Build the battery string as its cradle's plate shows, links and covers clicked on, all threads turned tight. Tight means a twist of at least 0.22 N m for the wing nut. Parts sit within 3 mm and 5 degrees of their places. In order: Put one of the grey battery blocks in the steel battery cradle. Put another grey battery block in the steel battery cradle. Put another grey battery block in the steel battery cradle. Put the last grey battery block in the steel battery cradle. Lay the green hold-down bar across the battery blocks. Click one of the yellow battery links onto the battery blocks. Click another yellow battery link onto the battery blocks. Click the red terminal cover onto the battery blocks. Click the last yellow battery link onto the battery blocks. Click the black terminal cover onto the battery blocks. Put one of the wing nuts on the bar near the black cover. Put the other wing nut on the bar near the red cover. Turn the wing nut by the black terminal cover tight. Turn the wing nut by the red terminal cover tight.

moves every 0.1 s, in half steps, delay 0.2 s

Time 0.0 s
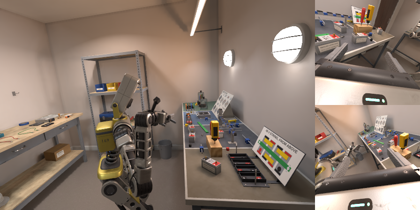C512 R500555454539517591590514459110e469617396 L517617584554512417416498445110e427645611

hold
R500496500 L500496500
R500482500e500482500 L500482500e500482500
R500466500e500466500 L500466500e500464500
R500454500e499454498 L500452500e501454502
R500450500e501448496 L500450500e503456503
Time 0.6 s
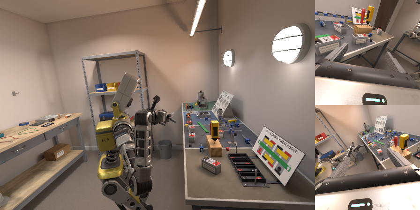C512 R500552454539517591590514459110e469615396 L518614584554512417416498445110e427643611

R500454500e501454498 L500454500e502458501
R500458500e500460500 L500460500e500460500
R500460500e500460500 L500460500e500460500
R500462500e500462500 L500462500e500460500
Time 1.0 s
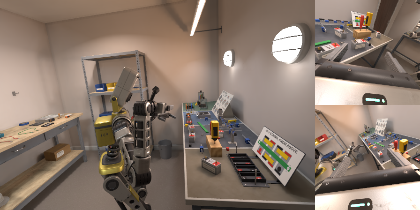C512 R500542454539517591590514459110e469605395 L518604584554512417416498445110e427634612

R500466500e499466502 L500464500e498462499
R500476500e500476506 L500476500e496466495
hold
hold
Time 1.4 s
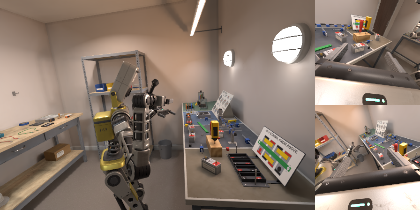C512 R500534454539517591590514459110e469596395 L518596584554512417417498445110e427625612

hold
hold
hold
R500498500 L500498500
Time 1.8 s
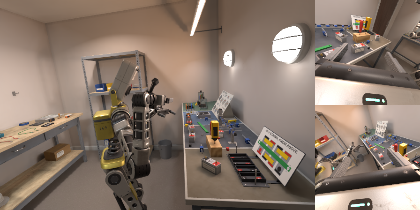C512 R500534454539517591590514459110e469595396 L518596584554512417416498445110e426623611

L502498499502500499500
L508498498506498498500
L517500495511498495500
L524498491515496494500
L533496490520494490500
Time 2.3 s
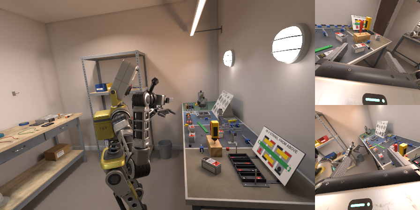C512 R500533454539517591590514459110e469595396 L518596583555513418417500445110e427623611

L538494489525494486500
L545492489531494485500
L551488489538492480500e533476513
L555480490543490475500e534470515
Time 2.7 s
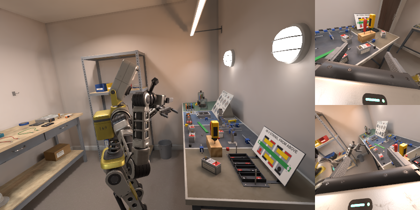C512 R500533454539517591590514459110e469595396 L525595581559520422419514443110e432621612

L559472495545488470500e536468514
L563464508550484466500e536468514
L569452528553480459500e532466516
L569436544557476452500e528464517
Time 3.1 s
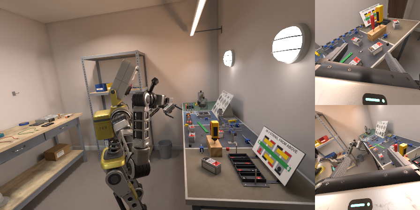C512 R500533454539517591590514459110e469595396 L537591579569531434429545447110e439615615

L566420553561472446500e524462518
L558404554566472443500e522460518
L546386551572474439500e520456519
L533370542577474435500e518452520
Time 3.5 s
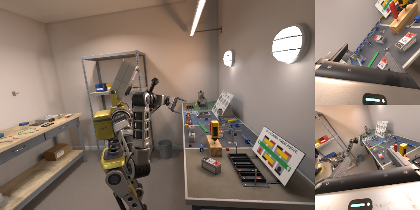C512 R500533454539517591590514459110e469595396 L551578587588526460460584465110e446607618

L520358532581476434500e518452518
L504352520584476433500e513452517
L488348514584474433500e508452519
L471352507583476434500e502452520
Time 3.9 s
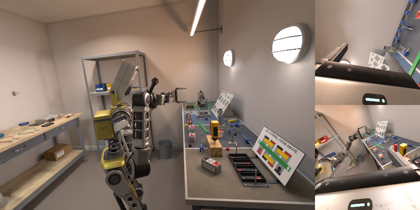C512 R500533454539517591590514459110e469595396 L559551596599495484508598516110e450597622

L458364494585478435500e497454520
L451382477590480438500e493454519
L446406458593482441500e487454520
L449434446595484449500
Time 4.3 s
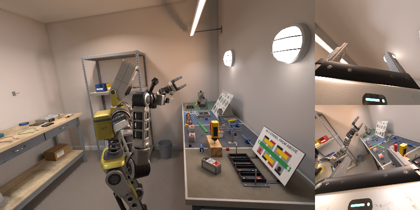C512 R500533454539517591590514459110e469595396 L554519597588456485540556572110e451586627

L454464436600484456500
L461494426606484458500
L471532410615488460500e494458508
L479566408624492461500e497462505
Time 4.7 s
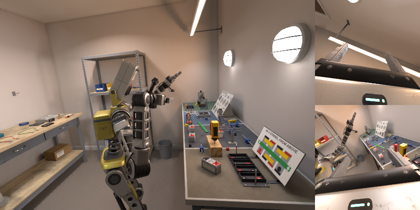C512 R500533454539517591590514459110e469595396 L543504586571444457537478590110e449576631

L488592424627492462500e500462500
L494604452623494465500
L499610482619498471500
L502614512615500478500
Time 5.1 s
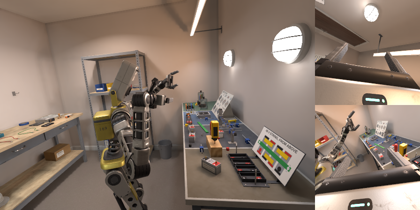C512 R500533454539517591590514459110e469595396 L538517568562478425513408537110e447567632

L503604539606500483500
L501592560599500489500
L499580573592500494500
L497564580583498498500
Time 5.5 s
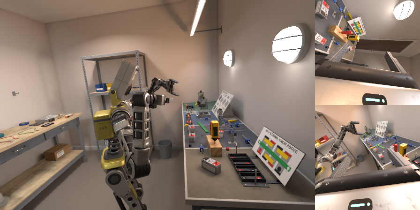C512 R500533454539517591590514459110e469595396 L538540569564531429494411455110e446560632

L493550583574498503500
L489536583564498506500
L488526579557498508500
L486518571548496509500
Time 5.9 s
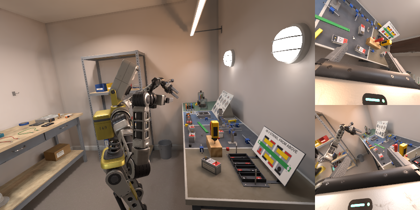C512 R500533454539517591590514459110e469595396 L538554586565565461492454411110e444554633

L486512558538496508500
L489508547529498506500
L492504536523498506500
L494502523514498504500
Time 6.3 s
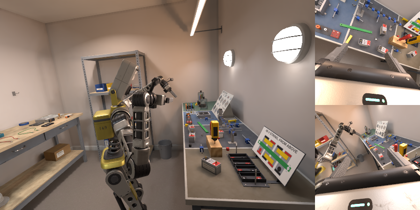C512 R500533454539517591590514459110e469595396 L535558601562577488495489401110e443551633

L496500507
hold
L500500500
hold
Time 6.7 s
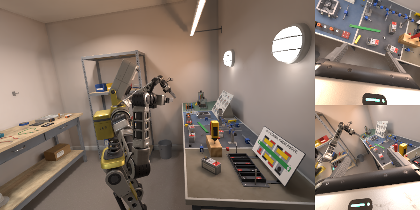C512 R500533454539517591590514459110e469595396 L534559607560580498496500400110e443550633

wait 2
R501500502
R504502505499500502500
R507504508499498504500e509498503
R507504510498498507500e516498506
R508506514498498509500e516494506
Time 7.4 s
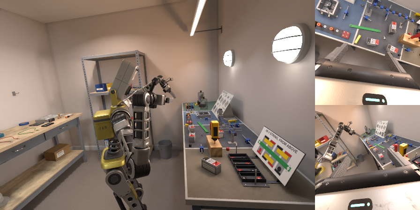C512 R501534455539518590590514459110e469595396 L534559607560580498496500400110e443550633

R510506518497500511500e516492504
R511508522497498511500e519492507
R514510525495498512500e521490508
R515512529494498514500e524488510
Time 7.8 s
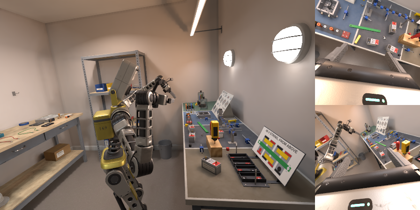C512 R502535458536521591589520460110e473594397 L534559607560580498496500400110e443550633

R514512531492500517500e526484509 L500500500
R514512533491500517500e528482509
R515514535490502515500e528478510
R515514535488502516500e528476510
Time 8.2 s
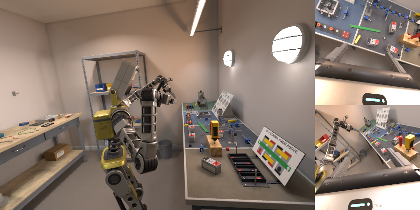C512 R505537464533529590587527460110e478591399 L534559607560580498496500400110e443550633

R515516537486504517500e531474514
R515518537484506517500e529470512
R513520538484508517500e527466513
R513520536482510518500e523466508
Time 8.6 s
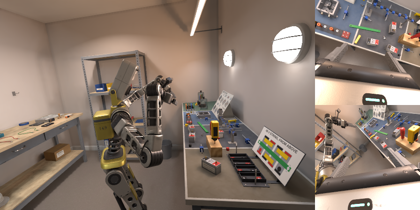C512 R509540471530541586583534455110e484586401 L534559607560580498496500400110e443550633

R514522533482512516500e521464508
R515522531481514514500e519462509
R516524526479516513500e520460511
R517524522479520513500e517460509
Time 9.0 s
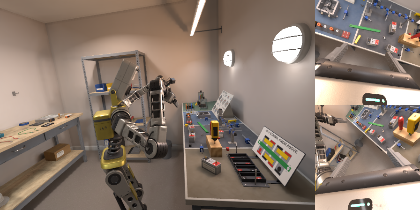C512 R512545479529555578574538445110e489578403 L534559607560580498496500400110e443550633

R518524518480522510500e513458509
R516524512479524508500e507454504
R519524507479526508500e503454503 Le498498501
R521522502481528506500e501454502
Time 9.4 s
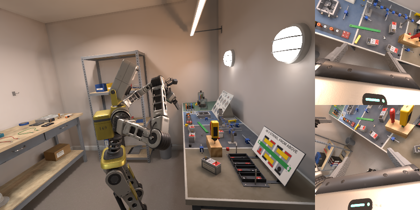C512 R516550484534569564562535430110e493569406 L534559607560580498496500400110e443550633

R522520496480528504500e502456506
R522518489482528501500e496458501
R523516485484530501500e494460500
R522514481485532498500e492460500
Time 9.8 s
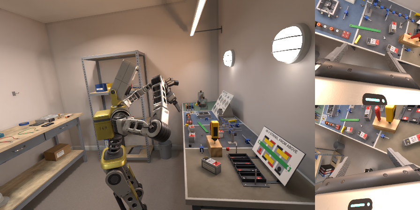C512 R520555485541579545545525414110e494559406 L534559607560580498496500400110e442550633

R520512477485530498500e492462502
R520510475487530498500e490464501
R521508473488528495500e489470499
R519504472490528495500e487470498
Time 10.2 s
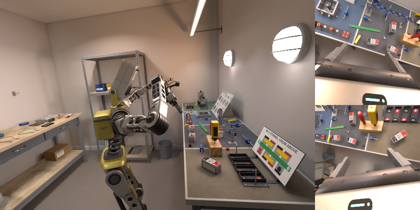C512 R525558481549583525524514404110e492551407 L534559607560580498496500400110e443550633

R516502470491526497500e487472498
R514502471493524496500e487476498
R513502473492520494500e489480499
R512500476494518493500e489482499
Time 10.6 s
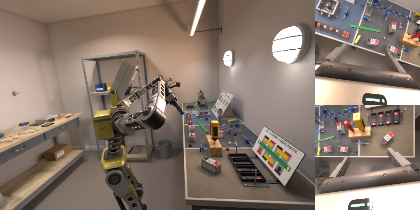C512 R529559475555583507503506400110e490544406 L534559607560580498496500400110e443550633

R508500479494516495500e491486498
R507500481497514497500e491488498
R506498484497512497500e494490500
R505498488498508499500e496492499
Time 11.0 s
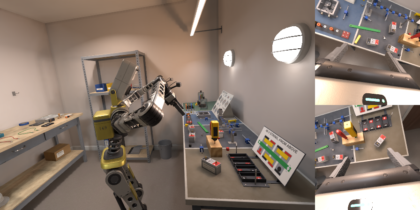C512 R531559469559581495489501401110e487541406 L534559607560580498496500400110e442550633

R502500493
R501500498500502500500
hold
hold
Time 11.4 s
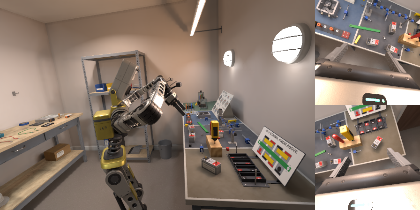C512 R532559467559580490483500401110e486539405 L534559607560580498496500400110e442550633

R509518495501506502460
R519538488503514503460
R531558478506522507472
R538572472507528508500
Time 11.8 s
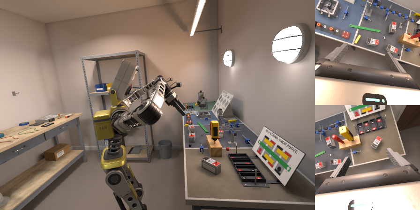C512 R533560466558580489481500402092e486539405 L534559607560580498496500400110e442550633

R543582470505532509500
R545584470504532507500
R543584469504532507500e512522505
R543582469504534505500e512518505
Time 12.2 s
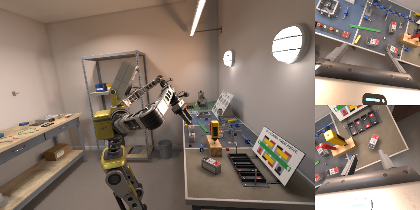C512 R540575461551584481462502408064e489545405 L534559607560580498496500400110e442550633

R543582470502534506500
R543584470501534504500
R543584469501534504500
R543580469501532502500
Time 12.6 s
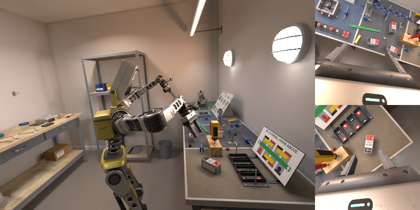C512 R550593454541587472440502420064e492550407 L534559607560580498496500400110e442550633

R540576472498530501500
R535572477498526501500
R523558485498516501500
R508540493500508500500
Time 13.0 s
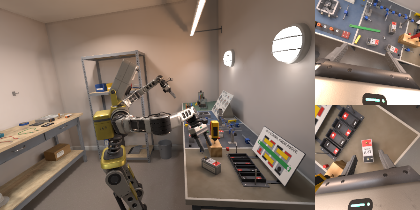C512 R559611447531588463422501437064e497556411 L534559607560580498496500400110e442550633

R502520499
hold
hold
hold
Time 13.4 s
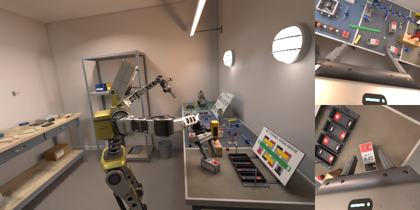C512 R562620445527588460417500444064e500559414 L534559607560580498496500400110e442550633

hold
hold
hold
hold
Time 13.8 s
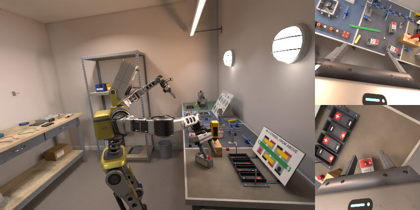C512 R562620445527588460417500444064e500559414 L534559607560580498496500400110e442550633

R494500514500498500500e504492507
R487500533
R479500548
R476500553500498500500
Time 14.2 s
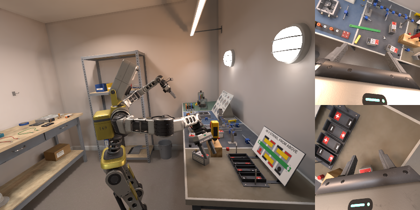C512 R561620446528588460418500443064e500559414 L534559607560580498496500400110e443550633

R480500546
R487500533
R492500517
hold
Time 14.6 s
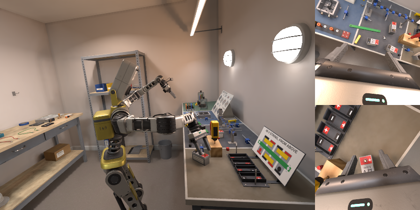C512 R557620456529587461419500442064e503558418 L534559607560580498496500400110e443550633

hold
hold
R502488499
R502480499
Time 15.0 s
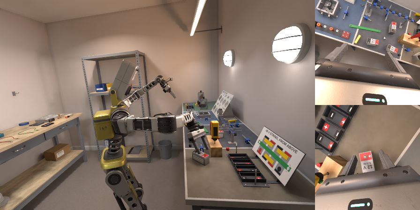C512 R556620459528587461419500442064e504558420 L534559607560580498496500400110e443550633

R502494499500498500500
R500516500
R500518500
hold
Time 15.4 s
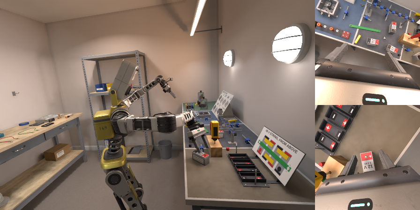C512 R556618459529588461419500441064e503558419 L534559607560580498496500400110e443550633

hold
R491500519
R485500540
R482500545498502501500
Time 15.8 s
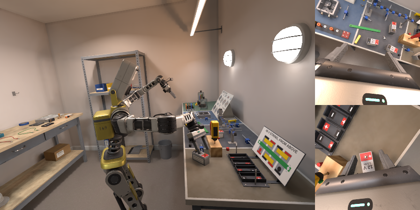C512 R556620459529587461419500441064e504558420 L534559607560580498496500400110e443550633

R484500536
R492500521
hold
hold
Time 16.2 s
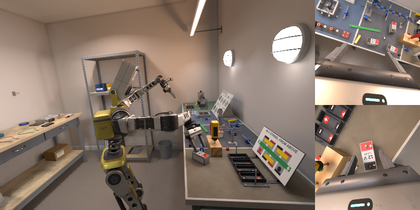C512 R553620467528587460419500442064e507558425 L534559607560580498496500400110e443550633

hold
R500516500e500498500
R500532500
R500544500502500499500
R500546500
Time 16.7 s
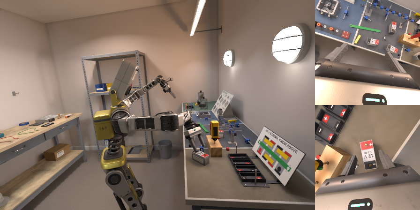C512 R553621468528587460419500442064e507558426 L534559607560580498496500400110e443550633

R499540498
R500532500
R500518500
hold
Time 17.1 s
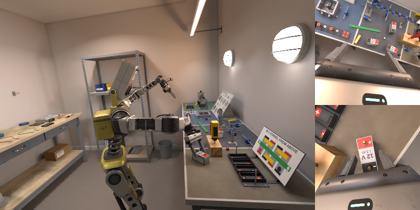C512 R553630468528588461418500442064e508562426 L534559607560580498496500400110e442550633

hold
hold
R500500500501500502460
R500500500501500502460
R500500500500500500460
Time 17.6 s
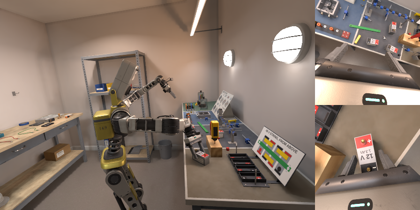C512 R553633468528588461419500442064e508563427 L534559607560580498496500400110e442550633

R500500500500500500490
R500500500500500500490
R500500500500500500490
R500486500
R500462500
R503430497
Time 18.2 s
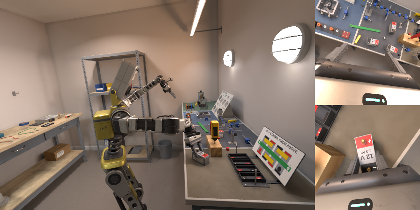C512 R553633468528588461419500442044e508563427 L534559607560580498496500400110e442550633

R502404493499498498500
R504394478500494500500
R506400457501488502500
R509416433502482501500e456470438
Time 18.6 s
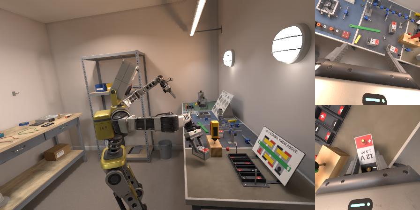C512 R553620467528588461419500442044e506558424 L534559607560580498496500400110e442550633

R512434415502478501500e448482430
R514448406502474501500e441494428
R515456404501472502500
R515460402501472502500
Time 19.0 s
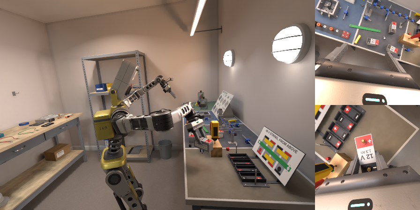C512 R555602453531589467427500432044e497552412 L534559607560580497496500400110e442550633

R514460400501472502500
R514458400500472500500
R515458402500472500500
R515458402499472498500
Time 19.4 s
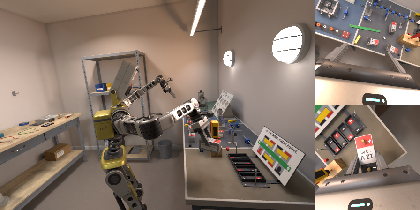C512 R558594432535590475442500418044e485554399 L534559607560580497496500400110e442550633

R514460400499472498500
R514458400499472498500
R515458402499472496500
R515458402499472496500
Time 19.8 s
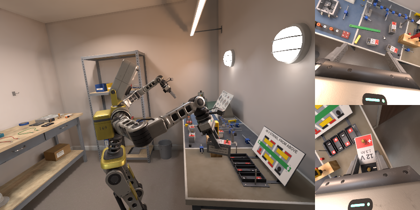C512 R561586410540590483460501408044e475557393 L534559607560580498496500400110e442550633

R515458402499472496500
R513458404498474494500
R513460409496474495500e512474513
R511466424496478495500e522472517
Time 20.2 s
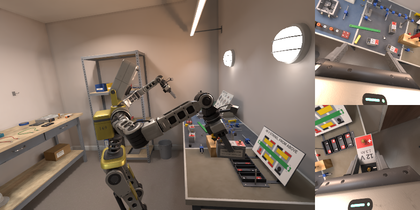C512 R564578389544590493480502402044e474557392 L534559607560580498496500400110e442550633

R508470443496484495500e524476518
R507482469497490497500
R503490489
R500494500500498500500
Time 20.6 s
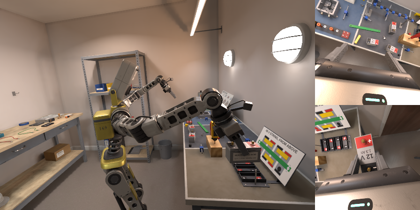C512 R566572371547588499496501400044e478552395 L534559607560580498496500400110e442550633

R499496502
hold
R501496502499500498500
hold
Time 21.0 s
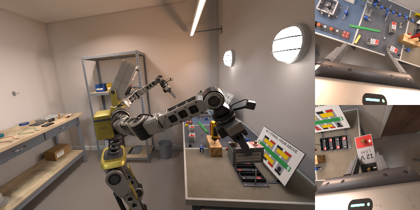C512 R567571370548588500498501400044e479551396 L534559607560580498496500400110e442550633

R498496501
hold
B500500503
B500500512
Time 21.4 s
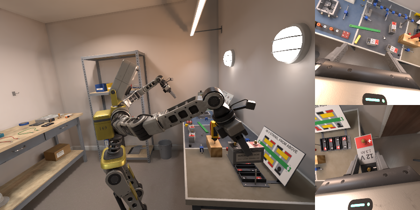C512 R567571370548588499498500400044e479551396 L534559607560580498496500400110e443550633

B500500525
R502494506 L497500505 B500500539
B500500551
B500500561
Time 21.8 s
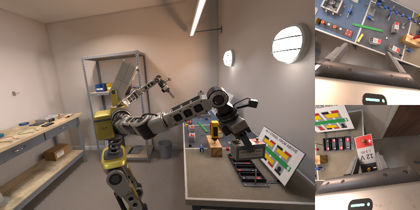C512 R573571377548588502503501400044e483551398 L529559612560580501501500400110e438550633

R499496502 B500500568
R499496502 B500500573
L497500503 B500500576
R499494502 B500500576
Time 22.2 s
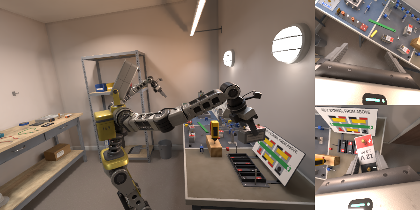C512 R595571410547588511522501402044e501551412 L507559632559580512520500402110e416550636

B500500574
B500500568
B500500561
R497496497 L499500498 B500500552
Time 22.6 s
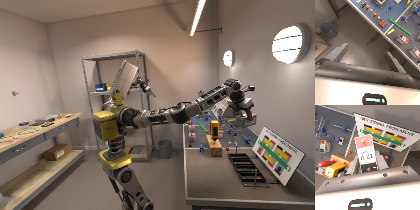C512 R613571454543588521543500410044e521551434 L477559650555580525541500409110e387550633

B500500541
R499496496 L502500499 B500500527
R499496496 B500500514
R498496494 L504500499 B503500504
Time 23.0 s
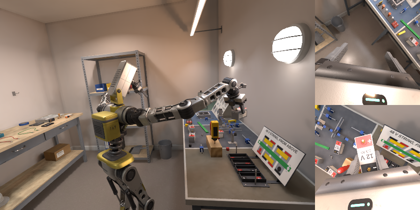C512 R619571483540588527555500417044e532551452 L456559658551580532554500416110e367550627

B511500499
B522500499
B533500500
B543500500
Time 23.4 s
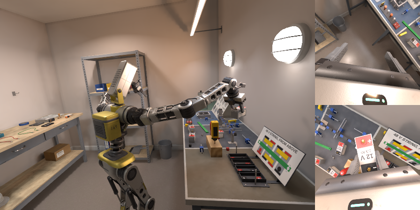C512 R621571486540588528556501417044e534551456 L456559660550580533555500417110e366550627

R501496502 B551500500
B557500500
B562500500
B566500500
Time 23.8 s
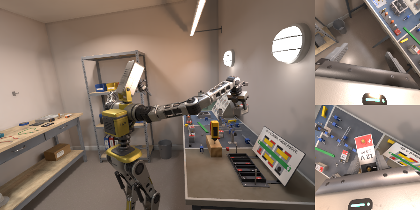C512 R633571501539588528556501417044e545551469 L469559675550580533555500417110e378550640

L498500501 B568500500
B567500500
B565500500
B561500500
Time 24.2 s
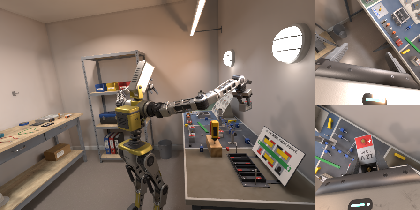C512 R652571523539588527556500417044e563551490 L488559696550580533555500417110e396550662

B555500500
B548500500
B539500500
B529500500
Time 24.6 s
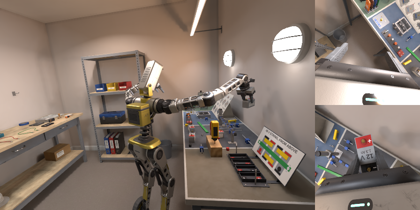C512 R669571543539588527556500417044e580551510 L504559716550580533555500417110e413550682

B519500500
hold
B501500495
B499500485
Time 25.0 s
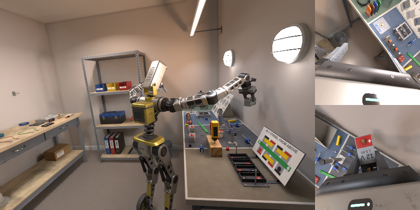C512 R676571551539588527556500417044e589551521 L512559725550580533555500417110e422550692

B500500472
R501498498 L504502499 B501500461
R499498496 B501500450
R497496497 B500500441
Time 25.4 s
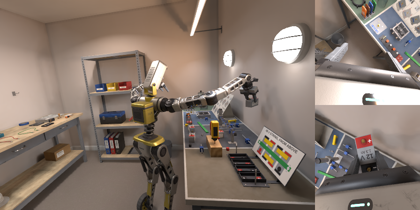C512 R674571539541588525552500414044e587551516 L520559722552580530550500414110e427550694

L500498500 B500500434
R497494497 B500500429
B500500424
B500500422
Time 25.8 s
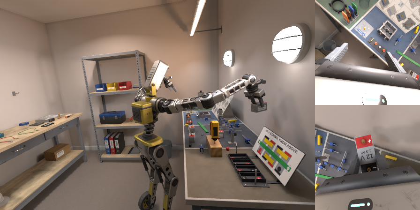C512 R664571503545588517535500406044e575552497 L546559710557580520534500406110e448550700

B500500422
B500500423
L498500501 B500500426
B500500432
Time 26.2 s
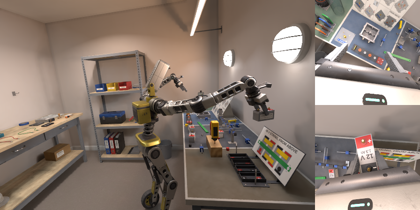C512 R642571460548588507513501401044e554552475 L575559689560580506511500401110e477550702

B500500440
R501496504 B500500448
B500500458
L499500502 B500500468
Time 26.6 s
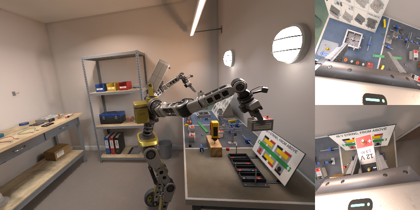C512 R616571428548588497493501400044e532552460 L596559667560580495492500400110e503550698

B500500480
R501494504 L497500505
hold
hold
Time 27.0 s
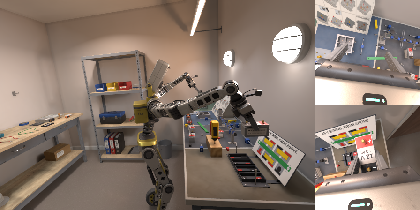C512 R603571417548588493485501401044e520551455 L603559656559580490483500401110e516550694

hold
R498498501
hold
L499500502
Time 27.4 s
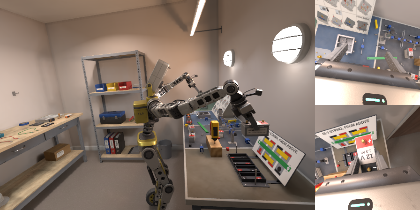C512 R604571418548588493485500401044e521551455 L603559657559580490483500401110e515550694

hold
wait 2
R499516502
R499540504
R499568502
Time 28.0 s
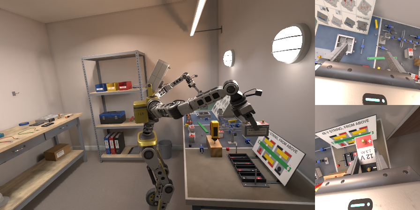C512 R604571418548588493485500401044e520551455 L602559657559580490483500401110e515550694

R499582504
R500592506
R500594506
R499594504
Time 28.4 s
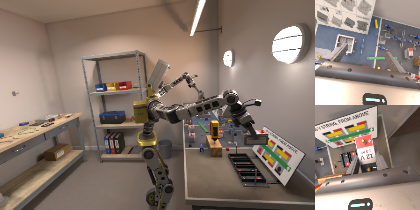C512 R604585418548588493485500401044e515558452 L602559657559580490483500401110e515550694

R499590504499498498500
R499584502
R496574501
R498558501
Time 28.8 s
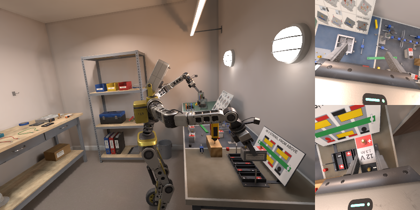C512 R604606419548587493485500401044e511563450 L602559657559580490483500401110e515550694

R498538501
R498516501
hold
hold
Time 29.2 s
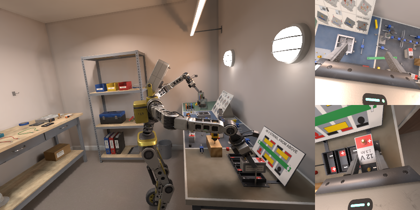C512 R604620419548587493486500401044e511565450 L603559657559580490483500401110e515550694

hold
R500496500
R501506502
R501524502
R499536502
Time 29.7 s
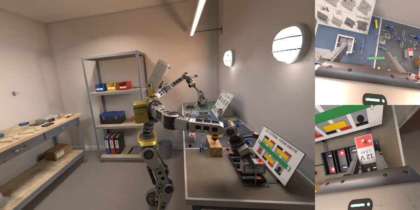C512 R604621419548587493486500401044e511565450 L602559657559580490483500401110e515550694

R498534501
R498528501498500501500
R500524500
R500520500
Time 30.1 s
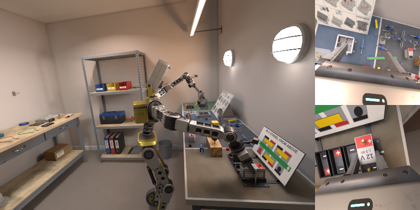C512 R604628420548587493486500401044e512566450 L602559657559580490483500401110e515550694

hold
hold
hold
R500502500500500500510
R500502500500500500506
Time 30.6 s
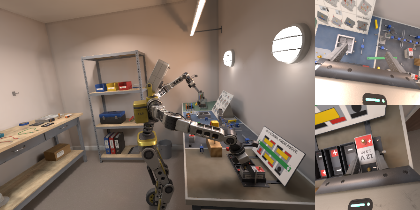C512 R604632420548588493486500401044e513567451 L602559657559580490483500401110e515550694

hold
hold
R498488501
R498464501
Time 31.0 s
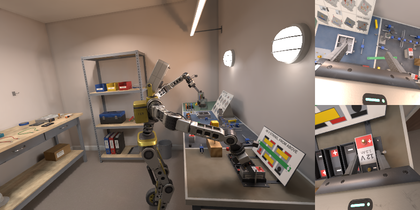C512 R604632420548588493486500401050e513567451 L602559657559580490483500401110e515550694

R502436508
R511416522
R520418546500498500500
R530438572
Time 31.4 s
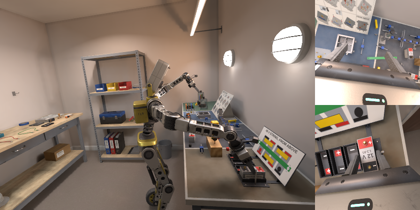C512 R604625420548588493486500401050e512566450 L602559657559580490483500401110e515550694

R536456592501496502500e519484507 Le500502500
R536464600501496502500e526482509
R533468603501496502500
R527474605501496502500
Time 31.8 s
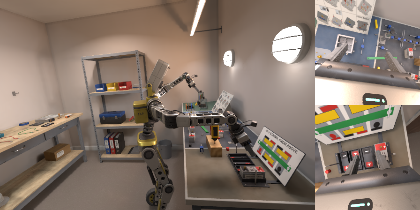C512 R610611434547588494487500401050e513563451 L602559657559580490483500401110e515550694

R525476605501494502500
R522478608501494502500
R516484610501496502500
R512488611501496502500e535480521
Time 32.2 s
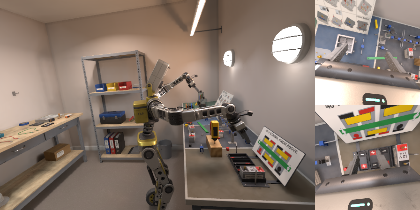C512 R617604456547588495490500400050e519561453 L602559657559580490483500401110e515550694

R508492610501494502500
R504494612501494502500
R498500611501496502500
R493504611501496502500
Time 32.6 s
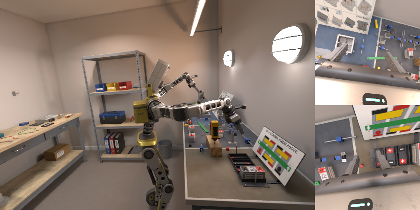C512 R620601480545589497494499400050e527557457 L602559657559580490483500401110e515550694

R487508610501496502500
R482512610501494502500e539488534
R480516608501494502500e538486537
R476518607501496502500
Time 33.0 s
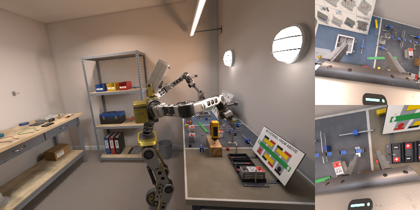C512 R619602504544590498497499400050e536555463 L602559657559580490483500401110e515550694

R471522605501496502500
R468526603501496502500
R468538595501496502500
R472550581501496502500
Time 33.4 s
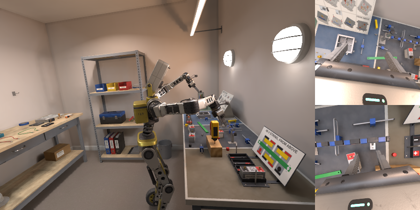C512 R614606527543590499500499400050e544553472 L602559657559580490483500401110e515550694

R477556557e524510532
R488552529
R497536509
hold
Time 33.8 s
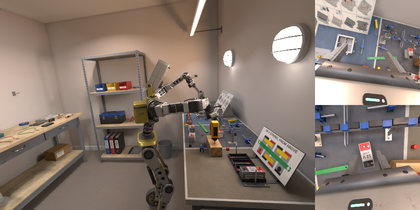C512 R608616545542591500502499400050e552555481 L602559657559580490483500401110e515550694

R500504500500498500500
hold
hold
R499514498500500500514
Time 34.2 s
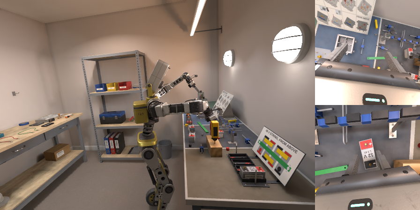C512 R607620546542591501503500400050e553557482 L602559657559580490483500401110e515550694

R499530498
R499544498
R498546501502500499500
R498538501
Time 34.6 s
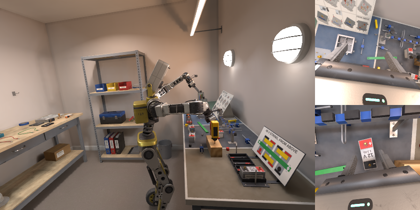C512 R607624546542591501503499400064e553558482 L602559657559580490483500401110e515550694

R498530501
R500516500
R500506500
hold
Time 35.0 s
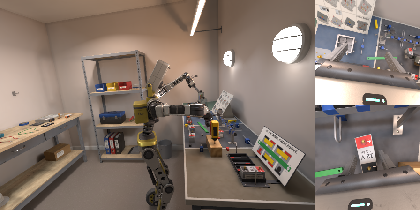C512 R607632546542591502503500400064e553562482 L602559657559580490483500401110e515550694

R500500500500498500500
hold
hold
R500500500500500500460
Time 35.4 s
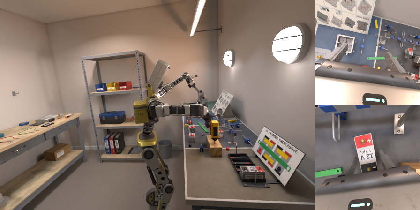C512 R607633546542591502504500400064e553563482 L602559657559580490483500401110e515550694

R500500500500500500460
R500500500500500500460
R499500498500500500490
R499500498500500500490
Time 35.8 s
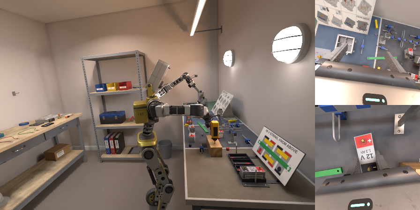C512 R607633546542591502504500400044e553563482 L602559657559580490483500401110e515550694

R500500500500500500490
R500496500
R500474500
R500446500
R502414501e491458492
R498394499e490450495
R500384492e484448488
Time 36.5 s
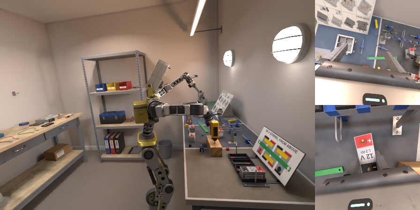C512 R607628546542591502504500400044e553561482 L603559657559580490483500401110e515550694

R499386484499502498500
R501392468
R502400449502504499500
R502418429502504499500
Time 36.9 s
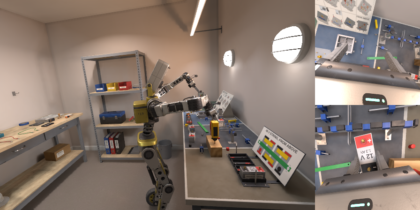C512 R607605544542591501504500400044e550551479 L602559657559580490483500401110e515550694

R501436412500506500500
R501452399499506498500
R502464395499506498500
R503476391500506500500e449510455
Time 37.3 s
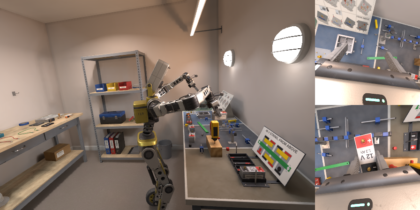C512 R607588529542591501501501400044e542547471 L602559657559580490483500401110e515550694

R503484391500506500500e450512458
R501494391499506498500e451516462
R501502391498506499500
R501514391500508500500
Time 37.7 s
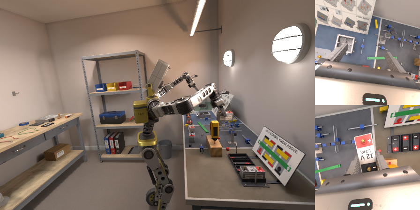C512 R607583506542591499496501400044e531549461 L602559657559580490483500401110e515550694

R502522393500506500500
R502532395499506498500
R501538399499506498500
R500544402500506500500
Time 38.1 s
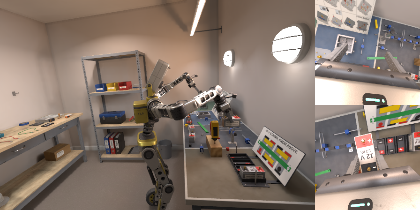C512 R608586483541591497492501400044e521555455 L602559657559580490483500401110e515550694

R502550408500506500500
R501562420
R500574437498504499500
R500580456
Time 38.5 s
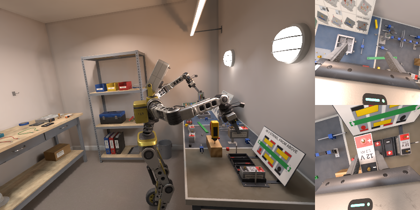C512 R608596461541591496488501401044e515560452 L602559657559580490483500401110e515550694

R499580475
R499566490
R499546498
R501520502
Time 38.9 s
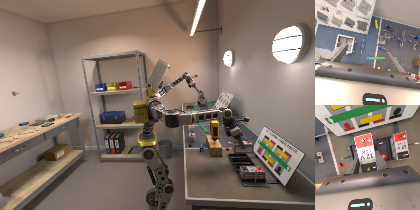C512 R608614450542591494486500401044e513563451 L602559657559580490483500401110e515550694

hold
R499496502
R498496501
R498498501
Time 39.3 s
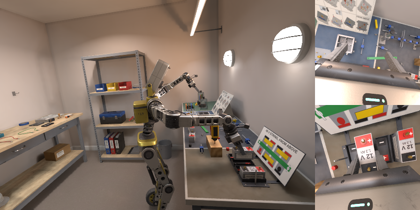C512 R608621450542591494486500401044e513564451 L602559657559580490483500401110e515550694

R500514500
R501532502
R501536502
R498530501
R498526501501502498500
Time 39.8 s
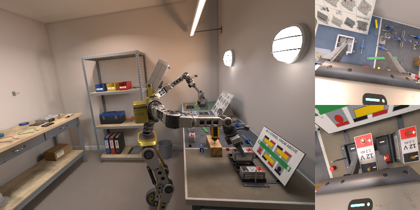C512 R608625450542591494486500401044e514565451 L602559657559580490483500401110e515550694

R498524499e505496503 Le500500500
R498514501500500500500
hold
hold
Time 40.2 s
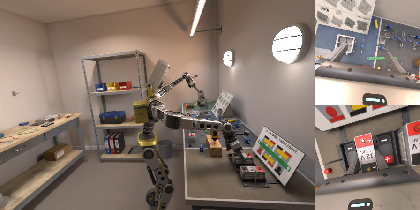C512 R608632450542590494485501401044e514565451 L602559657559580490483500401110e515550694

hold
R500502500500500500510
R500502500500500500508
hold
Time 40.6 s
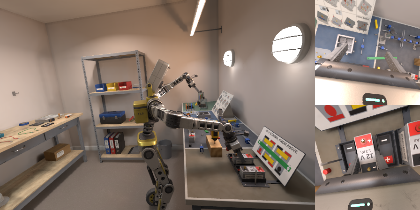C512 R608632450542590494486500401044e515565451 L602559657559580490483500401110e515550694

hold
R498488499
R498464501
R500436500
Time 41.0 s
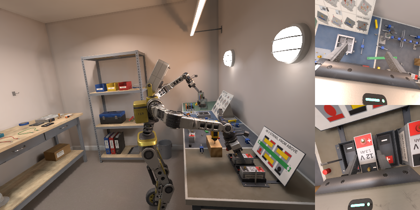C512 R608632450542591494486500401052e515565451 L602559657559580490483500401110e515550694

R500412500
R501398504
R500394513501496502500
R501400531499490504500
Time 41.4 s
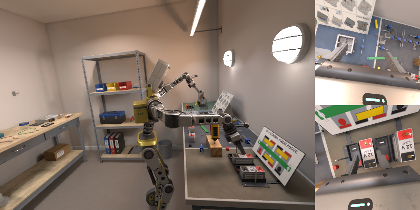C512 R608617450542590494485500401052e513564451 L602559657559580490483500401110e515550694

R501410554497484505500
R502428577496476507500
R503448593497470509500
R502468604498468509500e532474518
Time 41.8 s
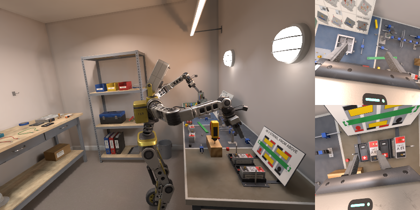C512 R608596459540591497494499400052e515560451 L602559657559580490483500401110e515550694

R501482608498466507500
R496490612498464507500
R492494613498462509500
R489496612500462508500
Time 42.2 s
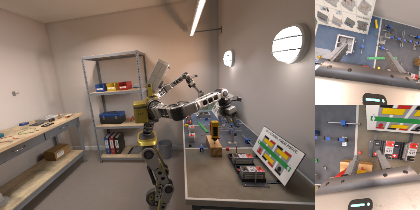C512 R609590481535594504519497402052e522555455 L602559657559580490483500401110e515550694

R484500609500462506500
R480504608501464504500e530484524
R476508607501464504500
R473510606501462504500
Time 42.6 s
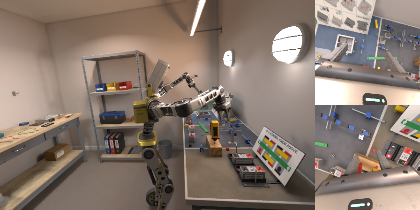C512 R606589505527595512546498411052e530552460 L602559657559580490483500401110e515550694

R469516605503462503500
R466518604505462503500
R461522601504462501500
R457524600504462501500e530498531
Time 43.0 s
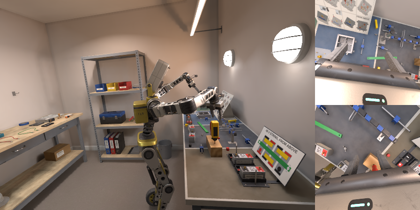C512 R600592528521596520569500427052e537550466 L602559657559580490483500401110e515550694

R454528599506464500500e528498529
R451532596506464500500
R448534593506464498500
R446536591508466498500
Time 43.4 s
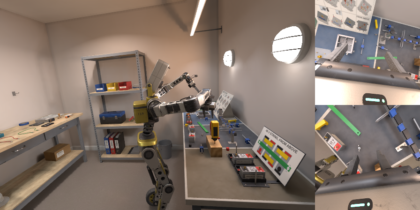C512 R591597550514595528586503449052e544550473 L602559657559580490483500401110e515550694

R443538588508466498500
R442540586507468496500
R442542584509468495500e528512546
R440544580509468495500e527514548
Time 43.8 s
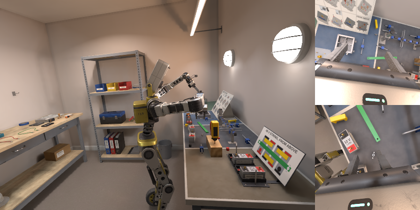C512 R579605569507593535596503473052e551553481 L602559657559580490483500401110e515550694

R443542575507470496500
R455542559508478498500
R474540533506488498500
R491530513502494499500
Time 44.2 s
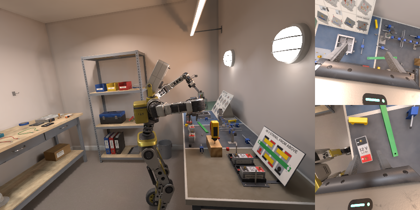C512 R567615587502591541600500495052e558556491 L602559657559580490483500401110e515550694

R497514503
hold
hold
hold
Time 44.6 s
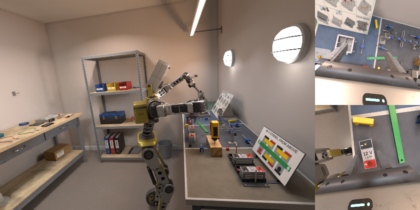C512 R565620590500591542600500499052e559560495 L602559657559580490483500401110e515550694

R502516499500500500512
R502534499
R500544500
R500546500
R499542498
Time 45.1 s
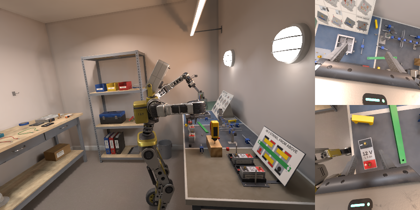C512 R565623589500591542600500499064e560562495 L602559657559580490483500401110e515550694

R500532500
R500516500
R500506500
hold
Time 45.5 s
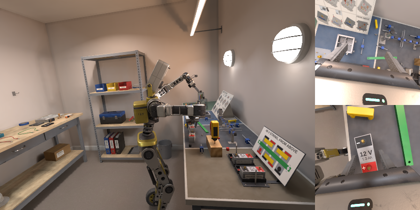C512 R565632589500591542600500499064e560567496 L602559657559580490483500401110e515550694

hold
R500498500500500500460
R500498500500500500460
R500500500500500500460
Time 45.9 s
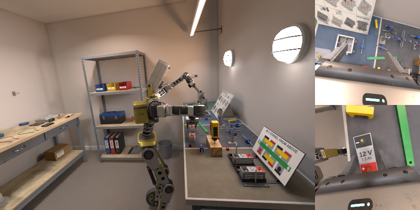C512 R565633589500591542600500499064e560567496 L602559657559580490483500401110e515550694

R500500500500500500490
R500500500500500500490
R500500500500500500490
R500496500
R500474500
R502446499
R501414498e495452489
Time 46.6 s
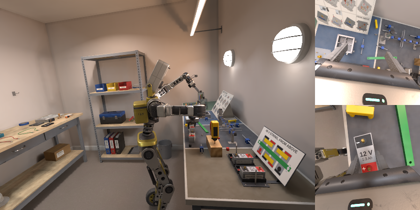C512 R565633589500591542600500499044e560567496 L602559657559580490483500401110e515550694

R503392489500504500500e490442486
R507386475498508501500e484444474
R509392462499512502500e477450465
R515402445497516503500e470452455
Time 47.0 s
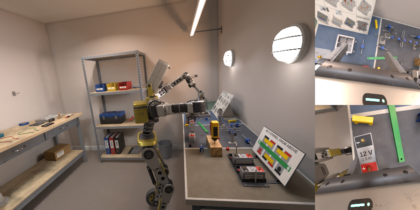C512 R565617588501591542600500498044e559558494 L602559657559580490483500401110e515550694

R519412430495522504500
R524422418495526504500
R528430410494528502500
R528436404494530502500
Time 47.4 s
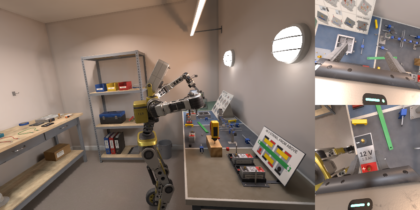C512 R568596577503592538599502487044e553549485 L602559657559580490483500401110e515550694

R529440402492532502500
R529444400495534504500
R530448397494534502500e451492454
R531454395494534502500e452496458
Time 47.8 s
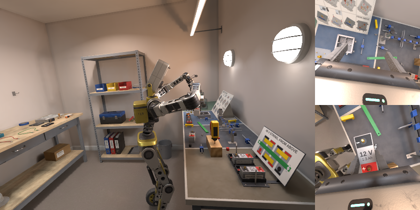C512 R573583557509594533594503466044e543545473 L602559657559580490483500401110e515550694

R531458393496534501500e456502463
R530464391496536499500e458508464
R532470388496536499500e462510470
R532476388496538499500e465512473
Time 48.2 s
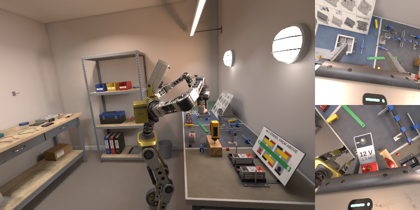C512 R579573535515595526583503444044e533545464 L602559657559580490483500401110e515550694

R533482388498538499500e465514475
R533488386497538497500
R533494386497536497500
R531500386499536496500
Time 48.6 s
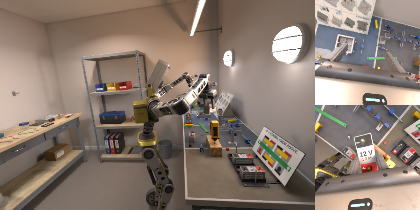C512 R586568512521596519565501424044e525547458 L602559657559580490483500401110e515550694

R531506386498538494500
R531514386498538494500
R532518388500536494500
R532524390502536493500
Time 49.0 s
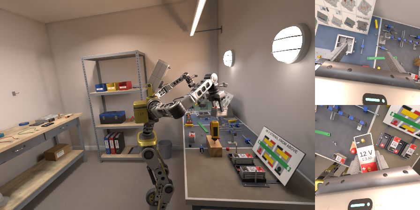C512 R592568487528595511542498409044e520552454 L602559657559580490483500401110e515550694

R531528393502536491500
R529534393500534492500
R528538398502532491500
R526550407502530491500
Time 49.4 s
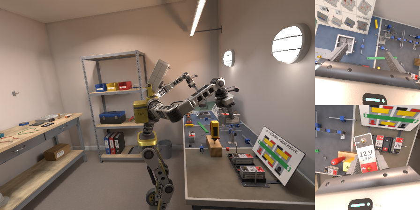C512 R598574464534594504517498401044e516556452 L602559657559580490483500401110e515550694

R523562416502526491500
R519572432500522494500
R516580447501516496500
R511586467501510496500
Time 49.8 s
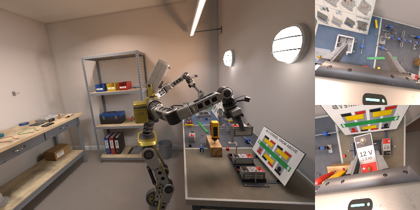C512 R604585444540592497495499400044e514559451 L602559657559580490483500401110e515550694

R504590480501506496500
R502590491499504498500
R500586500e498508501
R501570504e501504502
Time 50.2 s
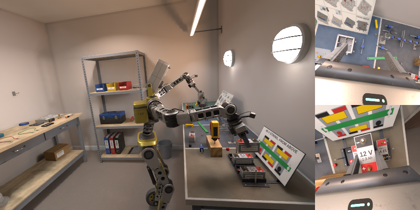C512 R606604435542591495486501401044e512563450 L603559657559580490483500401110e515550694

R499548502e501504502
R498522501e501504502
hold
hold
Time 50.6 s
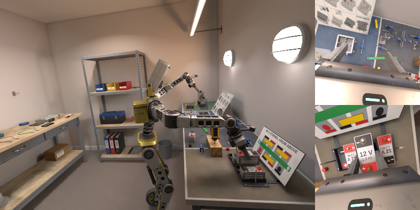C512 R606620435542591494485500401044e512564450 L603559657559580490483500401110e515550694

hold
hold
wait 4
R499514502
R499534502499498498500
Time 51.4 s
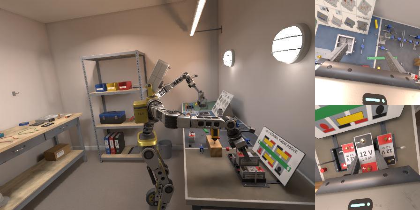C512 R606621435542591494485500401044e512564450 L602559657559580490483500401110e515550694

R499538502
R498530501
R498526501
R500526500
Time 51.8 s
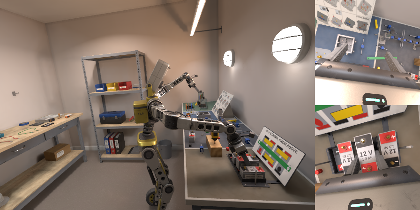C512 R606627435542591494486500401044e513565450 L603559657559580490483500401110e515550694

R500516500
R500500500
hold
hold
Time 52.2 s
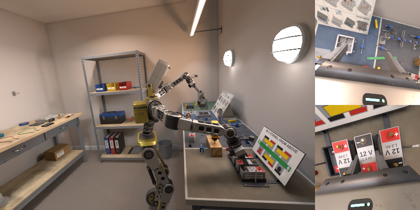C512 R606632435542591494486500401044e513566451 L602559657559580490483500401110e515550694

R500502500500500500510
R500502500500500500508
hold
hold
R498498501
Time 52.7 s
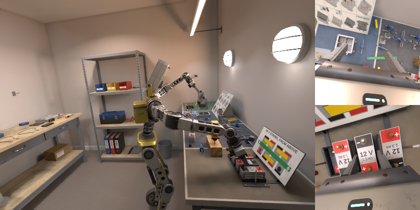C512 R606632435542591494486500401052e514566451 L602559657559580490483500401110e515550694

R498478501
R498454501
R488432510500496500500
R475422522499490502500
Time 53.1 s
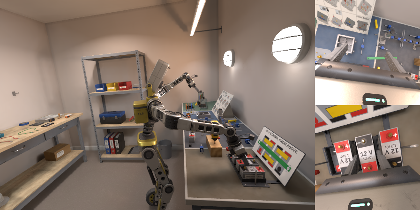C512 R606629435542591494486500401052e513566451 L602559657559580490483500401110e515550694

R452442543495480506500
R433470564494470508500
R422486573495466510500
R423490577497466509500
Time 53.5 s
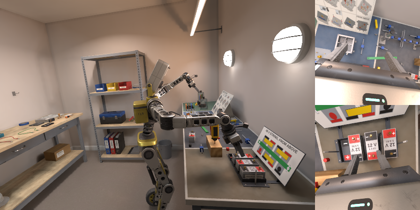C512 R599615442540591496497497400052e506565449 L602559657559580490483500401110e515550694

R426492582497464509500e453516495 Le500498500
R429492586497462511500e462518499
R434492586498462509500
R438492587498464509500
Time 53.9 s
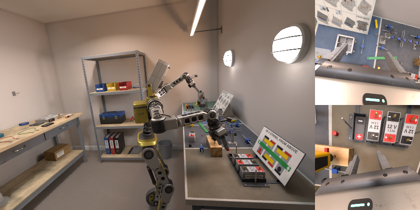C512 R583613459535594502523494403052e494568447 L602559657559580490483500401110e515550694

R443492590498464509500
R448492593500462506500
R451492596502462506500
R456492597500462506500
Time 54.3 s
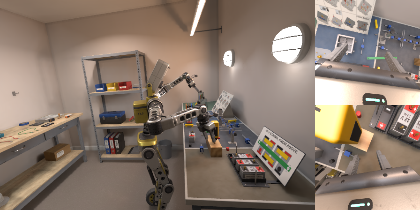C512 R570611478528596509548494412052e489569447 L602559657559580490483500401110e515550694

R461490599502462506500
R466490602501464504500
R472490602503464503500
R476490603503464503500
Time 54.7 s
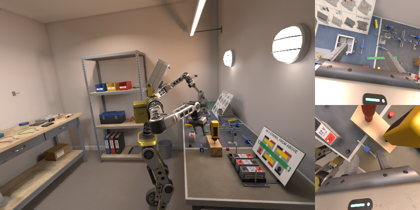C512 R561608499521596516570496429052e492568447 L602559657559580490483500401110e515550694

R481488606503464503500
R486490606504464501500
R490500605506464500500e589464534
R492514600506466500500e590468542
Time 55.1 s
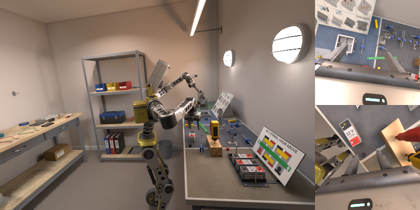C512 R557606521514597522587498450052e507563449 L602559657559580490483500401110e515550694

R497542576504474499500
R499566552504484499500
R499564525502492499500
R500548508
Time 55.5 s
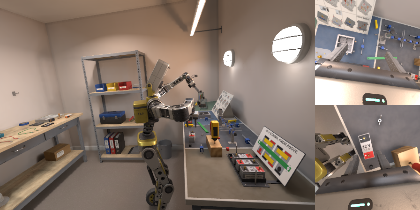C512 R556612540509596527596500471052e525558456 L602559657559580490483500401110e515550694

R500526500
hold
hold
hold
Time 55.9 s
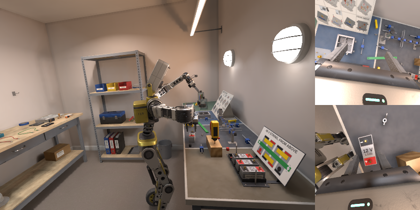C512 R555621542508596528596500473052e529561458 L602559657559580490483500401110e515550694

hold
hold
R502500499
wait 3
R500516500500500500512
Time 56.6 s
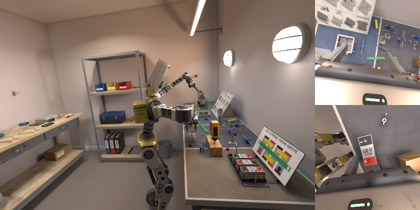C512 R556621542508596528596499473052e529561458 L602559657559580490483500401110e515550694

R500534500
R502544501
R502546501
R502540499
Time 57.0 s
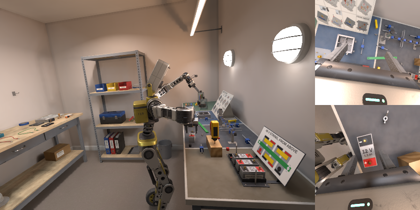C512 R556625542508596528596500473064e530562458 L602559657559580490483500401110e515550694

R500530500e502504501
R500516500
hold
R500500500
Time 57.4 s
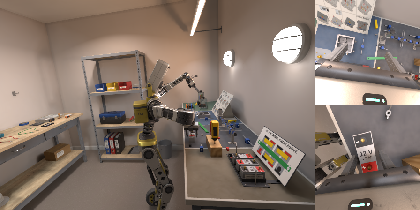C512 R556633542508596528596500473064e531565459 L602559657559580490483500401110e515550694

hold
R500500500501500502460
R500500500501500502460
R500500500500500500460
R500500500500500500490
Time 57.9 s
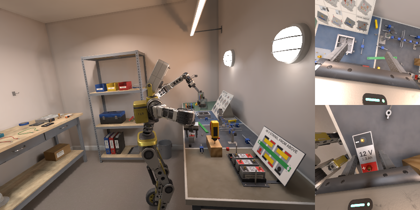C512 R556633542508596528596500473049e531565459 L602559657559580490483500401110e515550694

R500500500500500500490
R500500500500500500490
R500496500
R500476500
R502448499
R508418500502502499500
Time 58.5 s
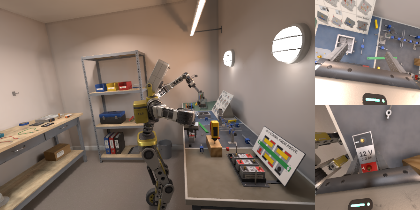C512 R556633542508596528596500473044e531565459 L602559657559580490483500401110e515550694

R516398499502504499500
R541398496500512500500
R564414491496520501500e514462512
R588440488497528503500e525468522
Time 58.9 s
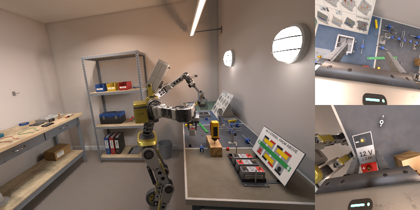C512 R559615542508596528596501470044e529560458 L602559657559580490483500401110e515550694

R602462486497532503500e530478524
R609474480496534501500e534486530
R607476473496536501500e529488527
R598476465498538501500e524488524
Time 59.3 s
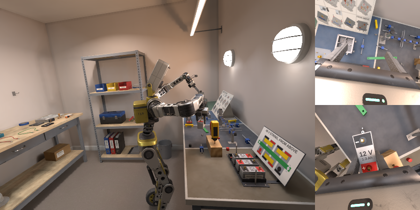C512 R578604539511597523587502451044e535554463 L602559657559580490483500401110e515550694

R590476459498540501500
R581476451498540499500
R573478445498538499500
R563476438498538499500
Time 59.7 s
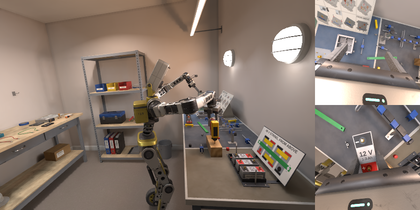C512 R598600530515597517570502428044e540552468 L602559657559580490483500401110e515550694

R553476432498538499500
R542476425499538496500
R532476418499538496500
R521474408499538496500
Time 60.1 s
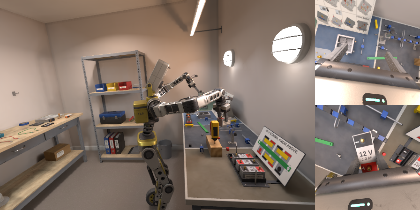C512 R611596517519598510547500412044e542550470 L603559657559580490483500401110e515550694

R510474401501538496500e472494475
R498476396501538496500e462494470
R491478394501538496500
R485486394500536494500
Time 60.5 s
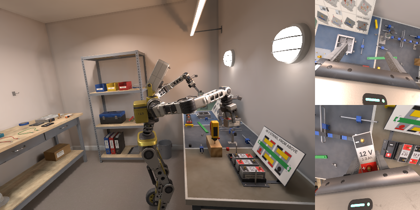C512 R615591496524597504520500402044e538550466 L603559657559580490483500401110e515550694

R480498397500532494500
R480528412501526496500
R484556434501520496500
R490578459499512498500
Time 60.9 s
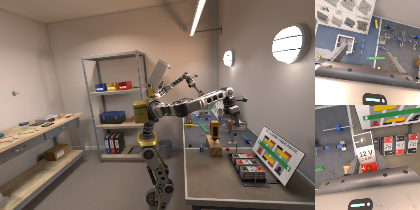C512 R611590474528596498494500400044e528552459 L602559657559580490483500401110e515550694

R496584478499506498500
R498586492
R498582499500502500500
R499564502
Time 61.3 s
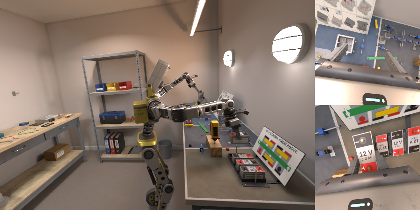C512 R610608466529596496486500401044e523558455 L602559657559580490483500401110e515550694

R499544502
R499520502
hold
hold
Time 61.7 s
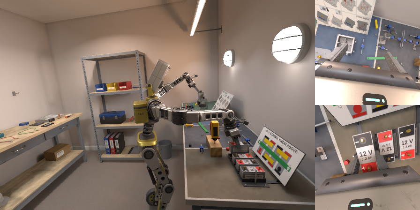C512 R609621466528596496486500401044e523562455 L603559657559580490483500401110e515550694

hold
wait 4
R498512501499500498500
R500530500
R498536501499500498500e502502501
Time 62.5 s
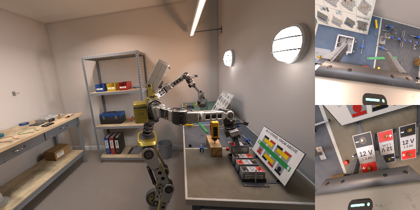C512 R609622466528596496486500401044e523562455 L602559657559580490483500401110e515550694

R501528502
R499524502
R498522501
R500512500
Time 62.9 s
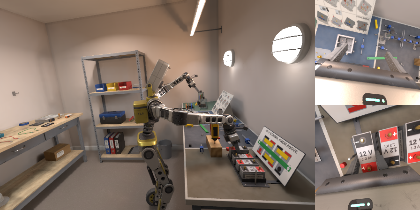C512 R609629466529595496486500401044e523563455 L602559657559580490483500401110e515550694

hold
hold
hold
R498500501500500500510
R498500501500500500506
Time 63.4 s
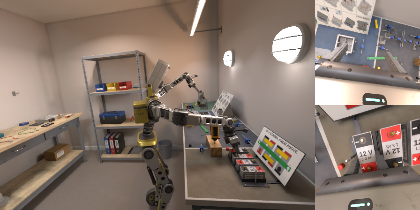C512 R610632466529596496486500401044e524563455 L602559657559580490483500401110e515550694

R498500501
hold
R499488498
R499466498
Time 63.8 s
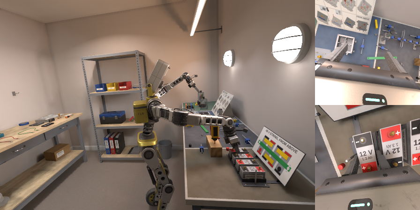C512 R609632466529595496486500401050e524563455 L602559657559580490483500401110e515550694

R500440508500496500500
R502422522501492502500
R510422547501486504500
R523432585501474502500
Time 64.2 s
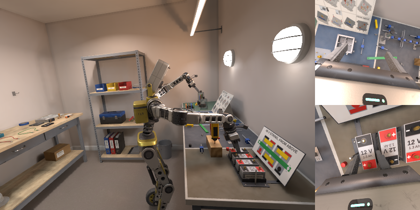C512 R609625466529596496487500401049e523562455 L602559657559580490483500401110e515550694

R521454600499468504500e546474530
R522470602500466506500e548472536
R520474603500466506500e552476541
R517474606502464506500
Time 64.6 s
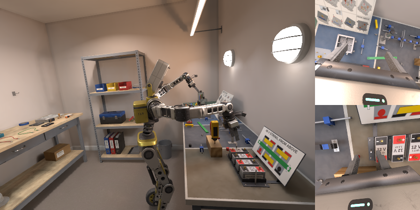C512 R613612481527596500503500400050e529558459 L602559657559580490483500401110e515550694

R514476609501464504500
R511480607503464503500
R507484608503462503500
R503488610503462503500
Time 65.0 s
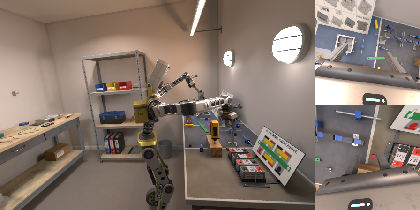C512 R617606504522597507529500404050e540553467 L602559657559580490483500401110e515550694

R499490609502464501500
R496492607504464499500
R493496609504464499500
R488500608504462501500e531496555
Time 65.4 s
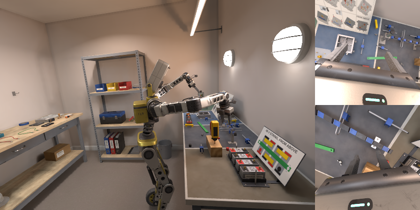C512 R618603527517598514554503416050e549552478 L602559657559580490483500401110e515550694

R486502608506462498500e526496553
R484504607506464498500
R477508607506464498500
R473512606507464496500
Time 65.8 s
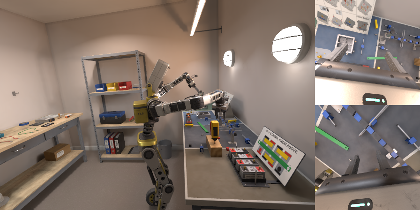C512 R616603550512597522575505435050e556551490 L602559657559580490483500401110e515550694

R471516605509464495500
R468520601507464496500
R466520602507464496500
R461524601508466493500
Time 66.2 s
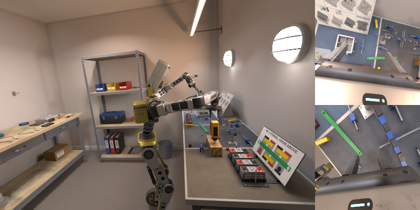C512 R611605573508595529590506457050e561554501 L602559657559580490483500401110e515550694

R460526597508466493500
R458528596508466493500
R460536589508470493500
R465550577507476496500
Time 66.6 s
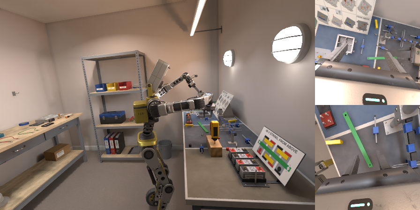C512 R603610595503593535598503483050e564558514 L602559657559580490483500401110e515550694

R476556553505484496500
R489550526503490497500
R498534507
hold
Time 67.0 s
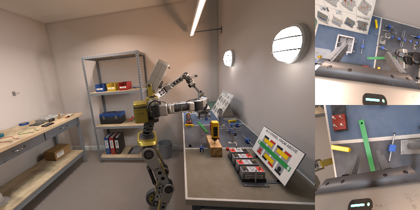C512 R596620612499592540600500501050e564565525 L602559657559580490483500401110e515550694

hold
hold
hold
hold
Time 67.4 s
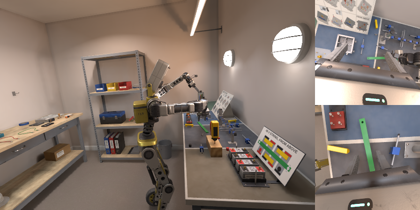C512 R595624613499591541600499503050e564568526 L602559657559580490483500401110e515550694

hold
R500502500
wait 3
R500520500500500500490
R500542500e499514502
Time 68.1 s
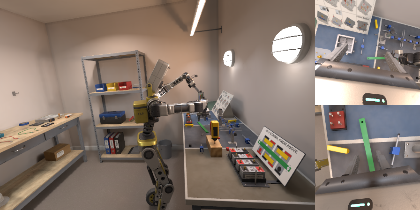C512 R595625613499591541600499503050e564568525 L602559657559580490483500401110e515550694

R500554500501500502500
R502554499
R502550499
R502540499
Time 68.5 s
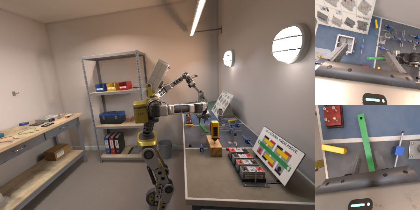C512 R595632613499591541600500503040e564571526 L602559657559580490483500401110e515550694

R502522499
hold
hold
R498500501500500500460
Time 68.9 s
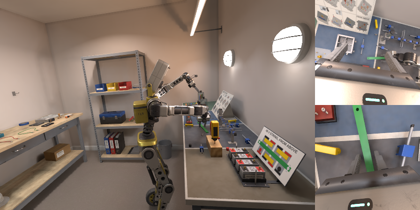C512 R596640612499591541600500503040e564575527 L602559657559580490483500401110e515550694

hold
hold
hold
hold
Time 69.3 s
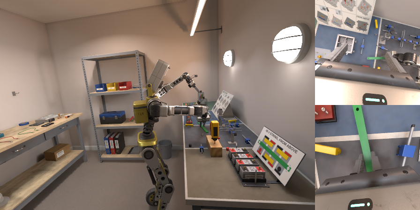C512 R596640613499591541600500503021e564575527 L602559657559580490483500401110e515550694

hold
R500496500
R500474500
R501446498500502500500
R502418493498504501500
R502402485497508503500
R500398466496516507500
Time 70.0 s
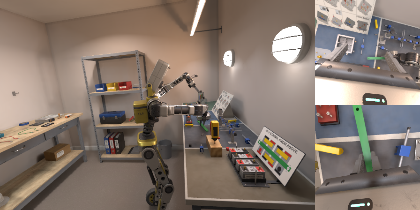C512 R596635612499591541600500502021e564572526 L602559657559580490483500401110e515550694

R504406449493524512500
R505424438492532515500
R503440434490534515500
R505452432489534514500
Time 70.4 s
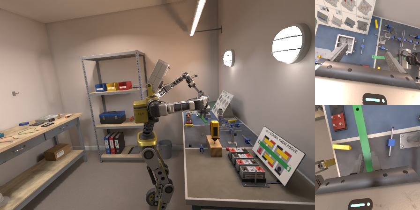C512 R596614605499593538599505491021e564561520 L602559657559580490483500401110e515550694

R505458432489536514500
R505460432489536512500
R505460432489536512500
R505460432489536512500
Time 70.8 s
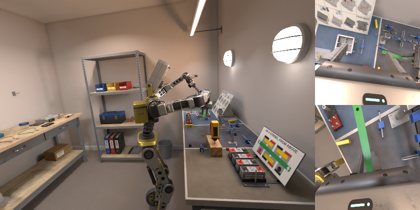C512 R597603591498595532593513465021e563553511 L602559657559580490483500401110e515550694

R507462431489536512500e483468465
R507464431490536509500
R505466432490536509500
R505468432488536508500
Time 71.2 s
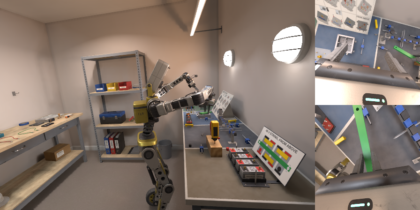C512 R598595576498597524578517440021e560547503 L602559657559580490483500401110e515550694

R505470432488536508500
R505472432490536507500
R505474432490536507500
R505476432489536505500
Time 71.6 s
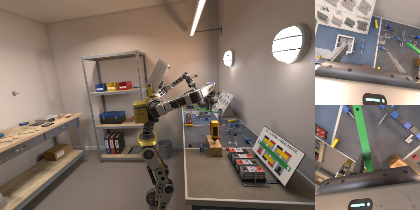C512 R599588562498598517558516420021e556542496 L602559657559580490483500401110e515550694

R505478432489536505500
R505480432488538503500
R507482431488538503500
R505484432488538503500e481486478
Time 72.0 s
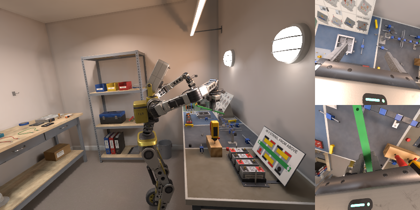C512 R600583547497599511533511406021e552539489 L602559657559580490483500401110e515550694

R505486432488536503500e482486480
R505488432490536501500
R507492431490538501500
R505492432487538500500
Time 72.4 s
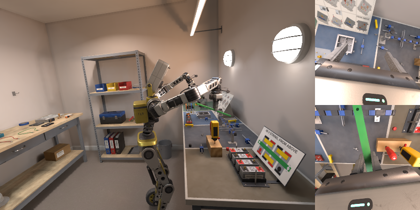C512 R601579532496600503505504400021e548537484 L602559657559580490483500401110e515550694

R505494432487536500500
R505496432489536499500
R505498432489538499500
R505500432489538497500
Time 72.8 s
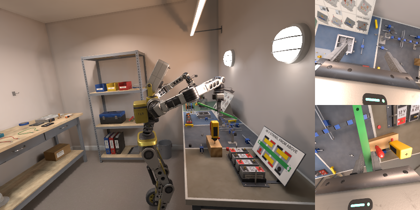C512 R602578517496600496477495403021e545536480 L602559657559580490483500401110e515550694

R505502432489536497500
R505504432489536497500
R505506434488538495500
R507508431488538493500e488498487
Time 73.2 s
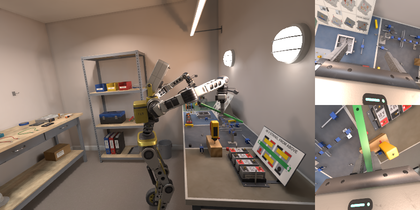C512 R602578502496599489451488414021e542537476 L602559657559580490483500401110e515550694

R505508432488536493500
R505510432490536495500
R507512431489536493500
R507516431488536493500
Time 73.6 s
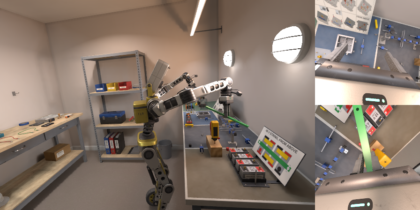C512 R603579488496598482429484432021e539538473 L602559657559580490483500401110e515550694

R505516432487536491500
R505518432489536491500
R505520432489536491500
R505522432488536489500
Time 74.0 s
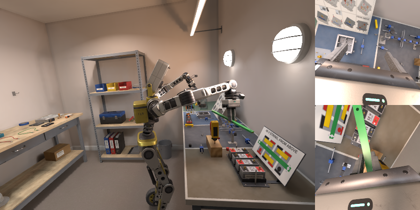C512 R605582473495597475412484455021e538540470 L602559657559580490483500401110e515550694

R505524434488536489500
R505532434488534489500
R505542434488534487500
R506556436488534487500
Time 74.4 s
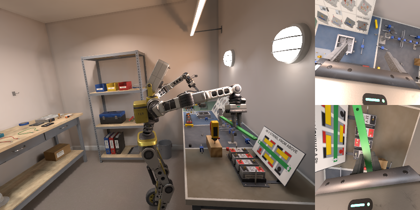C512 R605587458494595468402488482021e537543468 L602559657559580490483500401110e515550694

R503570441490530488500
R503580455493522490500
R504582470494514493500
R502570485497508497500
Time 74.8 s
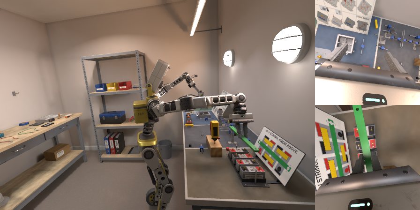C512 R606599444494592462400496507021e537548467 L602559657559580490483500401110e515550694

R501550496
R500526500
hold
hold
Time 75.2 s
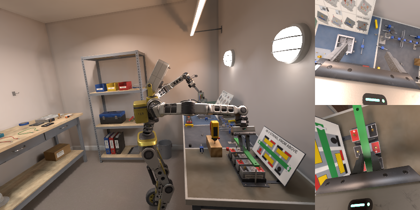C512 R607614440494591460401500514021e538554466 L602559657559580490483500401110e515550694

hold
hold
R502508499499500498500
R506520500
R504528501
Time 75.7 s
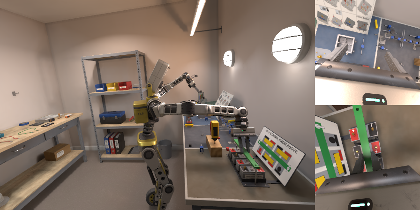C512 R607615440494591460401500514021e539555466 L602559657559580490483500401110e515550694

R502530501
R503524497
R505514494
R499506502
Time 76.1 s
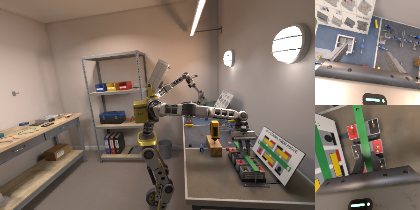C512 R607622440495591460401500514021e540557466 L602559657559580490483500401110e515550694

R493504506
R492504502
R496500495
R501500498
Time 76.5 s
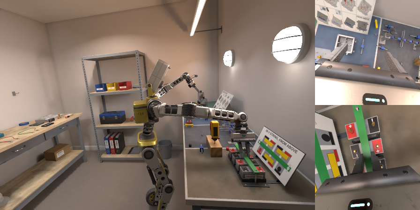C512 R607623440495591459401501514021e539558466 L603559657559580490483500401110e515550694

R507502504
R506504505
R499506498
R498510499
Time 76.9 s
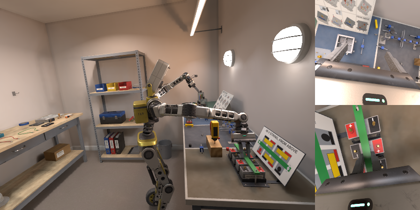C512 R608624440494591460401500514021e540558467 L602559657559580490483500401110e515550694

R498510499
R500506500
hold
hold
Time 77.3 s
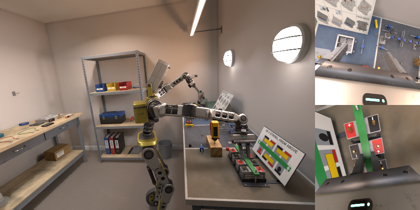C512 R607625440495591459401500514021e540559467 L602559657559580490483500401110e515550694

R500502500502500499511
hold
hold
R500500500500500500500
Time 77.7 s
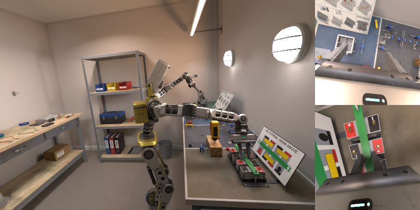C512 R607625440495591460401500514032e540559467 L602559657559580490483500401110e515550694

R500496500
R500476500
R501452502
R500428515503494503500
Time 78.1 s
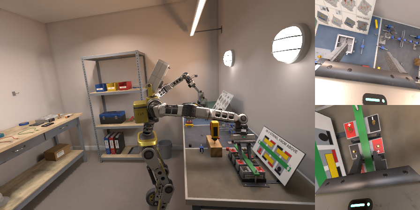C512 R607625440495591460401500514032e540559467 L602559657559580490483500401110e515550694

R500418534506486505500
R501436558509476508500
R502462577509470510500
R504480584512466511500
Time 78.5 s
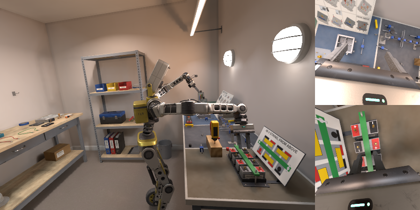C512 R607610445496592462400498507032e538554466 L602559657559580490483500401110e515550694

R503484587512466511500
R502484585511466509500
R503484587511464509500
R502486585511464509500e511486516
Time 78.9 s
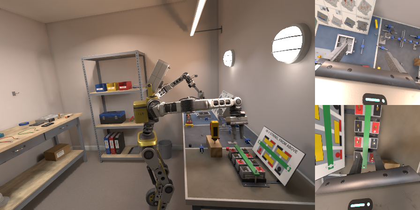C512 R608605463497595469402491482032e539550467 L602559657559580490483500401110e515550694

R502486585512464507500e511484516
R500486585512464505500
R498486586512464505500
R498488584510464505500
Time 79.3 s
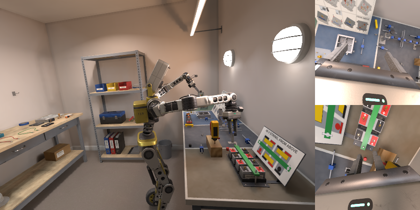C512 R609602481499597476411488455032e541548470 L602559657559580490483500401110e515550694

R497490582510464505500
R495492583510464505500
R493494583511464503500
R491496582511464501500
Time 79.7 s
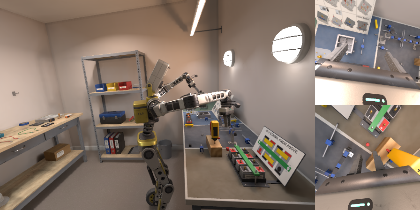C512 R609599499501599483427489432032e544546474 L602559657559580490483500401110e515550694

R490496580511464501500
R489496583509464502500e513490523
R487498583508464500500
R485498582508464500500
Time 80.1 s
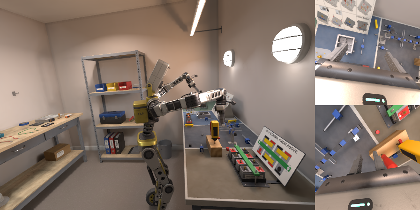C512 R607598517503600492448494415032e547546478 L602559657559580490483500401110e515550694

R484502580510464499500
R484502580510462499500
R482504578510462497500
R478506580509464495500
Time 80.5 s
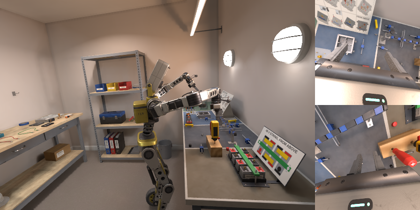C512 R604598535505600499473500404032e550544483 L602559657559580490483500401110e515550694

R478506580509464495500
R475508578507464496500
R475510578507464496500e513498530
R473510579508464493500
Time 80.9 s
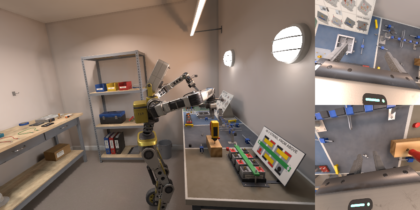C512 R599599552507599507501507400032e554545488 L602559657559580490483500401110e515550694

R473510577508464493500
R470514576508464491500
R468516576508464491500
R466516577508464491500
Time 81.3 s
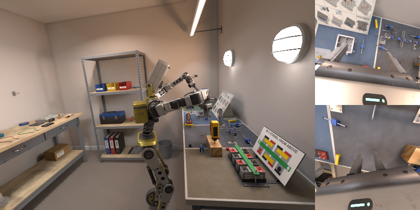C512 R594602569509599515528512405032e557546495 L602559657559580490483500401110e515550694

R464518575505464490500
R464520575507464489500
R462520576507464489500
R461520574507464488500
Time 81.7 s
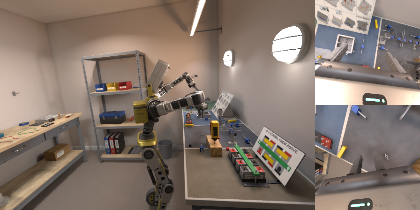C512 R586605585511597522553513416032e560548503 L602559657559580490483500401110e515550694

R461520574506464486500
R460522575506466486500e507506552
R460522575506466486500e505508553
R461524574506466486500e503510553
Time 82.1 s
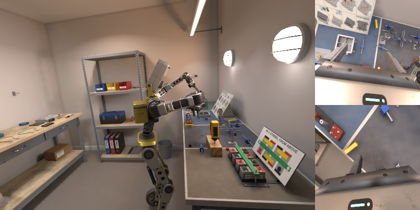C512 R578610601513595530575510434032e563551512 L602559657559580490483500401110e515550694

R463530573506466486500
R467546564504470486500
R472560552503476489500
R482558532502486493500
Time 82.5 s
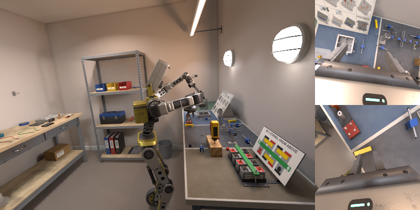C512 R570616617515592537590503456032e563553524 L602559657559580490483500401110e515550694

R493546512501494498500
R499526502
hold
hold
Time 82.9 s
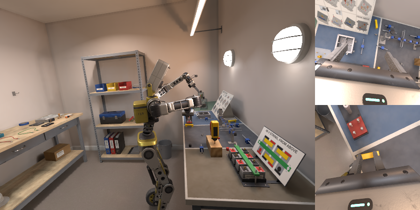C512 R567627623515591539593500464032e564559532 L602559657559580490483500401110e515550694

hold
R500498500502500499540
R500500500502500499540
R500500500500500500540
R500500500498500501526
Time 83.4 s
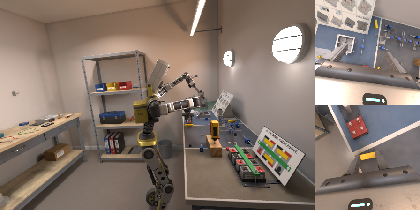C512 R567627623516590540593500464059e564560532 L602559657559580490483500401110e515550694

hold
hold
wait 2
R500508500
R500522500
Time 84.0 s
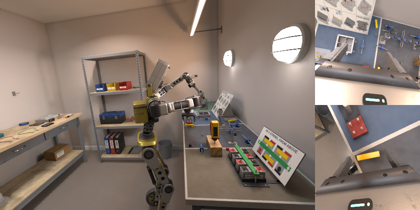C512 R567627623515591539593500464098e564560532 L602559657559580490483500401110e515550694

R500534500502500499500
R498540499
R498540499
R498532501
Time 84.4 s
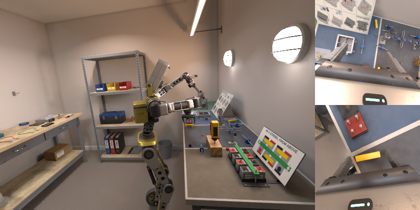C512 R567633623515590540593500464098e564562532 L602559657559580490483500401110e515550694

R498522501
hold
hold
hold
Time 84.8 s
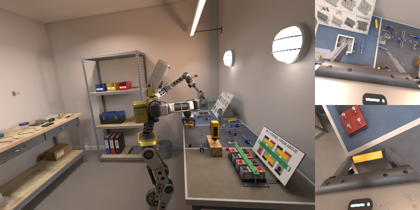C512 R566639623516590540593500464098e564567533 L602559657559580490483500401110e515550694

R502500499500500500460
R502500499500500500460
R500500500500500500460
R500500500500500500490
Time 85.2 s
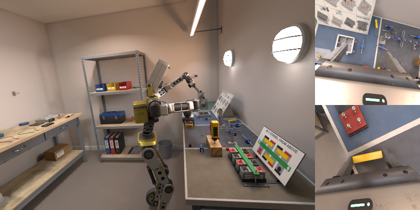C512 R567639623516590540593500464081e564567533 L602559657559580490483500401110e515550694

R500500500500500500490
R500500500500500500490
R500488500
R500466500
R501438498e500460494
R505416494e499444484
R514406483499504502500
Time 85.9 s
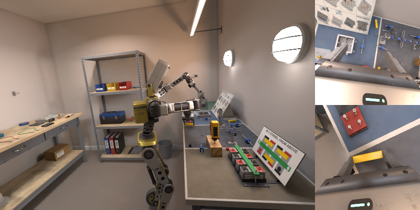C512 R567635623516590540593500464081e564565532 L602559657559580490483500401110e515550694

R526408469499510502500
R540422453498514501500
R554442436498516501500
R564460427497520503500
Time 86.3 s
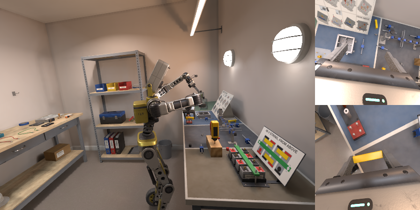C512 R570617620516591539592500461081e563554527 L602559657559580490483500401110e515550694

R569470423497522503500
R568474421498522501500
R568478419498522501500
R568482419498522501500
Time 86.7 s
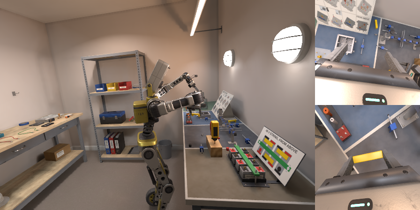C512 R582607605520592535586501448081e562549514 L602559657559580490483500401110e515550694

R570486421498524501500
R570488421498524501500
R570490419498522499500e489498462
R569494417499522498500e487496462
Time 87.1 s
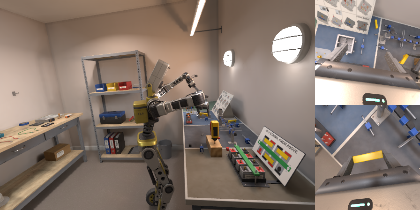C512 R597602587525592530576501435081e560549502 L602559657559580490483500401110e515550694

R570496419499524498500
R570498419499524498500
R570500419501524498500
R572504418501524498500
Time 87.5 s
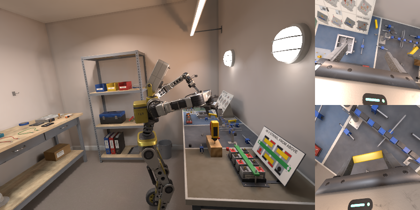C512 R612601569530592525564500423081e557549494 L602559657559580490483500401110e515550694

R572506418501522498500
R566508422501522498500
R562508427501520498500
R553506438499518498500
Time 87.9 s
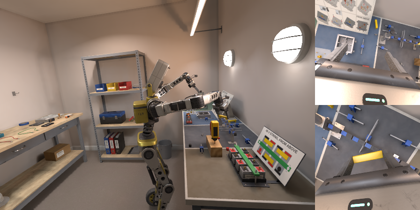C512 R627602552535591520549500413081e556552490 L602559657559580490483500401110e515550694

R541506455499514498500
R525504472499508498500
hold
hold
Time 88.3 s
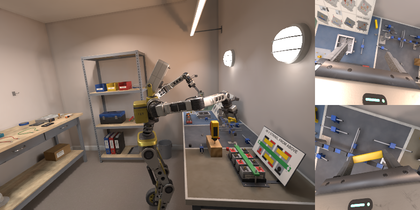C512 R638603538538591516537500407081e556554490 L602559657559580490483500401110e515550694

hold
hold
B500500499
B502500492
B506500479
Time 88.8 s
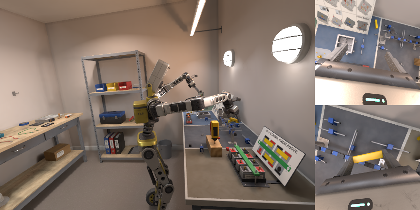C512 R639604537539591515536500407081e557554490 L602559657559580490483500401110e515550694

R501500498 B511500464
R503502495 L503502497 B515499451
L503502495 B518499440
R499500496 B520499433
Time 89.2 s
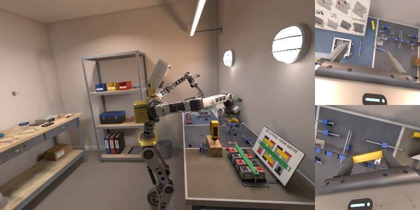C512 R639603527540591513531499405081e554554485 L609559650559580486478500403110e524550692

R499500498502502499500 L501500498 B522499428
B522498427
R500500500500500500500 B521498430
B519499436
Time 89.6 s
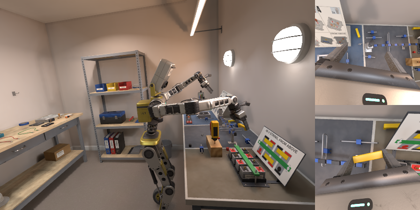C512 R635603495542591505511500401081e543554471 L629559621555580475459500409110e555550679

B516499445
B512499457
R501500502 L499498502 B508500471
B504500485
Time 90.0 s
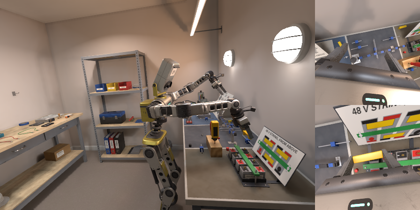C512 R625604465542591497492500400081e530554459 L644559589549580465442500418110e582550661

R502498506 L498498507
L499500504
hold
hold
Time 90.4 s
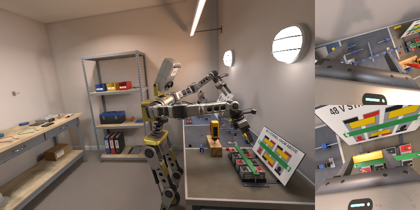C512 R621604457542591494486500401081e525554456 L646559580547580463438500422110e588550655

R498516499
R495534497
R494548495
R494552495
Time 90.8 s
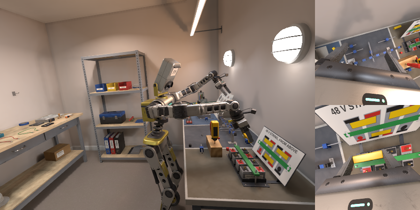C512 R621604457542591494486500401081e525555456 L646559581547580462438500422110e588550655

R495546497
R497532497
R499516498
hold
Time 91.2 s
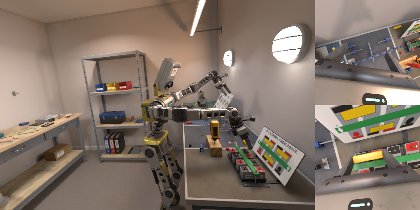C512 R619615457542591494486500401081e525559455 L646559580547580462438500422110e588550655

hold
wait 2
R501510502500502500500
R499518502
R499522502
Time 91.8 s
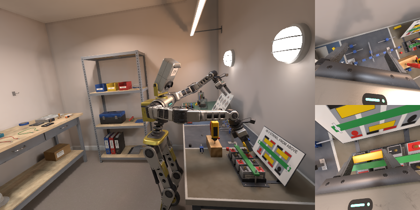C512 R619617456542591494486500401081e525560455 L646559580547580462438500422110e588550655

R500518500
R500518500
R500516500
R500510500
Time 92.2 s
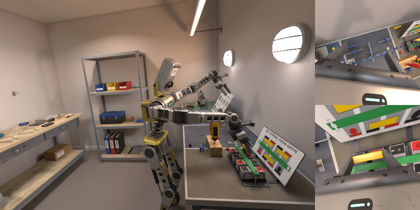C512 R619621457542591494486500401081e525562455 L646559580547580462438500422110e588550655

hold
L500500500
hold
R500506500
R502514499
R504526499
R504534499
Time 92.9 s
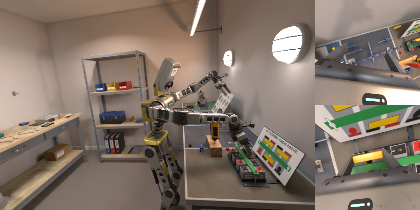C512 R619623457542590494485500401081e525563455 L646559581547580462438500422110e588550655

R506540498
R506542498
R506538498
R504528499
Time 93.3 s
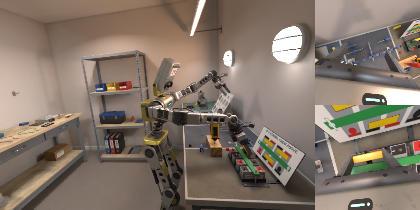C512 R619623457543590494485500401081e525563455 L645558581547580462438500422110e588550655

R502516499
R502514499
hold
hold
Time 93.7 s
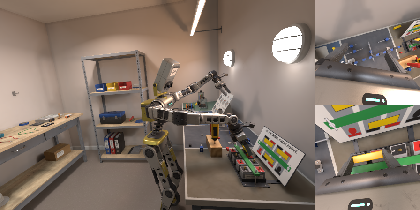C512 R619623457543590494485500401081e525563455 L646559581547580462438500422110e588550655

hold
R500504500
R500496500
hold
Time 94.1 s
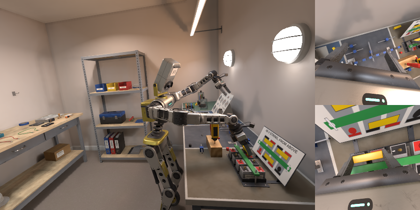C512 R619623457543590494485500401081e525563455 L646559581547580462438500422110e588550655

R500494500
hold
hold
R500498500500500500511 L508518514501494504460
L519536528500488508460
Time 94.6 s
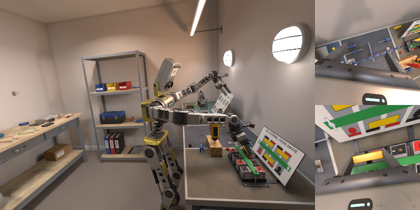C512 R619623457542590494485500401081e525563455 L646559580547580462438500422110e588550655

R498500501 L530556545502480512460
R498500501 L535570554502474514468
R498478501 L539576559502472514500
R498448501 L541578561504470513500
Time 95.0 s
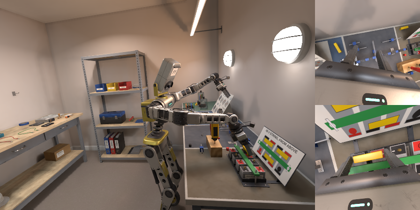C512 R619622457542590494485500401092e525563455 L651568587545583468447497415041e588552657

R492422502 L542578563504470513500
R480408504499504498500 L542578563503470512500
R457408504496508495500e454448480 L540576563503470510500
R435418507496512493500e433454472 L539576561505468509500
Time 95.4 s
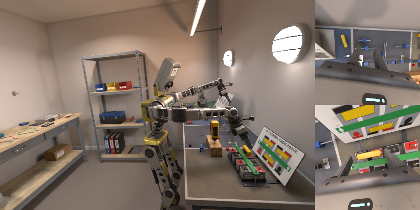C512 R618610457542590494485500401092e524559454 L660584600542589480467494406038e587557659

R419430509495516491500 L539576561505468509500
R414438511497516488500 L541576561507470508500
R410444512497516488500 L540578559506470507500
R405450511496518487500 L537580556506470505500
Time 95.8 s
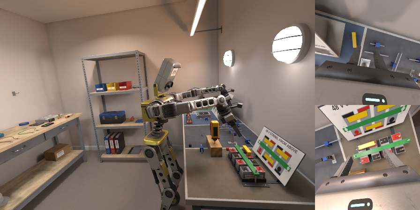C512 R604593459547587486475498403092e511550449 L669601614539592492490496401038e588562658

R402458513496518487500 L530582543505476503500
R399466511496518487500 L520582532502484501500
R401476511496518487500 L511566516502492499500e505516490
R409482510498516486500 L504546507
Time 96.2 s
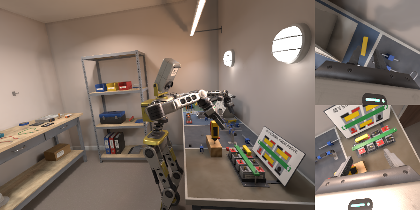C512 R583582462554581477463498407092e492549444 L676619624536593503510500400038e591567654

R428490509498512488500 L500522500500500500500
R450496507498510492500 L500508500
R476500503
hold
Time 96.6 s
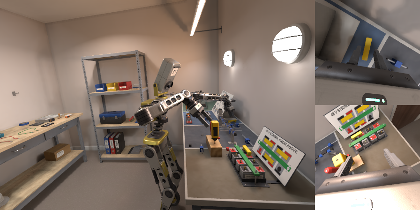C512 R566579464559575469453500411092e475553443 L677627626535593504512500401038e592570652

R500502500
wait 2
R500500500
L500508500
L500522500
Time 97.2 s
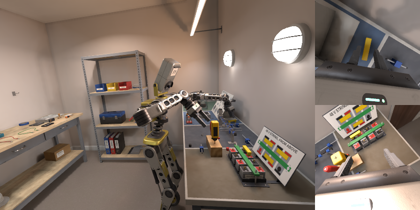C512 R564579464559574468452500412092e473554443 L677627626535593504512500401038e592570652

L500534500
L500540500
L498540501499498498500
L498532501
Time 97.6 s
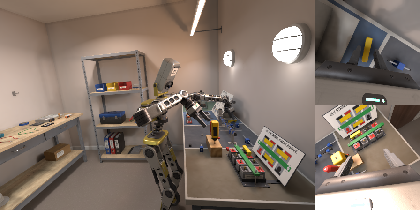C512 R564579464558574468452500412092e473554443 L677632626535593504512500401038e592572651

L498522501
hold
hold
hold
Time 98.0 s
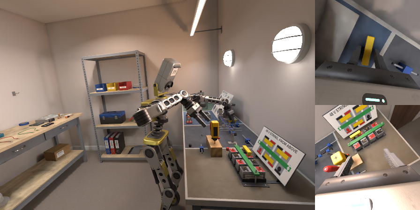C512 R564579464559574468452500412092e473554443 L677638626536593504513500401038e592574651

L500500500500500500462
hold
hold
hold
hold
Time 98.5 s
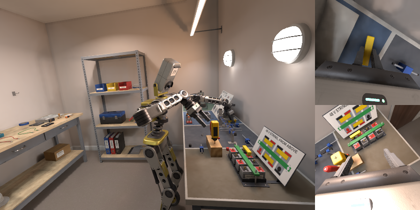C512 R564579464559574468452500412092e473554443 L677638626536593504513500401019e592575651

hold
L500486500
L500462500
L499434498500502500500
L498410494501504502500
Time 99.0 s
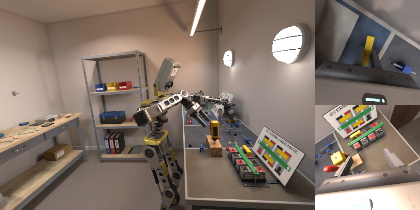C512 R564579464558574468452500412092e473554443 L677636626536593505513500401019e592574651

L493396492501508502500
L488390487501514502500
L482392480501520502500
L477396471501526504500
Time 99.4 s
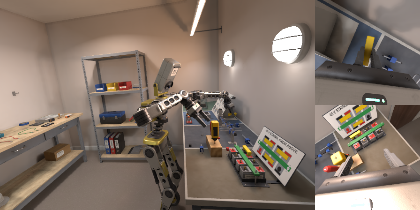C512 R564579464558574468452500412092e473554443 L676617625536593503508500400019e591568653

L473400466501530504500
L473404464499532502500
L476420469499530502500
L481442478501522502500
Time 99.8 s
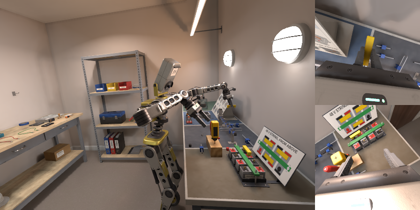C512 R564579464558574468452500412092e473554443 L671594619534594497488501401019e590560654

L488466487500514500500
L496486493
L500498500
hold
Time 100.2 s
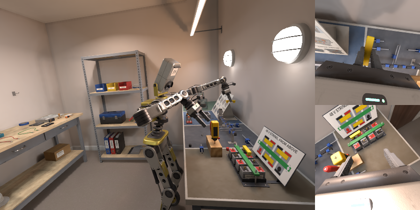C512 R564579464558574468452500412092e473554443 L667583614532594492474500403019e590555653

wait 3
B500500496
B500500487
B500500477
R498500499 L499500496 B500500469
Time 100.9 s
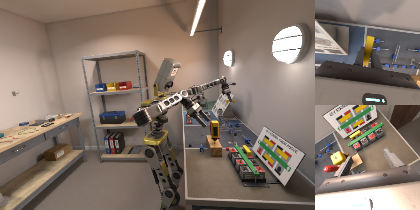C512 R564579464558574468452500412092e473554443 L667583614532594491474500404019e591555653

B500500460
L501500498 B500500452
L501498498 B500500445
R499500498 B500500438
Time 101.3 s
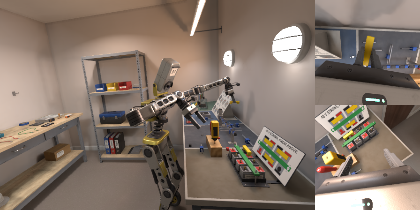C512 R554579458555574463444500417092e461555445 L670583598531594488465500406019e597555644

B500500432
L499500498 B500500427
B500500424
R498500501 B500500421
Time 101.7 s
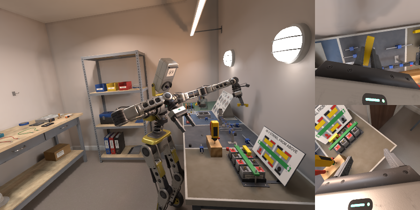C512 R532579449548574453430500429092e438555453 L672583565529594483449500414019e609555623

B500500419
B500500417
B500500418
B500500419
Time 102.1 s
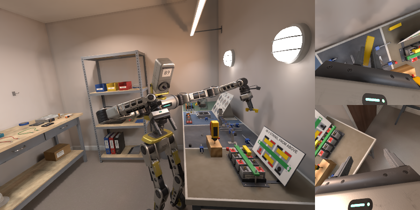C512 R501579443535574443415500447092e412555469 L665583523524594477430500428019e617555594

B500500422
B500500425
B500500430
B500500435
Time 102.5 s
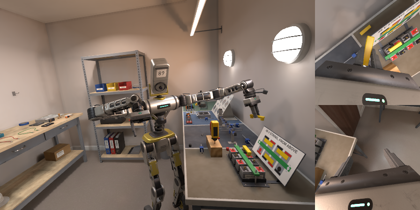C512 R470579445521574436405500469092e389555492 L648583482518594472415500447019e619555563

B500500441
R502500499 L501498502 B500500448
B500500456
B500500464
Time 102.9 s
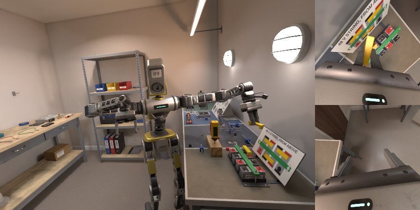C512 R445579451508574434401500488092e375555514 L627583453512594469406500465019e615555539

L502500501 B500500473
R502500499 B500500482
L503500503 B500500492
hold
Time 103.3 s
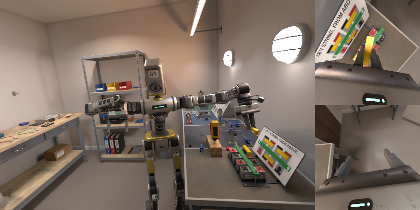C512 R432579457500574433400500500092e370555527 L613583439508594468403500476019e610555525

hold
hold
hold
L492516502500506500500
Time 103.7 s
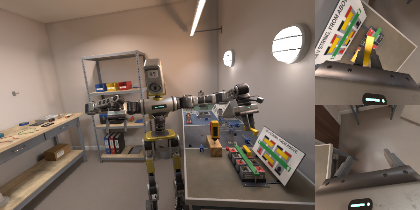C512 R431579458499574433400500501092e369554528 L612583438508594467403500477019e610555524

L485536506500514500500
L476558511500520500500
L469572514498526501500
L467582514498528501500
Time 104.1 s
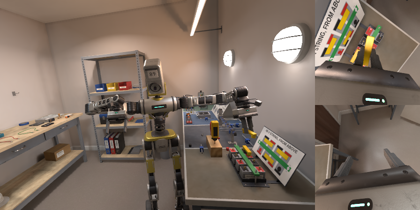C512 R431579458499574433400500501092e369554528 L610588439506594467401500484019e611557525

L467582514498528501500
L467578514498528501500
L470570513498524501500
L481554508498514501500
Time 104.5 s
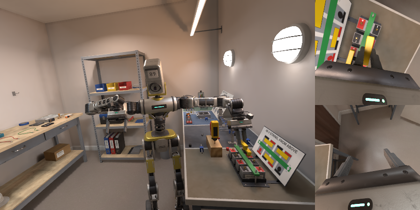C512 R431579458499574433400500501092e369554528 L602606442499594465400500504019e615564531

L492538502498506501500
L498518501
hold
hold
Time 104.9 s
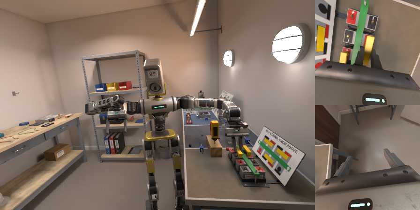C512 R431579458499574433400500501092e369554528 L599616443495593464401500514019e616568533

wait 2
L502510499500502500500
L502520499
L500522500
L500518500
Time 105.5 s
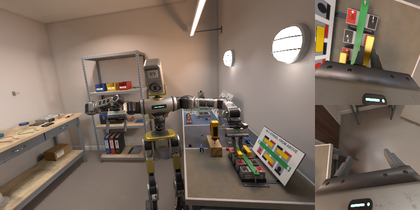C512 R431579458499574433400500501092e369554528 L599617443495593464401500514019e616569534

L500518500
L500516500
L500510500
hold
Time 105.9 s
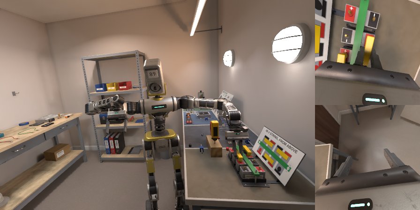C512 R431579458499574433400500501092e369554528 L599622443495593464401500515019e616570534

L500506500502500499500
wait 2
L501516498
L501526496
L500534494
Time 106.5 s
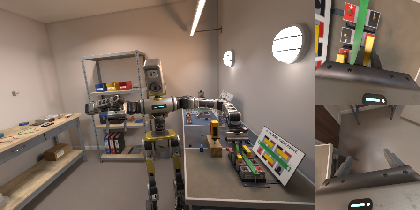C512 R431579458499574433400500501092e369554528 L599622443495593464401500515019e616570534

L500540494
L500542494
L500538494
L500528494
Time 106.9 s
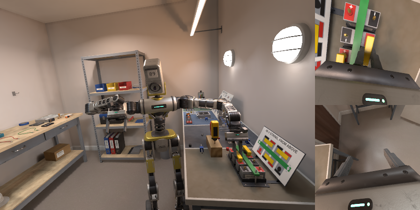C512 R430578459499574433400500501092e369554528 L599622443495593463401500515019e616571534

L501516496
L501514496
hold
hold
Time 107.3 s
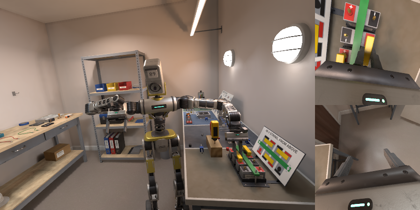C512 R430579459499574433400500501092e369555528 L599622443494593464401500515019e616571534

hold
L501504496
L499496498
L499494498
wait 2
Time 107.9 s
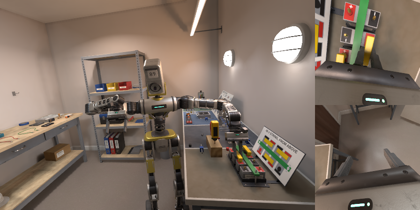C512 R431579458499574433400500501092e369555528 L599622443494593464401500515019e616571534

L499496498500500500511
L499498498
L499500498
L500498500
L502476499
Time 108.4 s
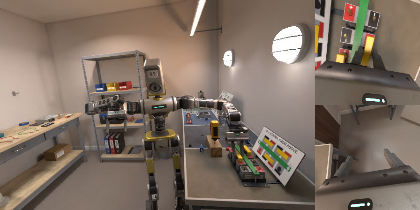C512 R431579458499574433400500501092e369554528 L599622443494593464401500515030e616571534

L505452503502500499500
L522448518503506497500
L542458537507512496500
L561480557511516495500e518482540
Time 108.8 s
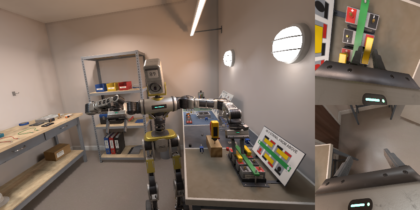C512 R431579458499574433400500501092e369554528 L600617443495593465401500515030e616569533

L570500573514522492500
L562512588516526491500
L544514598519528492500
L519514605519528494500
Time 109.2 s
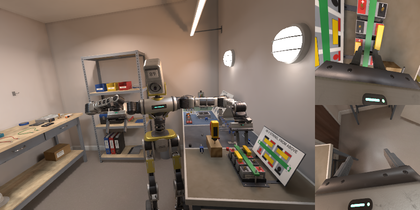C512 R431579458499574433400500501092e369554528 L612612454495596472404503526030e619566542

L494512606519528494500
L468512601517526495500
L452518591515524495500
L455540572512518498500
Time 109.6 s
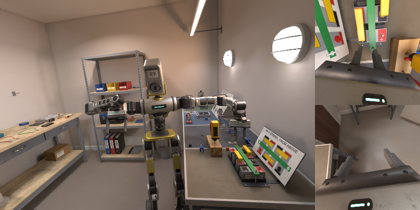C512 R431579458499574433400500501092e369554528 L617615476496599486411503546030e623566556

L465560550508512500500
L479562527506506500500
L490546509
L496526501
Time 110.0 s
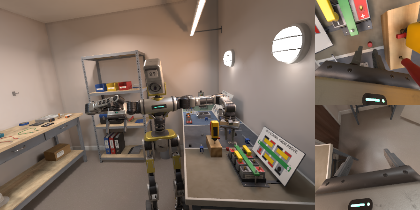C512 R431579458499574433400500501092e369554528 L608623492497600495419501558030e623566566

hold
hold
hold
L500514500498500501508
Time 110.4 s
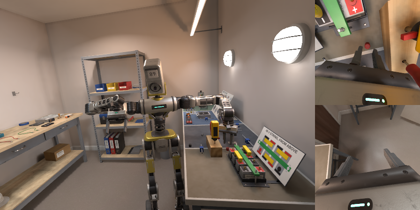C512 R431579458499574433400500501092e369554528 L607629494497600496419500559030e623566566

L500528500
L500540500
L500542500
L500536500
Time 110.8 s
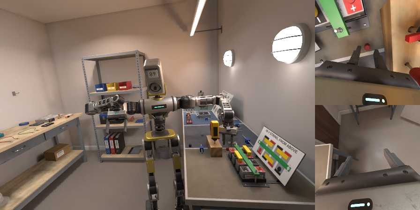C512 R431579458499574433400500501092e369554528 L607633494497600496419500559038e623567566

L500526500
L500514500
hold
hold
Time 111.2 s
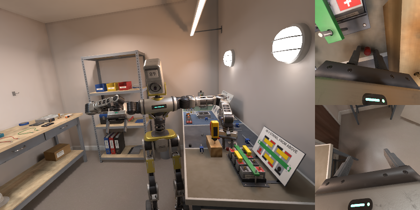C512 R431579458499574433400500501092e369554528 L607640494497600496419500559038e623568565

L500500500
L500500500500500500462
hold
hold
hold
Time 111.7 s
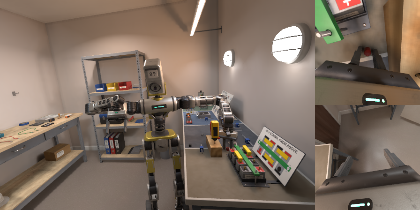C512 R431579458499574433400500501092e369554528 L607640494497600496419500559020e623568565

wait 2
L500496500
L500476500
L502452499500498500500
L505424496500494500500
L510408491500490500500
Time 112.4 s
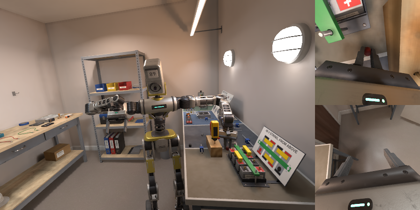C512 R431579458499574433400500501092e369554528 L607638494497600496419500559019e623567565

L520416484502478499500
L532436476502468499500
L536460473502464499500
L538480472502462499500
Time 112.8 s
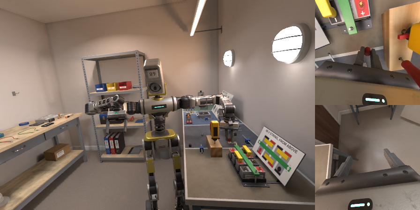C512 R431579458499574433400500501092e369554528 L609621492497600495414500551019e623566565

L534494473500462500500
L529500472500462500500
L524500474499462498500
Re500502500 L517500474501462498500e497494476
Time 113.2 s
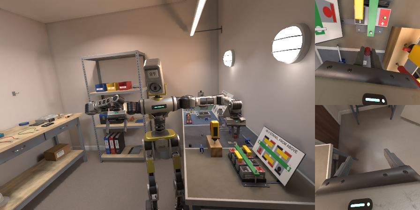C512 R431579458499574433400500501092e369554528 L617615486498600496403499526019e623566560

L512500476500464500500
L505500475500464500500
L498502480500462500500
L494500479499462498500
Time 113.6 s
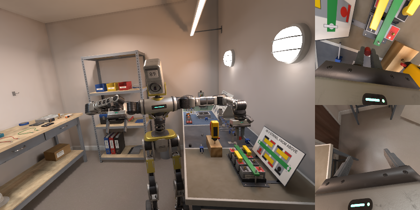C512 R431579458499574433400500501092e369555528 L621615480500600496400500498019e623566554

L489500478499462498500
L485500479500462500500
L480500481500462500500
L478500482500464500500
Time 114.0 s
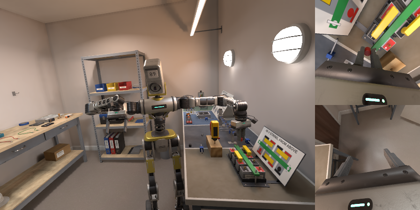C512 R431579458499574433400500501092e369555528 L620615476501600496405500470019e622566550

L473500481499464498500
L472500481499462498500
L466500483500462500500
L464500484498462501500
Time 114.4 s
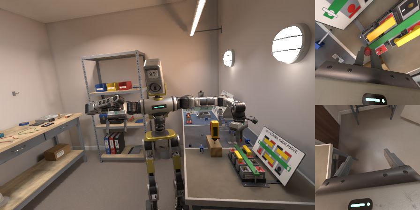C512 R431579458499574433400500501092e369555528 L615615472503600497417500445019e620566545

L464500484498464501500
L465502487500468500500
L472512491500476500500
L484520494500484500500
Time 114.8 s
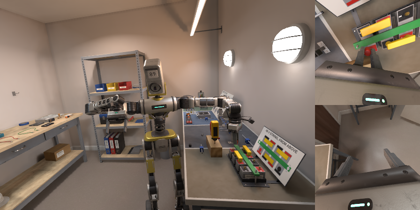C512 R431579458499574433400500501092e369555528 L607615468504600497435500424019e619566540

L493516496
hold
hold
hold
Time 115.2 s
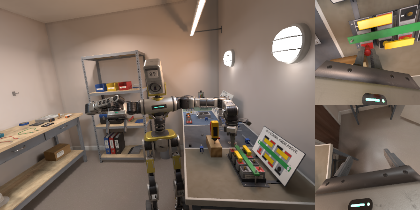C512 R431579458499574433400500501092e369555528 L603618467504600498445500416019e618567538

L500510500
L500520500499500498500
L501522502
L501520502
L500518500
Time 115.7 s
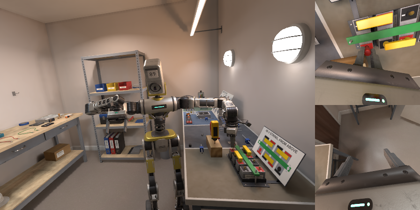C512 R431579458499574433400500501092e369555528 L603620466505600497445500416019e618568538

L500516500
L500510500
hold
hold
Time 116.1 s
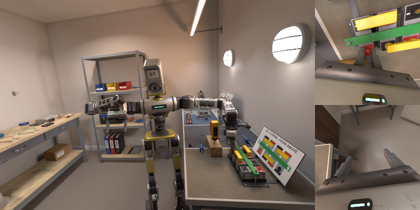C512 R431579458499574433400500501092e369555528 L603624467505600497445500416019e618569538

L502514499
L502522499
L502528499
L502534499
hold
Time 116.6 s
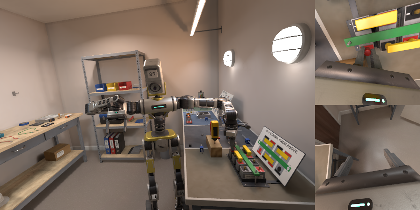C512 R430579459499574433400500501092e369555528 L603624467505600496445500416019e618569538

hold
L502516499
L502506499
hold
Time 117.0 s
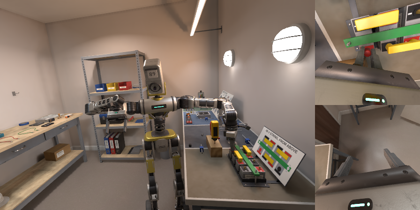C512 R430579459499574433400500501092e369555528 L603625467505600496446500416019e618570538

hold
L501504498
hold
hold
L501500498
L501496498
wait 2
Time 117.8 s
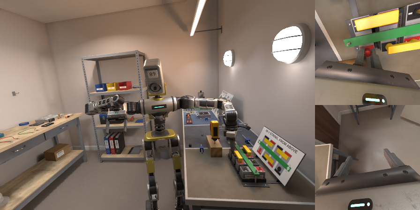C512 R431579458499574433400500501092e369555528 L603625467505600497445500416019e618570538

L501498498498500501512
L501500498
hold
L500496500
L498474501e502484499
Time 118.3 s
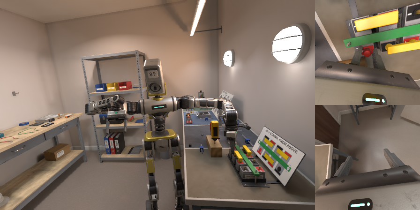C512 R431579458499574433400500501092e369555528 L603625467505600496446499416031e618570538

L502448501500502500500
L516430506496508499500
L534422509491516498500
L551428512485522498500
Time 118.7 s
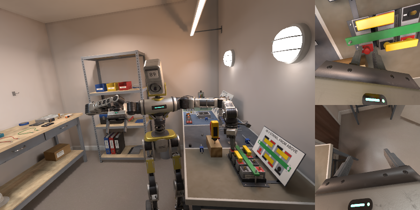C512 R431579458499574433400500501092e369555528 L603620467505600496445500416031e618567539

L565440514482528495500
L569446515479532494500
L569448515479532494500
L569450515481530491500
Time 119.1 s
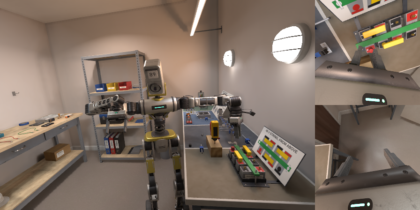C512 R431579458499574433400500501092e369555528 L613605469505599485433493426031e621564547

L569454515480530489500
L569458515480530489500
L569460515480530487500
L567464516481528485500
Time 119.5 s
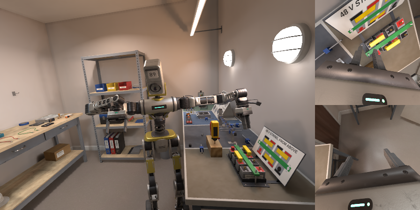C512 R431579458499574433400500501092e369555528 L628594472506595469417488446031e623564557

L567466516481528485500
L569472515481528485500
L569476515480528483500
L570484517480526481500
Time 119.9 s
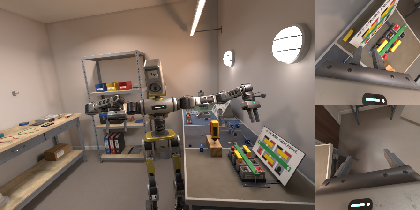C512 R431579458499574433400500501092e369555528 L643586475506589455406490466031e623564565

L568494517480526481500
L567518516482524480500
L562546513482522480500
L547574511485516486500
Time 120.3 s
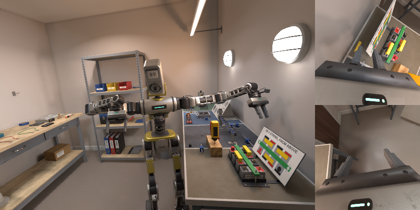C512 R431579458499574433400500501092e369555528 L658582478507580440401498487031e623565571

L529594508491510490500
L513606502496506495500
L504608501
L500604500
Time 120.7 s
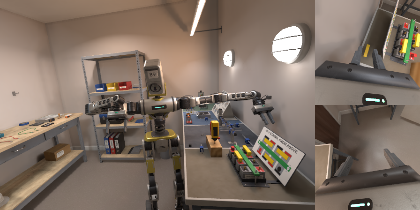C512 R431579458499574433400500501092e369555528 L668597481507573432400508499031e623565576

L500594500
L500574500
L500550500
L500524500
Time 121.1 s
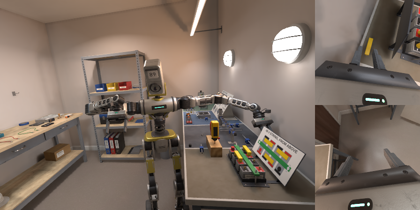C512 R431579458499574433400500501092e369555528 L669619481507572431400509500031e623566575

hold
L500500500
hold
L499502496500500500507
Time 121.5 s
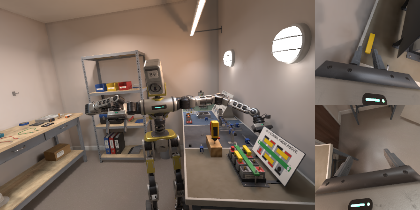C512 R431579458499574433400500501092e369555528 L669626481507572431400509500031e623567574

L497514484
L496528472
L495538462502502499500
L496542459e501508448
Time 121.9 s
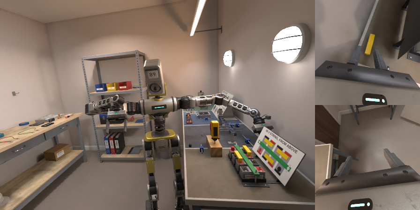C512 R431579458499574433400500501092e369555528 L669627478507572431400509500038e623567572

L495538464e502504451
L496528472
L499514484
hold
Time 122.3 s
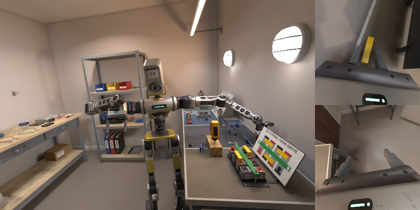C512 R431579458499574433400500501092e369554528 L668636471506573432400509501038e623569562

L500500500
hold
L500500500500500500462
hold
hold
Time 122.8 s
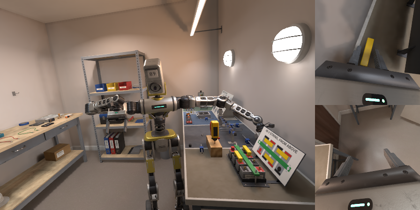C512 R431579458499574433400500501092e369554528 L668637469507573432400509501038e623569560

hold
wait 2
L499498502
L501486516
L505470530
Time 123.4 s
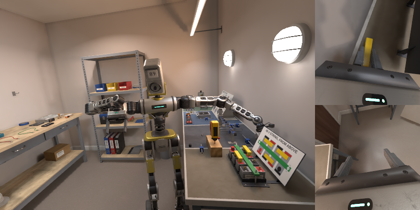C512 R431579458499574433400500501092e369554528 L668637469507573432400510500019e623569560

L508458539
L506452542
L504440534
L503426524
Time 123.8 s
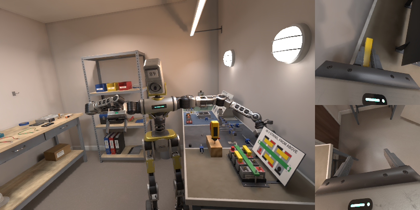C512 R431579458499574433400500501092e369554528 L668632475507573432400510501019e623567566

L502408512
L501396504
L500390500
L500390500e501502498
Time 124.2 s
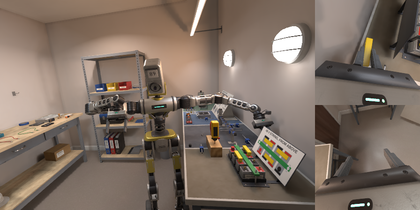C512 R431579458499574433400500501092e369554528 L669616480507573432400510501019e623565575

L500390500
L499390496
L487394485501502502500
L473408473
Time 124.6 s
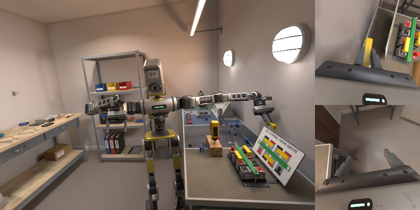C512 R431579458499574433400500501092e369555528 L669592481507573432400509500019e623565575

L452448452501504502500
L436492433499506502500
L430528427499506502500
L431548429501504504500e499500482
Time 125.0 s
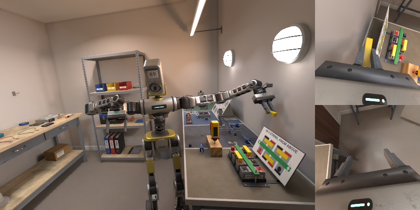C512 R431579458499574433400500501092e369555528 L663574475504573432400508502019e623563566

L431556431501504504500e499500477
L432558433499506504500e498502471
L432560433499506504500e495506468
L434558432499504504500e495506462
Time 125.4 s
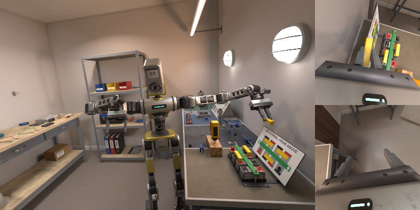C512 R431579458499574433400500501092e369554528 L648582460501574432400506506019e623563561

L434556432499504502500e493506454
L433556434501506502500e493508450
L433556434501506502500e490510445
L434556434499504504500e487510441
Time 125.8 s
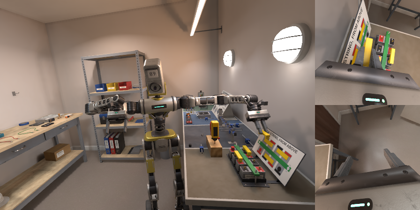C512 R431579458499574433400500501092e369554528 L634595445496573432400503509019e622565553

L437554435499504504500
L443550442499504502500
L461546459
L479538479500502500500
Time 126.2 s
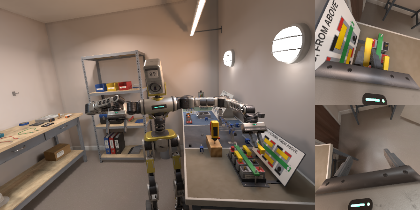C512 R431579458499574433400500501092e369555528 L619607431491573432401500513019e619567540

L492522494
hold
hold
hold
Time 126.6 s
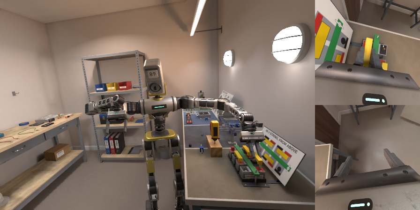C512 R431579458499574433400500501092e369555528 L614615425490573432401500515019e616570534

L502510499
L503520497500498500500
L501522498
L500518500
L500518500
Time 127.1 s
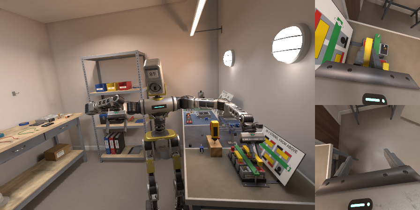C512 R431579458499574433400500501092e369555528 L614617425490573432401500514019e616570534

L500518500
L500510500
hold
hold
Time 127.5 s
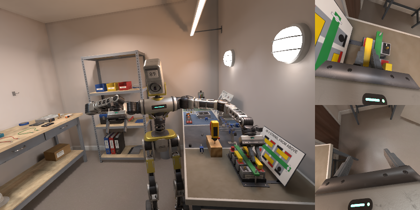C512 R431579458499574433400500501092e369555528 L614621425490573432401500514019e616572534

L501514496
L500524494
L499532490
L498538488
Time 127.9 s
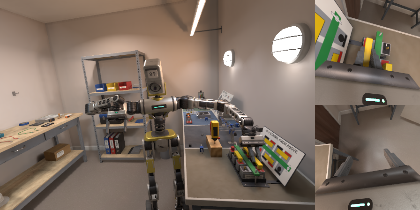C512 R430579459499574433400500501092e369555528 L614621425490573432401500514019e616572534

L498540488
L501536489
L500526492
L501514496
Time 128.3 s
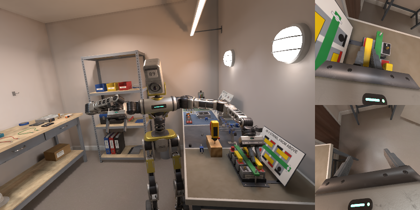C512 R430578459499574433400500501092e369555528 L614621425490572431401500513019e616573533

L501512496
hold
hold
hold
L499504498
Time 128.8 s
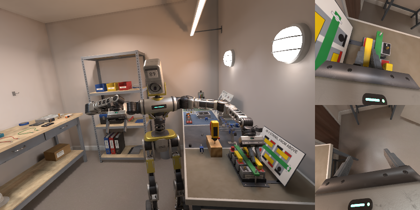C512 R430579459499574433400500501092e369555528 L614621425490572431401500513019e616572534

L500496500
L500494500
hold
hold
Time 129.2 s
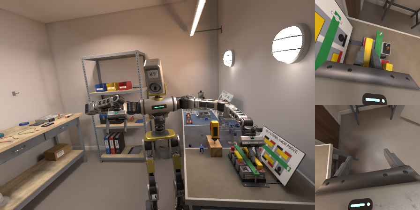C512 R431579458499574433400500501092e369555528 L614621425490572432401500514019e616572534

R522508512503492503460 L500496500502502499511
R547516524508486506460 L500498500
R569524536511478507461
R586530543513472509500 L501502502
R594534549514468511500e541466442 L500478500
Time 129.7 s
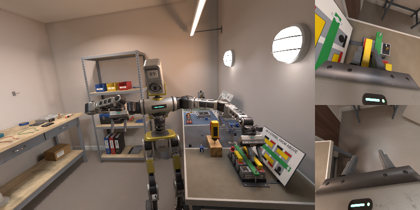C512 R435580461501576435400498496052e371553525 L614620425490573432401500514030e616572534

R596534551514466511500e551460439 L499450502500498500500
R596532551513466509500 L487432519500496500500
R596532551512466507500 L470430538502492501500
R599532552512464505500 L454438557502488501500
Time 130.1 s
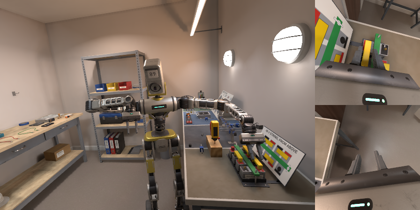C512 R455587470509582444404492473038e379546513 L614616425491573432401500514030e616570534

R599532552511464503500e580480441 L443448569502486499500
R596532551509464503500e583484444 L438452573502484499500
R596532551509464503500e587492447 L438452573502484501500
R598532550509464502500e590500450 L439452575502484501500
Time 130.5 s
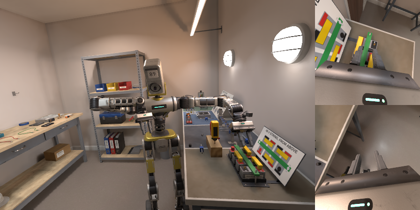C512 R476594481518587455415491449038e394541499 L605602436496574433400500506030e620565544

R598530550508464500500e592504458 L439454575502486499500
R598530550506462498500e592510464 L439452575502486499500
R596530551506462498500e591516471 L438452573502484501500
R596530551503464497500e591522475 L439456570502484501500
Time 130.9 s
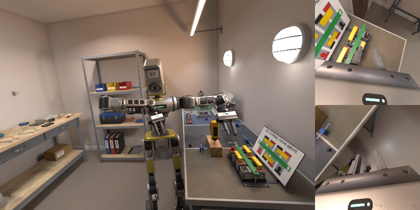C512 R497601492527590467432494427038e414540488 L592591452504574433400500494030e622563553

R596530551503464495500e591524483 L444460565500486500500
R596530551503464495500e591528490 L457468552500490500500
R596530551502464493500e586530495 L469478536502494501500
R598532548502464491500e582532501 L482488518
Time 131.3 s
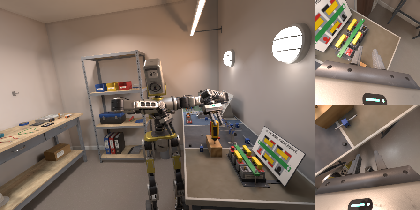C512 R518607503536591478454497411038e435544483 L580582468512574434402500482030e622560553

R593538545502464491500 L493498504500500500500
R576554538500470492500 L500500500500500500500
R556568527498480494500
R531562514499488496500 L499500498
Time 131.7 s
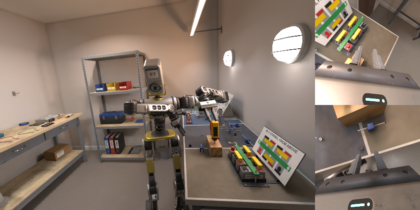C512 R539615513545589491479500402038e453551483 L576578473514574434402500480030e622559552

R512546505
R500526500
hold
hold
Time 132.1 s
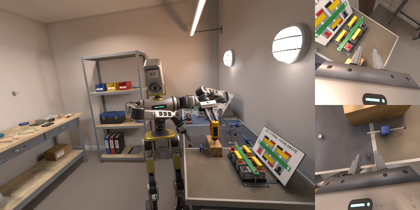C512 R547627517548588495490500401038e461560484 L576579472514574435402500479030e622559552

hold
R502514499
R502530499
R502540499
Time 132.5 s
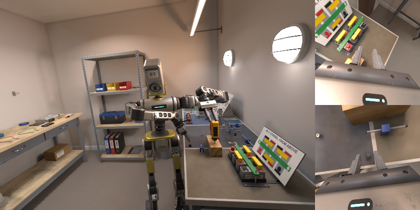C512 R547628517548588495489500401038e461561484 L576579472513574435402500480030e622559552

R500540500
R501536502e504516501
R501526502
R500514500
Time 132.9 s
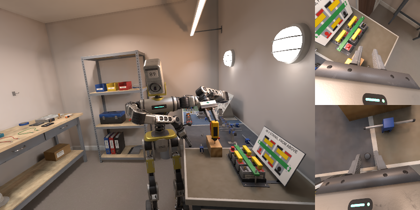C512 R547637517548588495489500401038e462566484 L576579472513575435402500480030e622559552

hold
hold
hold
R500500500500500500462 L500486500498500499500
L500468500493500498500
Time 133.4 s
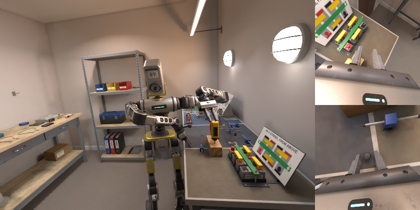C512 R547639518548588495489500401038e463568484 L576579472513574435402500480030e622559552

L500456500491500498500e498484501
R500496500 L500452500491500498500
R500478500 L499460498491500498500
R499454498 L499472498493500498500
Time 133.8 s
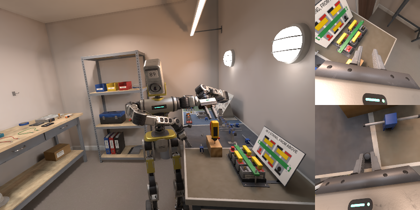C512 R547639518548588495489500401019e463567484 L576573472514572432402500480030e622558552

R492426494 L500484500
R481410491500504500500
R460414478501508502500
R438432466503514503500e430450489
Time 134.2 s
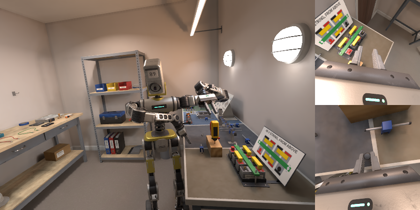C512 R547630517548588495489500401019e461562483 L576566472515568428402500480030e621556551

R419458457503516503500e414464490
R409480452501518504500e404478493
R406492449501520504500e399488499
R404498449502522506500e399492505
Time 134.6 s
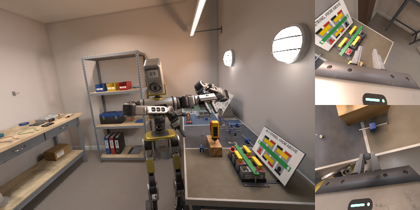C512 R534615511546588492480501402019e447552482 L576566472515568428402500480030e621556551

R404500449501520504500e393496513
R404502449501520504500e394500521
R403500447501520504500e392502530
R403500447501522504500e397502539
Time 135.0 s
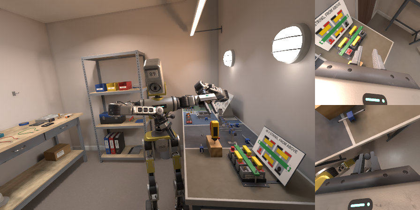C512 R514614500542589486466501406019e424550483 L576566472515568428402500480030e621556551

R406500449501520502500e397506547
R406500451501520502500e403510554
R408498450499520502500e413512557
R415498454499518502500e427510557
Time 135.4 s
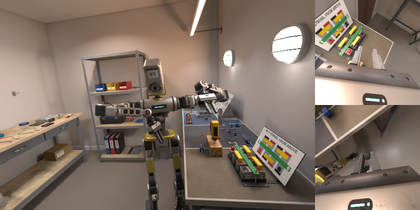C512 R493614489538590480452501412019e401551491 L576566472515568428402500480030e621556551

R435500465501514502500
R455500476501510502500
R478500488
R493500496
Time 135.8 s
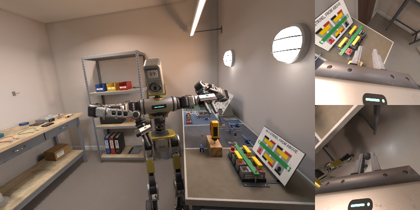C512 R475614480535591476441501419019e385553503 L576566472515568428402500480030e621556551

hold
hold
B500500502
B500500508
B500500518
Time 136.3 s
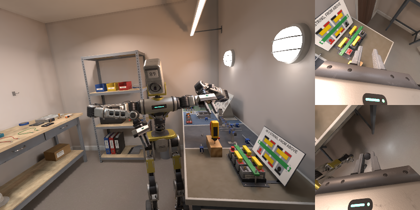C512 R472614478533591475439500420019e383554505 L576566472515568428402500480030e621556551

B500500527
R502500499 L502500501 B500500536
B500500545
B500500553
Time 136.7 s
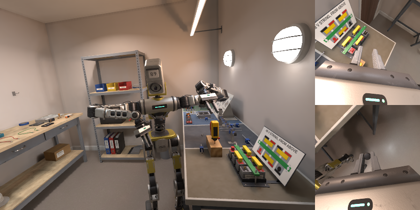C512 R476614478535591477443500418019e387554500 L580566476518568429403500475030e622556557

B500500559
B500500565
R502500501 B500500571
L501500502 B500500575
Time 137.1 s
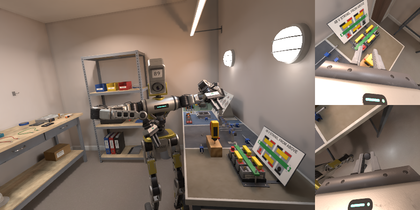C512 R491614476538591482456500410019e399554485 L594566491529568433408500461030e623556578

B500500578
B500500581
L500500500 B500500583
B500500582
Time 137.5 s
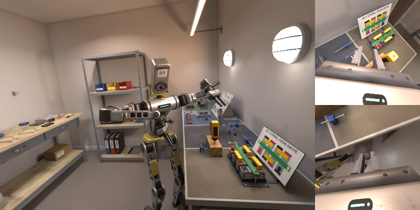C512 R513614478541591491477500403019e421554466 L610566516543568441419500441030e619556607

B500500581
B500500579
B500500576
B500500572
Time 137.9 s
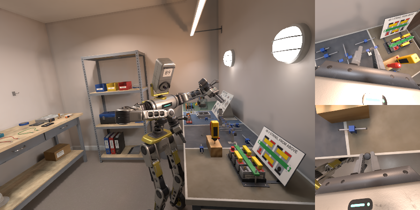C512 R535614486542591501502500400019e449554452 L620566546556568453436500423030e606556636

B500500567
B500500561
R499500498 B500500554
B500500546
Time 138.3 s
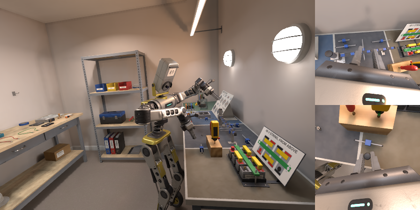C512 R553614498540591510524500403019e476554446 L623566575565568466454500411030e590556660

L499500498 B500500537
B500500529
L501500498 B500500520
R498500499 B500500511
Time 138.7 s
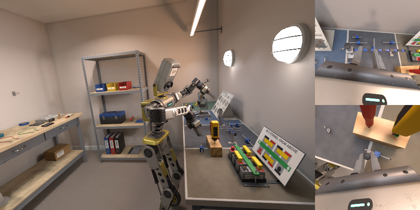C512 R563614507539591516537500407019e494554444 L621566593569568476467500406030e576556673

L501500498
L499500498
hold
hold
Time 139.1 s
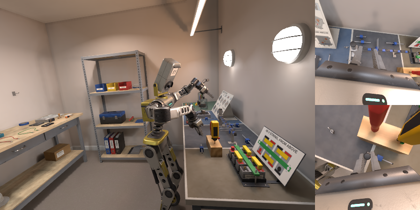C512 R565614510538591517541500409019e499554445 L620566598570568479471500404030e573556676

hold
R498500478500504500500
R496500451500508500500
R494500425500512500500
R495502407500514500500
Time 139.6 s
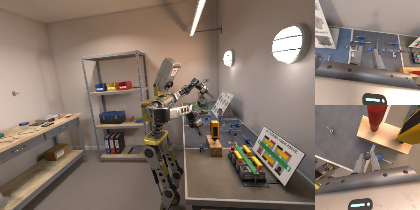C512 R565614508538591517540500408019e497554444 L620566598570568479471500404030e573556675

R499502398498516499500
R504502394498518499500
R512500392499518498500
R518500392499518498500
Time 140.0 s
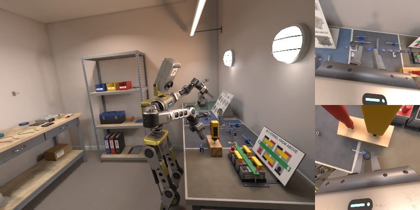C512 R564614489540591513530500405019e482559442 L620566598570568479471500404030e573556676

R526500396499518498500
R532500399499518498500e498492501
R539500399499520498500e512494498
R544498403499520496500e525496499
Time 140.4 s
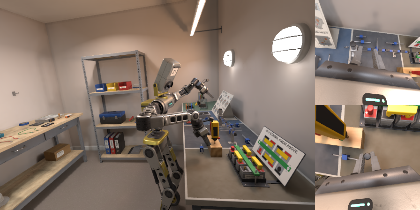C512 R567614466542590507518500402019e475561442 L620566598570568479471500404030e573556676

R550502408499518496500e537492499
R557500410499518496500e548490500
R564500412499518496500e557496502
R567500417499518496500e568498505
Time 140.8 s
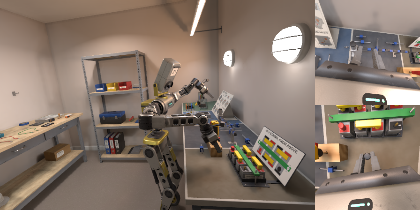C512 R576614445545589501504500400019e479560442 L620566598570568479471500404030e573556676

R568500426501516496500
R565502437501514496500
R548514457499510496500
R529522477499506498500
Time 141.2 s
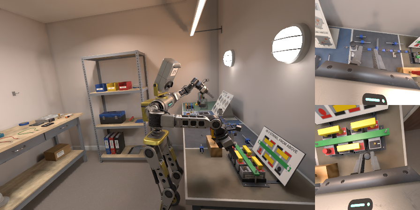C512 R590614427547588496491500400019e493559443 L620566598570568479471500404030e573556675

R512516492
hold
hold
hold
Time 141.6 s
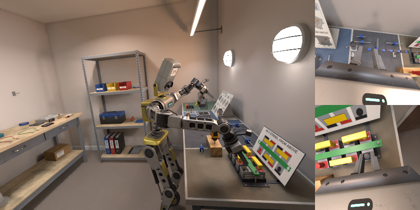C512 R597617421548588493486500401019e501561444 L620566598570568479471500404030e573556675

hold
hold
R498510501
R498520501
R500524500
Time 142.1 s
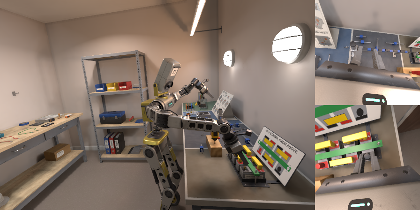C512 R597617421548588493486500401019e501561444 L620566598570568479471500404030e573556675

R500520500
R500518500
R500516500
R500510500
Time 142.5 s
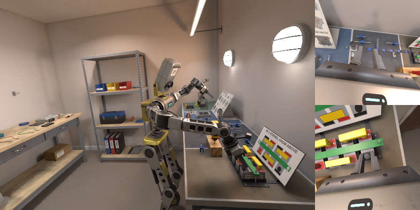C512 R596622421548588493486500401019e502562444 L620566598570568479471500404030e573556675

R500504500
hold
R500504500500500500500
hold
R500506500
R502514499
R504522499
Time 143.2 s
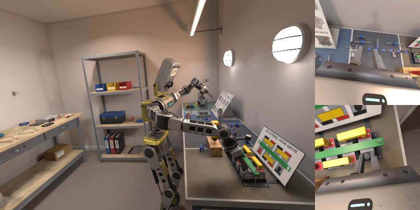C512 R597623421548587493486500401019e502563444 L620566598570568479471500404030e573556675

R506528498
R506534498
R506536498
R504532499
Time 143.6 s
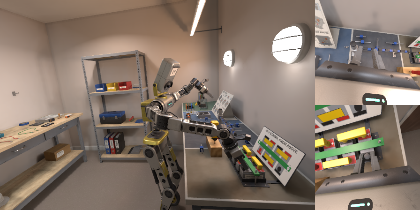C512 R597624421549587493486500401019e502564444 L619566598570568479471500404030e573556675

R500520500
R498510501
R498508501
hold
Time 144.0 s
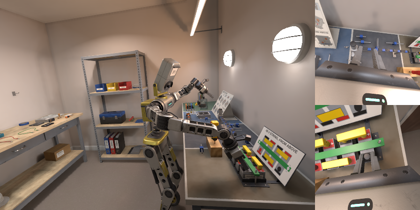C512 R597624421549587493486500401018e502564444 L620566598570568479471500404030e573556676

hold
R498502501
R498496501
R498496499
hold
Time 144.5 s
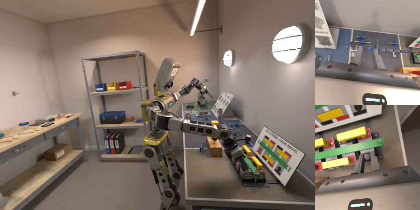C512 R597624421549587493486500401018e502564444 L620566598570568479471500404030e573556675

hold
hold
hold
R498488501
R498480501
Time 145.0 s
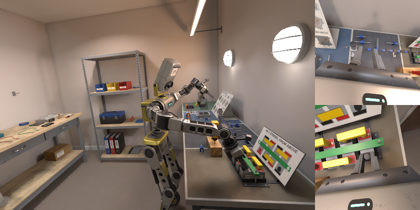C512 R597624421548587493486500401018e502563444 L620566598570568479471500404030e573556675

R498490501
R500506500
R502518499
R502518501
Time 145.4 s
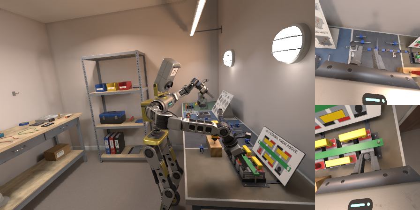C512 R596621421548587493486500401018e501562444 L620566598570568479471500404030e573556675

R498514501
hold
hold
R502516499
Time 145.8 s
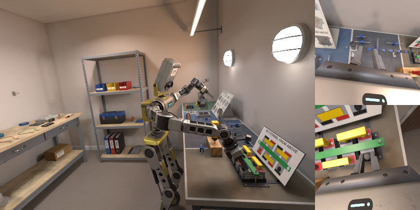C512 R597624421549587493486500401018e502564444 L620566598570568479471500404030e573556675

R506530498
R506538498
R508546498
R506546498
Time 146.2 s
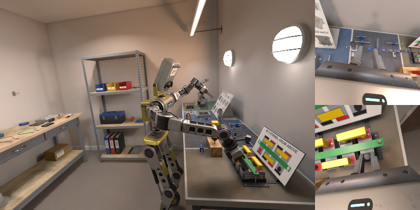C512 R597624421550586493486500401019e502564445 L619566598570568479471500404030e573556675

R504538499
R502526499
R498512499
R498510501
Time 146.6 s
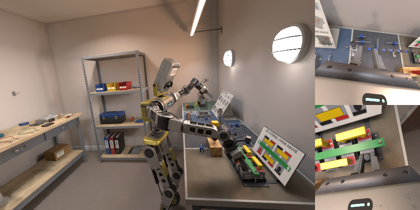C512 R597625421550587493486500401018e503565445 L619566598570568479471500404030e573556676

hold
hold
hold
R496502501
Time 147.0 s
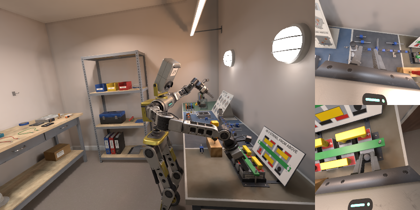C512 R597625421549587493486500401018e502565444 L620566598570568479471500404030e573556675

R494496500
hold
hold
hold
hold
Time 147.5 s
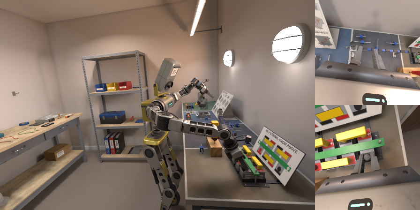C512 R597625421549587493486500401018e502564444 L620566598570568479471500404030e573556675

R496504501
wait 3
R496502499501500502512
hold
hold
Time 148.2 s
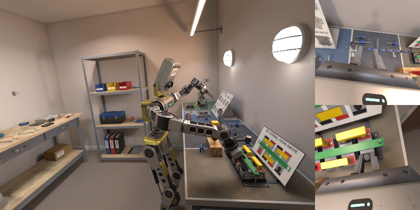C512 R597625421549587493486500401018e502564444 L620566598570568479471500404030e573556675

hold
hold
hold
R500488500e498490501
R500468500e496478501
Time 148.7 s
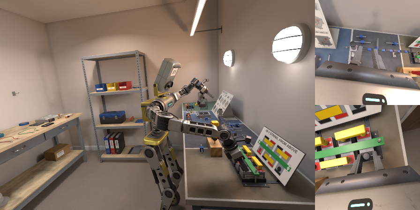C512 R596625421548588493486500401030e502564444 L620566598570568479471500404030e573556675

R502458501e498480501
R508462500
R510476497
R506490500
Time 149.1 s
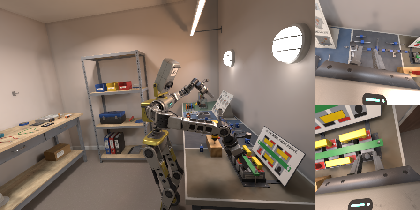C512 R597620421548587493486500401030e502561444 L620566598570568479471500404030e573556675

hold
hold
hold
R499500498500500500470
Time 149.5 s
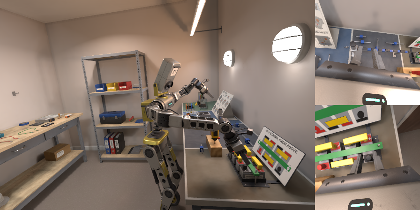C512 R598616421548588493486500401030e503560445 L620566598570568479471500404030e573556676

hold
hold
R500502500
R500508500
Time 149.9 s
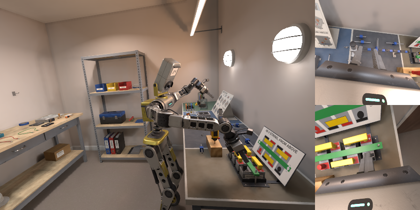C512 R598616421548588493486500401000e503560445 L620566598570568479471500404030e573556676

R500516500
R500516500
R500516500
R504518501
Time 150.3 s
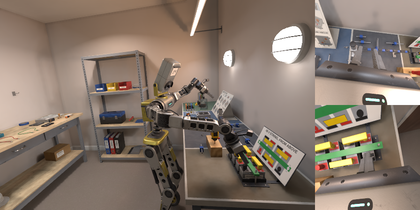C512 R598618421548588493486500401000e503561445 L620566598570568479471500404030e573556676

R506528500
R508538500
R506544500501500502500
R506546500
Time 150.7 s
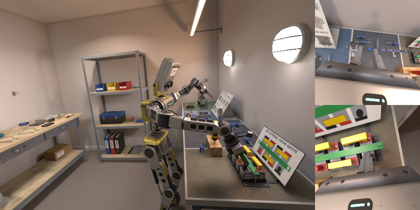C512 R598619420549587493486500401000e503562445 L620566598570568479471500404030e573556676

R504544499
R502530499
R498514501
R496496501
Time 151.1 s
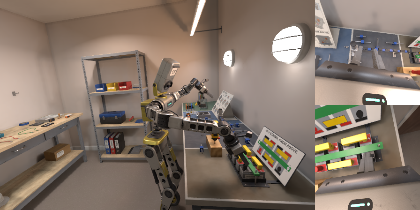C512 R599619420550586492485500401000e503562445 L619566598570568479471500404030e573556676

R496480501
R500478500
hold
hold
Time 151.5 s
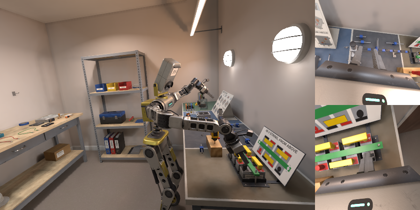C512 R598617421548587493486500401000e503561445 L620566598570568479471500404030e573556676

hold
hold
R500500500500500500538
hold
hold
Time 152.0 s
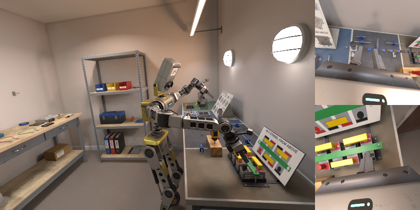C512 R598616421548587493486500401000e502561445 L620566598570568479471500404030e573556676

hold
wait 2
R498502501
R494514502
R490528501
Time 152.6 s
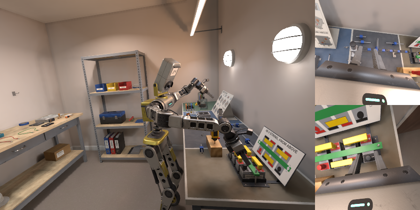C512 R598616420548587493486500401038e503561445 L620566598570568479471500404030e573556676

R492534500
R498530501
R501520502
hold
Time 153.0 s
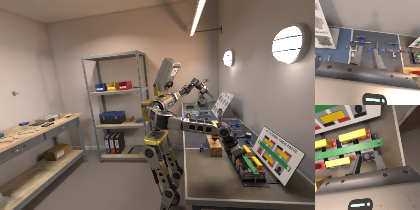C512 R596622421548587493486500401038e501562444 L620566598570568479471500404030e573556676

R500500500
hold
R500500500500500500462
hold
hold
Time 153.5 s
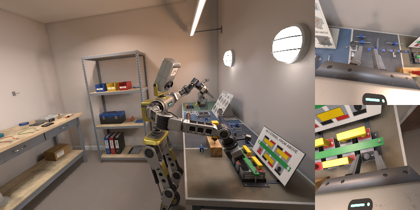C512 R596624421548587493486500401038e502563444 L620566598570568479471500404030e573556676

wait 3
R500498500
R500496500
R500494500
hold
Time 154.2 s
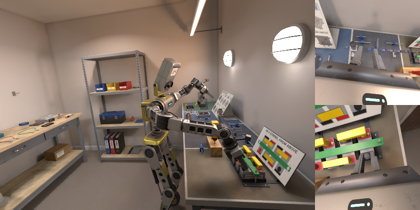C512 R596623421548587493486500401018e502563444 L620566598570568479471500404030e573556676

hold
hold
R502504499
hold
R500504500
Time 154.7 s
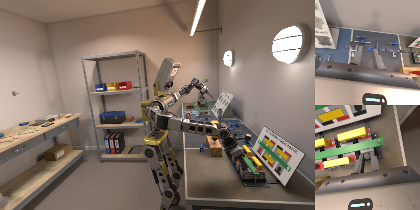C512 R596623421548587493486500401018e501563444 L620566598570568479471500404030e573556676

hold
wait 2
R500500500500500500512
hold
hold
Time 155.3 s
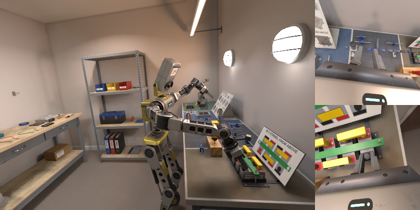C512 R597623421548587493486500401018e502563444 L620566598570568479471500404030e573556676

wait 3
R500498500
R500484500
R502468499
R506464500
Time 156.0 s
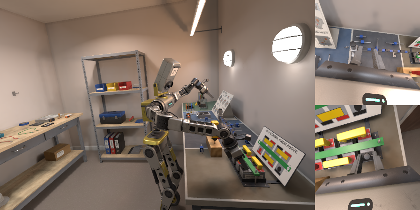C512 R596623421548587493486500401030e502563444 L620566598570568479471500404030e573556676

R508472500
R508486500
hold
hold
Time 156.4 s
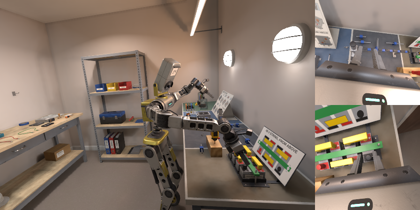C512 R598616421548587493486500401030e502561445 L620566598570568479471500404030e573556676

hold
hold
R498500499498500501470
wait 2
R500502500
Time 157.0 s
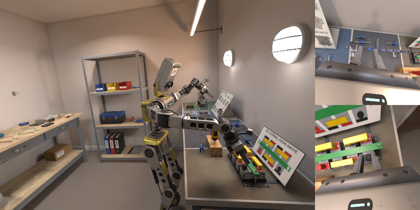C512 R598616421548587492486499401006e502561445 L620566598570568479471500404030e573556676

R500508500
R500514500
R500516500
R502516499
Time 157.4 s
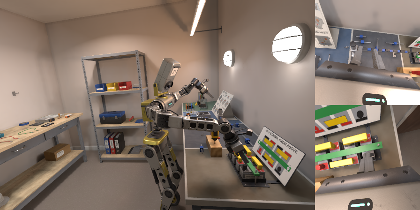C512 R598617420548587492486499401000e502561445 L620566598570568479471500404030e573556676

R504524499
R506534500
R508544500
R506554500
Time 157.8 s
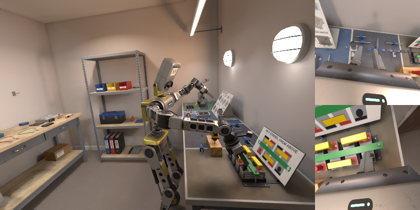C512 R598619420549587492485499401000e503562445 L620566598570568479471500404030e573556676

R506556500
R506552500e516508506
R502536499
R498518501
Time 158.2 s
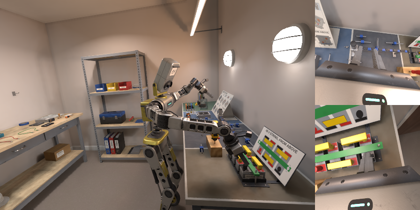C512 R598619420551586492485499401000e503563445 L619566599570568478471500404030e573556676

R498498501
R496480501
R501478502
hold
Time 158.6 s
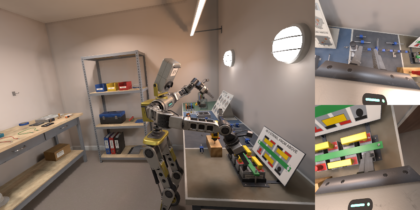C512 R598619420548587492486499401000e503561445 L620566598570568479471500404030e573556675

R500498500
hold
R500500500500500500538
hold
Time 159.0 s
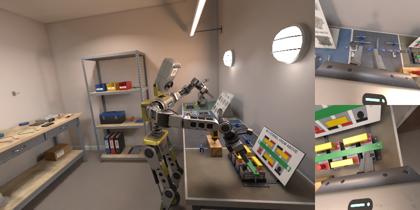C512 R598616421548587492486499401000e503560445 L620566598570568479471500404030e573556675

hold
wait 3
R498502499
R494514500
R490526501
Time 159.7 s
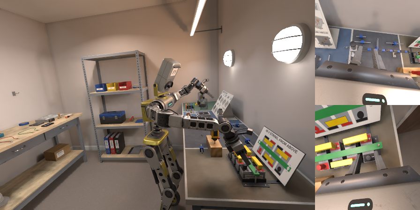C512 R598616421548587492486499401038e503560445 L620566598570568479471500404030e573556675

R492534500
R498532501
R500520500
hold
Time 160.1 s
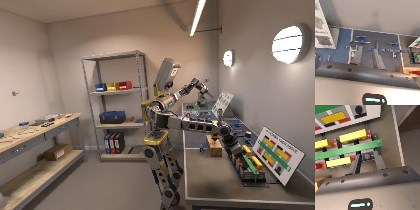C512 R596621421548587492486499401038e501562444 L620566598570568479471500404030e573556675

hold
R500500500
R500500500502500499462
R501500502
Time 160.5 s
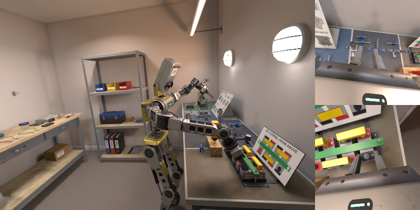C512 R596623421548587492486499401038e502563444 L620566598570568479471500404030e573556675

hold
R502502499501500502500
hold
hold
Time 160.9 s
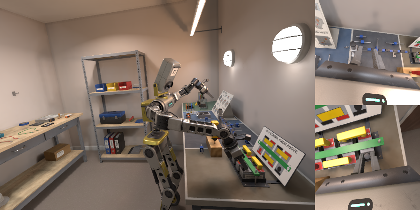C512 R596623421548587493486500401018e502563444 L620566598570568479471500404030e573556675

R500500500
R500498500
R500496500
hold
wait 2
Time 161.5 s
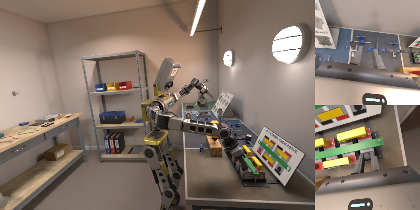C512 R597623421548588493486500401018e502563444 L620566598570568479471500404030e573556675

R500488500
R500474500
R500470500
R500476500
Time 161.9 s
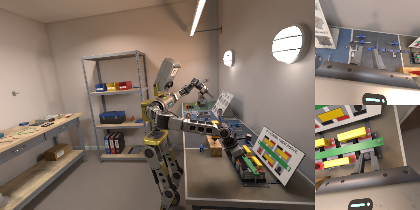C512 R597622421548588493486500401018e502562444 L620566598570568479471500404030e573556675

hold
R500496500
hold
hold
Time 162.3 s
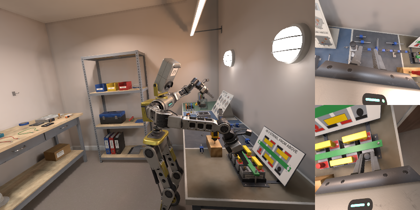C512 R596617421548588493486500401018e501561444 L620566598570568479471500404030e573556675

R500510500
R501522502
R501526502
R500522500
R500518500499500498500
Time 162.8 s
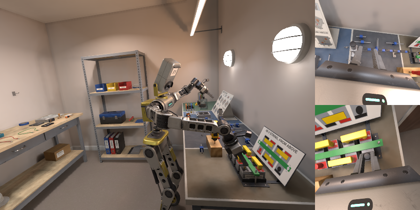C512 R597620421548588493486500401018e502562444 L620566598570568479471500404030e573556675

R500516500
R500510500
hold
hold
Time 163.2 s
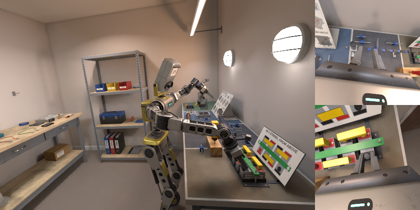C512 R597623421548587493486500401018e502563444 L620566598570568479471500404030e573556675

R504512499
R506522498
R506528498
R506534500
R506534498
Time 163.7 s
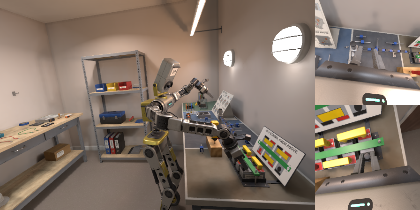C512 R597624421549587493485500401018e502564444 L619566598570568479471500404030e573556675

hold
R502520499
R500512500
R500510500
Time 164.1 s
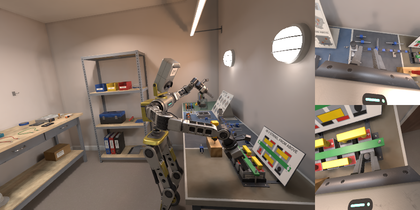C512 R597624421550586493486500401018e502564444 L619566598570568479471500404030e573556676

R500510500
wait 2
R500504500
R500500500
R500498500
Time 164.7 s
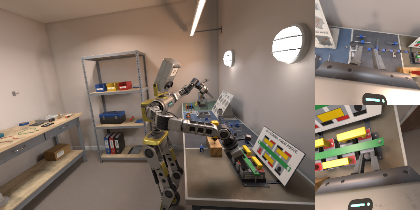C512 R597624421549587493486500401018e502564444 L620566598570568479471500404030e573556675

hold
hold
R500498500
R500496500
hold
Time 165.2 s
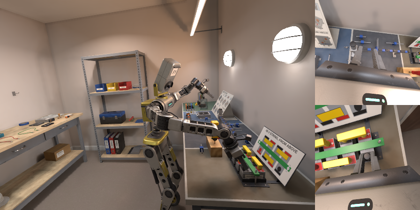C512 R597624421548587493486500401018e502564444 L620566598570568479471500404030e573556675

hold
hold
R498482501
R498466501e494482500
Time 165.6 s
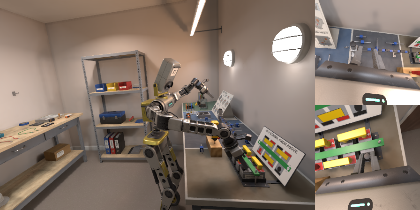C512 R597623421548587493486500401018e502563444 L620566598570568479471500404030e573556675

R498474499e500482500
R498498499e502496499
R500516500
R500522500
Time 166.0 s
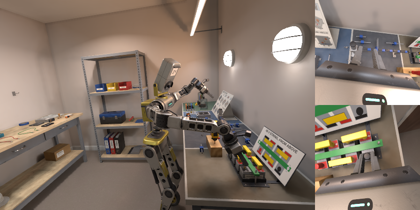C512 R596618421548587493486500401018e501561444 L620566598570568479471500404030e573556675

R500524500
R500520500
R500516500
hold
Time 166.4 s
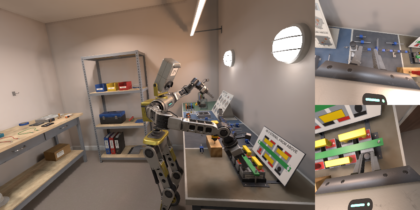C512 R596622421549587493486500401018e501562444 L620566598570568479471500404030e573556676

hold
R498506501
R498510501
R498512501
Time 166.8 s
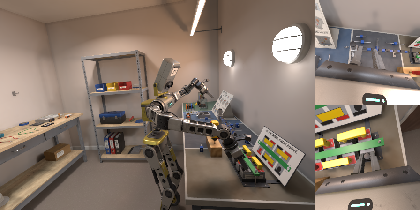C512 R597624421549587493486500401018e502563444 L620566598570568479471500404030e573556676

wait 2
R502518499
R504524499
R506528500
R506532498
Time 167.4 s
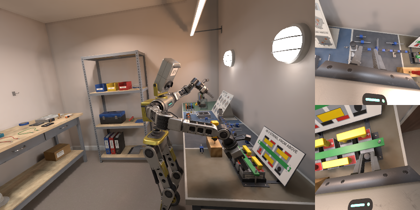C512 R597624421549587493486500401018e502563444 L620566598570568479471500404030e573556676

hold
hold
hold
R504530499
R502522499
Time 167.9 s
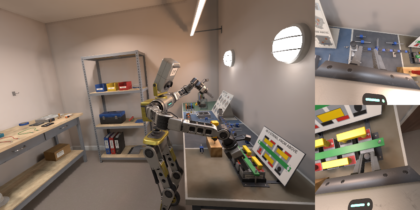C512 R597624421550586493486500401018e502564445 L619566598570568479471500404030e573556676

R500512500
R500506500
R500502500
hold
hold
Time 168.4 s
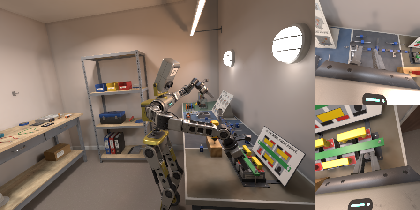C512 R597624421549587493486500401018e502563444 L620566598570568479471500404030e573556676

R500500500
R500498500
hold
hold
R500498500
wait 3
R500500500500500500512
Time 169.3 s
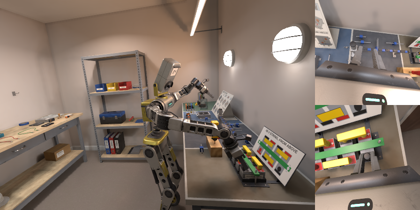C512 R597624421548587493486500401018e502563444 L620566598570568479471500404030e573556675

R500502500
hold
R500500500
R500484500
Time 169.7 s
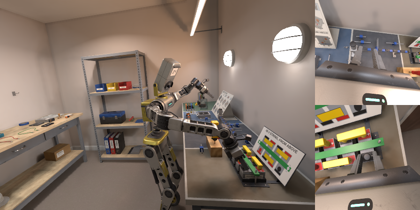C512 R597624421548587493486500401030e502563444 L620566598570568479471500404030e573556675

R500466500
R504464501
R508472500
R508484500
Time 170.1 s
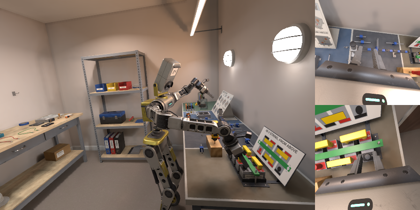C512 R597619421548587493486500401030e502562444 L620566598570568479471500404030e573556676

hold
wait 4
R499502498
hold
hold
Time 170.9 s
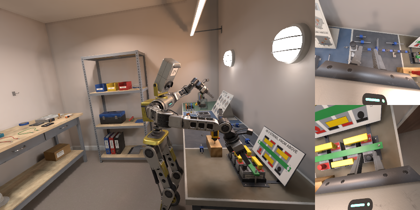C512 R598616421548587493486500401030e503561445 L620566598570568479471500404030e573556676

hold
R500500500500500500470
hold
hold
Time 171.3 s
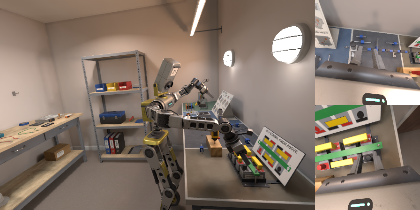C512 R598617421548587493486500401028e503561445 L620566598570568479471500404030e573556676

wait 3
R500504500
R500512500
R500516500
R500516500
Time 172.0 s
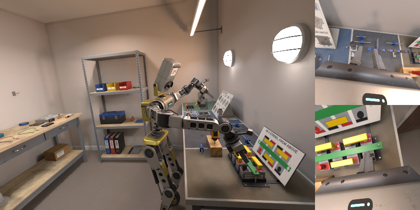C512 R598617420548587493486500401000e503561445 L620566598570568479471500404030e573556676

R501512502
hold
hold
hold
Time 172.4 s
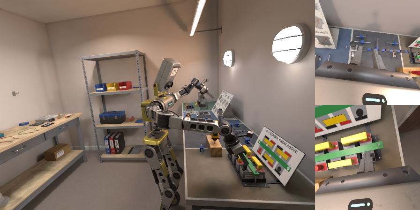C512 R598619421549587493486500401000e503562445 L620566598570568479471500404030e573556676

R502514499
R502522499
R502528501
R504532499
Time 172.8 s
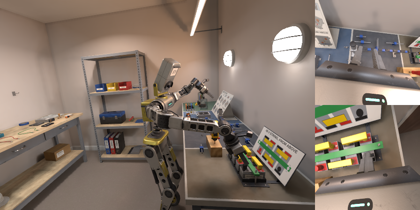C512 R598619420549587493486500401000e503562445 L620566598570568479471500404030e573556676

R502534501
hold
hold
hold
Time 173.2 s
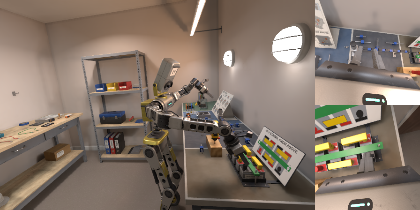C512 R599619420550586493485500401000e503563445 L619566598570568479471500404030e573556676

hold
R498538501
R496542501
R494548502
R494554502
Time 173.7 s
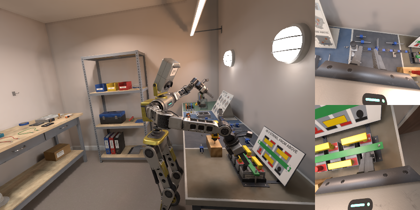C512 R599619420550586492485500401000e503563445 L620566598570568479471500404030e573556676

hold
R496554501
hold
hold
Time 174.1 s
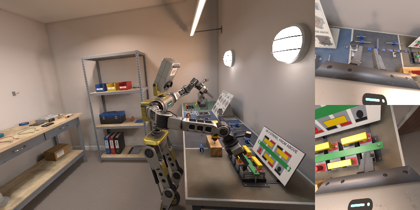C512 R598620420552585492485500401000e502563444 L619566598570568479471500404030e573556676

R496560501
R494568502
R494574502
R494580502
R494582502
hold
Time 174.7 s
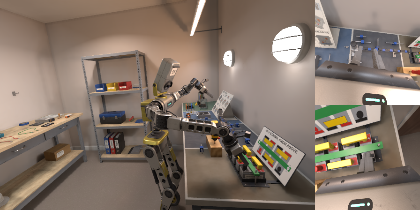C512 R598620420553584492485500401000e502563444 L619566599570568478471500404030e573556676

R506510492501500502510
R506510492501500502505
hold
hold
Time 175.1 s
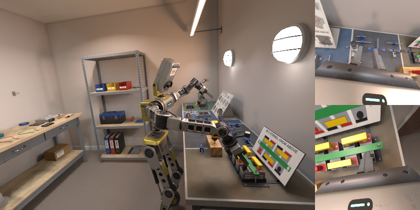C512 R598619420553584492485499401000e501563444 L619566598570568479471500404030e573556676

R500512500
R500508500501500502538 L501502498
R500496500
R496490501
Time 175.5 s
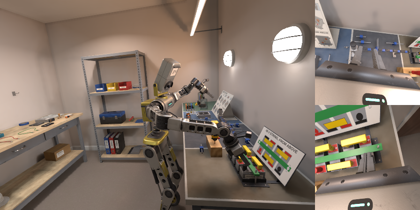C512 R599619420554584492485500401000e501563444 L620566598570568479471500404030e573556675

R495488506501498504500
R489494505502500508500
R487498506503500510500
R489502505502500508500
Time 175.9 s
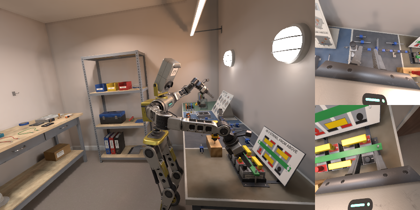C512 R598618420552585492485500401038e501562444 L620566598570568479471500404030e573556675

hold
hold
R500500500
hold
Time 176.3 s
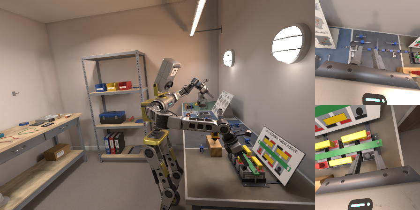C512 R596618421548588493485501401038e501562444 L620566598570568479471500404030e573556675

R500504500
R500516500
R502526499498498501500
R502528499
R500522500
hold
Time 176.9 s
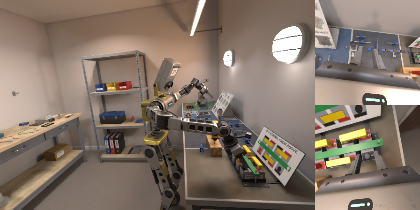C512 R597621421548588493486500401038e501563444 L620566598570568479471500404030e573556675

hold
hold
R500502500500500500462
hold
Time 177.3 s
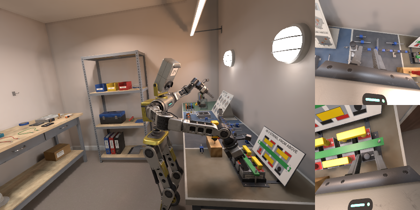C512 R596623421548588493486500401038e502564444 L620566598570568479471500404030e573556676

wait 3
R502500499
R502498499
R502496499
R500494500
hold
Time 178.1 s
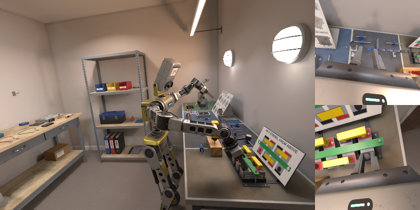C512 R596623421547588493486500401018e502564444 L620566598570568479471500404030e573556676

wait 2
R502496499499502498512
R502498499
R500500500
R498502501
R498478501
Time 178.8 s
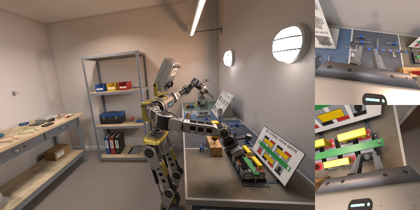C512 R597623421548587493486499401030e502564444 L620566598570568479471500404030e573556675

R501446502
R502420508501498502500
R503406518499496502500
R511410543497492505500e509456508
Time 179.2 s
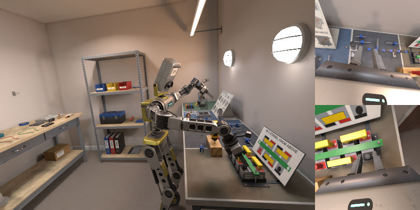C512 R597618421548587492485500401030e501562444 L620566597570568479471500404030e573556675

R516426568496488507500
R520450590493484511500
R522470602493482512500
R521482606493482512500
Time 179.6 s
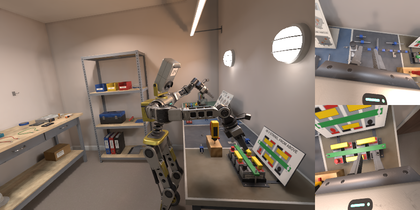C512 R599599430546589494491497400030e503553446 L620566598570568479471500404030e573556675

R519486607493480512500
R514490609493480512500
R510494610493480512500
R506498611495478512500e545476531
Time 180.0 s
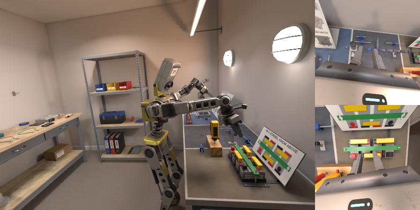C512 R603594452538592494505492400030e511548450 L620566598570568479471500404030e573556675

R504502612495478512500
R497506609495480512500
R493508611496478514500
R491512609498478513500
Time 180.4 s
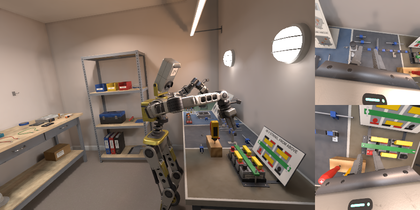C512 R605593476530595495522488403030e520544456 L620566598570568479471500404030e573556675

R487516610497478511500
R482520608497478511500
R477522607497478511500
R473526606497478511500e539494547
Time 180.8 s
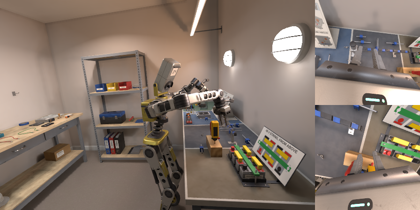C512 R604596499522597497538488408030e530542464 L620566598570568479471500404030e573556675

R470530603500480513500e538496549
R468532601500480513500
R463534601499480511500
R460536597501480510500
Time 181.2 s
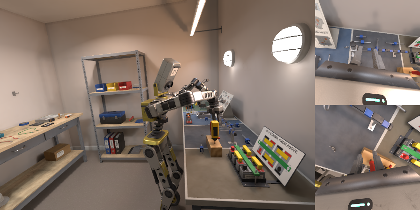C512 R598601522514599498553491416030e538541474 L620566598570568479471500404030e573556675

R459540594501480510500
R458546592501480510500
R457552588501482510500
R465564571500484508500
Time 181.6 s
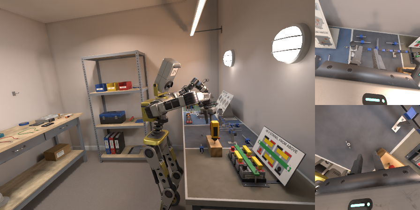C512 R590609543506600499566495425030e546544485 L620566598570568479471500404030e573556675

R476574551501488504500
R486566529502494501500
R493548512
R499526502
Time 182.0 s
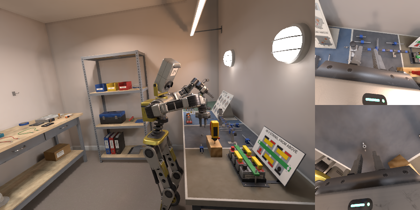C512 R583623559500600499574499433030e552551496 L620566598570568479471500404030e573556675

R502508499500500500500
hold
hold
hold
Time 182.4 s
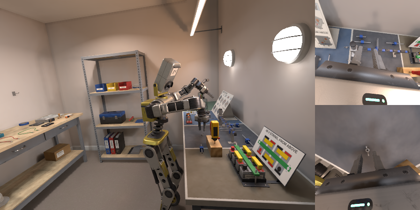C512 R582629561500600500575500434030e553555497 L620566598570568479471500404030e573556675

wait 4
R500514500
R500528500
R500540500
R500542500
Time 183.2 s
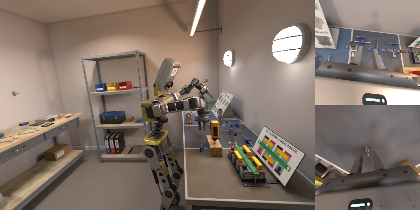C512 R582630560500600500575500434030e553555497 L620566598570568479471500404030e573556675

R498536501
R499526498
R500514500
R500506500
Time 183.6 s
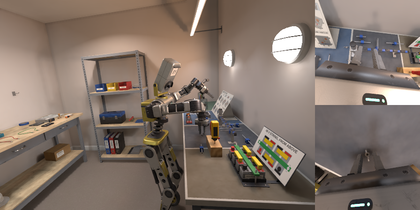C512 R582638561500600500575500434030e554560498 L620566598570568479471500404030e573556675

hold
hold
R500498500500500500470 L500510515506504505503
L502522529513510509500
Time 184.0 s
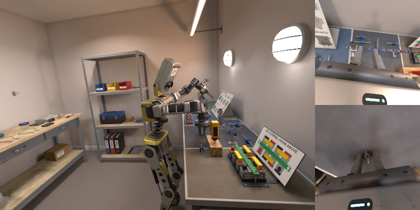C512 R582640560500600500575500434030e554561498 L620566598570568479471500404030e573556675

L504534543519516513500
R500496500 L504542549521522515500
R500478500 L507546552524524518500
R500454500 L509548552524524518500
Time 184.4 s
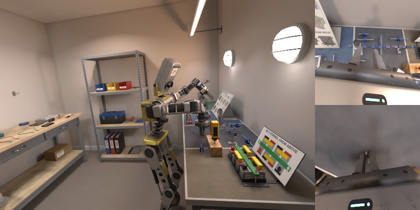C512 R582640560500600500575500434014e554561498 L621570603565574480464506407033e569558678

R501426496 L512548548522526518500
R505408490500498500500 L514548546520528519500
R511402480501492502500 L516546541520528519500
R515404466499488502500 L518546539520528519500
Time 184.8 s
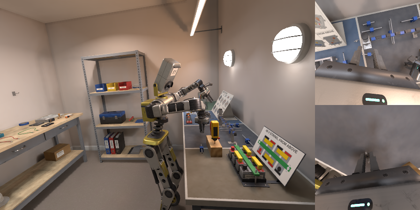C512 R582631560500600500575500434014e553556497 L623581614551584483447515417033e564561682

R524414447498482501500 L522546533518528520500
R530426433500478500500 L525546528516530520500
R535438423500476500500 L528544525516530520500
R538448416500472500500 L530544522515530521500
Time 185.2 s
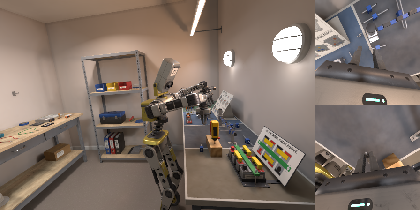C512 R585610553500600500580500440014e550546491 L627591622535593487428517433033e564562682

R538460411500470500500 L534544517512530519500
R542468408500470500500e479494465 L537544512512530519500
R543480406500468500500 L542544506510532520500
R542488404498468501500 L544544501508532521500e552494451
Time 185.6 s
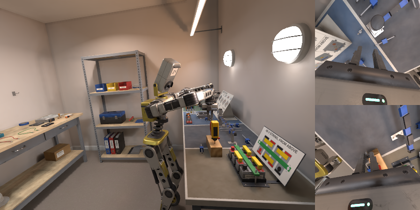C512 R593599535500600500591500458014e544544481 L633600627517598491413511452033e571563678

R544500403498468501500 L549548496507532523500
R544508403500468500500 L552550493506530521500
R542518404500466500500 L546568493505526517500
R541524406499468498500 L536580495502520514500
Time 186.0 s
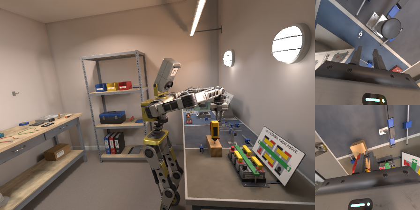C512 R602596515499600500598501480014e541545476 L643610627499600495403498475033e582562667

R539530413499470498500 L520572498500512508500
R537532420498472499500 L510552499501506502500
R526526440498478501500 L502526499
R518518461500486500500 L501508502
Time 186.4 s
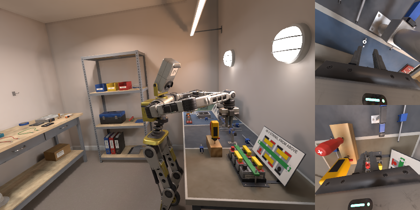C512 R611601494500600501600500503014e542551474 L650625626487599498401487489033e591567655

R509510481499492498500
hold
hold
hold
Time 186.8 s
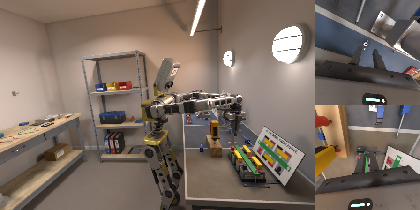C512 R615605485500600500599500514014e543554475 L651629626488599499401488490033e591568654

L500514500499502498500
L501530498501504496500
L502540499501506496500
L502542499501508496500
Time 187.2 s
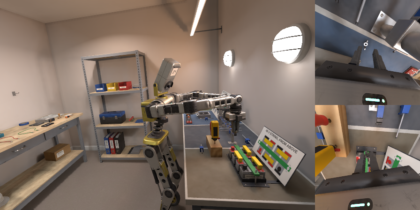C512 R615605485500600500599500515014e543554475 L651630626489599499401488491033e591568654

L502536499501508496500
L501528498501506496500
hold
L500504500
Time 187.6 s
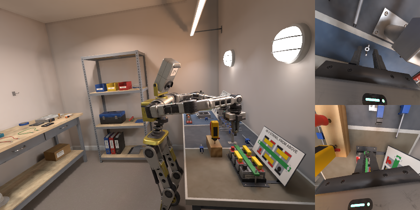C512 R615605485500600500599500515014e543554475 L651638626492600500400492496033e591571654

hold
hold
L500500500500500500467
hold
hold
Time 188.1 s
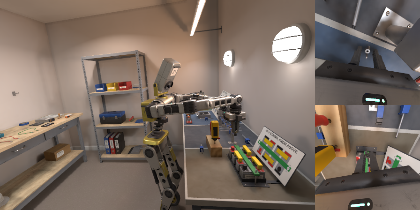C512 R615605485500600500599500515014e543554475 L651640626493600500400493497033e590572654

hold
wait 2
L500488500
L500466500
L500438500
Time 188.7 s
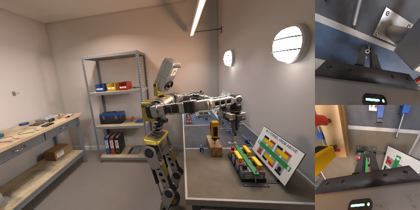C512 R615605485500600500599500515014e543554475 L651640626493600500400493497014e590572654

L498416501
L500400500
L500396500
L499394496
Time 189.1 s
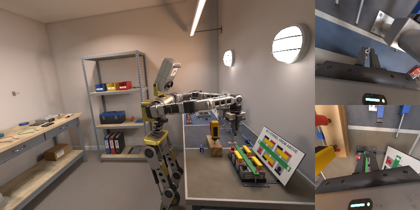C512 R615605485500600500599500515014e543554475 L651625626493600500400493497014e590568656

L496394493500500500500
L493398483e501456489
L489402470
L483414451
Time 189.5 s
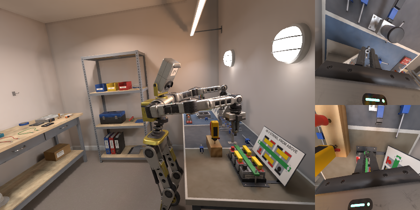C512 R615605485500600500599500515014e543554475 L651602625493600500400493497014e590560656

L475436430499500498500
L470466413
L468496405501500498500
L468520407499500498500
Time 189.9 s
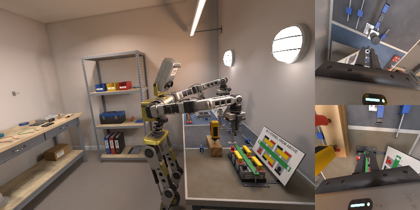C512 R615605485500600500599500515014e543554475 L646586613494600500400494497014e591552651

L470534413499500498500
L475536430499500498500
L483530449
L489518470
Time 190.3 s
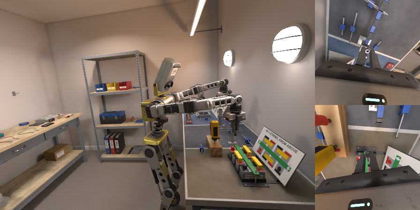C512 R615605485500600500599500515014e543554475 L639590593496600500400496497014e594553645

L495508489
hold
hold
B500500498
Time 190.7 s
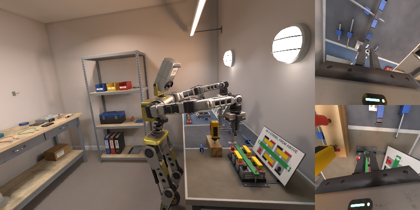C512 R615605485500600500599500515014e543554475 L637594588496600500400496497014e595555643

B500500493
B500500485
B500500477
R499500498 L501500498 B500500469
B500500462
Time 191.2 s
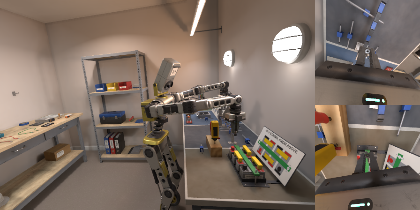C512 R613605482500600500599500513014e541554474 L638594585496600500400496499014e597555641

R499500498 L499500498 B500500455
R499500498 B500500449
L499500498 B500500442
R498500499 B500500436
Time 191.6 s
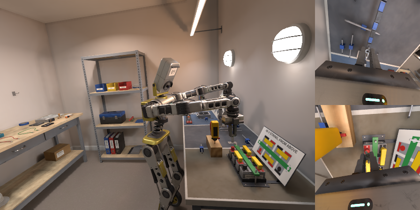C512 R602605469500600500600500502014e530554469 L638594569496600501401496510014e604555629

L499500498 B500500432
B500500428
B500500424
B500500420
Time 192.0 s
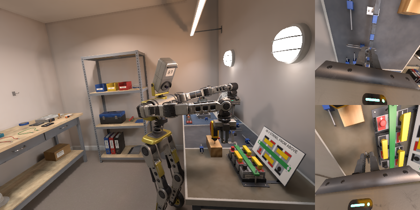C512 R581605451500600500599500483014e510554464 L635594541496600501404496528014e612555607

R499500498 B500500418
R498500499501502502500 B500500416
B500500416
R501500502500500500500 B500500416
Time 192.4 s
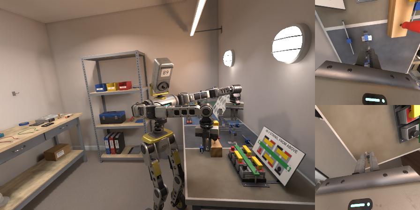C512 R550605433500600500592500460014e484554463 L624594509497600502414496550014e617555577

B500500416
B500500418
B500500420
L500500500 B500500423
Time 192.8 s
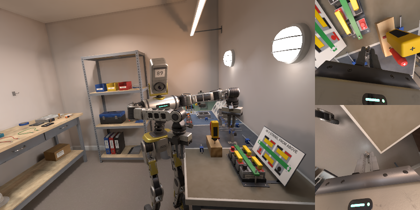C512 R513605423500600500579500438014e457554468 L604594478498600503429496570014e614555546

L500500500498500501500 B500500427
B500500431
B500500436
B500500442
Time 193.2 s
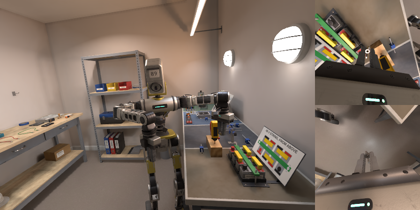C512 R478605422500600500562500422014e433554479 L579594454498600503447496585014e605555519

B500500448
R502500499 B500500454
L502500501 B500500461
R502500499 B500500468
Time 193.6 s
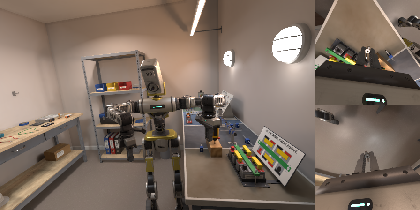C512 R451605427500600500547500412014e418554491 L556594441499600503463497593014e594555500

B500500476
B500500484
R504500499 L502500501 B500500492
B503500498
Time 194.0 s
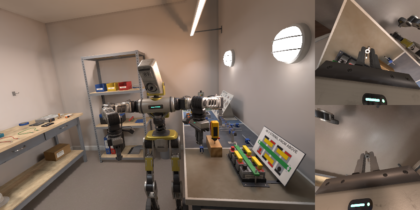C512 R437605432500600500538500408014e410554499 L543594435499600503473497596014e586555490

B512500500
B524500500
B536500500
B546500500
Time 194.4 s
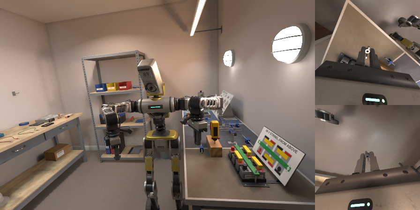C512 R436605431500600500537500407014e410554498 L541594434499600503474497596014e585555487

B554500500
B560500500
B564500501
B566500501
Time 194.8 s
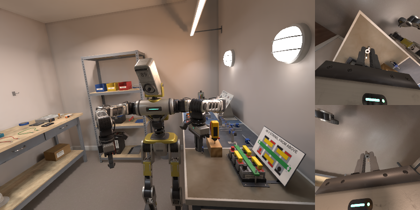C512 R432605413500600500537500407014e407554480 L538594415499600503474497596014e582555469

R500500500 B565500500
B562500500
B556500500
B548500500
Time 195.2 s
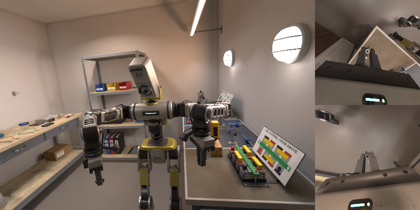C512 R428605385500600500537500407014e402554452 L534594387499600503474497596014e577555441

L501498502 B539500500
B529500500
B517500500
B506500501
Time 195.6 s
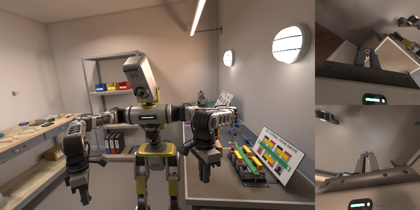C512 R424605363500600501537501407014e399554431 L530594366499600503474496596014e574555420

B500500505
B499500512
B500500520
B501500528
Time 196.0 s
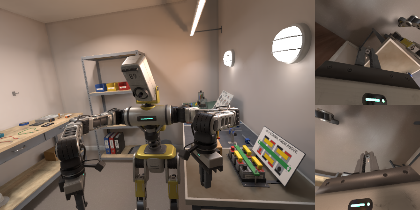C512 R424605359500600500538500407014e398554426 L530594362499600503473497596014e573555416

R502500499 L502500501 B501500536
L502500501 B500500543
R502500499500498500500 B500500549
R502500499 B500500555
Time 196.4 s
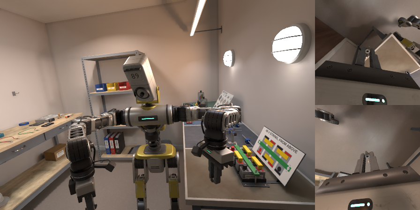C512 R436605355500600500545500411014e404554420 L541594366499600503466497594014e580555424

B500500562
L502500501 B500500567
B500500571
B500500575
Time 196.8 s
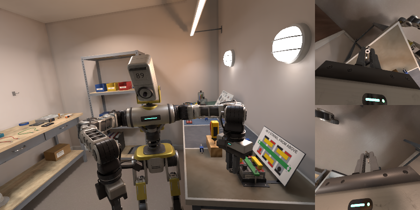C512 R460605350500600501559500420014e419554408 L562594378498600503451497587014e591555441

B500500578
R502498501 B500500581
L500500500502498499500 B500500583
B500500584
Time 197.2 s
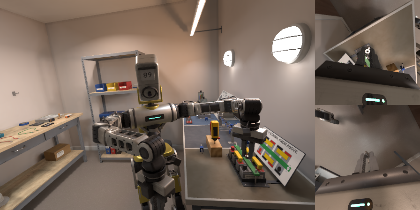C512 R494605349500600500576501435014e440554397 L587594399497600502433497574014e601555467

L500500500500500500500 B500500584
B500500584
B500500582
B500500580
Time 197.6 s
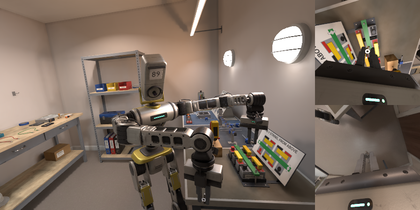C512 R531605357499600500590501456014e467554391 L608594429497600502416496554014e605555498

B500500578
B500500575
B500500571
B500500566
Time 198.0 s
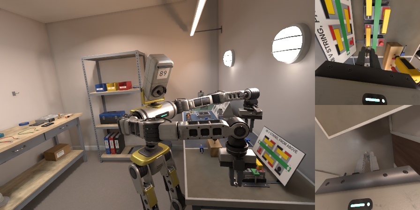C512 R564605374499600500598501478014e494554391 L622594462497600501406496533014e601555529

R499500498 B500500561
B500500555
R498500499 B500500549
L499500498 B500500542
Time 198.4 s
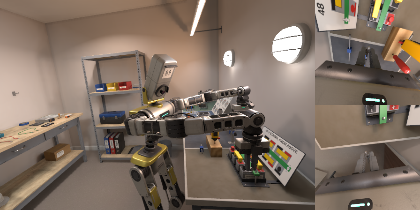C512 R587605393499600500600501499014e515554396 L626594491496600500401496513014e593555552

R499500498 B500500535
B500500527
L499500498 B500500520
B500500512
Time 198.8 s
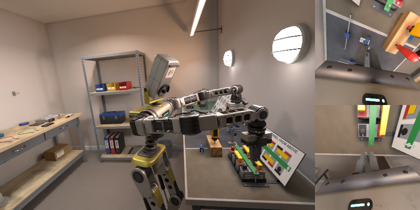C512 R600605407500600500599500512014e528554401 L626594510496600500400496500014e585555566

R498500499
L499498498
R499500498
hold
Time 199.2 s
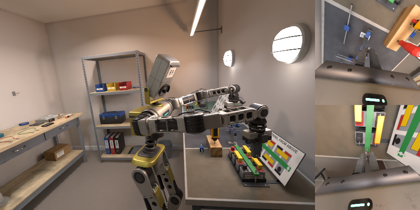C512 R603605412500600500599500516014e532554403 L625594516496600500400496496014e582555571

hold
R499504498500508500500 L495508483500498500500
R499510498500518500500 L489518464500494500500
R501514496500528500500 L483530444501490498500
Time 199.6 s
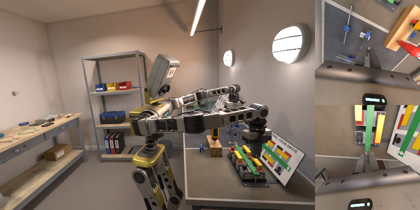C512 R603605412500600500599500515014e532554402 L625594516496600500400496496014e583555570

R501518496500534500500 L480538433501488498500
R500520494500538500500 L477542423499486498500
R498520494500538500500 L476542419499486498500
R500518494500538500500 L474542418499486498500
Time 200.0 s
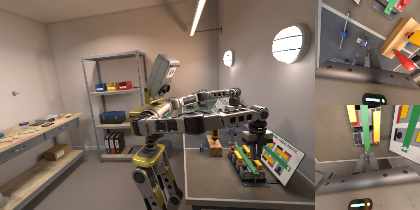C512 R603608412500600500600500497014e532555402 L622600505498600500401498489014e585557565

R501518496500538500500 L476540419499486498500
R499518496500538500500 L478540425499486498500
R499518496499534498500 L480536433499488498500
R501514496499526498500 L485526448499490498500
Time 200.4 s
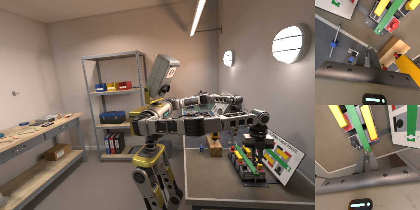C512 R603612410500600500595500468014e532557401 L616609488499600500402499479014e587560553

R499508498500518500500 L490516465499494498500
R500504500 L495510483
R501502502500502500500
hold
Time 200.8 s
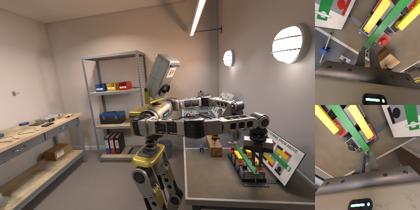C512 R603615409500600500586500450014e531558401 L613614476500600500404500472014e588562544

hold
R498504501 L500502500
R498510499 L500508500500498500500
R498514499500490500500 L501514502500488500500
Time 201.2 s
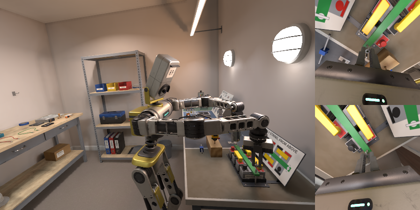C512 R603615410500600500586500449014e531558401 L613615475500600500404500472014e588563543

R500516500500478500500 L501518502500476500500
R501516502500468500500 L500516500500468500500
R502514501500462500500 L500512500500460500500
R502508499500450500500 L500508500500438500500
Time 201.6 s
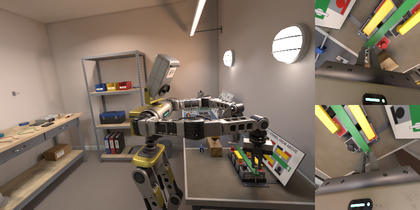C512 R603618410500600500590500456014e531560400 L613618476500600500407500463014e588564543

R502502499500438500500 L502504501500414500500
R501500502500432500500 L501500502500402500500
R501500504500432500500e498502501 L499498504500398500500e501492502
R499500502500432500500 L499500504500398500500
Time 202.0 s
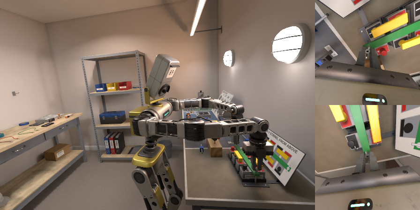C512 R603620410500600500600500491014e531561400 L613620476500600500432500426014e588565543

R496498501500430500500 L499500502502398499500
R496500499500430500500 L496500501502398501500
R498500499500432500500 L496500501502398501500
R499500496501432502500 L498500499500398500500
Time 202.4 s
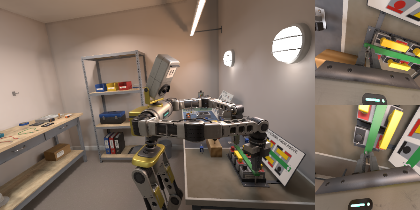C512 R603620410500600500591500541014e531561400 L613619476500600499501499400014e588564544

R501500496501430502500 L499500498500398500500
R503500497498430501500 L502498499501400502500
R504500499498432499500 L502498499501400502500
R502500499499432498500 L501500502500398500500
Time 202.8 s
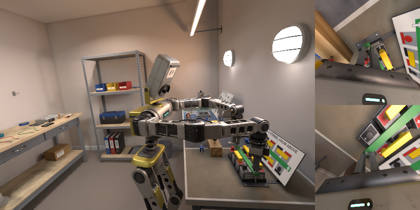C512 R603620410500600501559499580014e531562400 L613620475501600500569499428014e588564543

R500500500500436500500 L499500502500404500500
R500500500500460500500 L499500502500440500500
hold
R500498500500498500500
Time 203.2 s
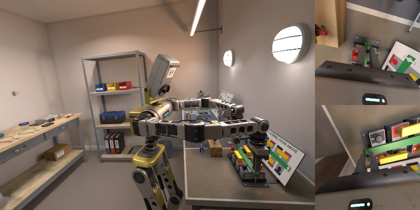C512 R603620410500600500514500599014e532562400 L613619476500600500600500493014e588564543

hold
hold
R500504500500500500508 L500504500502500499508
R500510500 L500510500
R500512500 L500512500
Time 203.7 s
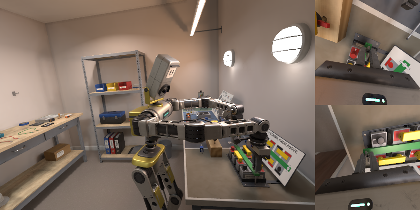C512 R603620410500600500507500600014e532562401 L613619476500600500600500502014e588564544

R500512500500506500508 L500512500500506500508
R500508500500542500500 L500506500501542502500
R500502500500582500500 L498502501501582502500
R500502500500600500508 L500502500498600501500
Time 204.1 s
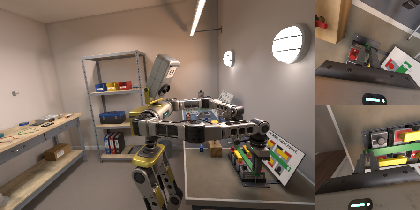C512 R603622410500600500509500600015e532563401 L613622476500600500600500501015e588565543

R500500500500604500500 L498502501498604501500
R500500500500604500500e498490501 L498500501500604500500
R500500500500604500500 L498500501500604500500
R500500500500604500500 L498500501501604502500e500496500
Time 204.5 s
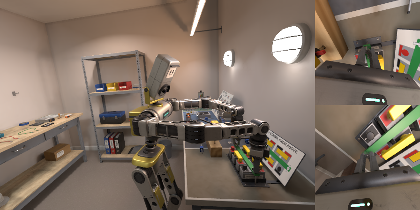C512 R603622410500600500569500573014e532563401 L613622476500600500579500439014e588566544

R501500502500604500500 L498500501502604501500
R501500502500604500500 L496500501502604499500
R501500502500604500500 L496500501500604500500
R501500502499604498500 L498500501501604502500
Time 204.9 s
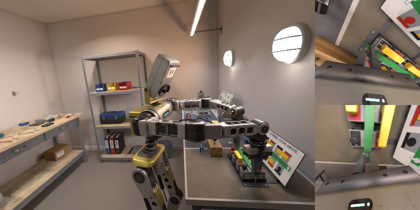C512 R603622410499600500600501504014e532562401 L613622476500600500514500401014e588565543

R502500501499604498500 L499502502501606502500
R502500501500604500500 L499502502500606500500
R502500501500604500500 L499500502500604500500
R502500499500604500500 L501500502501604502500
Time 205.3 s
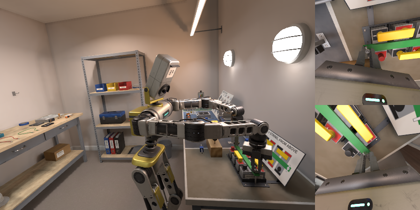C512 R603622410500600500575500434014e532561401 L613622476500600500441500419014e588565543

R502500499499604498500 L501500502501604502500
R502500499499604498500 L500500500500604500500
R502500499500604500500 L498500501500604500500
R502500499500604500500 L498500501500604500500
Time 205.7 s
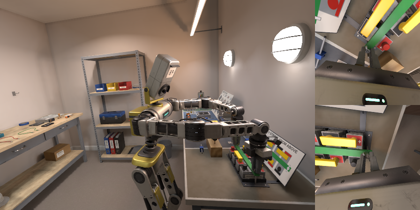C512 R603622410500600500508500400014e532561401 L613622476500600500402500483014e588566543

R502500499500604500500 L498500501500604500500
R500500500500604500500 L498500501501604502500
R500500500500604500500 L498500501501604502500
R500500500500604500500 L498500501500604500500
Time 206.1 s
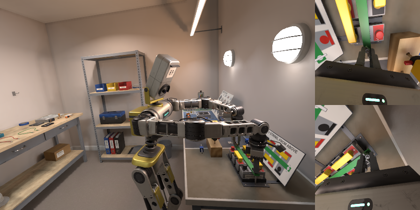C512 R603622410499600500437500422014e532561401 L613622476500600500417500556014e588566543

R500500500500598500500 L498500501500598500500
R502500499500562500500 L498500501501562502500
L499500502501524502500
R502500499499504498500
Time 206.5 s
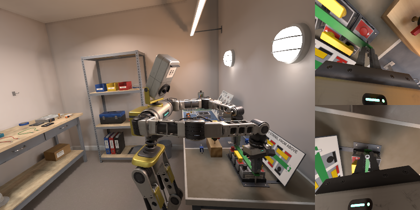C512 R603622410500600500401500486014e532560401 L613622476500600500477500597014e588566543

hold
hold
R500500500500500500530 L499500502502498499530
hold
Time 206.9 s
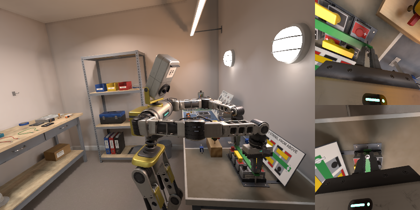C512 R603622410500600500400500497014e532560401 L613622476500600500488500599014e588566543

hold
hold
hold
hold
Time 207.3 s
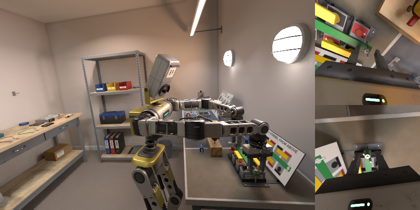C512 R603623410500600500400500497044e532560401 L613622476500600500487500599044e588566543

R500500500500492500500 L500500500500492500500e502492499
R500500500500452500500e501494502 L500500500500454500500
R500500500500412500500 L499500498500412500500
R502498499500392500500 L499500498500392500500
R500500500500388500500 L500500500500388500500
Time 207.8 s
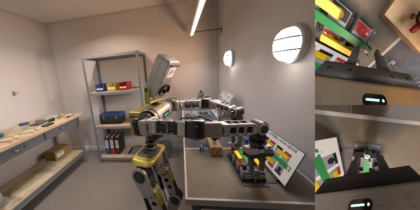C512 R603622410500600500404500474044e532560401 L613622476500600501465500594044e588565543

R500500500500388500500 L500500500500388500500
R500500500499388498500 L500500500499388498500
R500500500499386498500 L500500500499386498500
R500500500500386500500 L500500500500386500500
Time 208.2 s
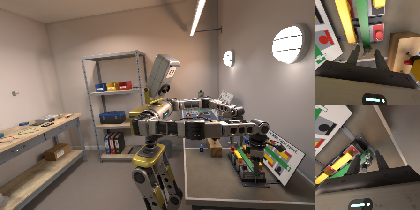C512 R603622410500600500453500412044e532560401 L613622476500600501407499538044e588565543

R500500500500388500500 L500500500500388500500
R500502500500388500500 L500500500500388500500
R499502498500388500500 L500500500500388500500
R500500500500386500500 L500500500500386500500
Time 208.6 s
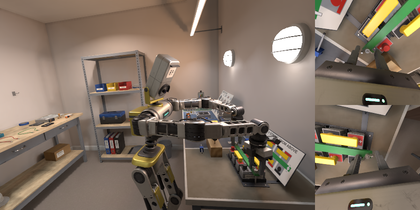C512 R603622410500600500534500406044e532561401 L613622476500600500410500457044e588566543

R501498502500386500500 L500500500500386500500
R500500500500396500500 L500500500500396500500e501494502
R500500500500434500500 L500500500500434500500
L500500500
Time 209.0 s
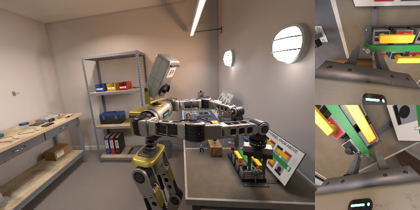C512 R603622410500600500592500462044e532562401 L613622476499600500471500404044e588566543

R500500500500496500500 L500500500502496499500
hold
L500500500
R500500500500500500460 L501500502500500500460
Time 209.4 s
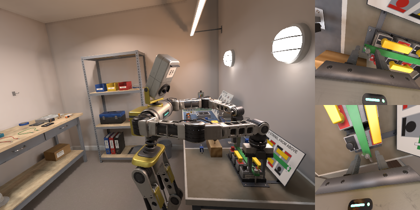C512 R603622410500600500598500481044e532562401 L613622476500600500490500400044e588565543

R500500500500500500460 L501500502500500500460
R500500500500500500460 L500500500500500500465
R502500499500500500487 L501502502500500500500
hold
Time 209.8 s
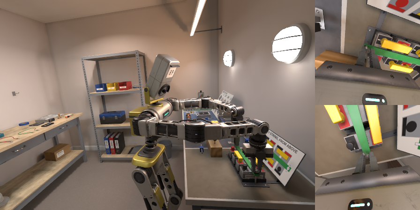C512 R603623410500600500598500481013e532562401 L612622475500600500490500400013e588565543

hold
R502500499499508498500 L501502502500508500500
R502500499499546498500 L501502502500546500500
R502500499500588500500 L501502502500588500500
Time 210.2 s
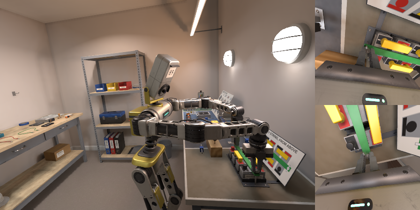C512 R603623410499600500598501481013e532563401 L612622476500600500490500401013e588565543

R502500499500610500500 L501502502500610500500
R502500499500614500500 L501502502500614500500
R502500499500614500500 L501502502500614500500
R502500499500612500500e501490502 L500502500500614500500
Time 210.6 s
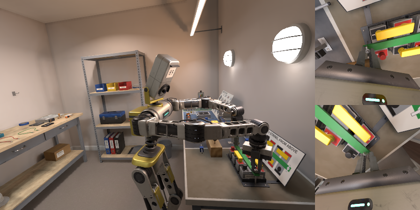C512 R603623410500600500567501426013e532562401 L613622476500600500433500426013e588565543

R502500499500612500500 L500502500500614500500
R502500499500614500500 L500502500500614500500
R502500499500614500500 L500502500500614500500
R502500499500614500500 L498502501500614500500
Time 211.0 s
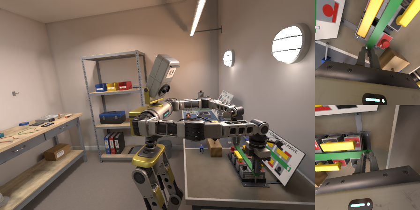C512 R603623410500600501491501400013e532561401 L613622476500600500400500499013e588566543

R502500499500614500500 L498502501500612500500
R502500499500614500500 L498502501501612502500
R502500499500612500500 L498502501501614502500
R502500499500606500500 L498502501500606500500
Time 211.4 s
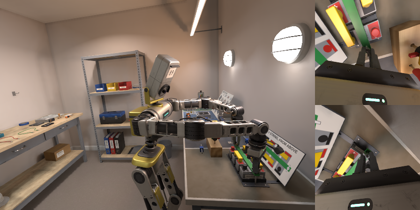C512 R603623410500600501420500440013e532560401 L613622476500600500432500574013e588566544

R502500499500568500500 L498502501501568502500
hold
R501500498500504500500
hold
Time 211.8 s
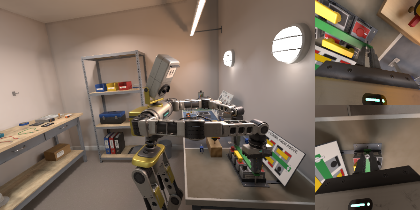C512 R603623410500600500400500496013e532560401 L613622476500600500487500599013e588566543

R502500499500500500531 L499502502502500499531
hold
R500500500
hold
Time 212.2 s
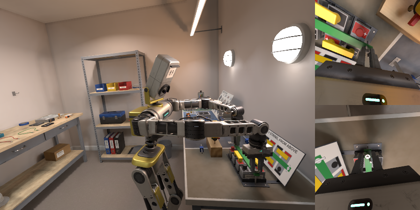C512 R603623410500600500400500497040e532560401 L613622476500600500488500599028e588566543

hold
L499498498
R500500500500492500500 L499498498500492500500
R500500500500454500500 L500500500500454500500e501492502
R500500500500412500500 L500500500500412500500
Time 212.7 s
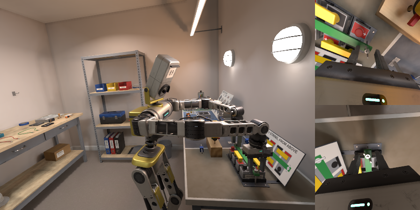C512 R603623410500600500400500497044e532560401 L613622476500600500487500599044e588566543

R500500500500392500500 L500500500500392500500
R500500500500388500500 L500500500500388500500
R500500500500388500500 L500500500500386500500
R500500500500388500500 L500500500500386500500
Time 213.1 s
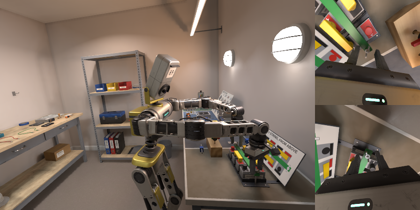C512 R603623410500600501416500446044e532560401 L613622476500600501439500579044e588565543

R500500500499386498500 L500500500499388498500
R500500500499386498500 L500500500499388498500
R499500498500388500500 L500500500500388500500
R500500500500388500500 L500500500500388500500
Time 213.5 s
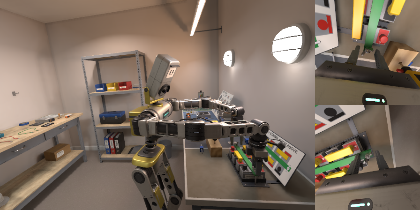C512 R603622410500600500483500401044e532561401 L613622476500600501400500507044e588565543

R501500502500386500500 L500500500500386500500
R500500500500386500500 L500500500500386500500
R500500500500388500500 L500500500500388500500
R500500500500396500500 L500500500500396500500e501494502
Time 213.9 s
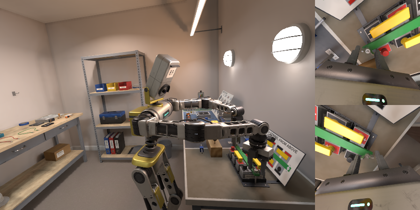C512 R603623410500600500562500421044e532562400 L613622476500600500427500431044e588566543

R500500500500434500500 L500500500500434500500
R500500500500474500500 L500500500500474500500
hold
hold
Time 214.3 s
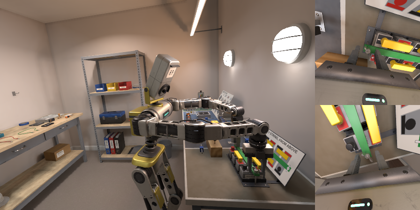C512 R603622410500600500598500479044e532563401 L613622476500600500488500401044e588565543

R500500500500502500460 L500500500500502500460
R500500500500502500460 L500500500500502500460
R500500500500500500460 L500500500500500500471
R500500500500500500485 L501500502
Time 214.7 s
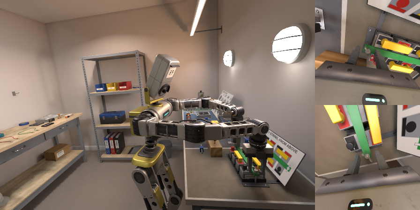C512 R603622410500600500598500481044e532563401 L613622476500600500490500400030e588565543

hold
hold
R502500499500508500500 L501500502502508499500
R502500499500546500500 L501500502502546499500
R502500499500588500500e501492502 L501500502500588500500
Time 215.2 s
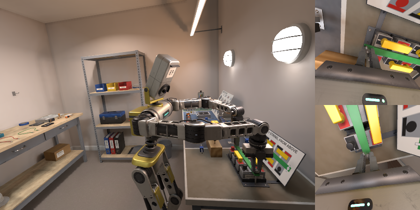C512 R603623410500600500598500481013e532563401 L613622476500600500490500400013e588565543

R502500499500610500500 L501500502500608500500
R502500499500614500500 L501500502500614500500
R502500499500614500500 L501500502500614500500
R502500499500614500500 L501500502500614500500
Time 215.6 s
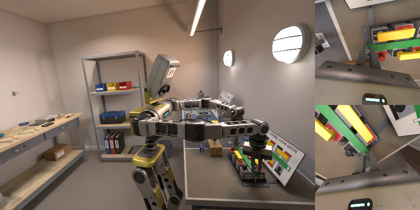C512 R603623410500600501575501434013e532562401 L613622476500600500441500419013e588565543

R502500499498614501500 L500500500500614500500
R502500499498614501500 L500500500500614500500
R502500499500614500500 L500500500500614500500
R502500499499616498500 L498500501500614500500
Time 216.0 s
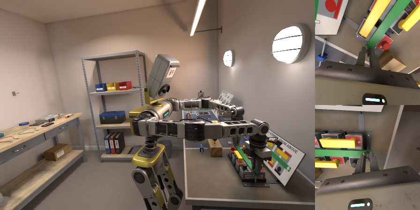C512 R603623410500600500502500400013e532561401 L613622476500600500401500489013e588566543

R502500499500616500500 L498500501500612500500
R502500499500614500500 L498500501501612502500
R502500499500614500500 L498500501501614502500
R502500499500606500500 L498500501501606502500
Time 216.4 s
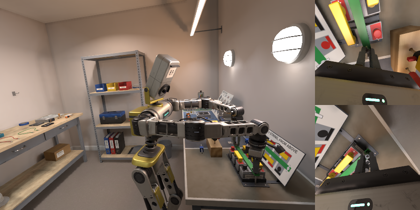C512 R603623410500600501427500432013e532561401 L613622476500600500425500566013e588566543

R502500499498568501500 L498500501501568502500
R502500499498526501500
R502500499499506498500
hold
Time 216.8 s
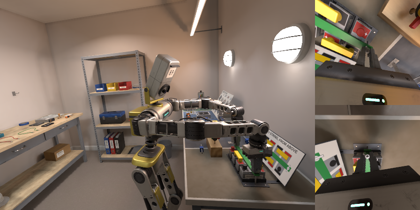C512 R603623410500600500400500494013e532560401 L613622476500600500485500599013e588566543

hold
R502500499500500500531 L499500502500500500531
hold
hold
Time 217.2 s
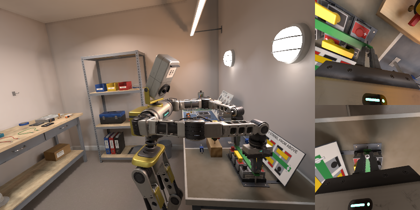C512 R603623410500600500400500496013e532560401 L613622476500600500487500599013e588566543

hold
hold
hold
R500500500500492500500 L499500498500492500500
R500500500500454500500e498494501 L499500498500454500500
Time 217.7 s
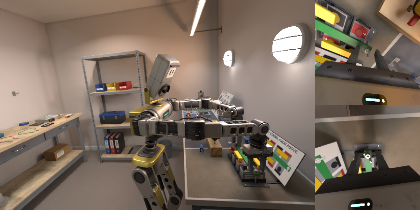C512 R603623410500600500400500496044e532560401 L613622476500600500487500599044e588566544

R500500500500412500500 L500500500500412500500
R500500500500392500500 L501500502500392500500e501494502
R500500500500388500500 L501500502500388500500
R500500500500388500500 L500500500500386500500
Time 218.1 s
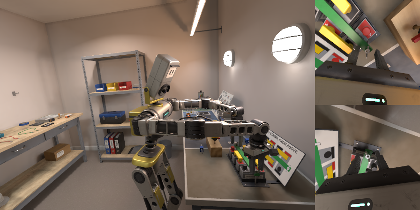C512 R603623410500600500411500455044e532560401 L613622476500600500447500585044e588566543

R500500500500388500500 L499500498500386500500
R500500500500388500500 L499500498500388500500
R500500500500388500500 L500500500500388500500
R500500500500386500500 L500500500500386500500
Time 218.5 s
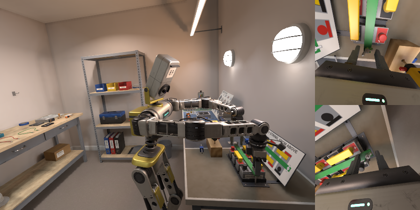C512 R603623410500600500473500404044e532561401 L613622476500600500402500518044e588566543

R500500500500386500500 L500500500500386500500
R500500500502388499500 L500500500500388500500
R500500500502388499500 L500500500500388500500
R499500498500388500500 L500500500500388500500
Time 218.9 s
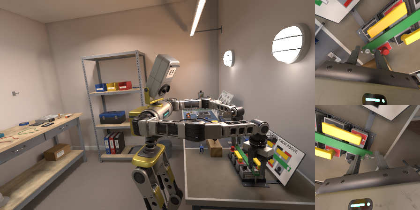C512 R603623410500600500553500415044e532562401 L613622476500600500421500439044e588566543

R500500500500394500500 L500500500502394499500e500492500
R500500500500432500500 L500500500502434499500
L500498500500476500500
L501500502500496500500
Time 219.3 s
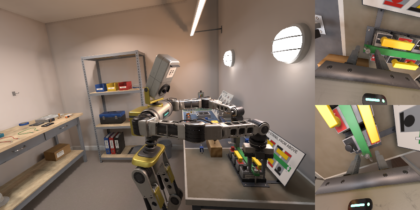C512 R603623410500600500597500477044e532563401 L613622476500600500486500401044e588566543

hold
R500500500500500500460 L500502500500500500460
R500500500500500500460 L500500500500500500460
R500500500500500500471 L500500500500500500477
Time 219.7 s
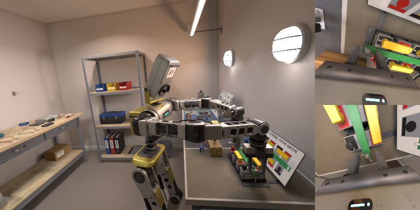C512 R603623410500600500598500481043e532563401 L613622476500600500490500400039e588565543

hold
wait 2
R502500499499508498500 L501500502500508500500
R502500499499546498500 L501500502500546500500
R502500499500588500500 L501500502500588500500
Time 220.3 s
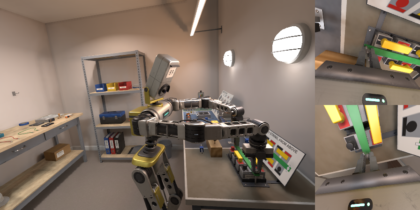C512 R603623410499600500598501481013e532563401 L613622476500600500491500400013e588565543

R502500499500608500500 L501500502500610500500
R502500499500614500500 L501500502500614500500
R502500499500614500500 L501500502500614500500
R502500499500614500500e501490502 L501500502500614500500
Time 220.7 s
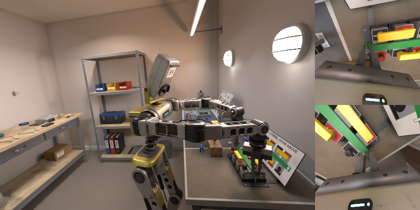C512 R603623410500600500575501434013e532562401 L613622476500600500441500419013e588565543

R502500499500614500500 L501500502500614500500
R502500499498614501500 L499500502500616500500
R502500499498614501500 L498500501500616500500
R502500499500614500500 L498500501500614500500
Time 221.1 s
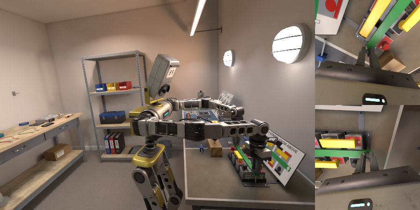C512 R603623410500600501501501400013e532561401 L613622476500600500401500488013e588566543

R502500499499612498500 L498500501500614500500
R502500499500612500500 L499500502501614502500
R502500499500614500500 L499500502501616502500
R502500499498606501500 L499500502501608502500
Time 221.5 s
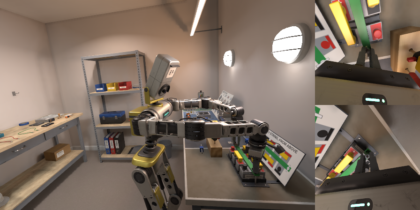C512 R603623410500600500427500432013e532560401 L613622476500600500425500566013e588566543

R501500498498568501500 L499500502500568500500
L499500502500526500500
hold
hold
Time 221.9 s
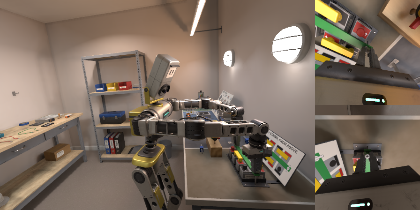C512 R603623410500600500400500494013e532560401 L613622476500600500484500599013e588566544

R501500498499500498531 L499500502502502501531
hold
R500500500500500500500 L500500500500500500500
hold
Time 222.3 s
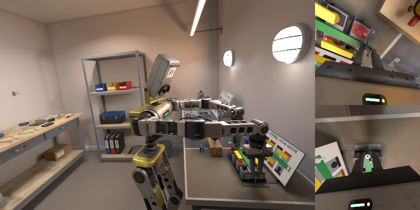C512 R603623410500600500400500497040e532560401 L613622476500600500487500599040e588566543

hold
hold
R500500500500492500500 L500500500500494500500
R500500500500454500500 L500500500500454500500
R500500500500412500500 L500500500500412500500
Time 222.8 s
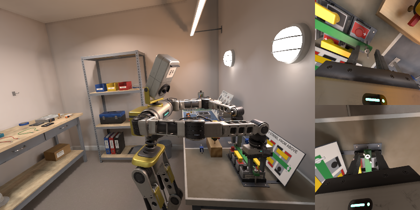C512 R603623410500600500400500497044e532560401 L613622476500600500487500599044e588566543

R500500500500392500500 L500500500500392500500
R500500500500388500500 L500500500500388500500e501494498
R500500500500388500500 L498500501500386500500
R500500500500388500500 L499500498500388500500
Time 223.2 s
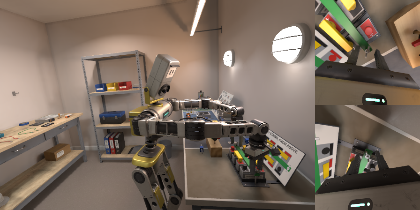C512 R603623410500600500416500446044e532561401 L613622476500600500438500579044e588566543

R500500500499388498500 L500500500500388500500
R500502500499386498500 L500500500500388500500
R500502500500386500500 L500500500500386500500
R500500500500388500500 L500500500500386500500
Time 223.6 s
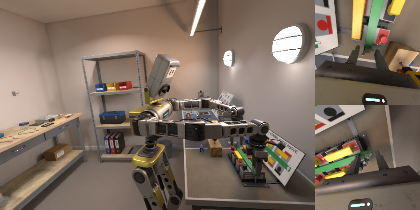C512 R603623410500600500483500401044e532562401 L613622476500600500400500508044e588566543

R500498500500388500500 L500500500500388500500
R500500500500388500500 L500500500502388499500
R500500500500386500500 L500500500502388499500
R500500500500394500500 L500500500500394500500
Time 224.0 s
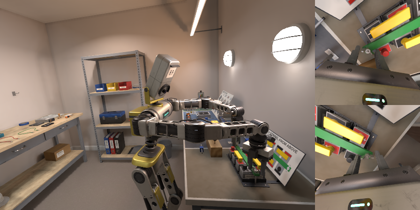C512 R603623410500600500561500421044e532562400 L613622476500600500427500431044e588566543

R500500500500434500500 L500500500499432498500
R500500500500476500500
hold
hold
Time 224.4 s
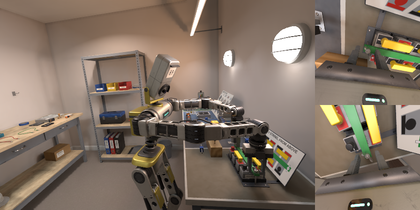C512 R603623410500600500598500479044e532563400 L613622476500600500489500401044e588566543

R500500500500500500460 L500500500500500500460
R500500500500500500460 L500500500500500500460
R500500500500500500465 L500500500500500500465
hold
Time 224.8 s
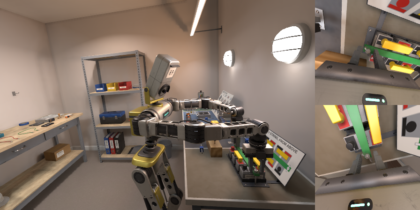C512 R603623410500600500598500481020e532563400 L613622476500600500490500400021e588566543

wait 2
R502500499500508500500 L501500502501508502500
R502500499500546500500e503492503 L501500502501546502500
R502500499500588500500 L501500502500588500500
R502500499500610500500 L501500502500610500500
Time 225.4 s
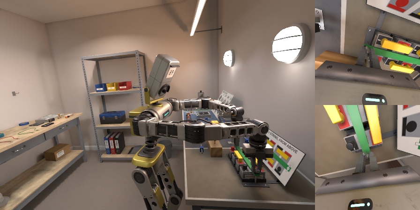C512 R603623410500600500598500479013e532563401 L613622476500600500488500401013e588566543

R502500499500614500500 L501500502500614500500
R502500499500614500500 L501500502500614500500
R502500499500614500500 L501500502500612500500
R502500499500616500500 L500500500500614500500
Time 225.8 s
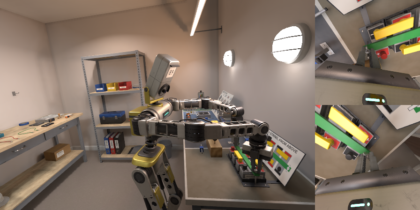C512 R603623410500600500560501420013e532562401 L613622476500600500426500433013e588566543

R502500499500616500500 L500500500500614500500
R502500499500614500500 L498500501500614500500
R502500499500614500500 L498500501500612500500
R502500499500614500500 L498500501501612502500
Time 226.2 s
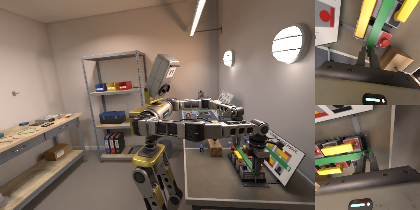C512 R603623410500600501481500402013e532561401 L613623476500600500401500510013e588566543

R502500499500614500500 L498500501501614502500
R502500499500614500500e501488504 L498500501500614500500
R502500499500608500500 L498500501500606500500e502490499
R502500499500568500500 L499500502502568501500
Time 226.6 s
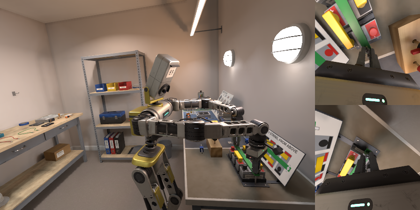C512 R603623410500600500415500448013e532561401 L613623476500600500440500580013e588566543

R502500499500526500500
hold
hold
R502500499500502500531 L499500502500500500531
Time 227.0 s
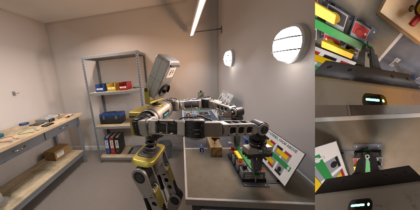C512 R603623410500600500400500496013e532559401 L613623476500600500487500599013e588565543

hold
hold
hold
hold
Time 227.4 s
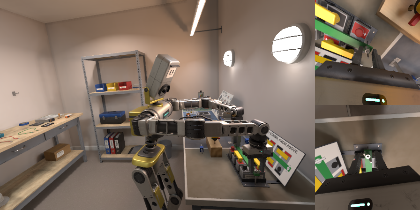C512 R603623410500600500400500497044e532559401 L613623476500600500488500599043e588565544

hold
R500500500500492500500 L500500500500492500500
R500500500500454500500 L499500498500454500500
R500500500500412500500 L499500498500412500500
R500500500500392500500 L500500500500392500500
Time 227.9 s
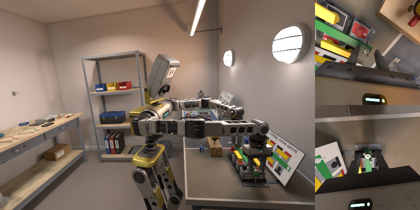C512 R603623410500600500400500495044e532559401 L613623476500600500485500599044e588565544

R500500500500388500500 L501500502500388500500
R500500500499386498500 L500500500500386500500
R500500500499386498500 L500500500500386500500
R499500498500388500500 L500500500500388500500
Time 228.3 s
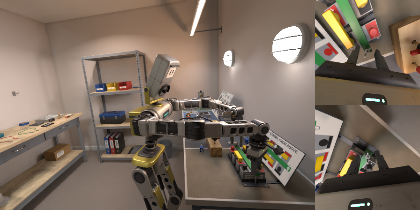C512 R603623410499600501428500430044e532560401 L613623476500600500424500565044e588565543

R500500500500388500500 L500500500500388500500
R501500502500386500500 L500500500500386500500
R500500500500386500500 L500500500500386500500
R500500500500388500500 L500500500500388500500
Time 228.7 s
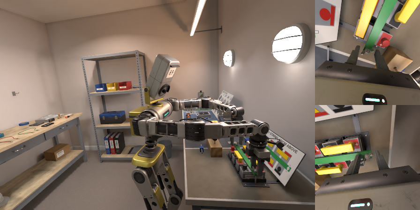C512 R603623410500600500504500400044e532561401 L613623476500600500401500487044e588566543

R500500500500388500500 L500500500500388500500
R500500500500388500500 L500498500500388500500
R500500500500396500500 L500500500500394500500
R500500500500434500500 L500500500500434500500
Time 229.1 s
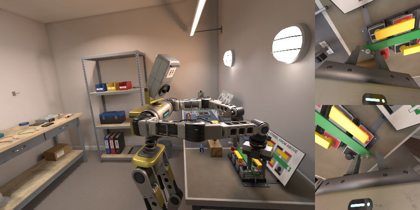C512 R603623410500600500577500436044e532562401 L613623476500600500443500418044e588566543

R500500500500474500500 L500500500500476500500
hold
hold
R500500500500502500460 L500500500500500500460
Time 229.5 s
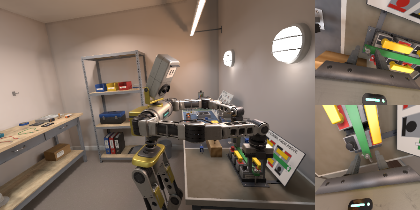C512 R603623410500600500598500481044e532563401 L613623476500600500490500400044e588566543

R500500500500500500460 L500500500500500500460
R500500500500500500461 L500500500500500500477
hold
hold
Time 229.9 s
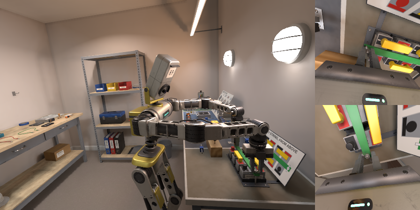C512 R603623410499600500598501481013e532563401 L612622475500600500490500400013e588566543

hold
R502500499499508498500 L501500502502508499500
R502500499500546500500 L501500502502546499500
R502500499500588500500 L501500502500588500500
R502500499499610498500 L501500502500608500500
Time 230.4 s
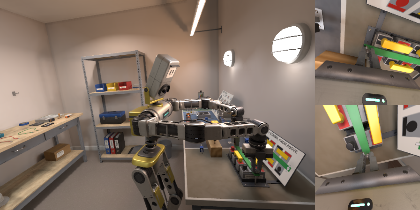C512 R603623410500600500598500479013e532563401 L612622476500600500488500401013e588566543

R502500499500614500500 L501500502500614500500
R502500499500614500500 L501500502500614500500e501492502
R502500499500612500500 L500500500500612500500
R502500499500612500500e501490502 L500500500500612500500
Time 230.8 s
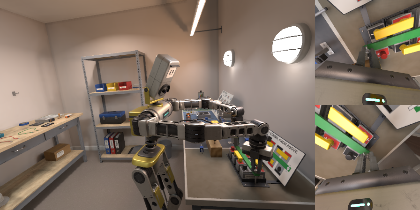C512 R603623410499600500559501419013e532563401 L613622476500600500425500433013e588566543

R502500499500614500500 L500500500500614500500
R502500499498614501500 L500500500500614500500
R502500499498614501500 L498500501500614500500
R502500499500614500500 L498500501500614500500
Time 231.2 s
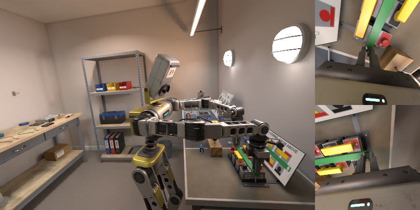C512 R603623410500600501481501402013e532561401 L613622476500600500401500510013e588565543

R502500499500612500500 L498500501501612502500
R502500499500612500500 L498500501501612502500
R502500499500606500500 L498500501501606502500
R502500499500568500500 L498500501501568502500
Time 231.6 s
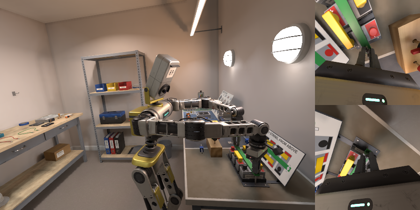C512 R603623410500600501414500448013e532561401 L613623476500600500440500580013e588566543

hold
R502500499500504500500 L499500502501504502500
hold
hold
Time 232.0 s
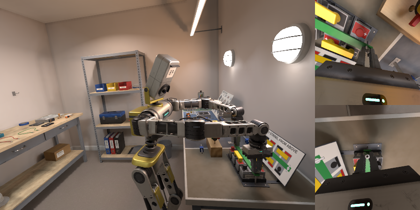C512 R603623410500600501400500496013e532560401 L613623476500600500487500599013e588566543

R502500499500500500531 L498500501500498500531
hold
hold
L500500500501500502500
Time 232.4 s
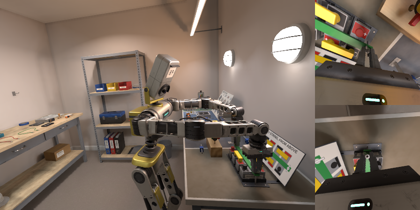C512 R603623410500600501400500497018e532560401 L613623476500600500487500599022e588566543

hold
hold
R500500500500492500500 L500500500500492500500
R500500500500454500500 L500500500500454500500
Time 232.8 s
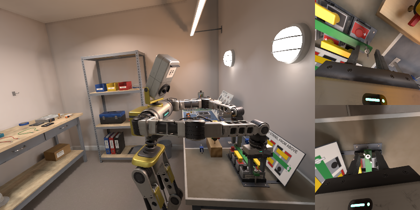C512 R603623410500600501400500497044e532560401 L613623476500600500487500599044e588566543

R500500500500412500500 L500500500500412500500
R500500500499392498500 L500500500500392500500
R500500500499388498500 L501500502500388500500
R498500499500386500500 L500500500502386499500
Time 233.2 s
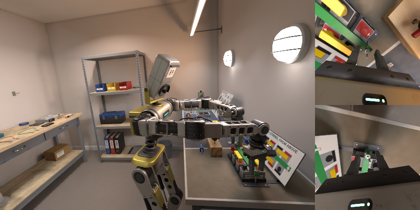C512 R603623410500600501406500465044e532561401 L613623476500600500456500590044e588566543

R500500500500386500500 L500500500502386499500
R500500500500388500500 L500500500500388500500e501492502
R500500500500388500500 L501500502499388498500
R500500500500388500500 L500500500499388498500
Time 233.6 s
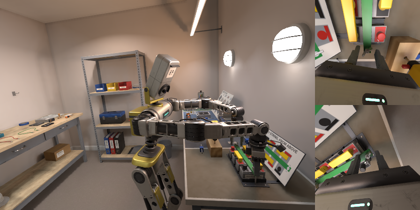C512 R603623410500600501463501407044e532562401 L613623476500600500404499528044e588566543

R500500500499386498500 L500500500500388500500
R500500500499386498500 L500500500500386500500
R500500500500388500500 L500500500500386500500
R501500502500388500500 L498500499500388500500
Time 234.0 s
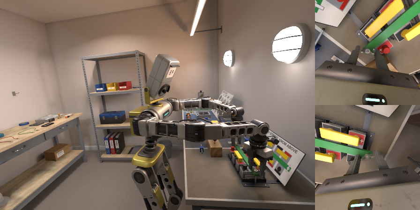C512 R603623410500600500544500410044e532562401 L613623476500600500415500448044e588565543

R501500502500394500500 L500500500500396500500
R499500498500434500500 L500500500500434500500
R499500498500476500500 L500500500500474500500
hold
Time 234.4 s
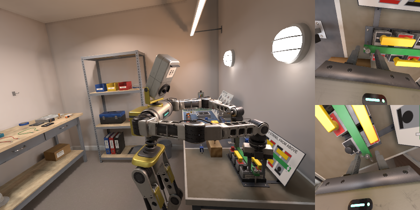C512 R603623410500600500596500470044e532563400 L613623476500600500479500402044e588566543

hold
R500500500500500500460 L500500500500502500460
R500500500500500500460 L500500500500502500460
R500500500500500500474 L500500500500500500474
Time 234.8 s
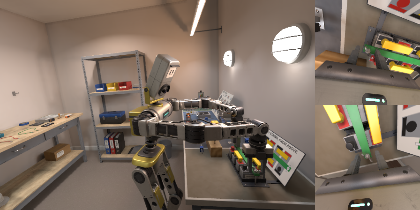C512 R603623410500600500598500481044e532563400 L613623476500600500491500400044e588566543

hold
hold
hold
R502500499500508500500 L501500502500508500500
R502500499500546500500 L501500502500546500500
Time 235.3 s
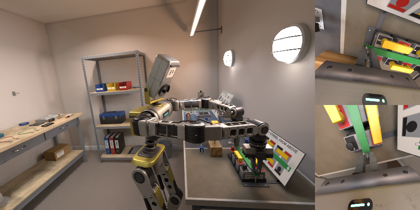C512 R603623410500600500598500481013e531563400 L612623476500600500490500400013e588566543

R502500499500588500500e501492502 L501500502500588500500
R502500499500610500500 L501500502500610500500
R502500499500614500500 L501500502500614500500
R502500499500614500500 L501500502500614500500
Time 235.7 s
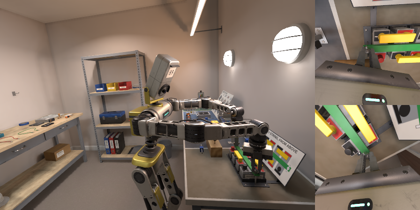C512 R603623410500600500582500442013e532563400 L613623476500600500450500413013e588566543

R502500499500614500500 L500500500500614500500
R502500499500616500500 L500500500500614500500
R502500499500616500500 L500500500500614500500
R502500499500614500500 L500500500500612500500
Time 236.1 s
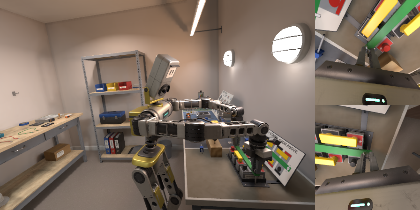C512 R603623410500600500512500401013e532562400 L613623476500600500402500479013e588566543

R502500499500614500500 L498500501500612500500
R502500499500614500500 L498500501500614500500
R502500499500614500500 L498500501500614500500
R502500499500614500500e506492505 L498500501500614500500
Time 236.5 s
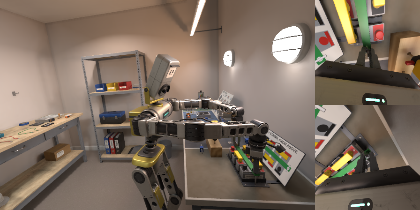C512 R603623410500600501435500424013e531561400 L613623476500600500418500558013e588566543

R502500499500608500500 L498500501500606500500
R501500498500568500500 L498500501502568499500
R501500498500526500500
hold
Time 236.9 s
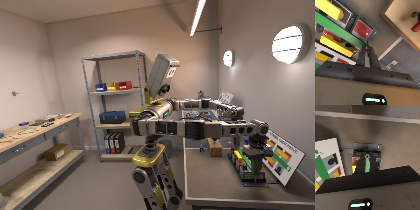C512 R603623410500600500400500491013e532560401 L613623476500600500482501598013e588566543

L499500502501500502500
hold
hold
R501500498500502500531 L499500502501500502531
hold
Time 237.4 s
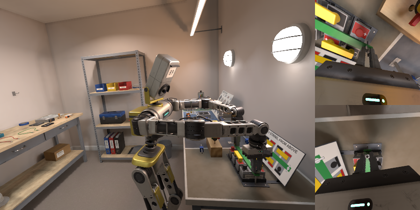C512 R603623410500600501400500496013e532560401 L613623476500600500487500599013e588566543

L498500501
hold
hold
hold
R501500502500492500500 L500500500500492500500
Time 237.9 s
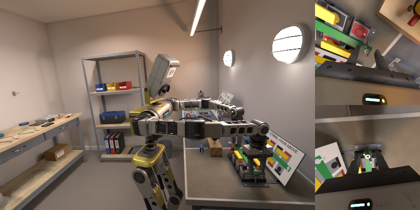C512 R603623410500600501400500497044e532560401 L613623476500600500488500599044e588566544

R500500500500454500500 L500500500502452499500
R500500500500412500500 L500500500502412499500
R500500500500392500500 L500500500499392498500e501494502
R500500500499388498500 L500500500499388498500
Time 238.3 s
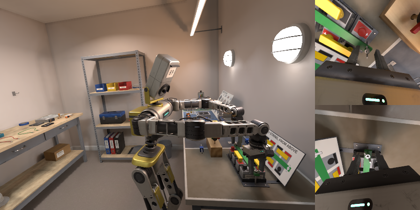C512 R603623410500600501403500474044e532560401 L612623476500600501465499594044e588566543

R500500500499386498500 L500500500500388500500
R500502500500386500500 L500500500500388500500
R500502500500388500500 L500500500500386500500
R500500500500388500500 L500500500500386500500
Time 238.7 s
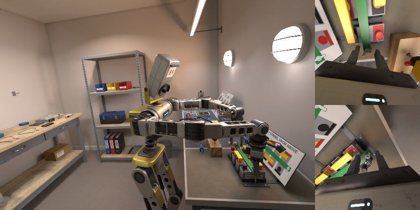C512 R603623410500600500454500411044e532561401 L612623476500600500407500538044e588566543

R500498500500388500500 L500500500500388500500
R500500500500386500500 L500500500500388500500
R500500500499386498500 L500500500500386500500
R500500500499388498500 L500500500500386500500e502492499
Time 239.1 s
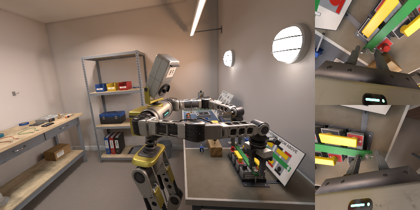C512 R603623410500600501534501406044e532562401 L612623476500600500410500457044e588566543

R500500500500388500500 L500500500502388499500
R500500500500394500500 L500500500502396499500
R500500500500434500500 L500500500500434500500
R500500500500476500500 L500500500500474500500
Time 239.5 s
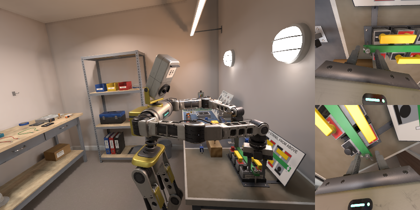C512 R603623410500600500592500462044e532563400 L612623476500600500471500404044e588565543

hold
hold
R500500500500500500460 L501500502500502500460
R500500500500500500460 L500500500500502500460
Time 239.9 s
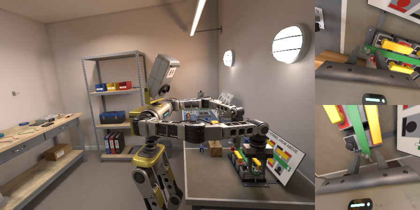C512 R603623410500600500598500481044e532563400 L613623476500600500491500400044e588565543

R500500500500500500460 L500500500500500500460
R502500499500500500487 L501500502500500500486
hold
hold
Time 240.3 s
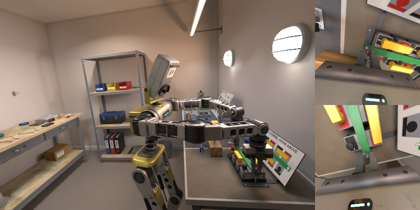C512 R603623410500600500598500481013e532563400 L612623476500600500490500400013e588565543

R502500499500508500500 L501500502500506500500
R502500499500542500500 L501500502500542500500
R502500499500580500500 L501500502500580500500
R502500499500598500500e501490502 L501500502500598500500
R502500499500602500500 L501500502500600500500
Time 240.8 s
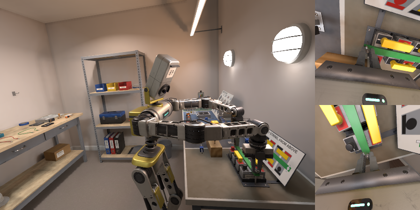C512 R603623410500600501595501469013e532563401 L612623476500600500478500402013e588565543

R502500499500602500500 L501500502500600500500
R502500499500602500500 L500500500500602500500
R502500499500602500500 L500500500500602500500
R502500499500604500500 L500500500500602500500
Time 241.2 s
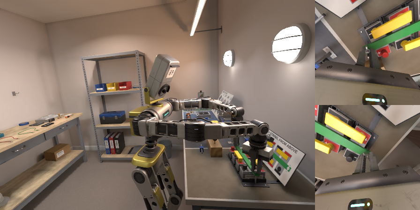C512 R603623410500600501551501414013e532562401 L613623476500600500419500441013e588566543

R502500499500604500500 L500500500500600500500
R502500499500596500500 L500500500500594500500
R502500499500562500500 L498500501500560500500
L498500501501524502500
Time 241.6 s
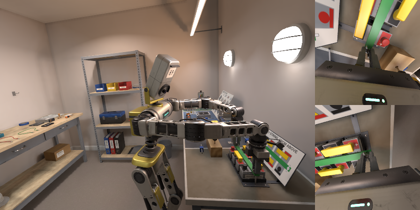C512 R603623410500600501479501402013e532561401 L613623476500600500401500512013e588566543

hold
hold
R502500499500528500500 L498500501500534500500
R502500499500556500500 L498500501500558500500
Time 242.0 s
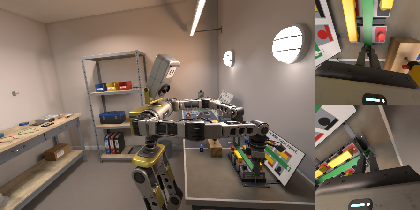C512 R603623410500600501454500411013e532561401 L613623476500600500407500537013e588566543

R502500499500566500500 L498500501501546502500
R502500499500564500500
R502500499500542500500
hold
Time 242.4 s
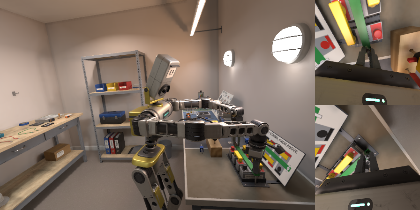C512 R603623410500600501430500428013e532561401 L613623476500600500419500559014e588566543

R502500499500508500500
hold
hold
L498500501500526500500
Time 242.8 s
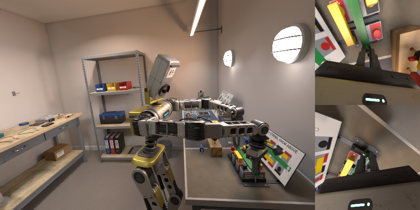C512 R603623410500600500419500441013e532561401 L613623476500600500420500560014e588566543

L498500501500544500500
L498500501501534502500
L498500501501516502500
hold
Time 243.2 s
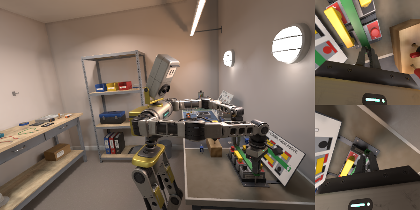C512 R603623410499600500419500441013e532561401 L613623476501600500429501571014e588566543

hold
R502500499499520498500
R502500499499536498500
R502500499500530500500
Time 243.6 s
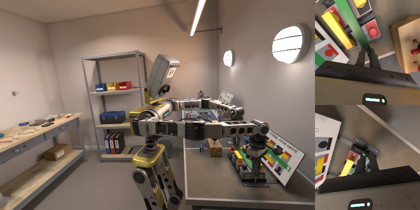C512 R603623410499600500419500442013e532561401 L613623476500600500433500574014e588566543

hold
hold
R502500499499504498519 L498500501500504500519
hold
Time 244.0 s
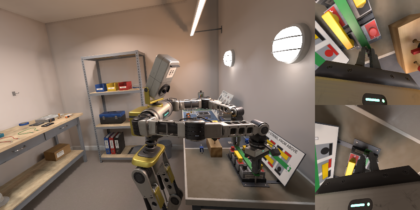C512 R603623410499600500411500454013e532561401 L613623476500600500433500574014e588566543

hold
hold
R500496500 L500498500
R498478501 L500482500
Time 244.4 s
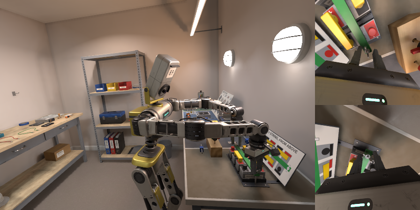C512 R603623410500600500410500456032e532561401 L612623476500600500434500575033e588566544

R496454501 L500462500
R484434503498500492500 L495440504
R469424507497500484500 L488428510499500496500
R453428510495500476500 L477426515495500491500
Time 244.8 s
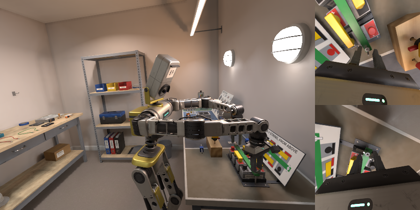C512 R603618410500600500410500456032e531558400 L613619476500600500434500576033e588564544

R441438513494500473500 L466434520492500488500
R436444517493500471500e416456442 L464440525490500488500
R437444519493500471500e419464451 L466442525490500488500
R446454516495500475500e435478465 L471452521493500490500
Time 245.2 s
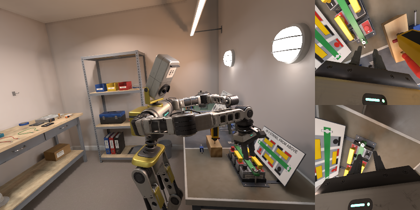C512 R594603412517599496411513456032e517549388 L608604479506600496435507575033e587558550

R461468509497500482500e453488476 L479466515496500493500
R478484504497498490500 L490482507
R492494502
L500500500500500500500
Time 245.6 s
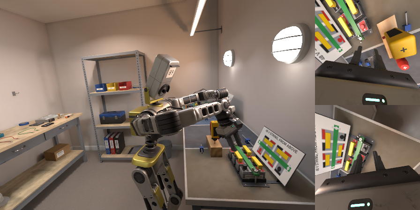C512 R582593415535593491415528455032e503543380 L602594483514599491436516575033e585553559

hold
L500500500
hold
hold
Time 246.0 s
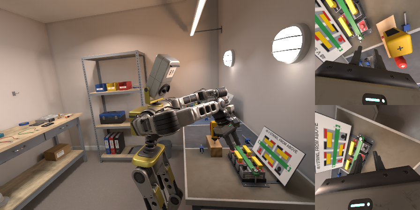C512 R581593415537593491416529454032e502542379 L601593484514599490436516575033e585553559

hold
hold
hold
hold
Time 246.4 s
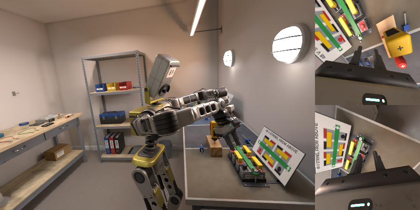C512 R581593415536593491416529454032e502543379 L601593484514599490436516575033e585553559

hold
hold
hold
hold
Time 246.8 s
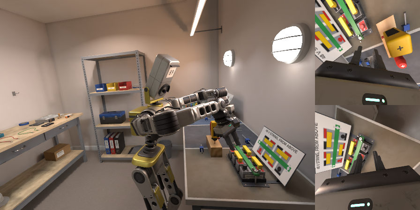C512 R581593415536593491416529454032e502543379 L601593484514599490436516575033e585553559

done
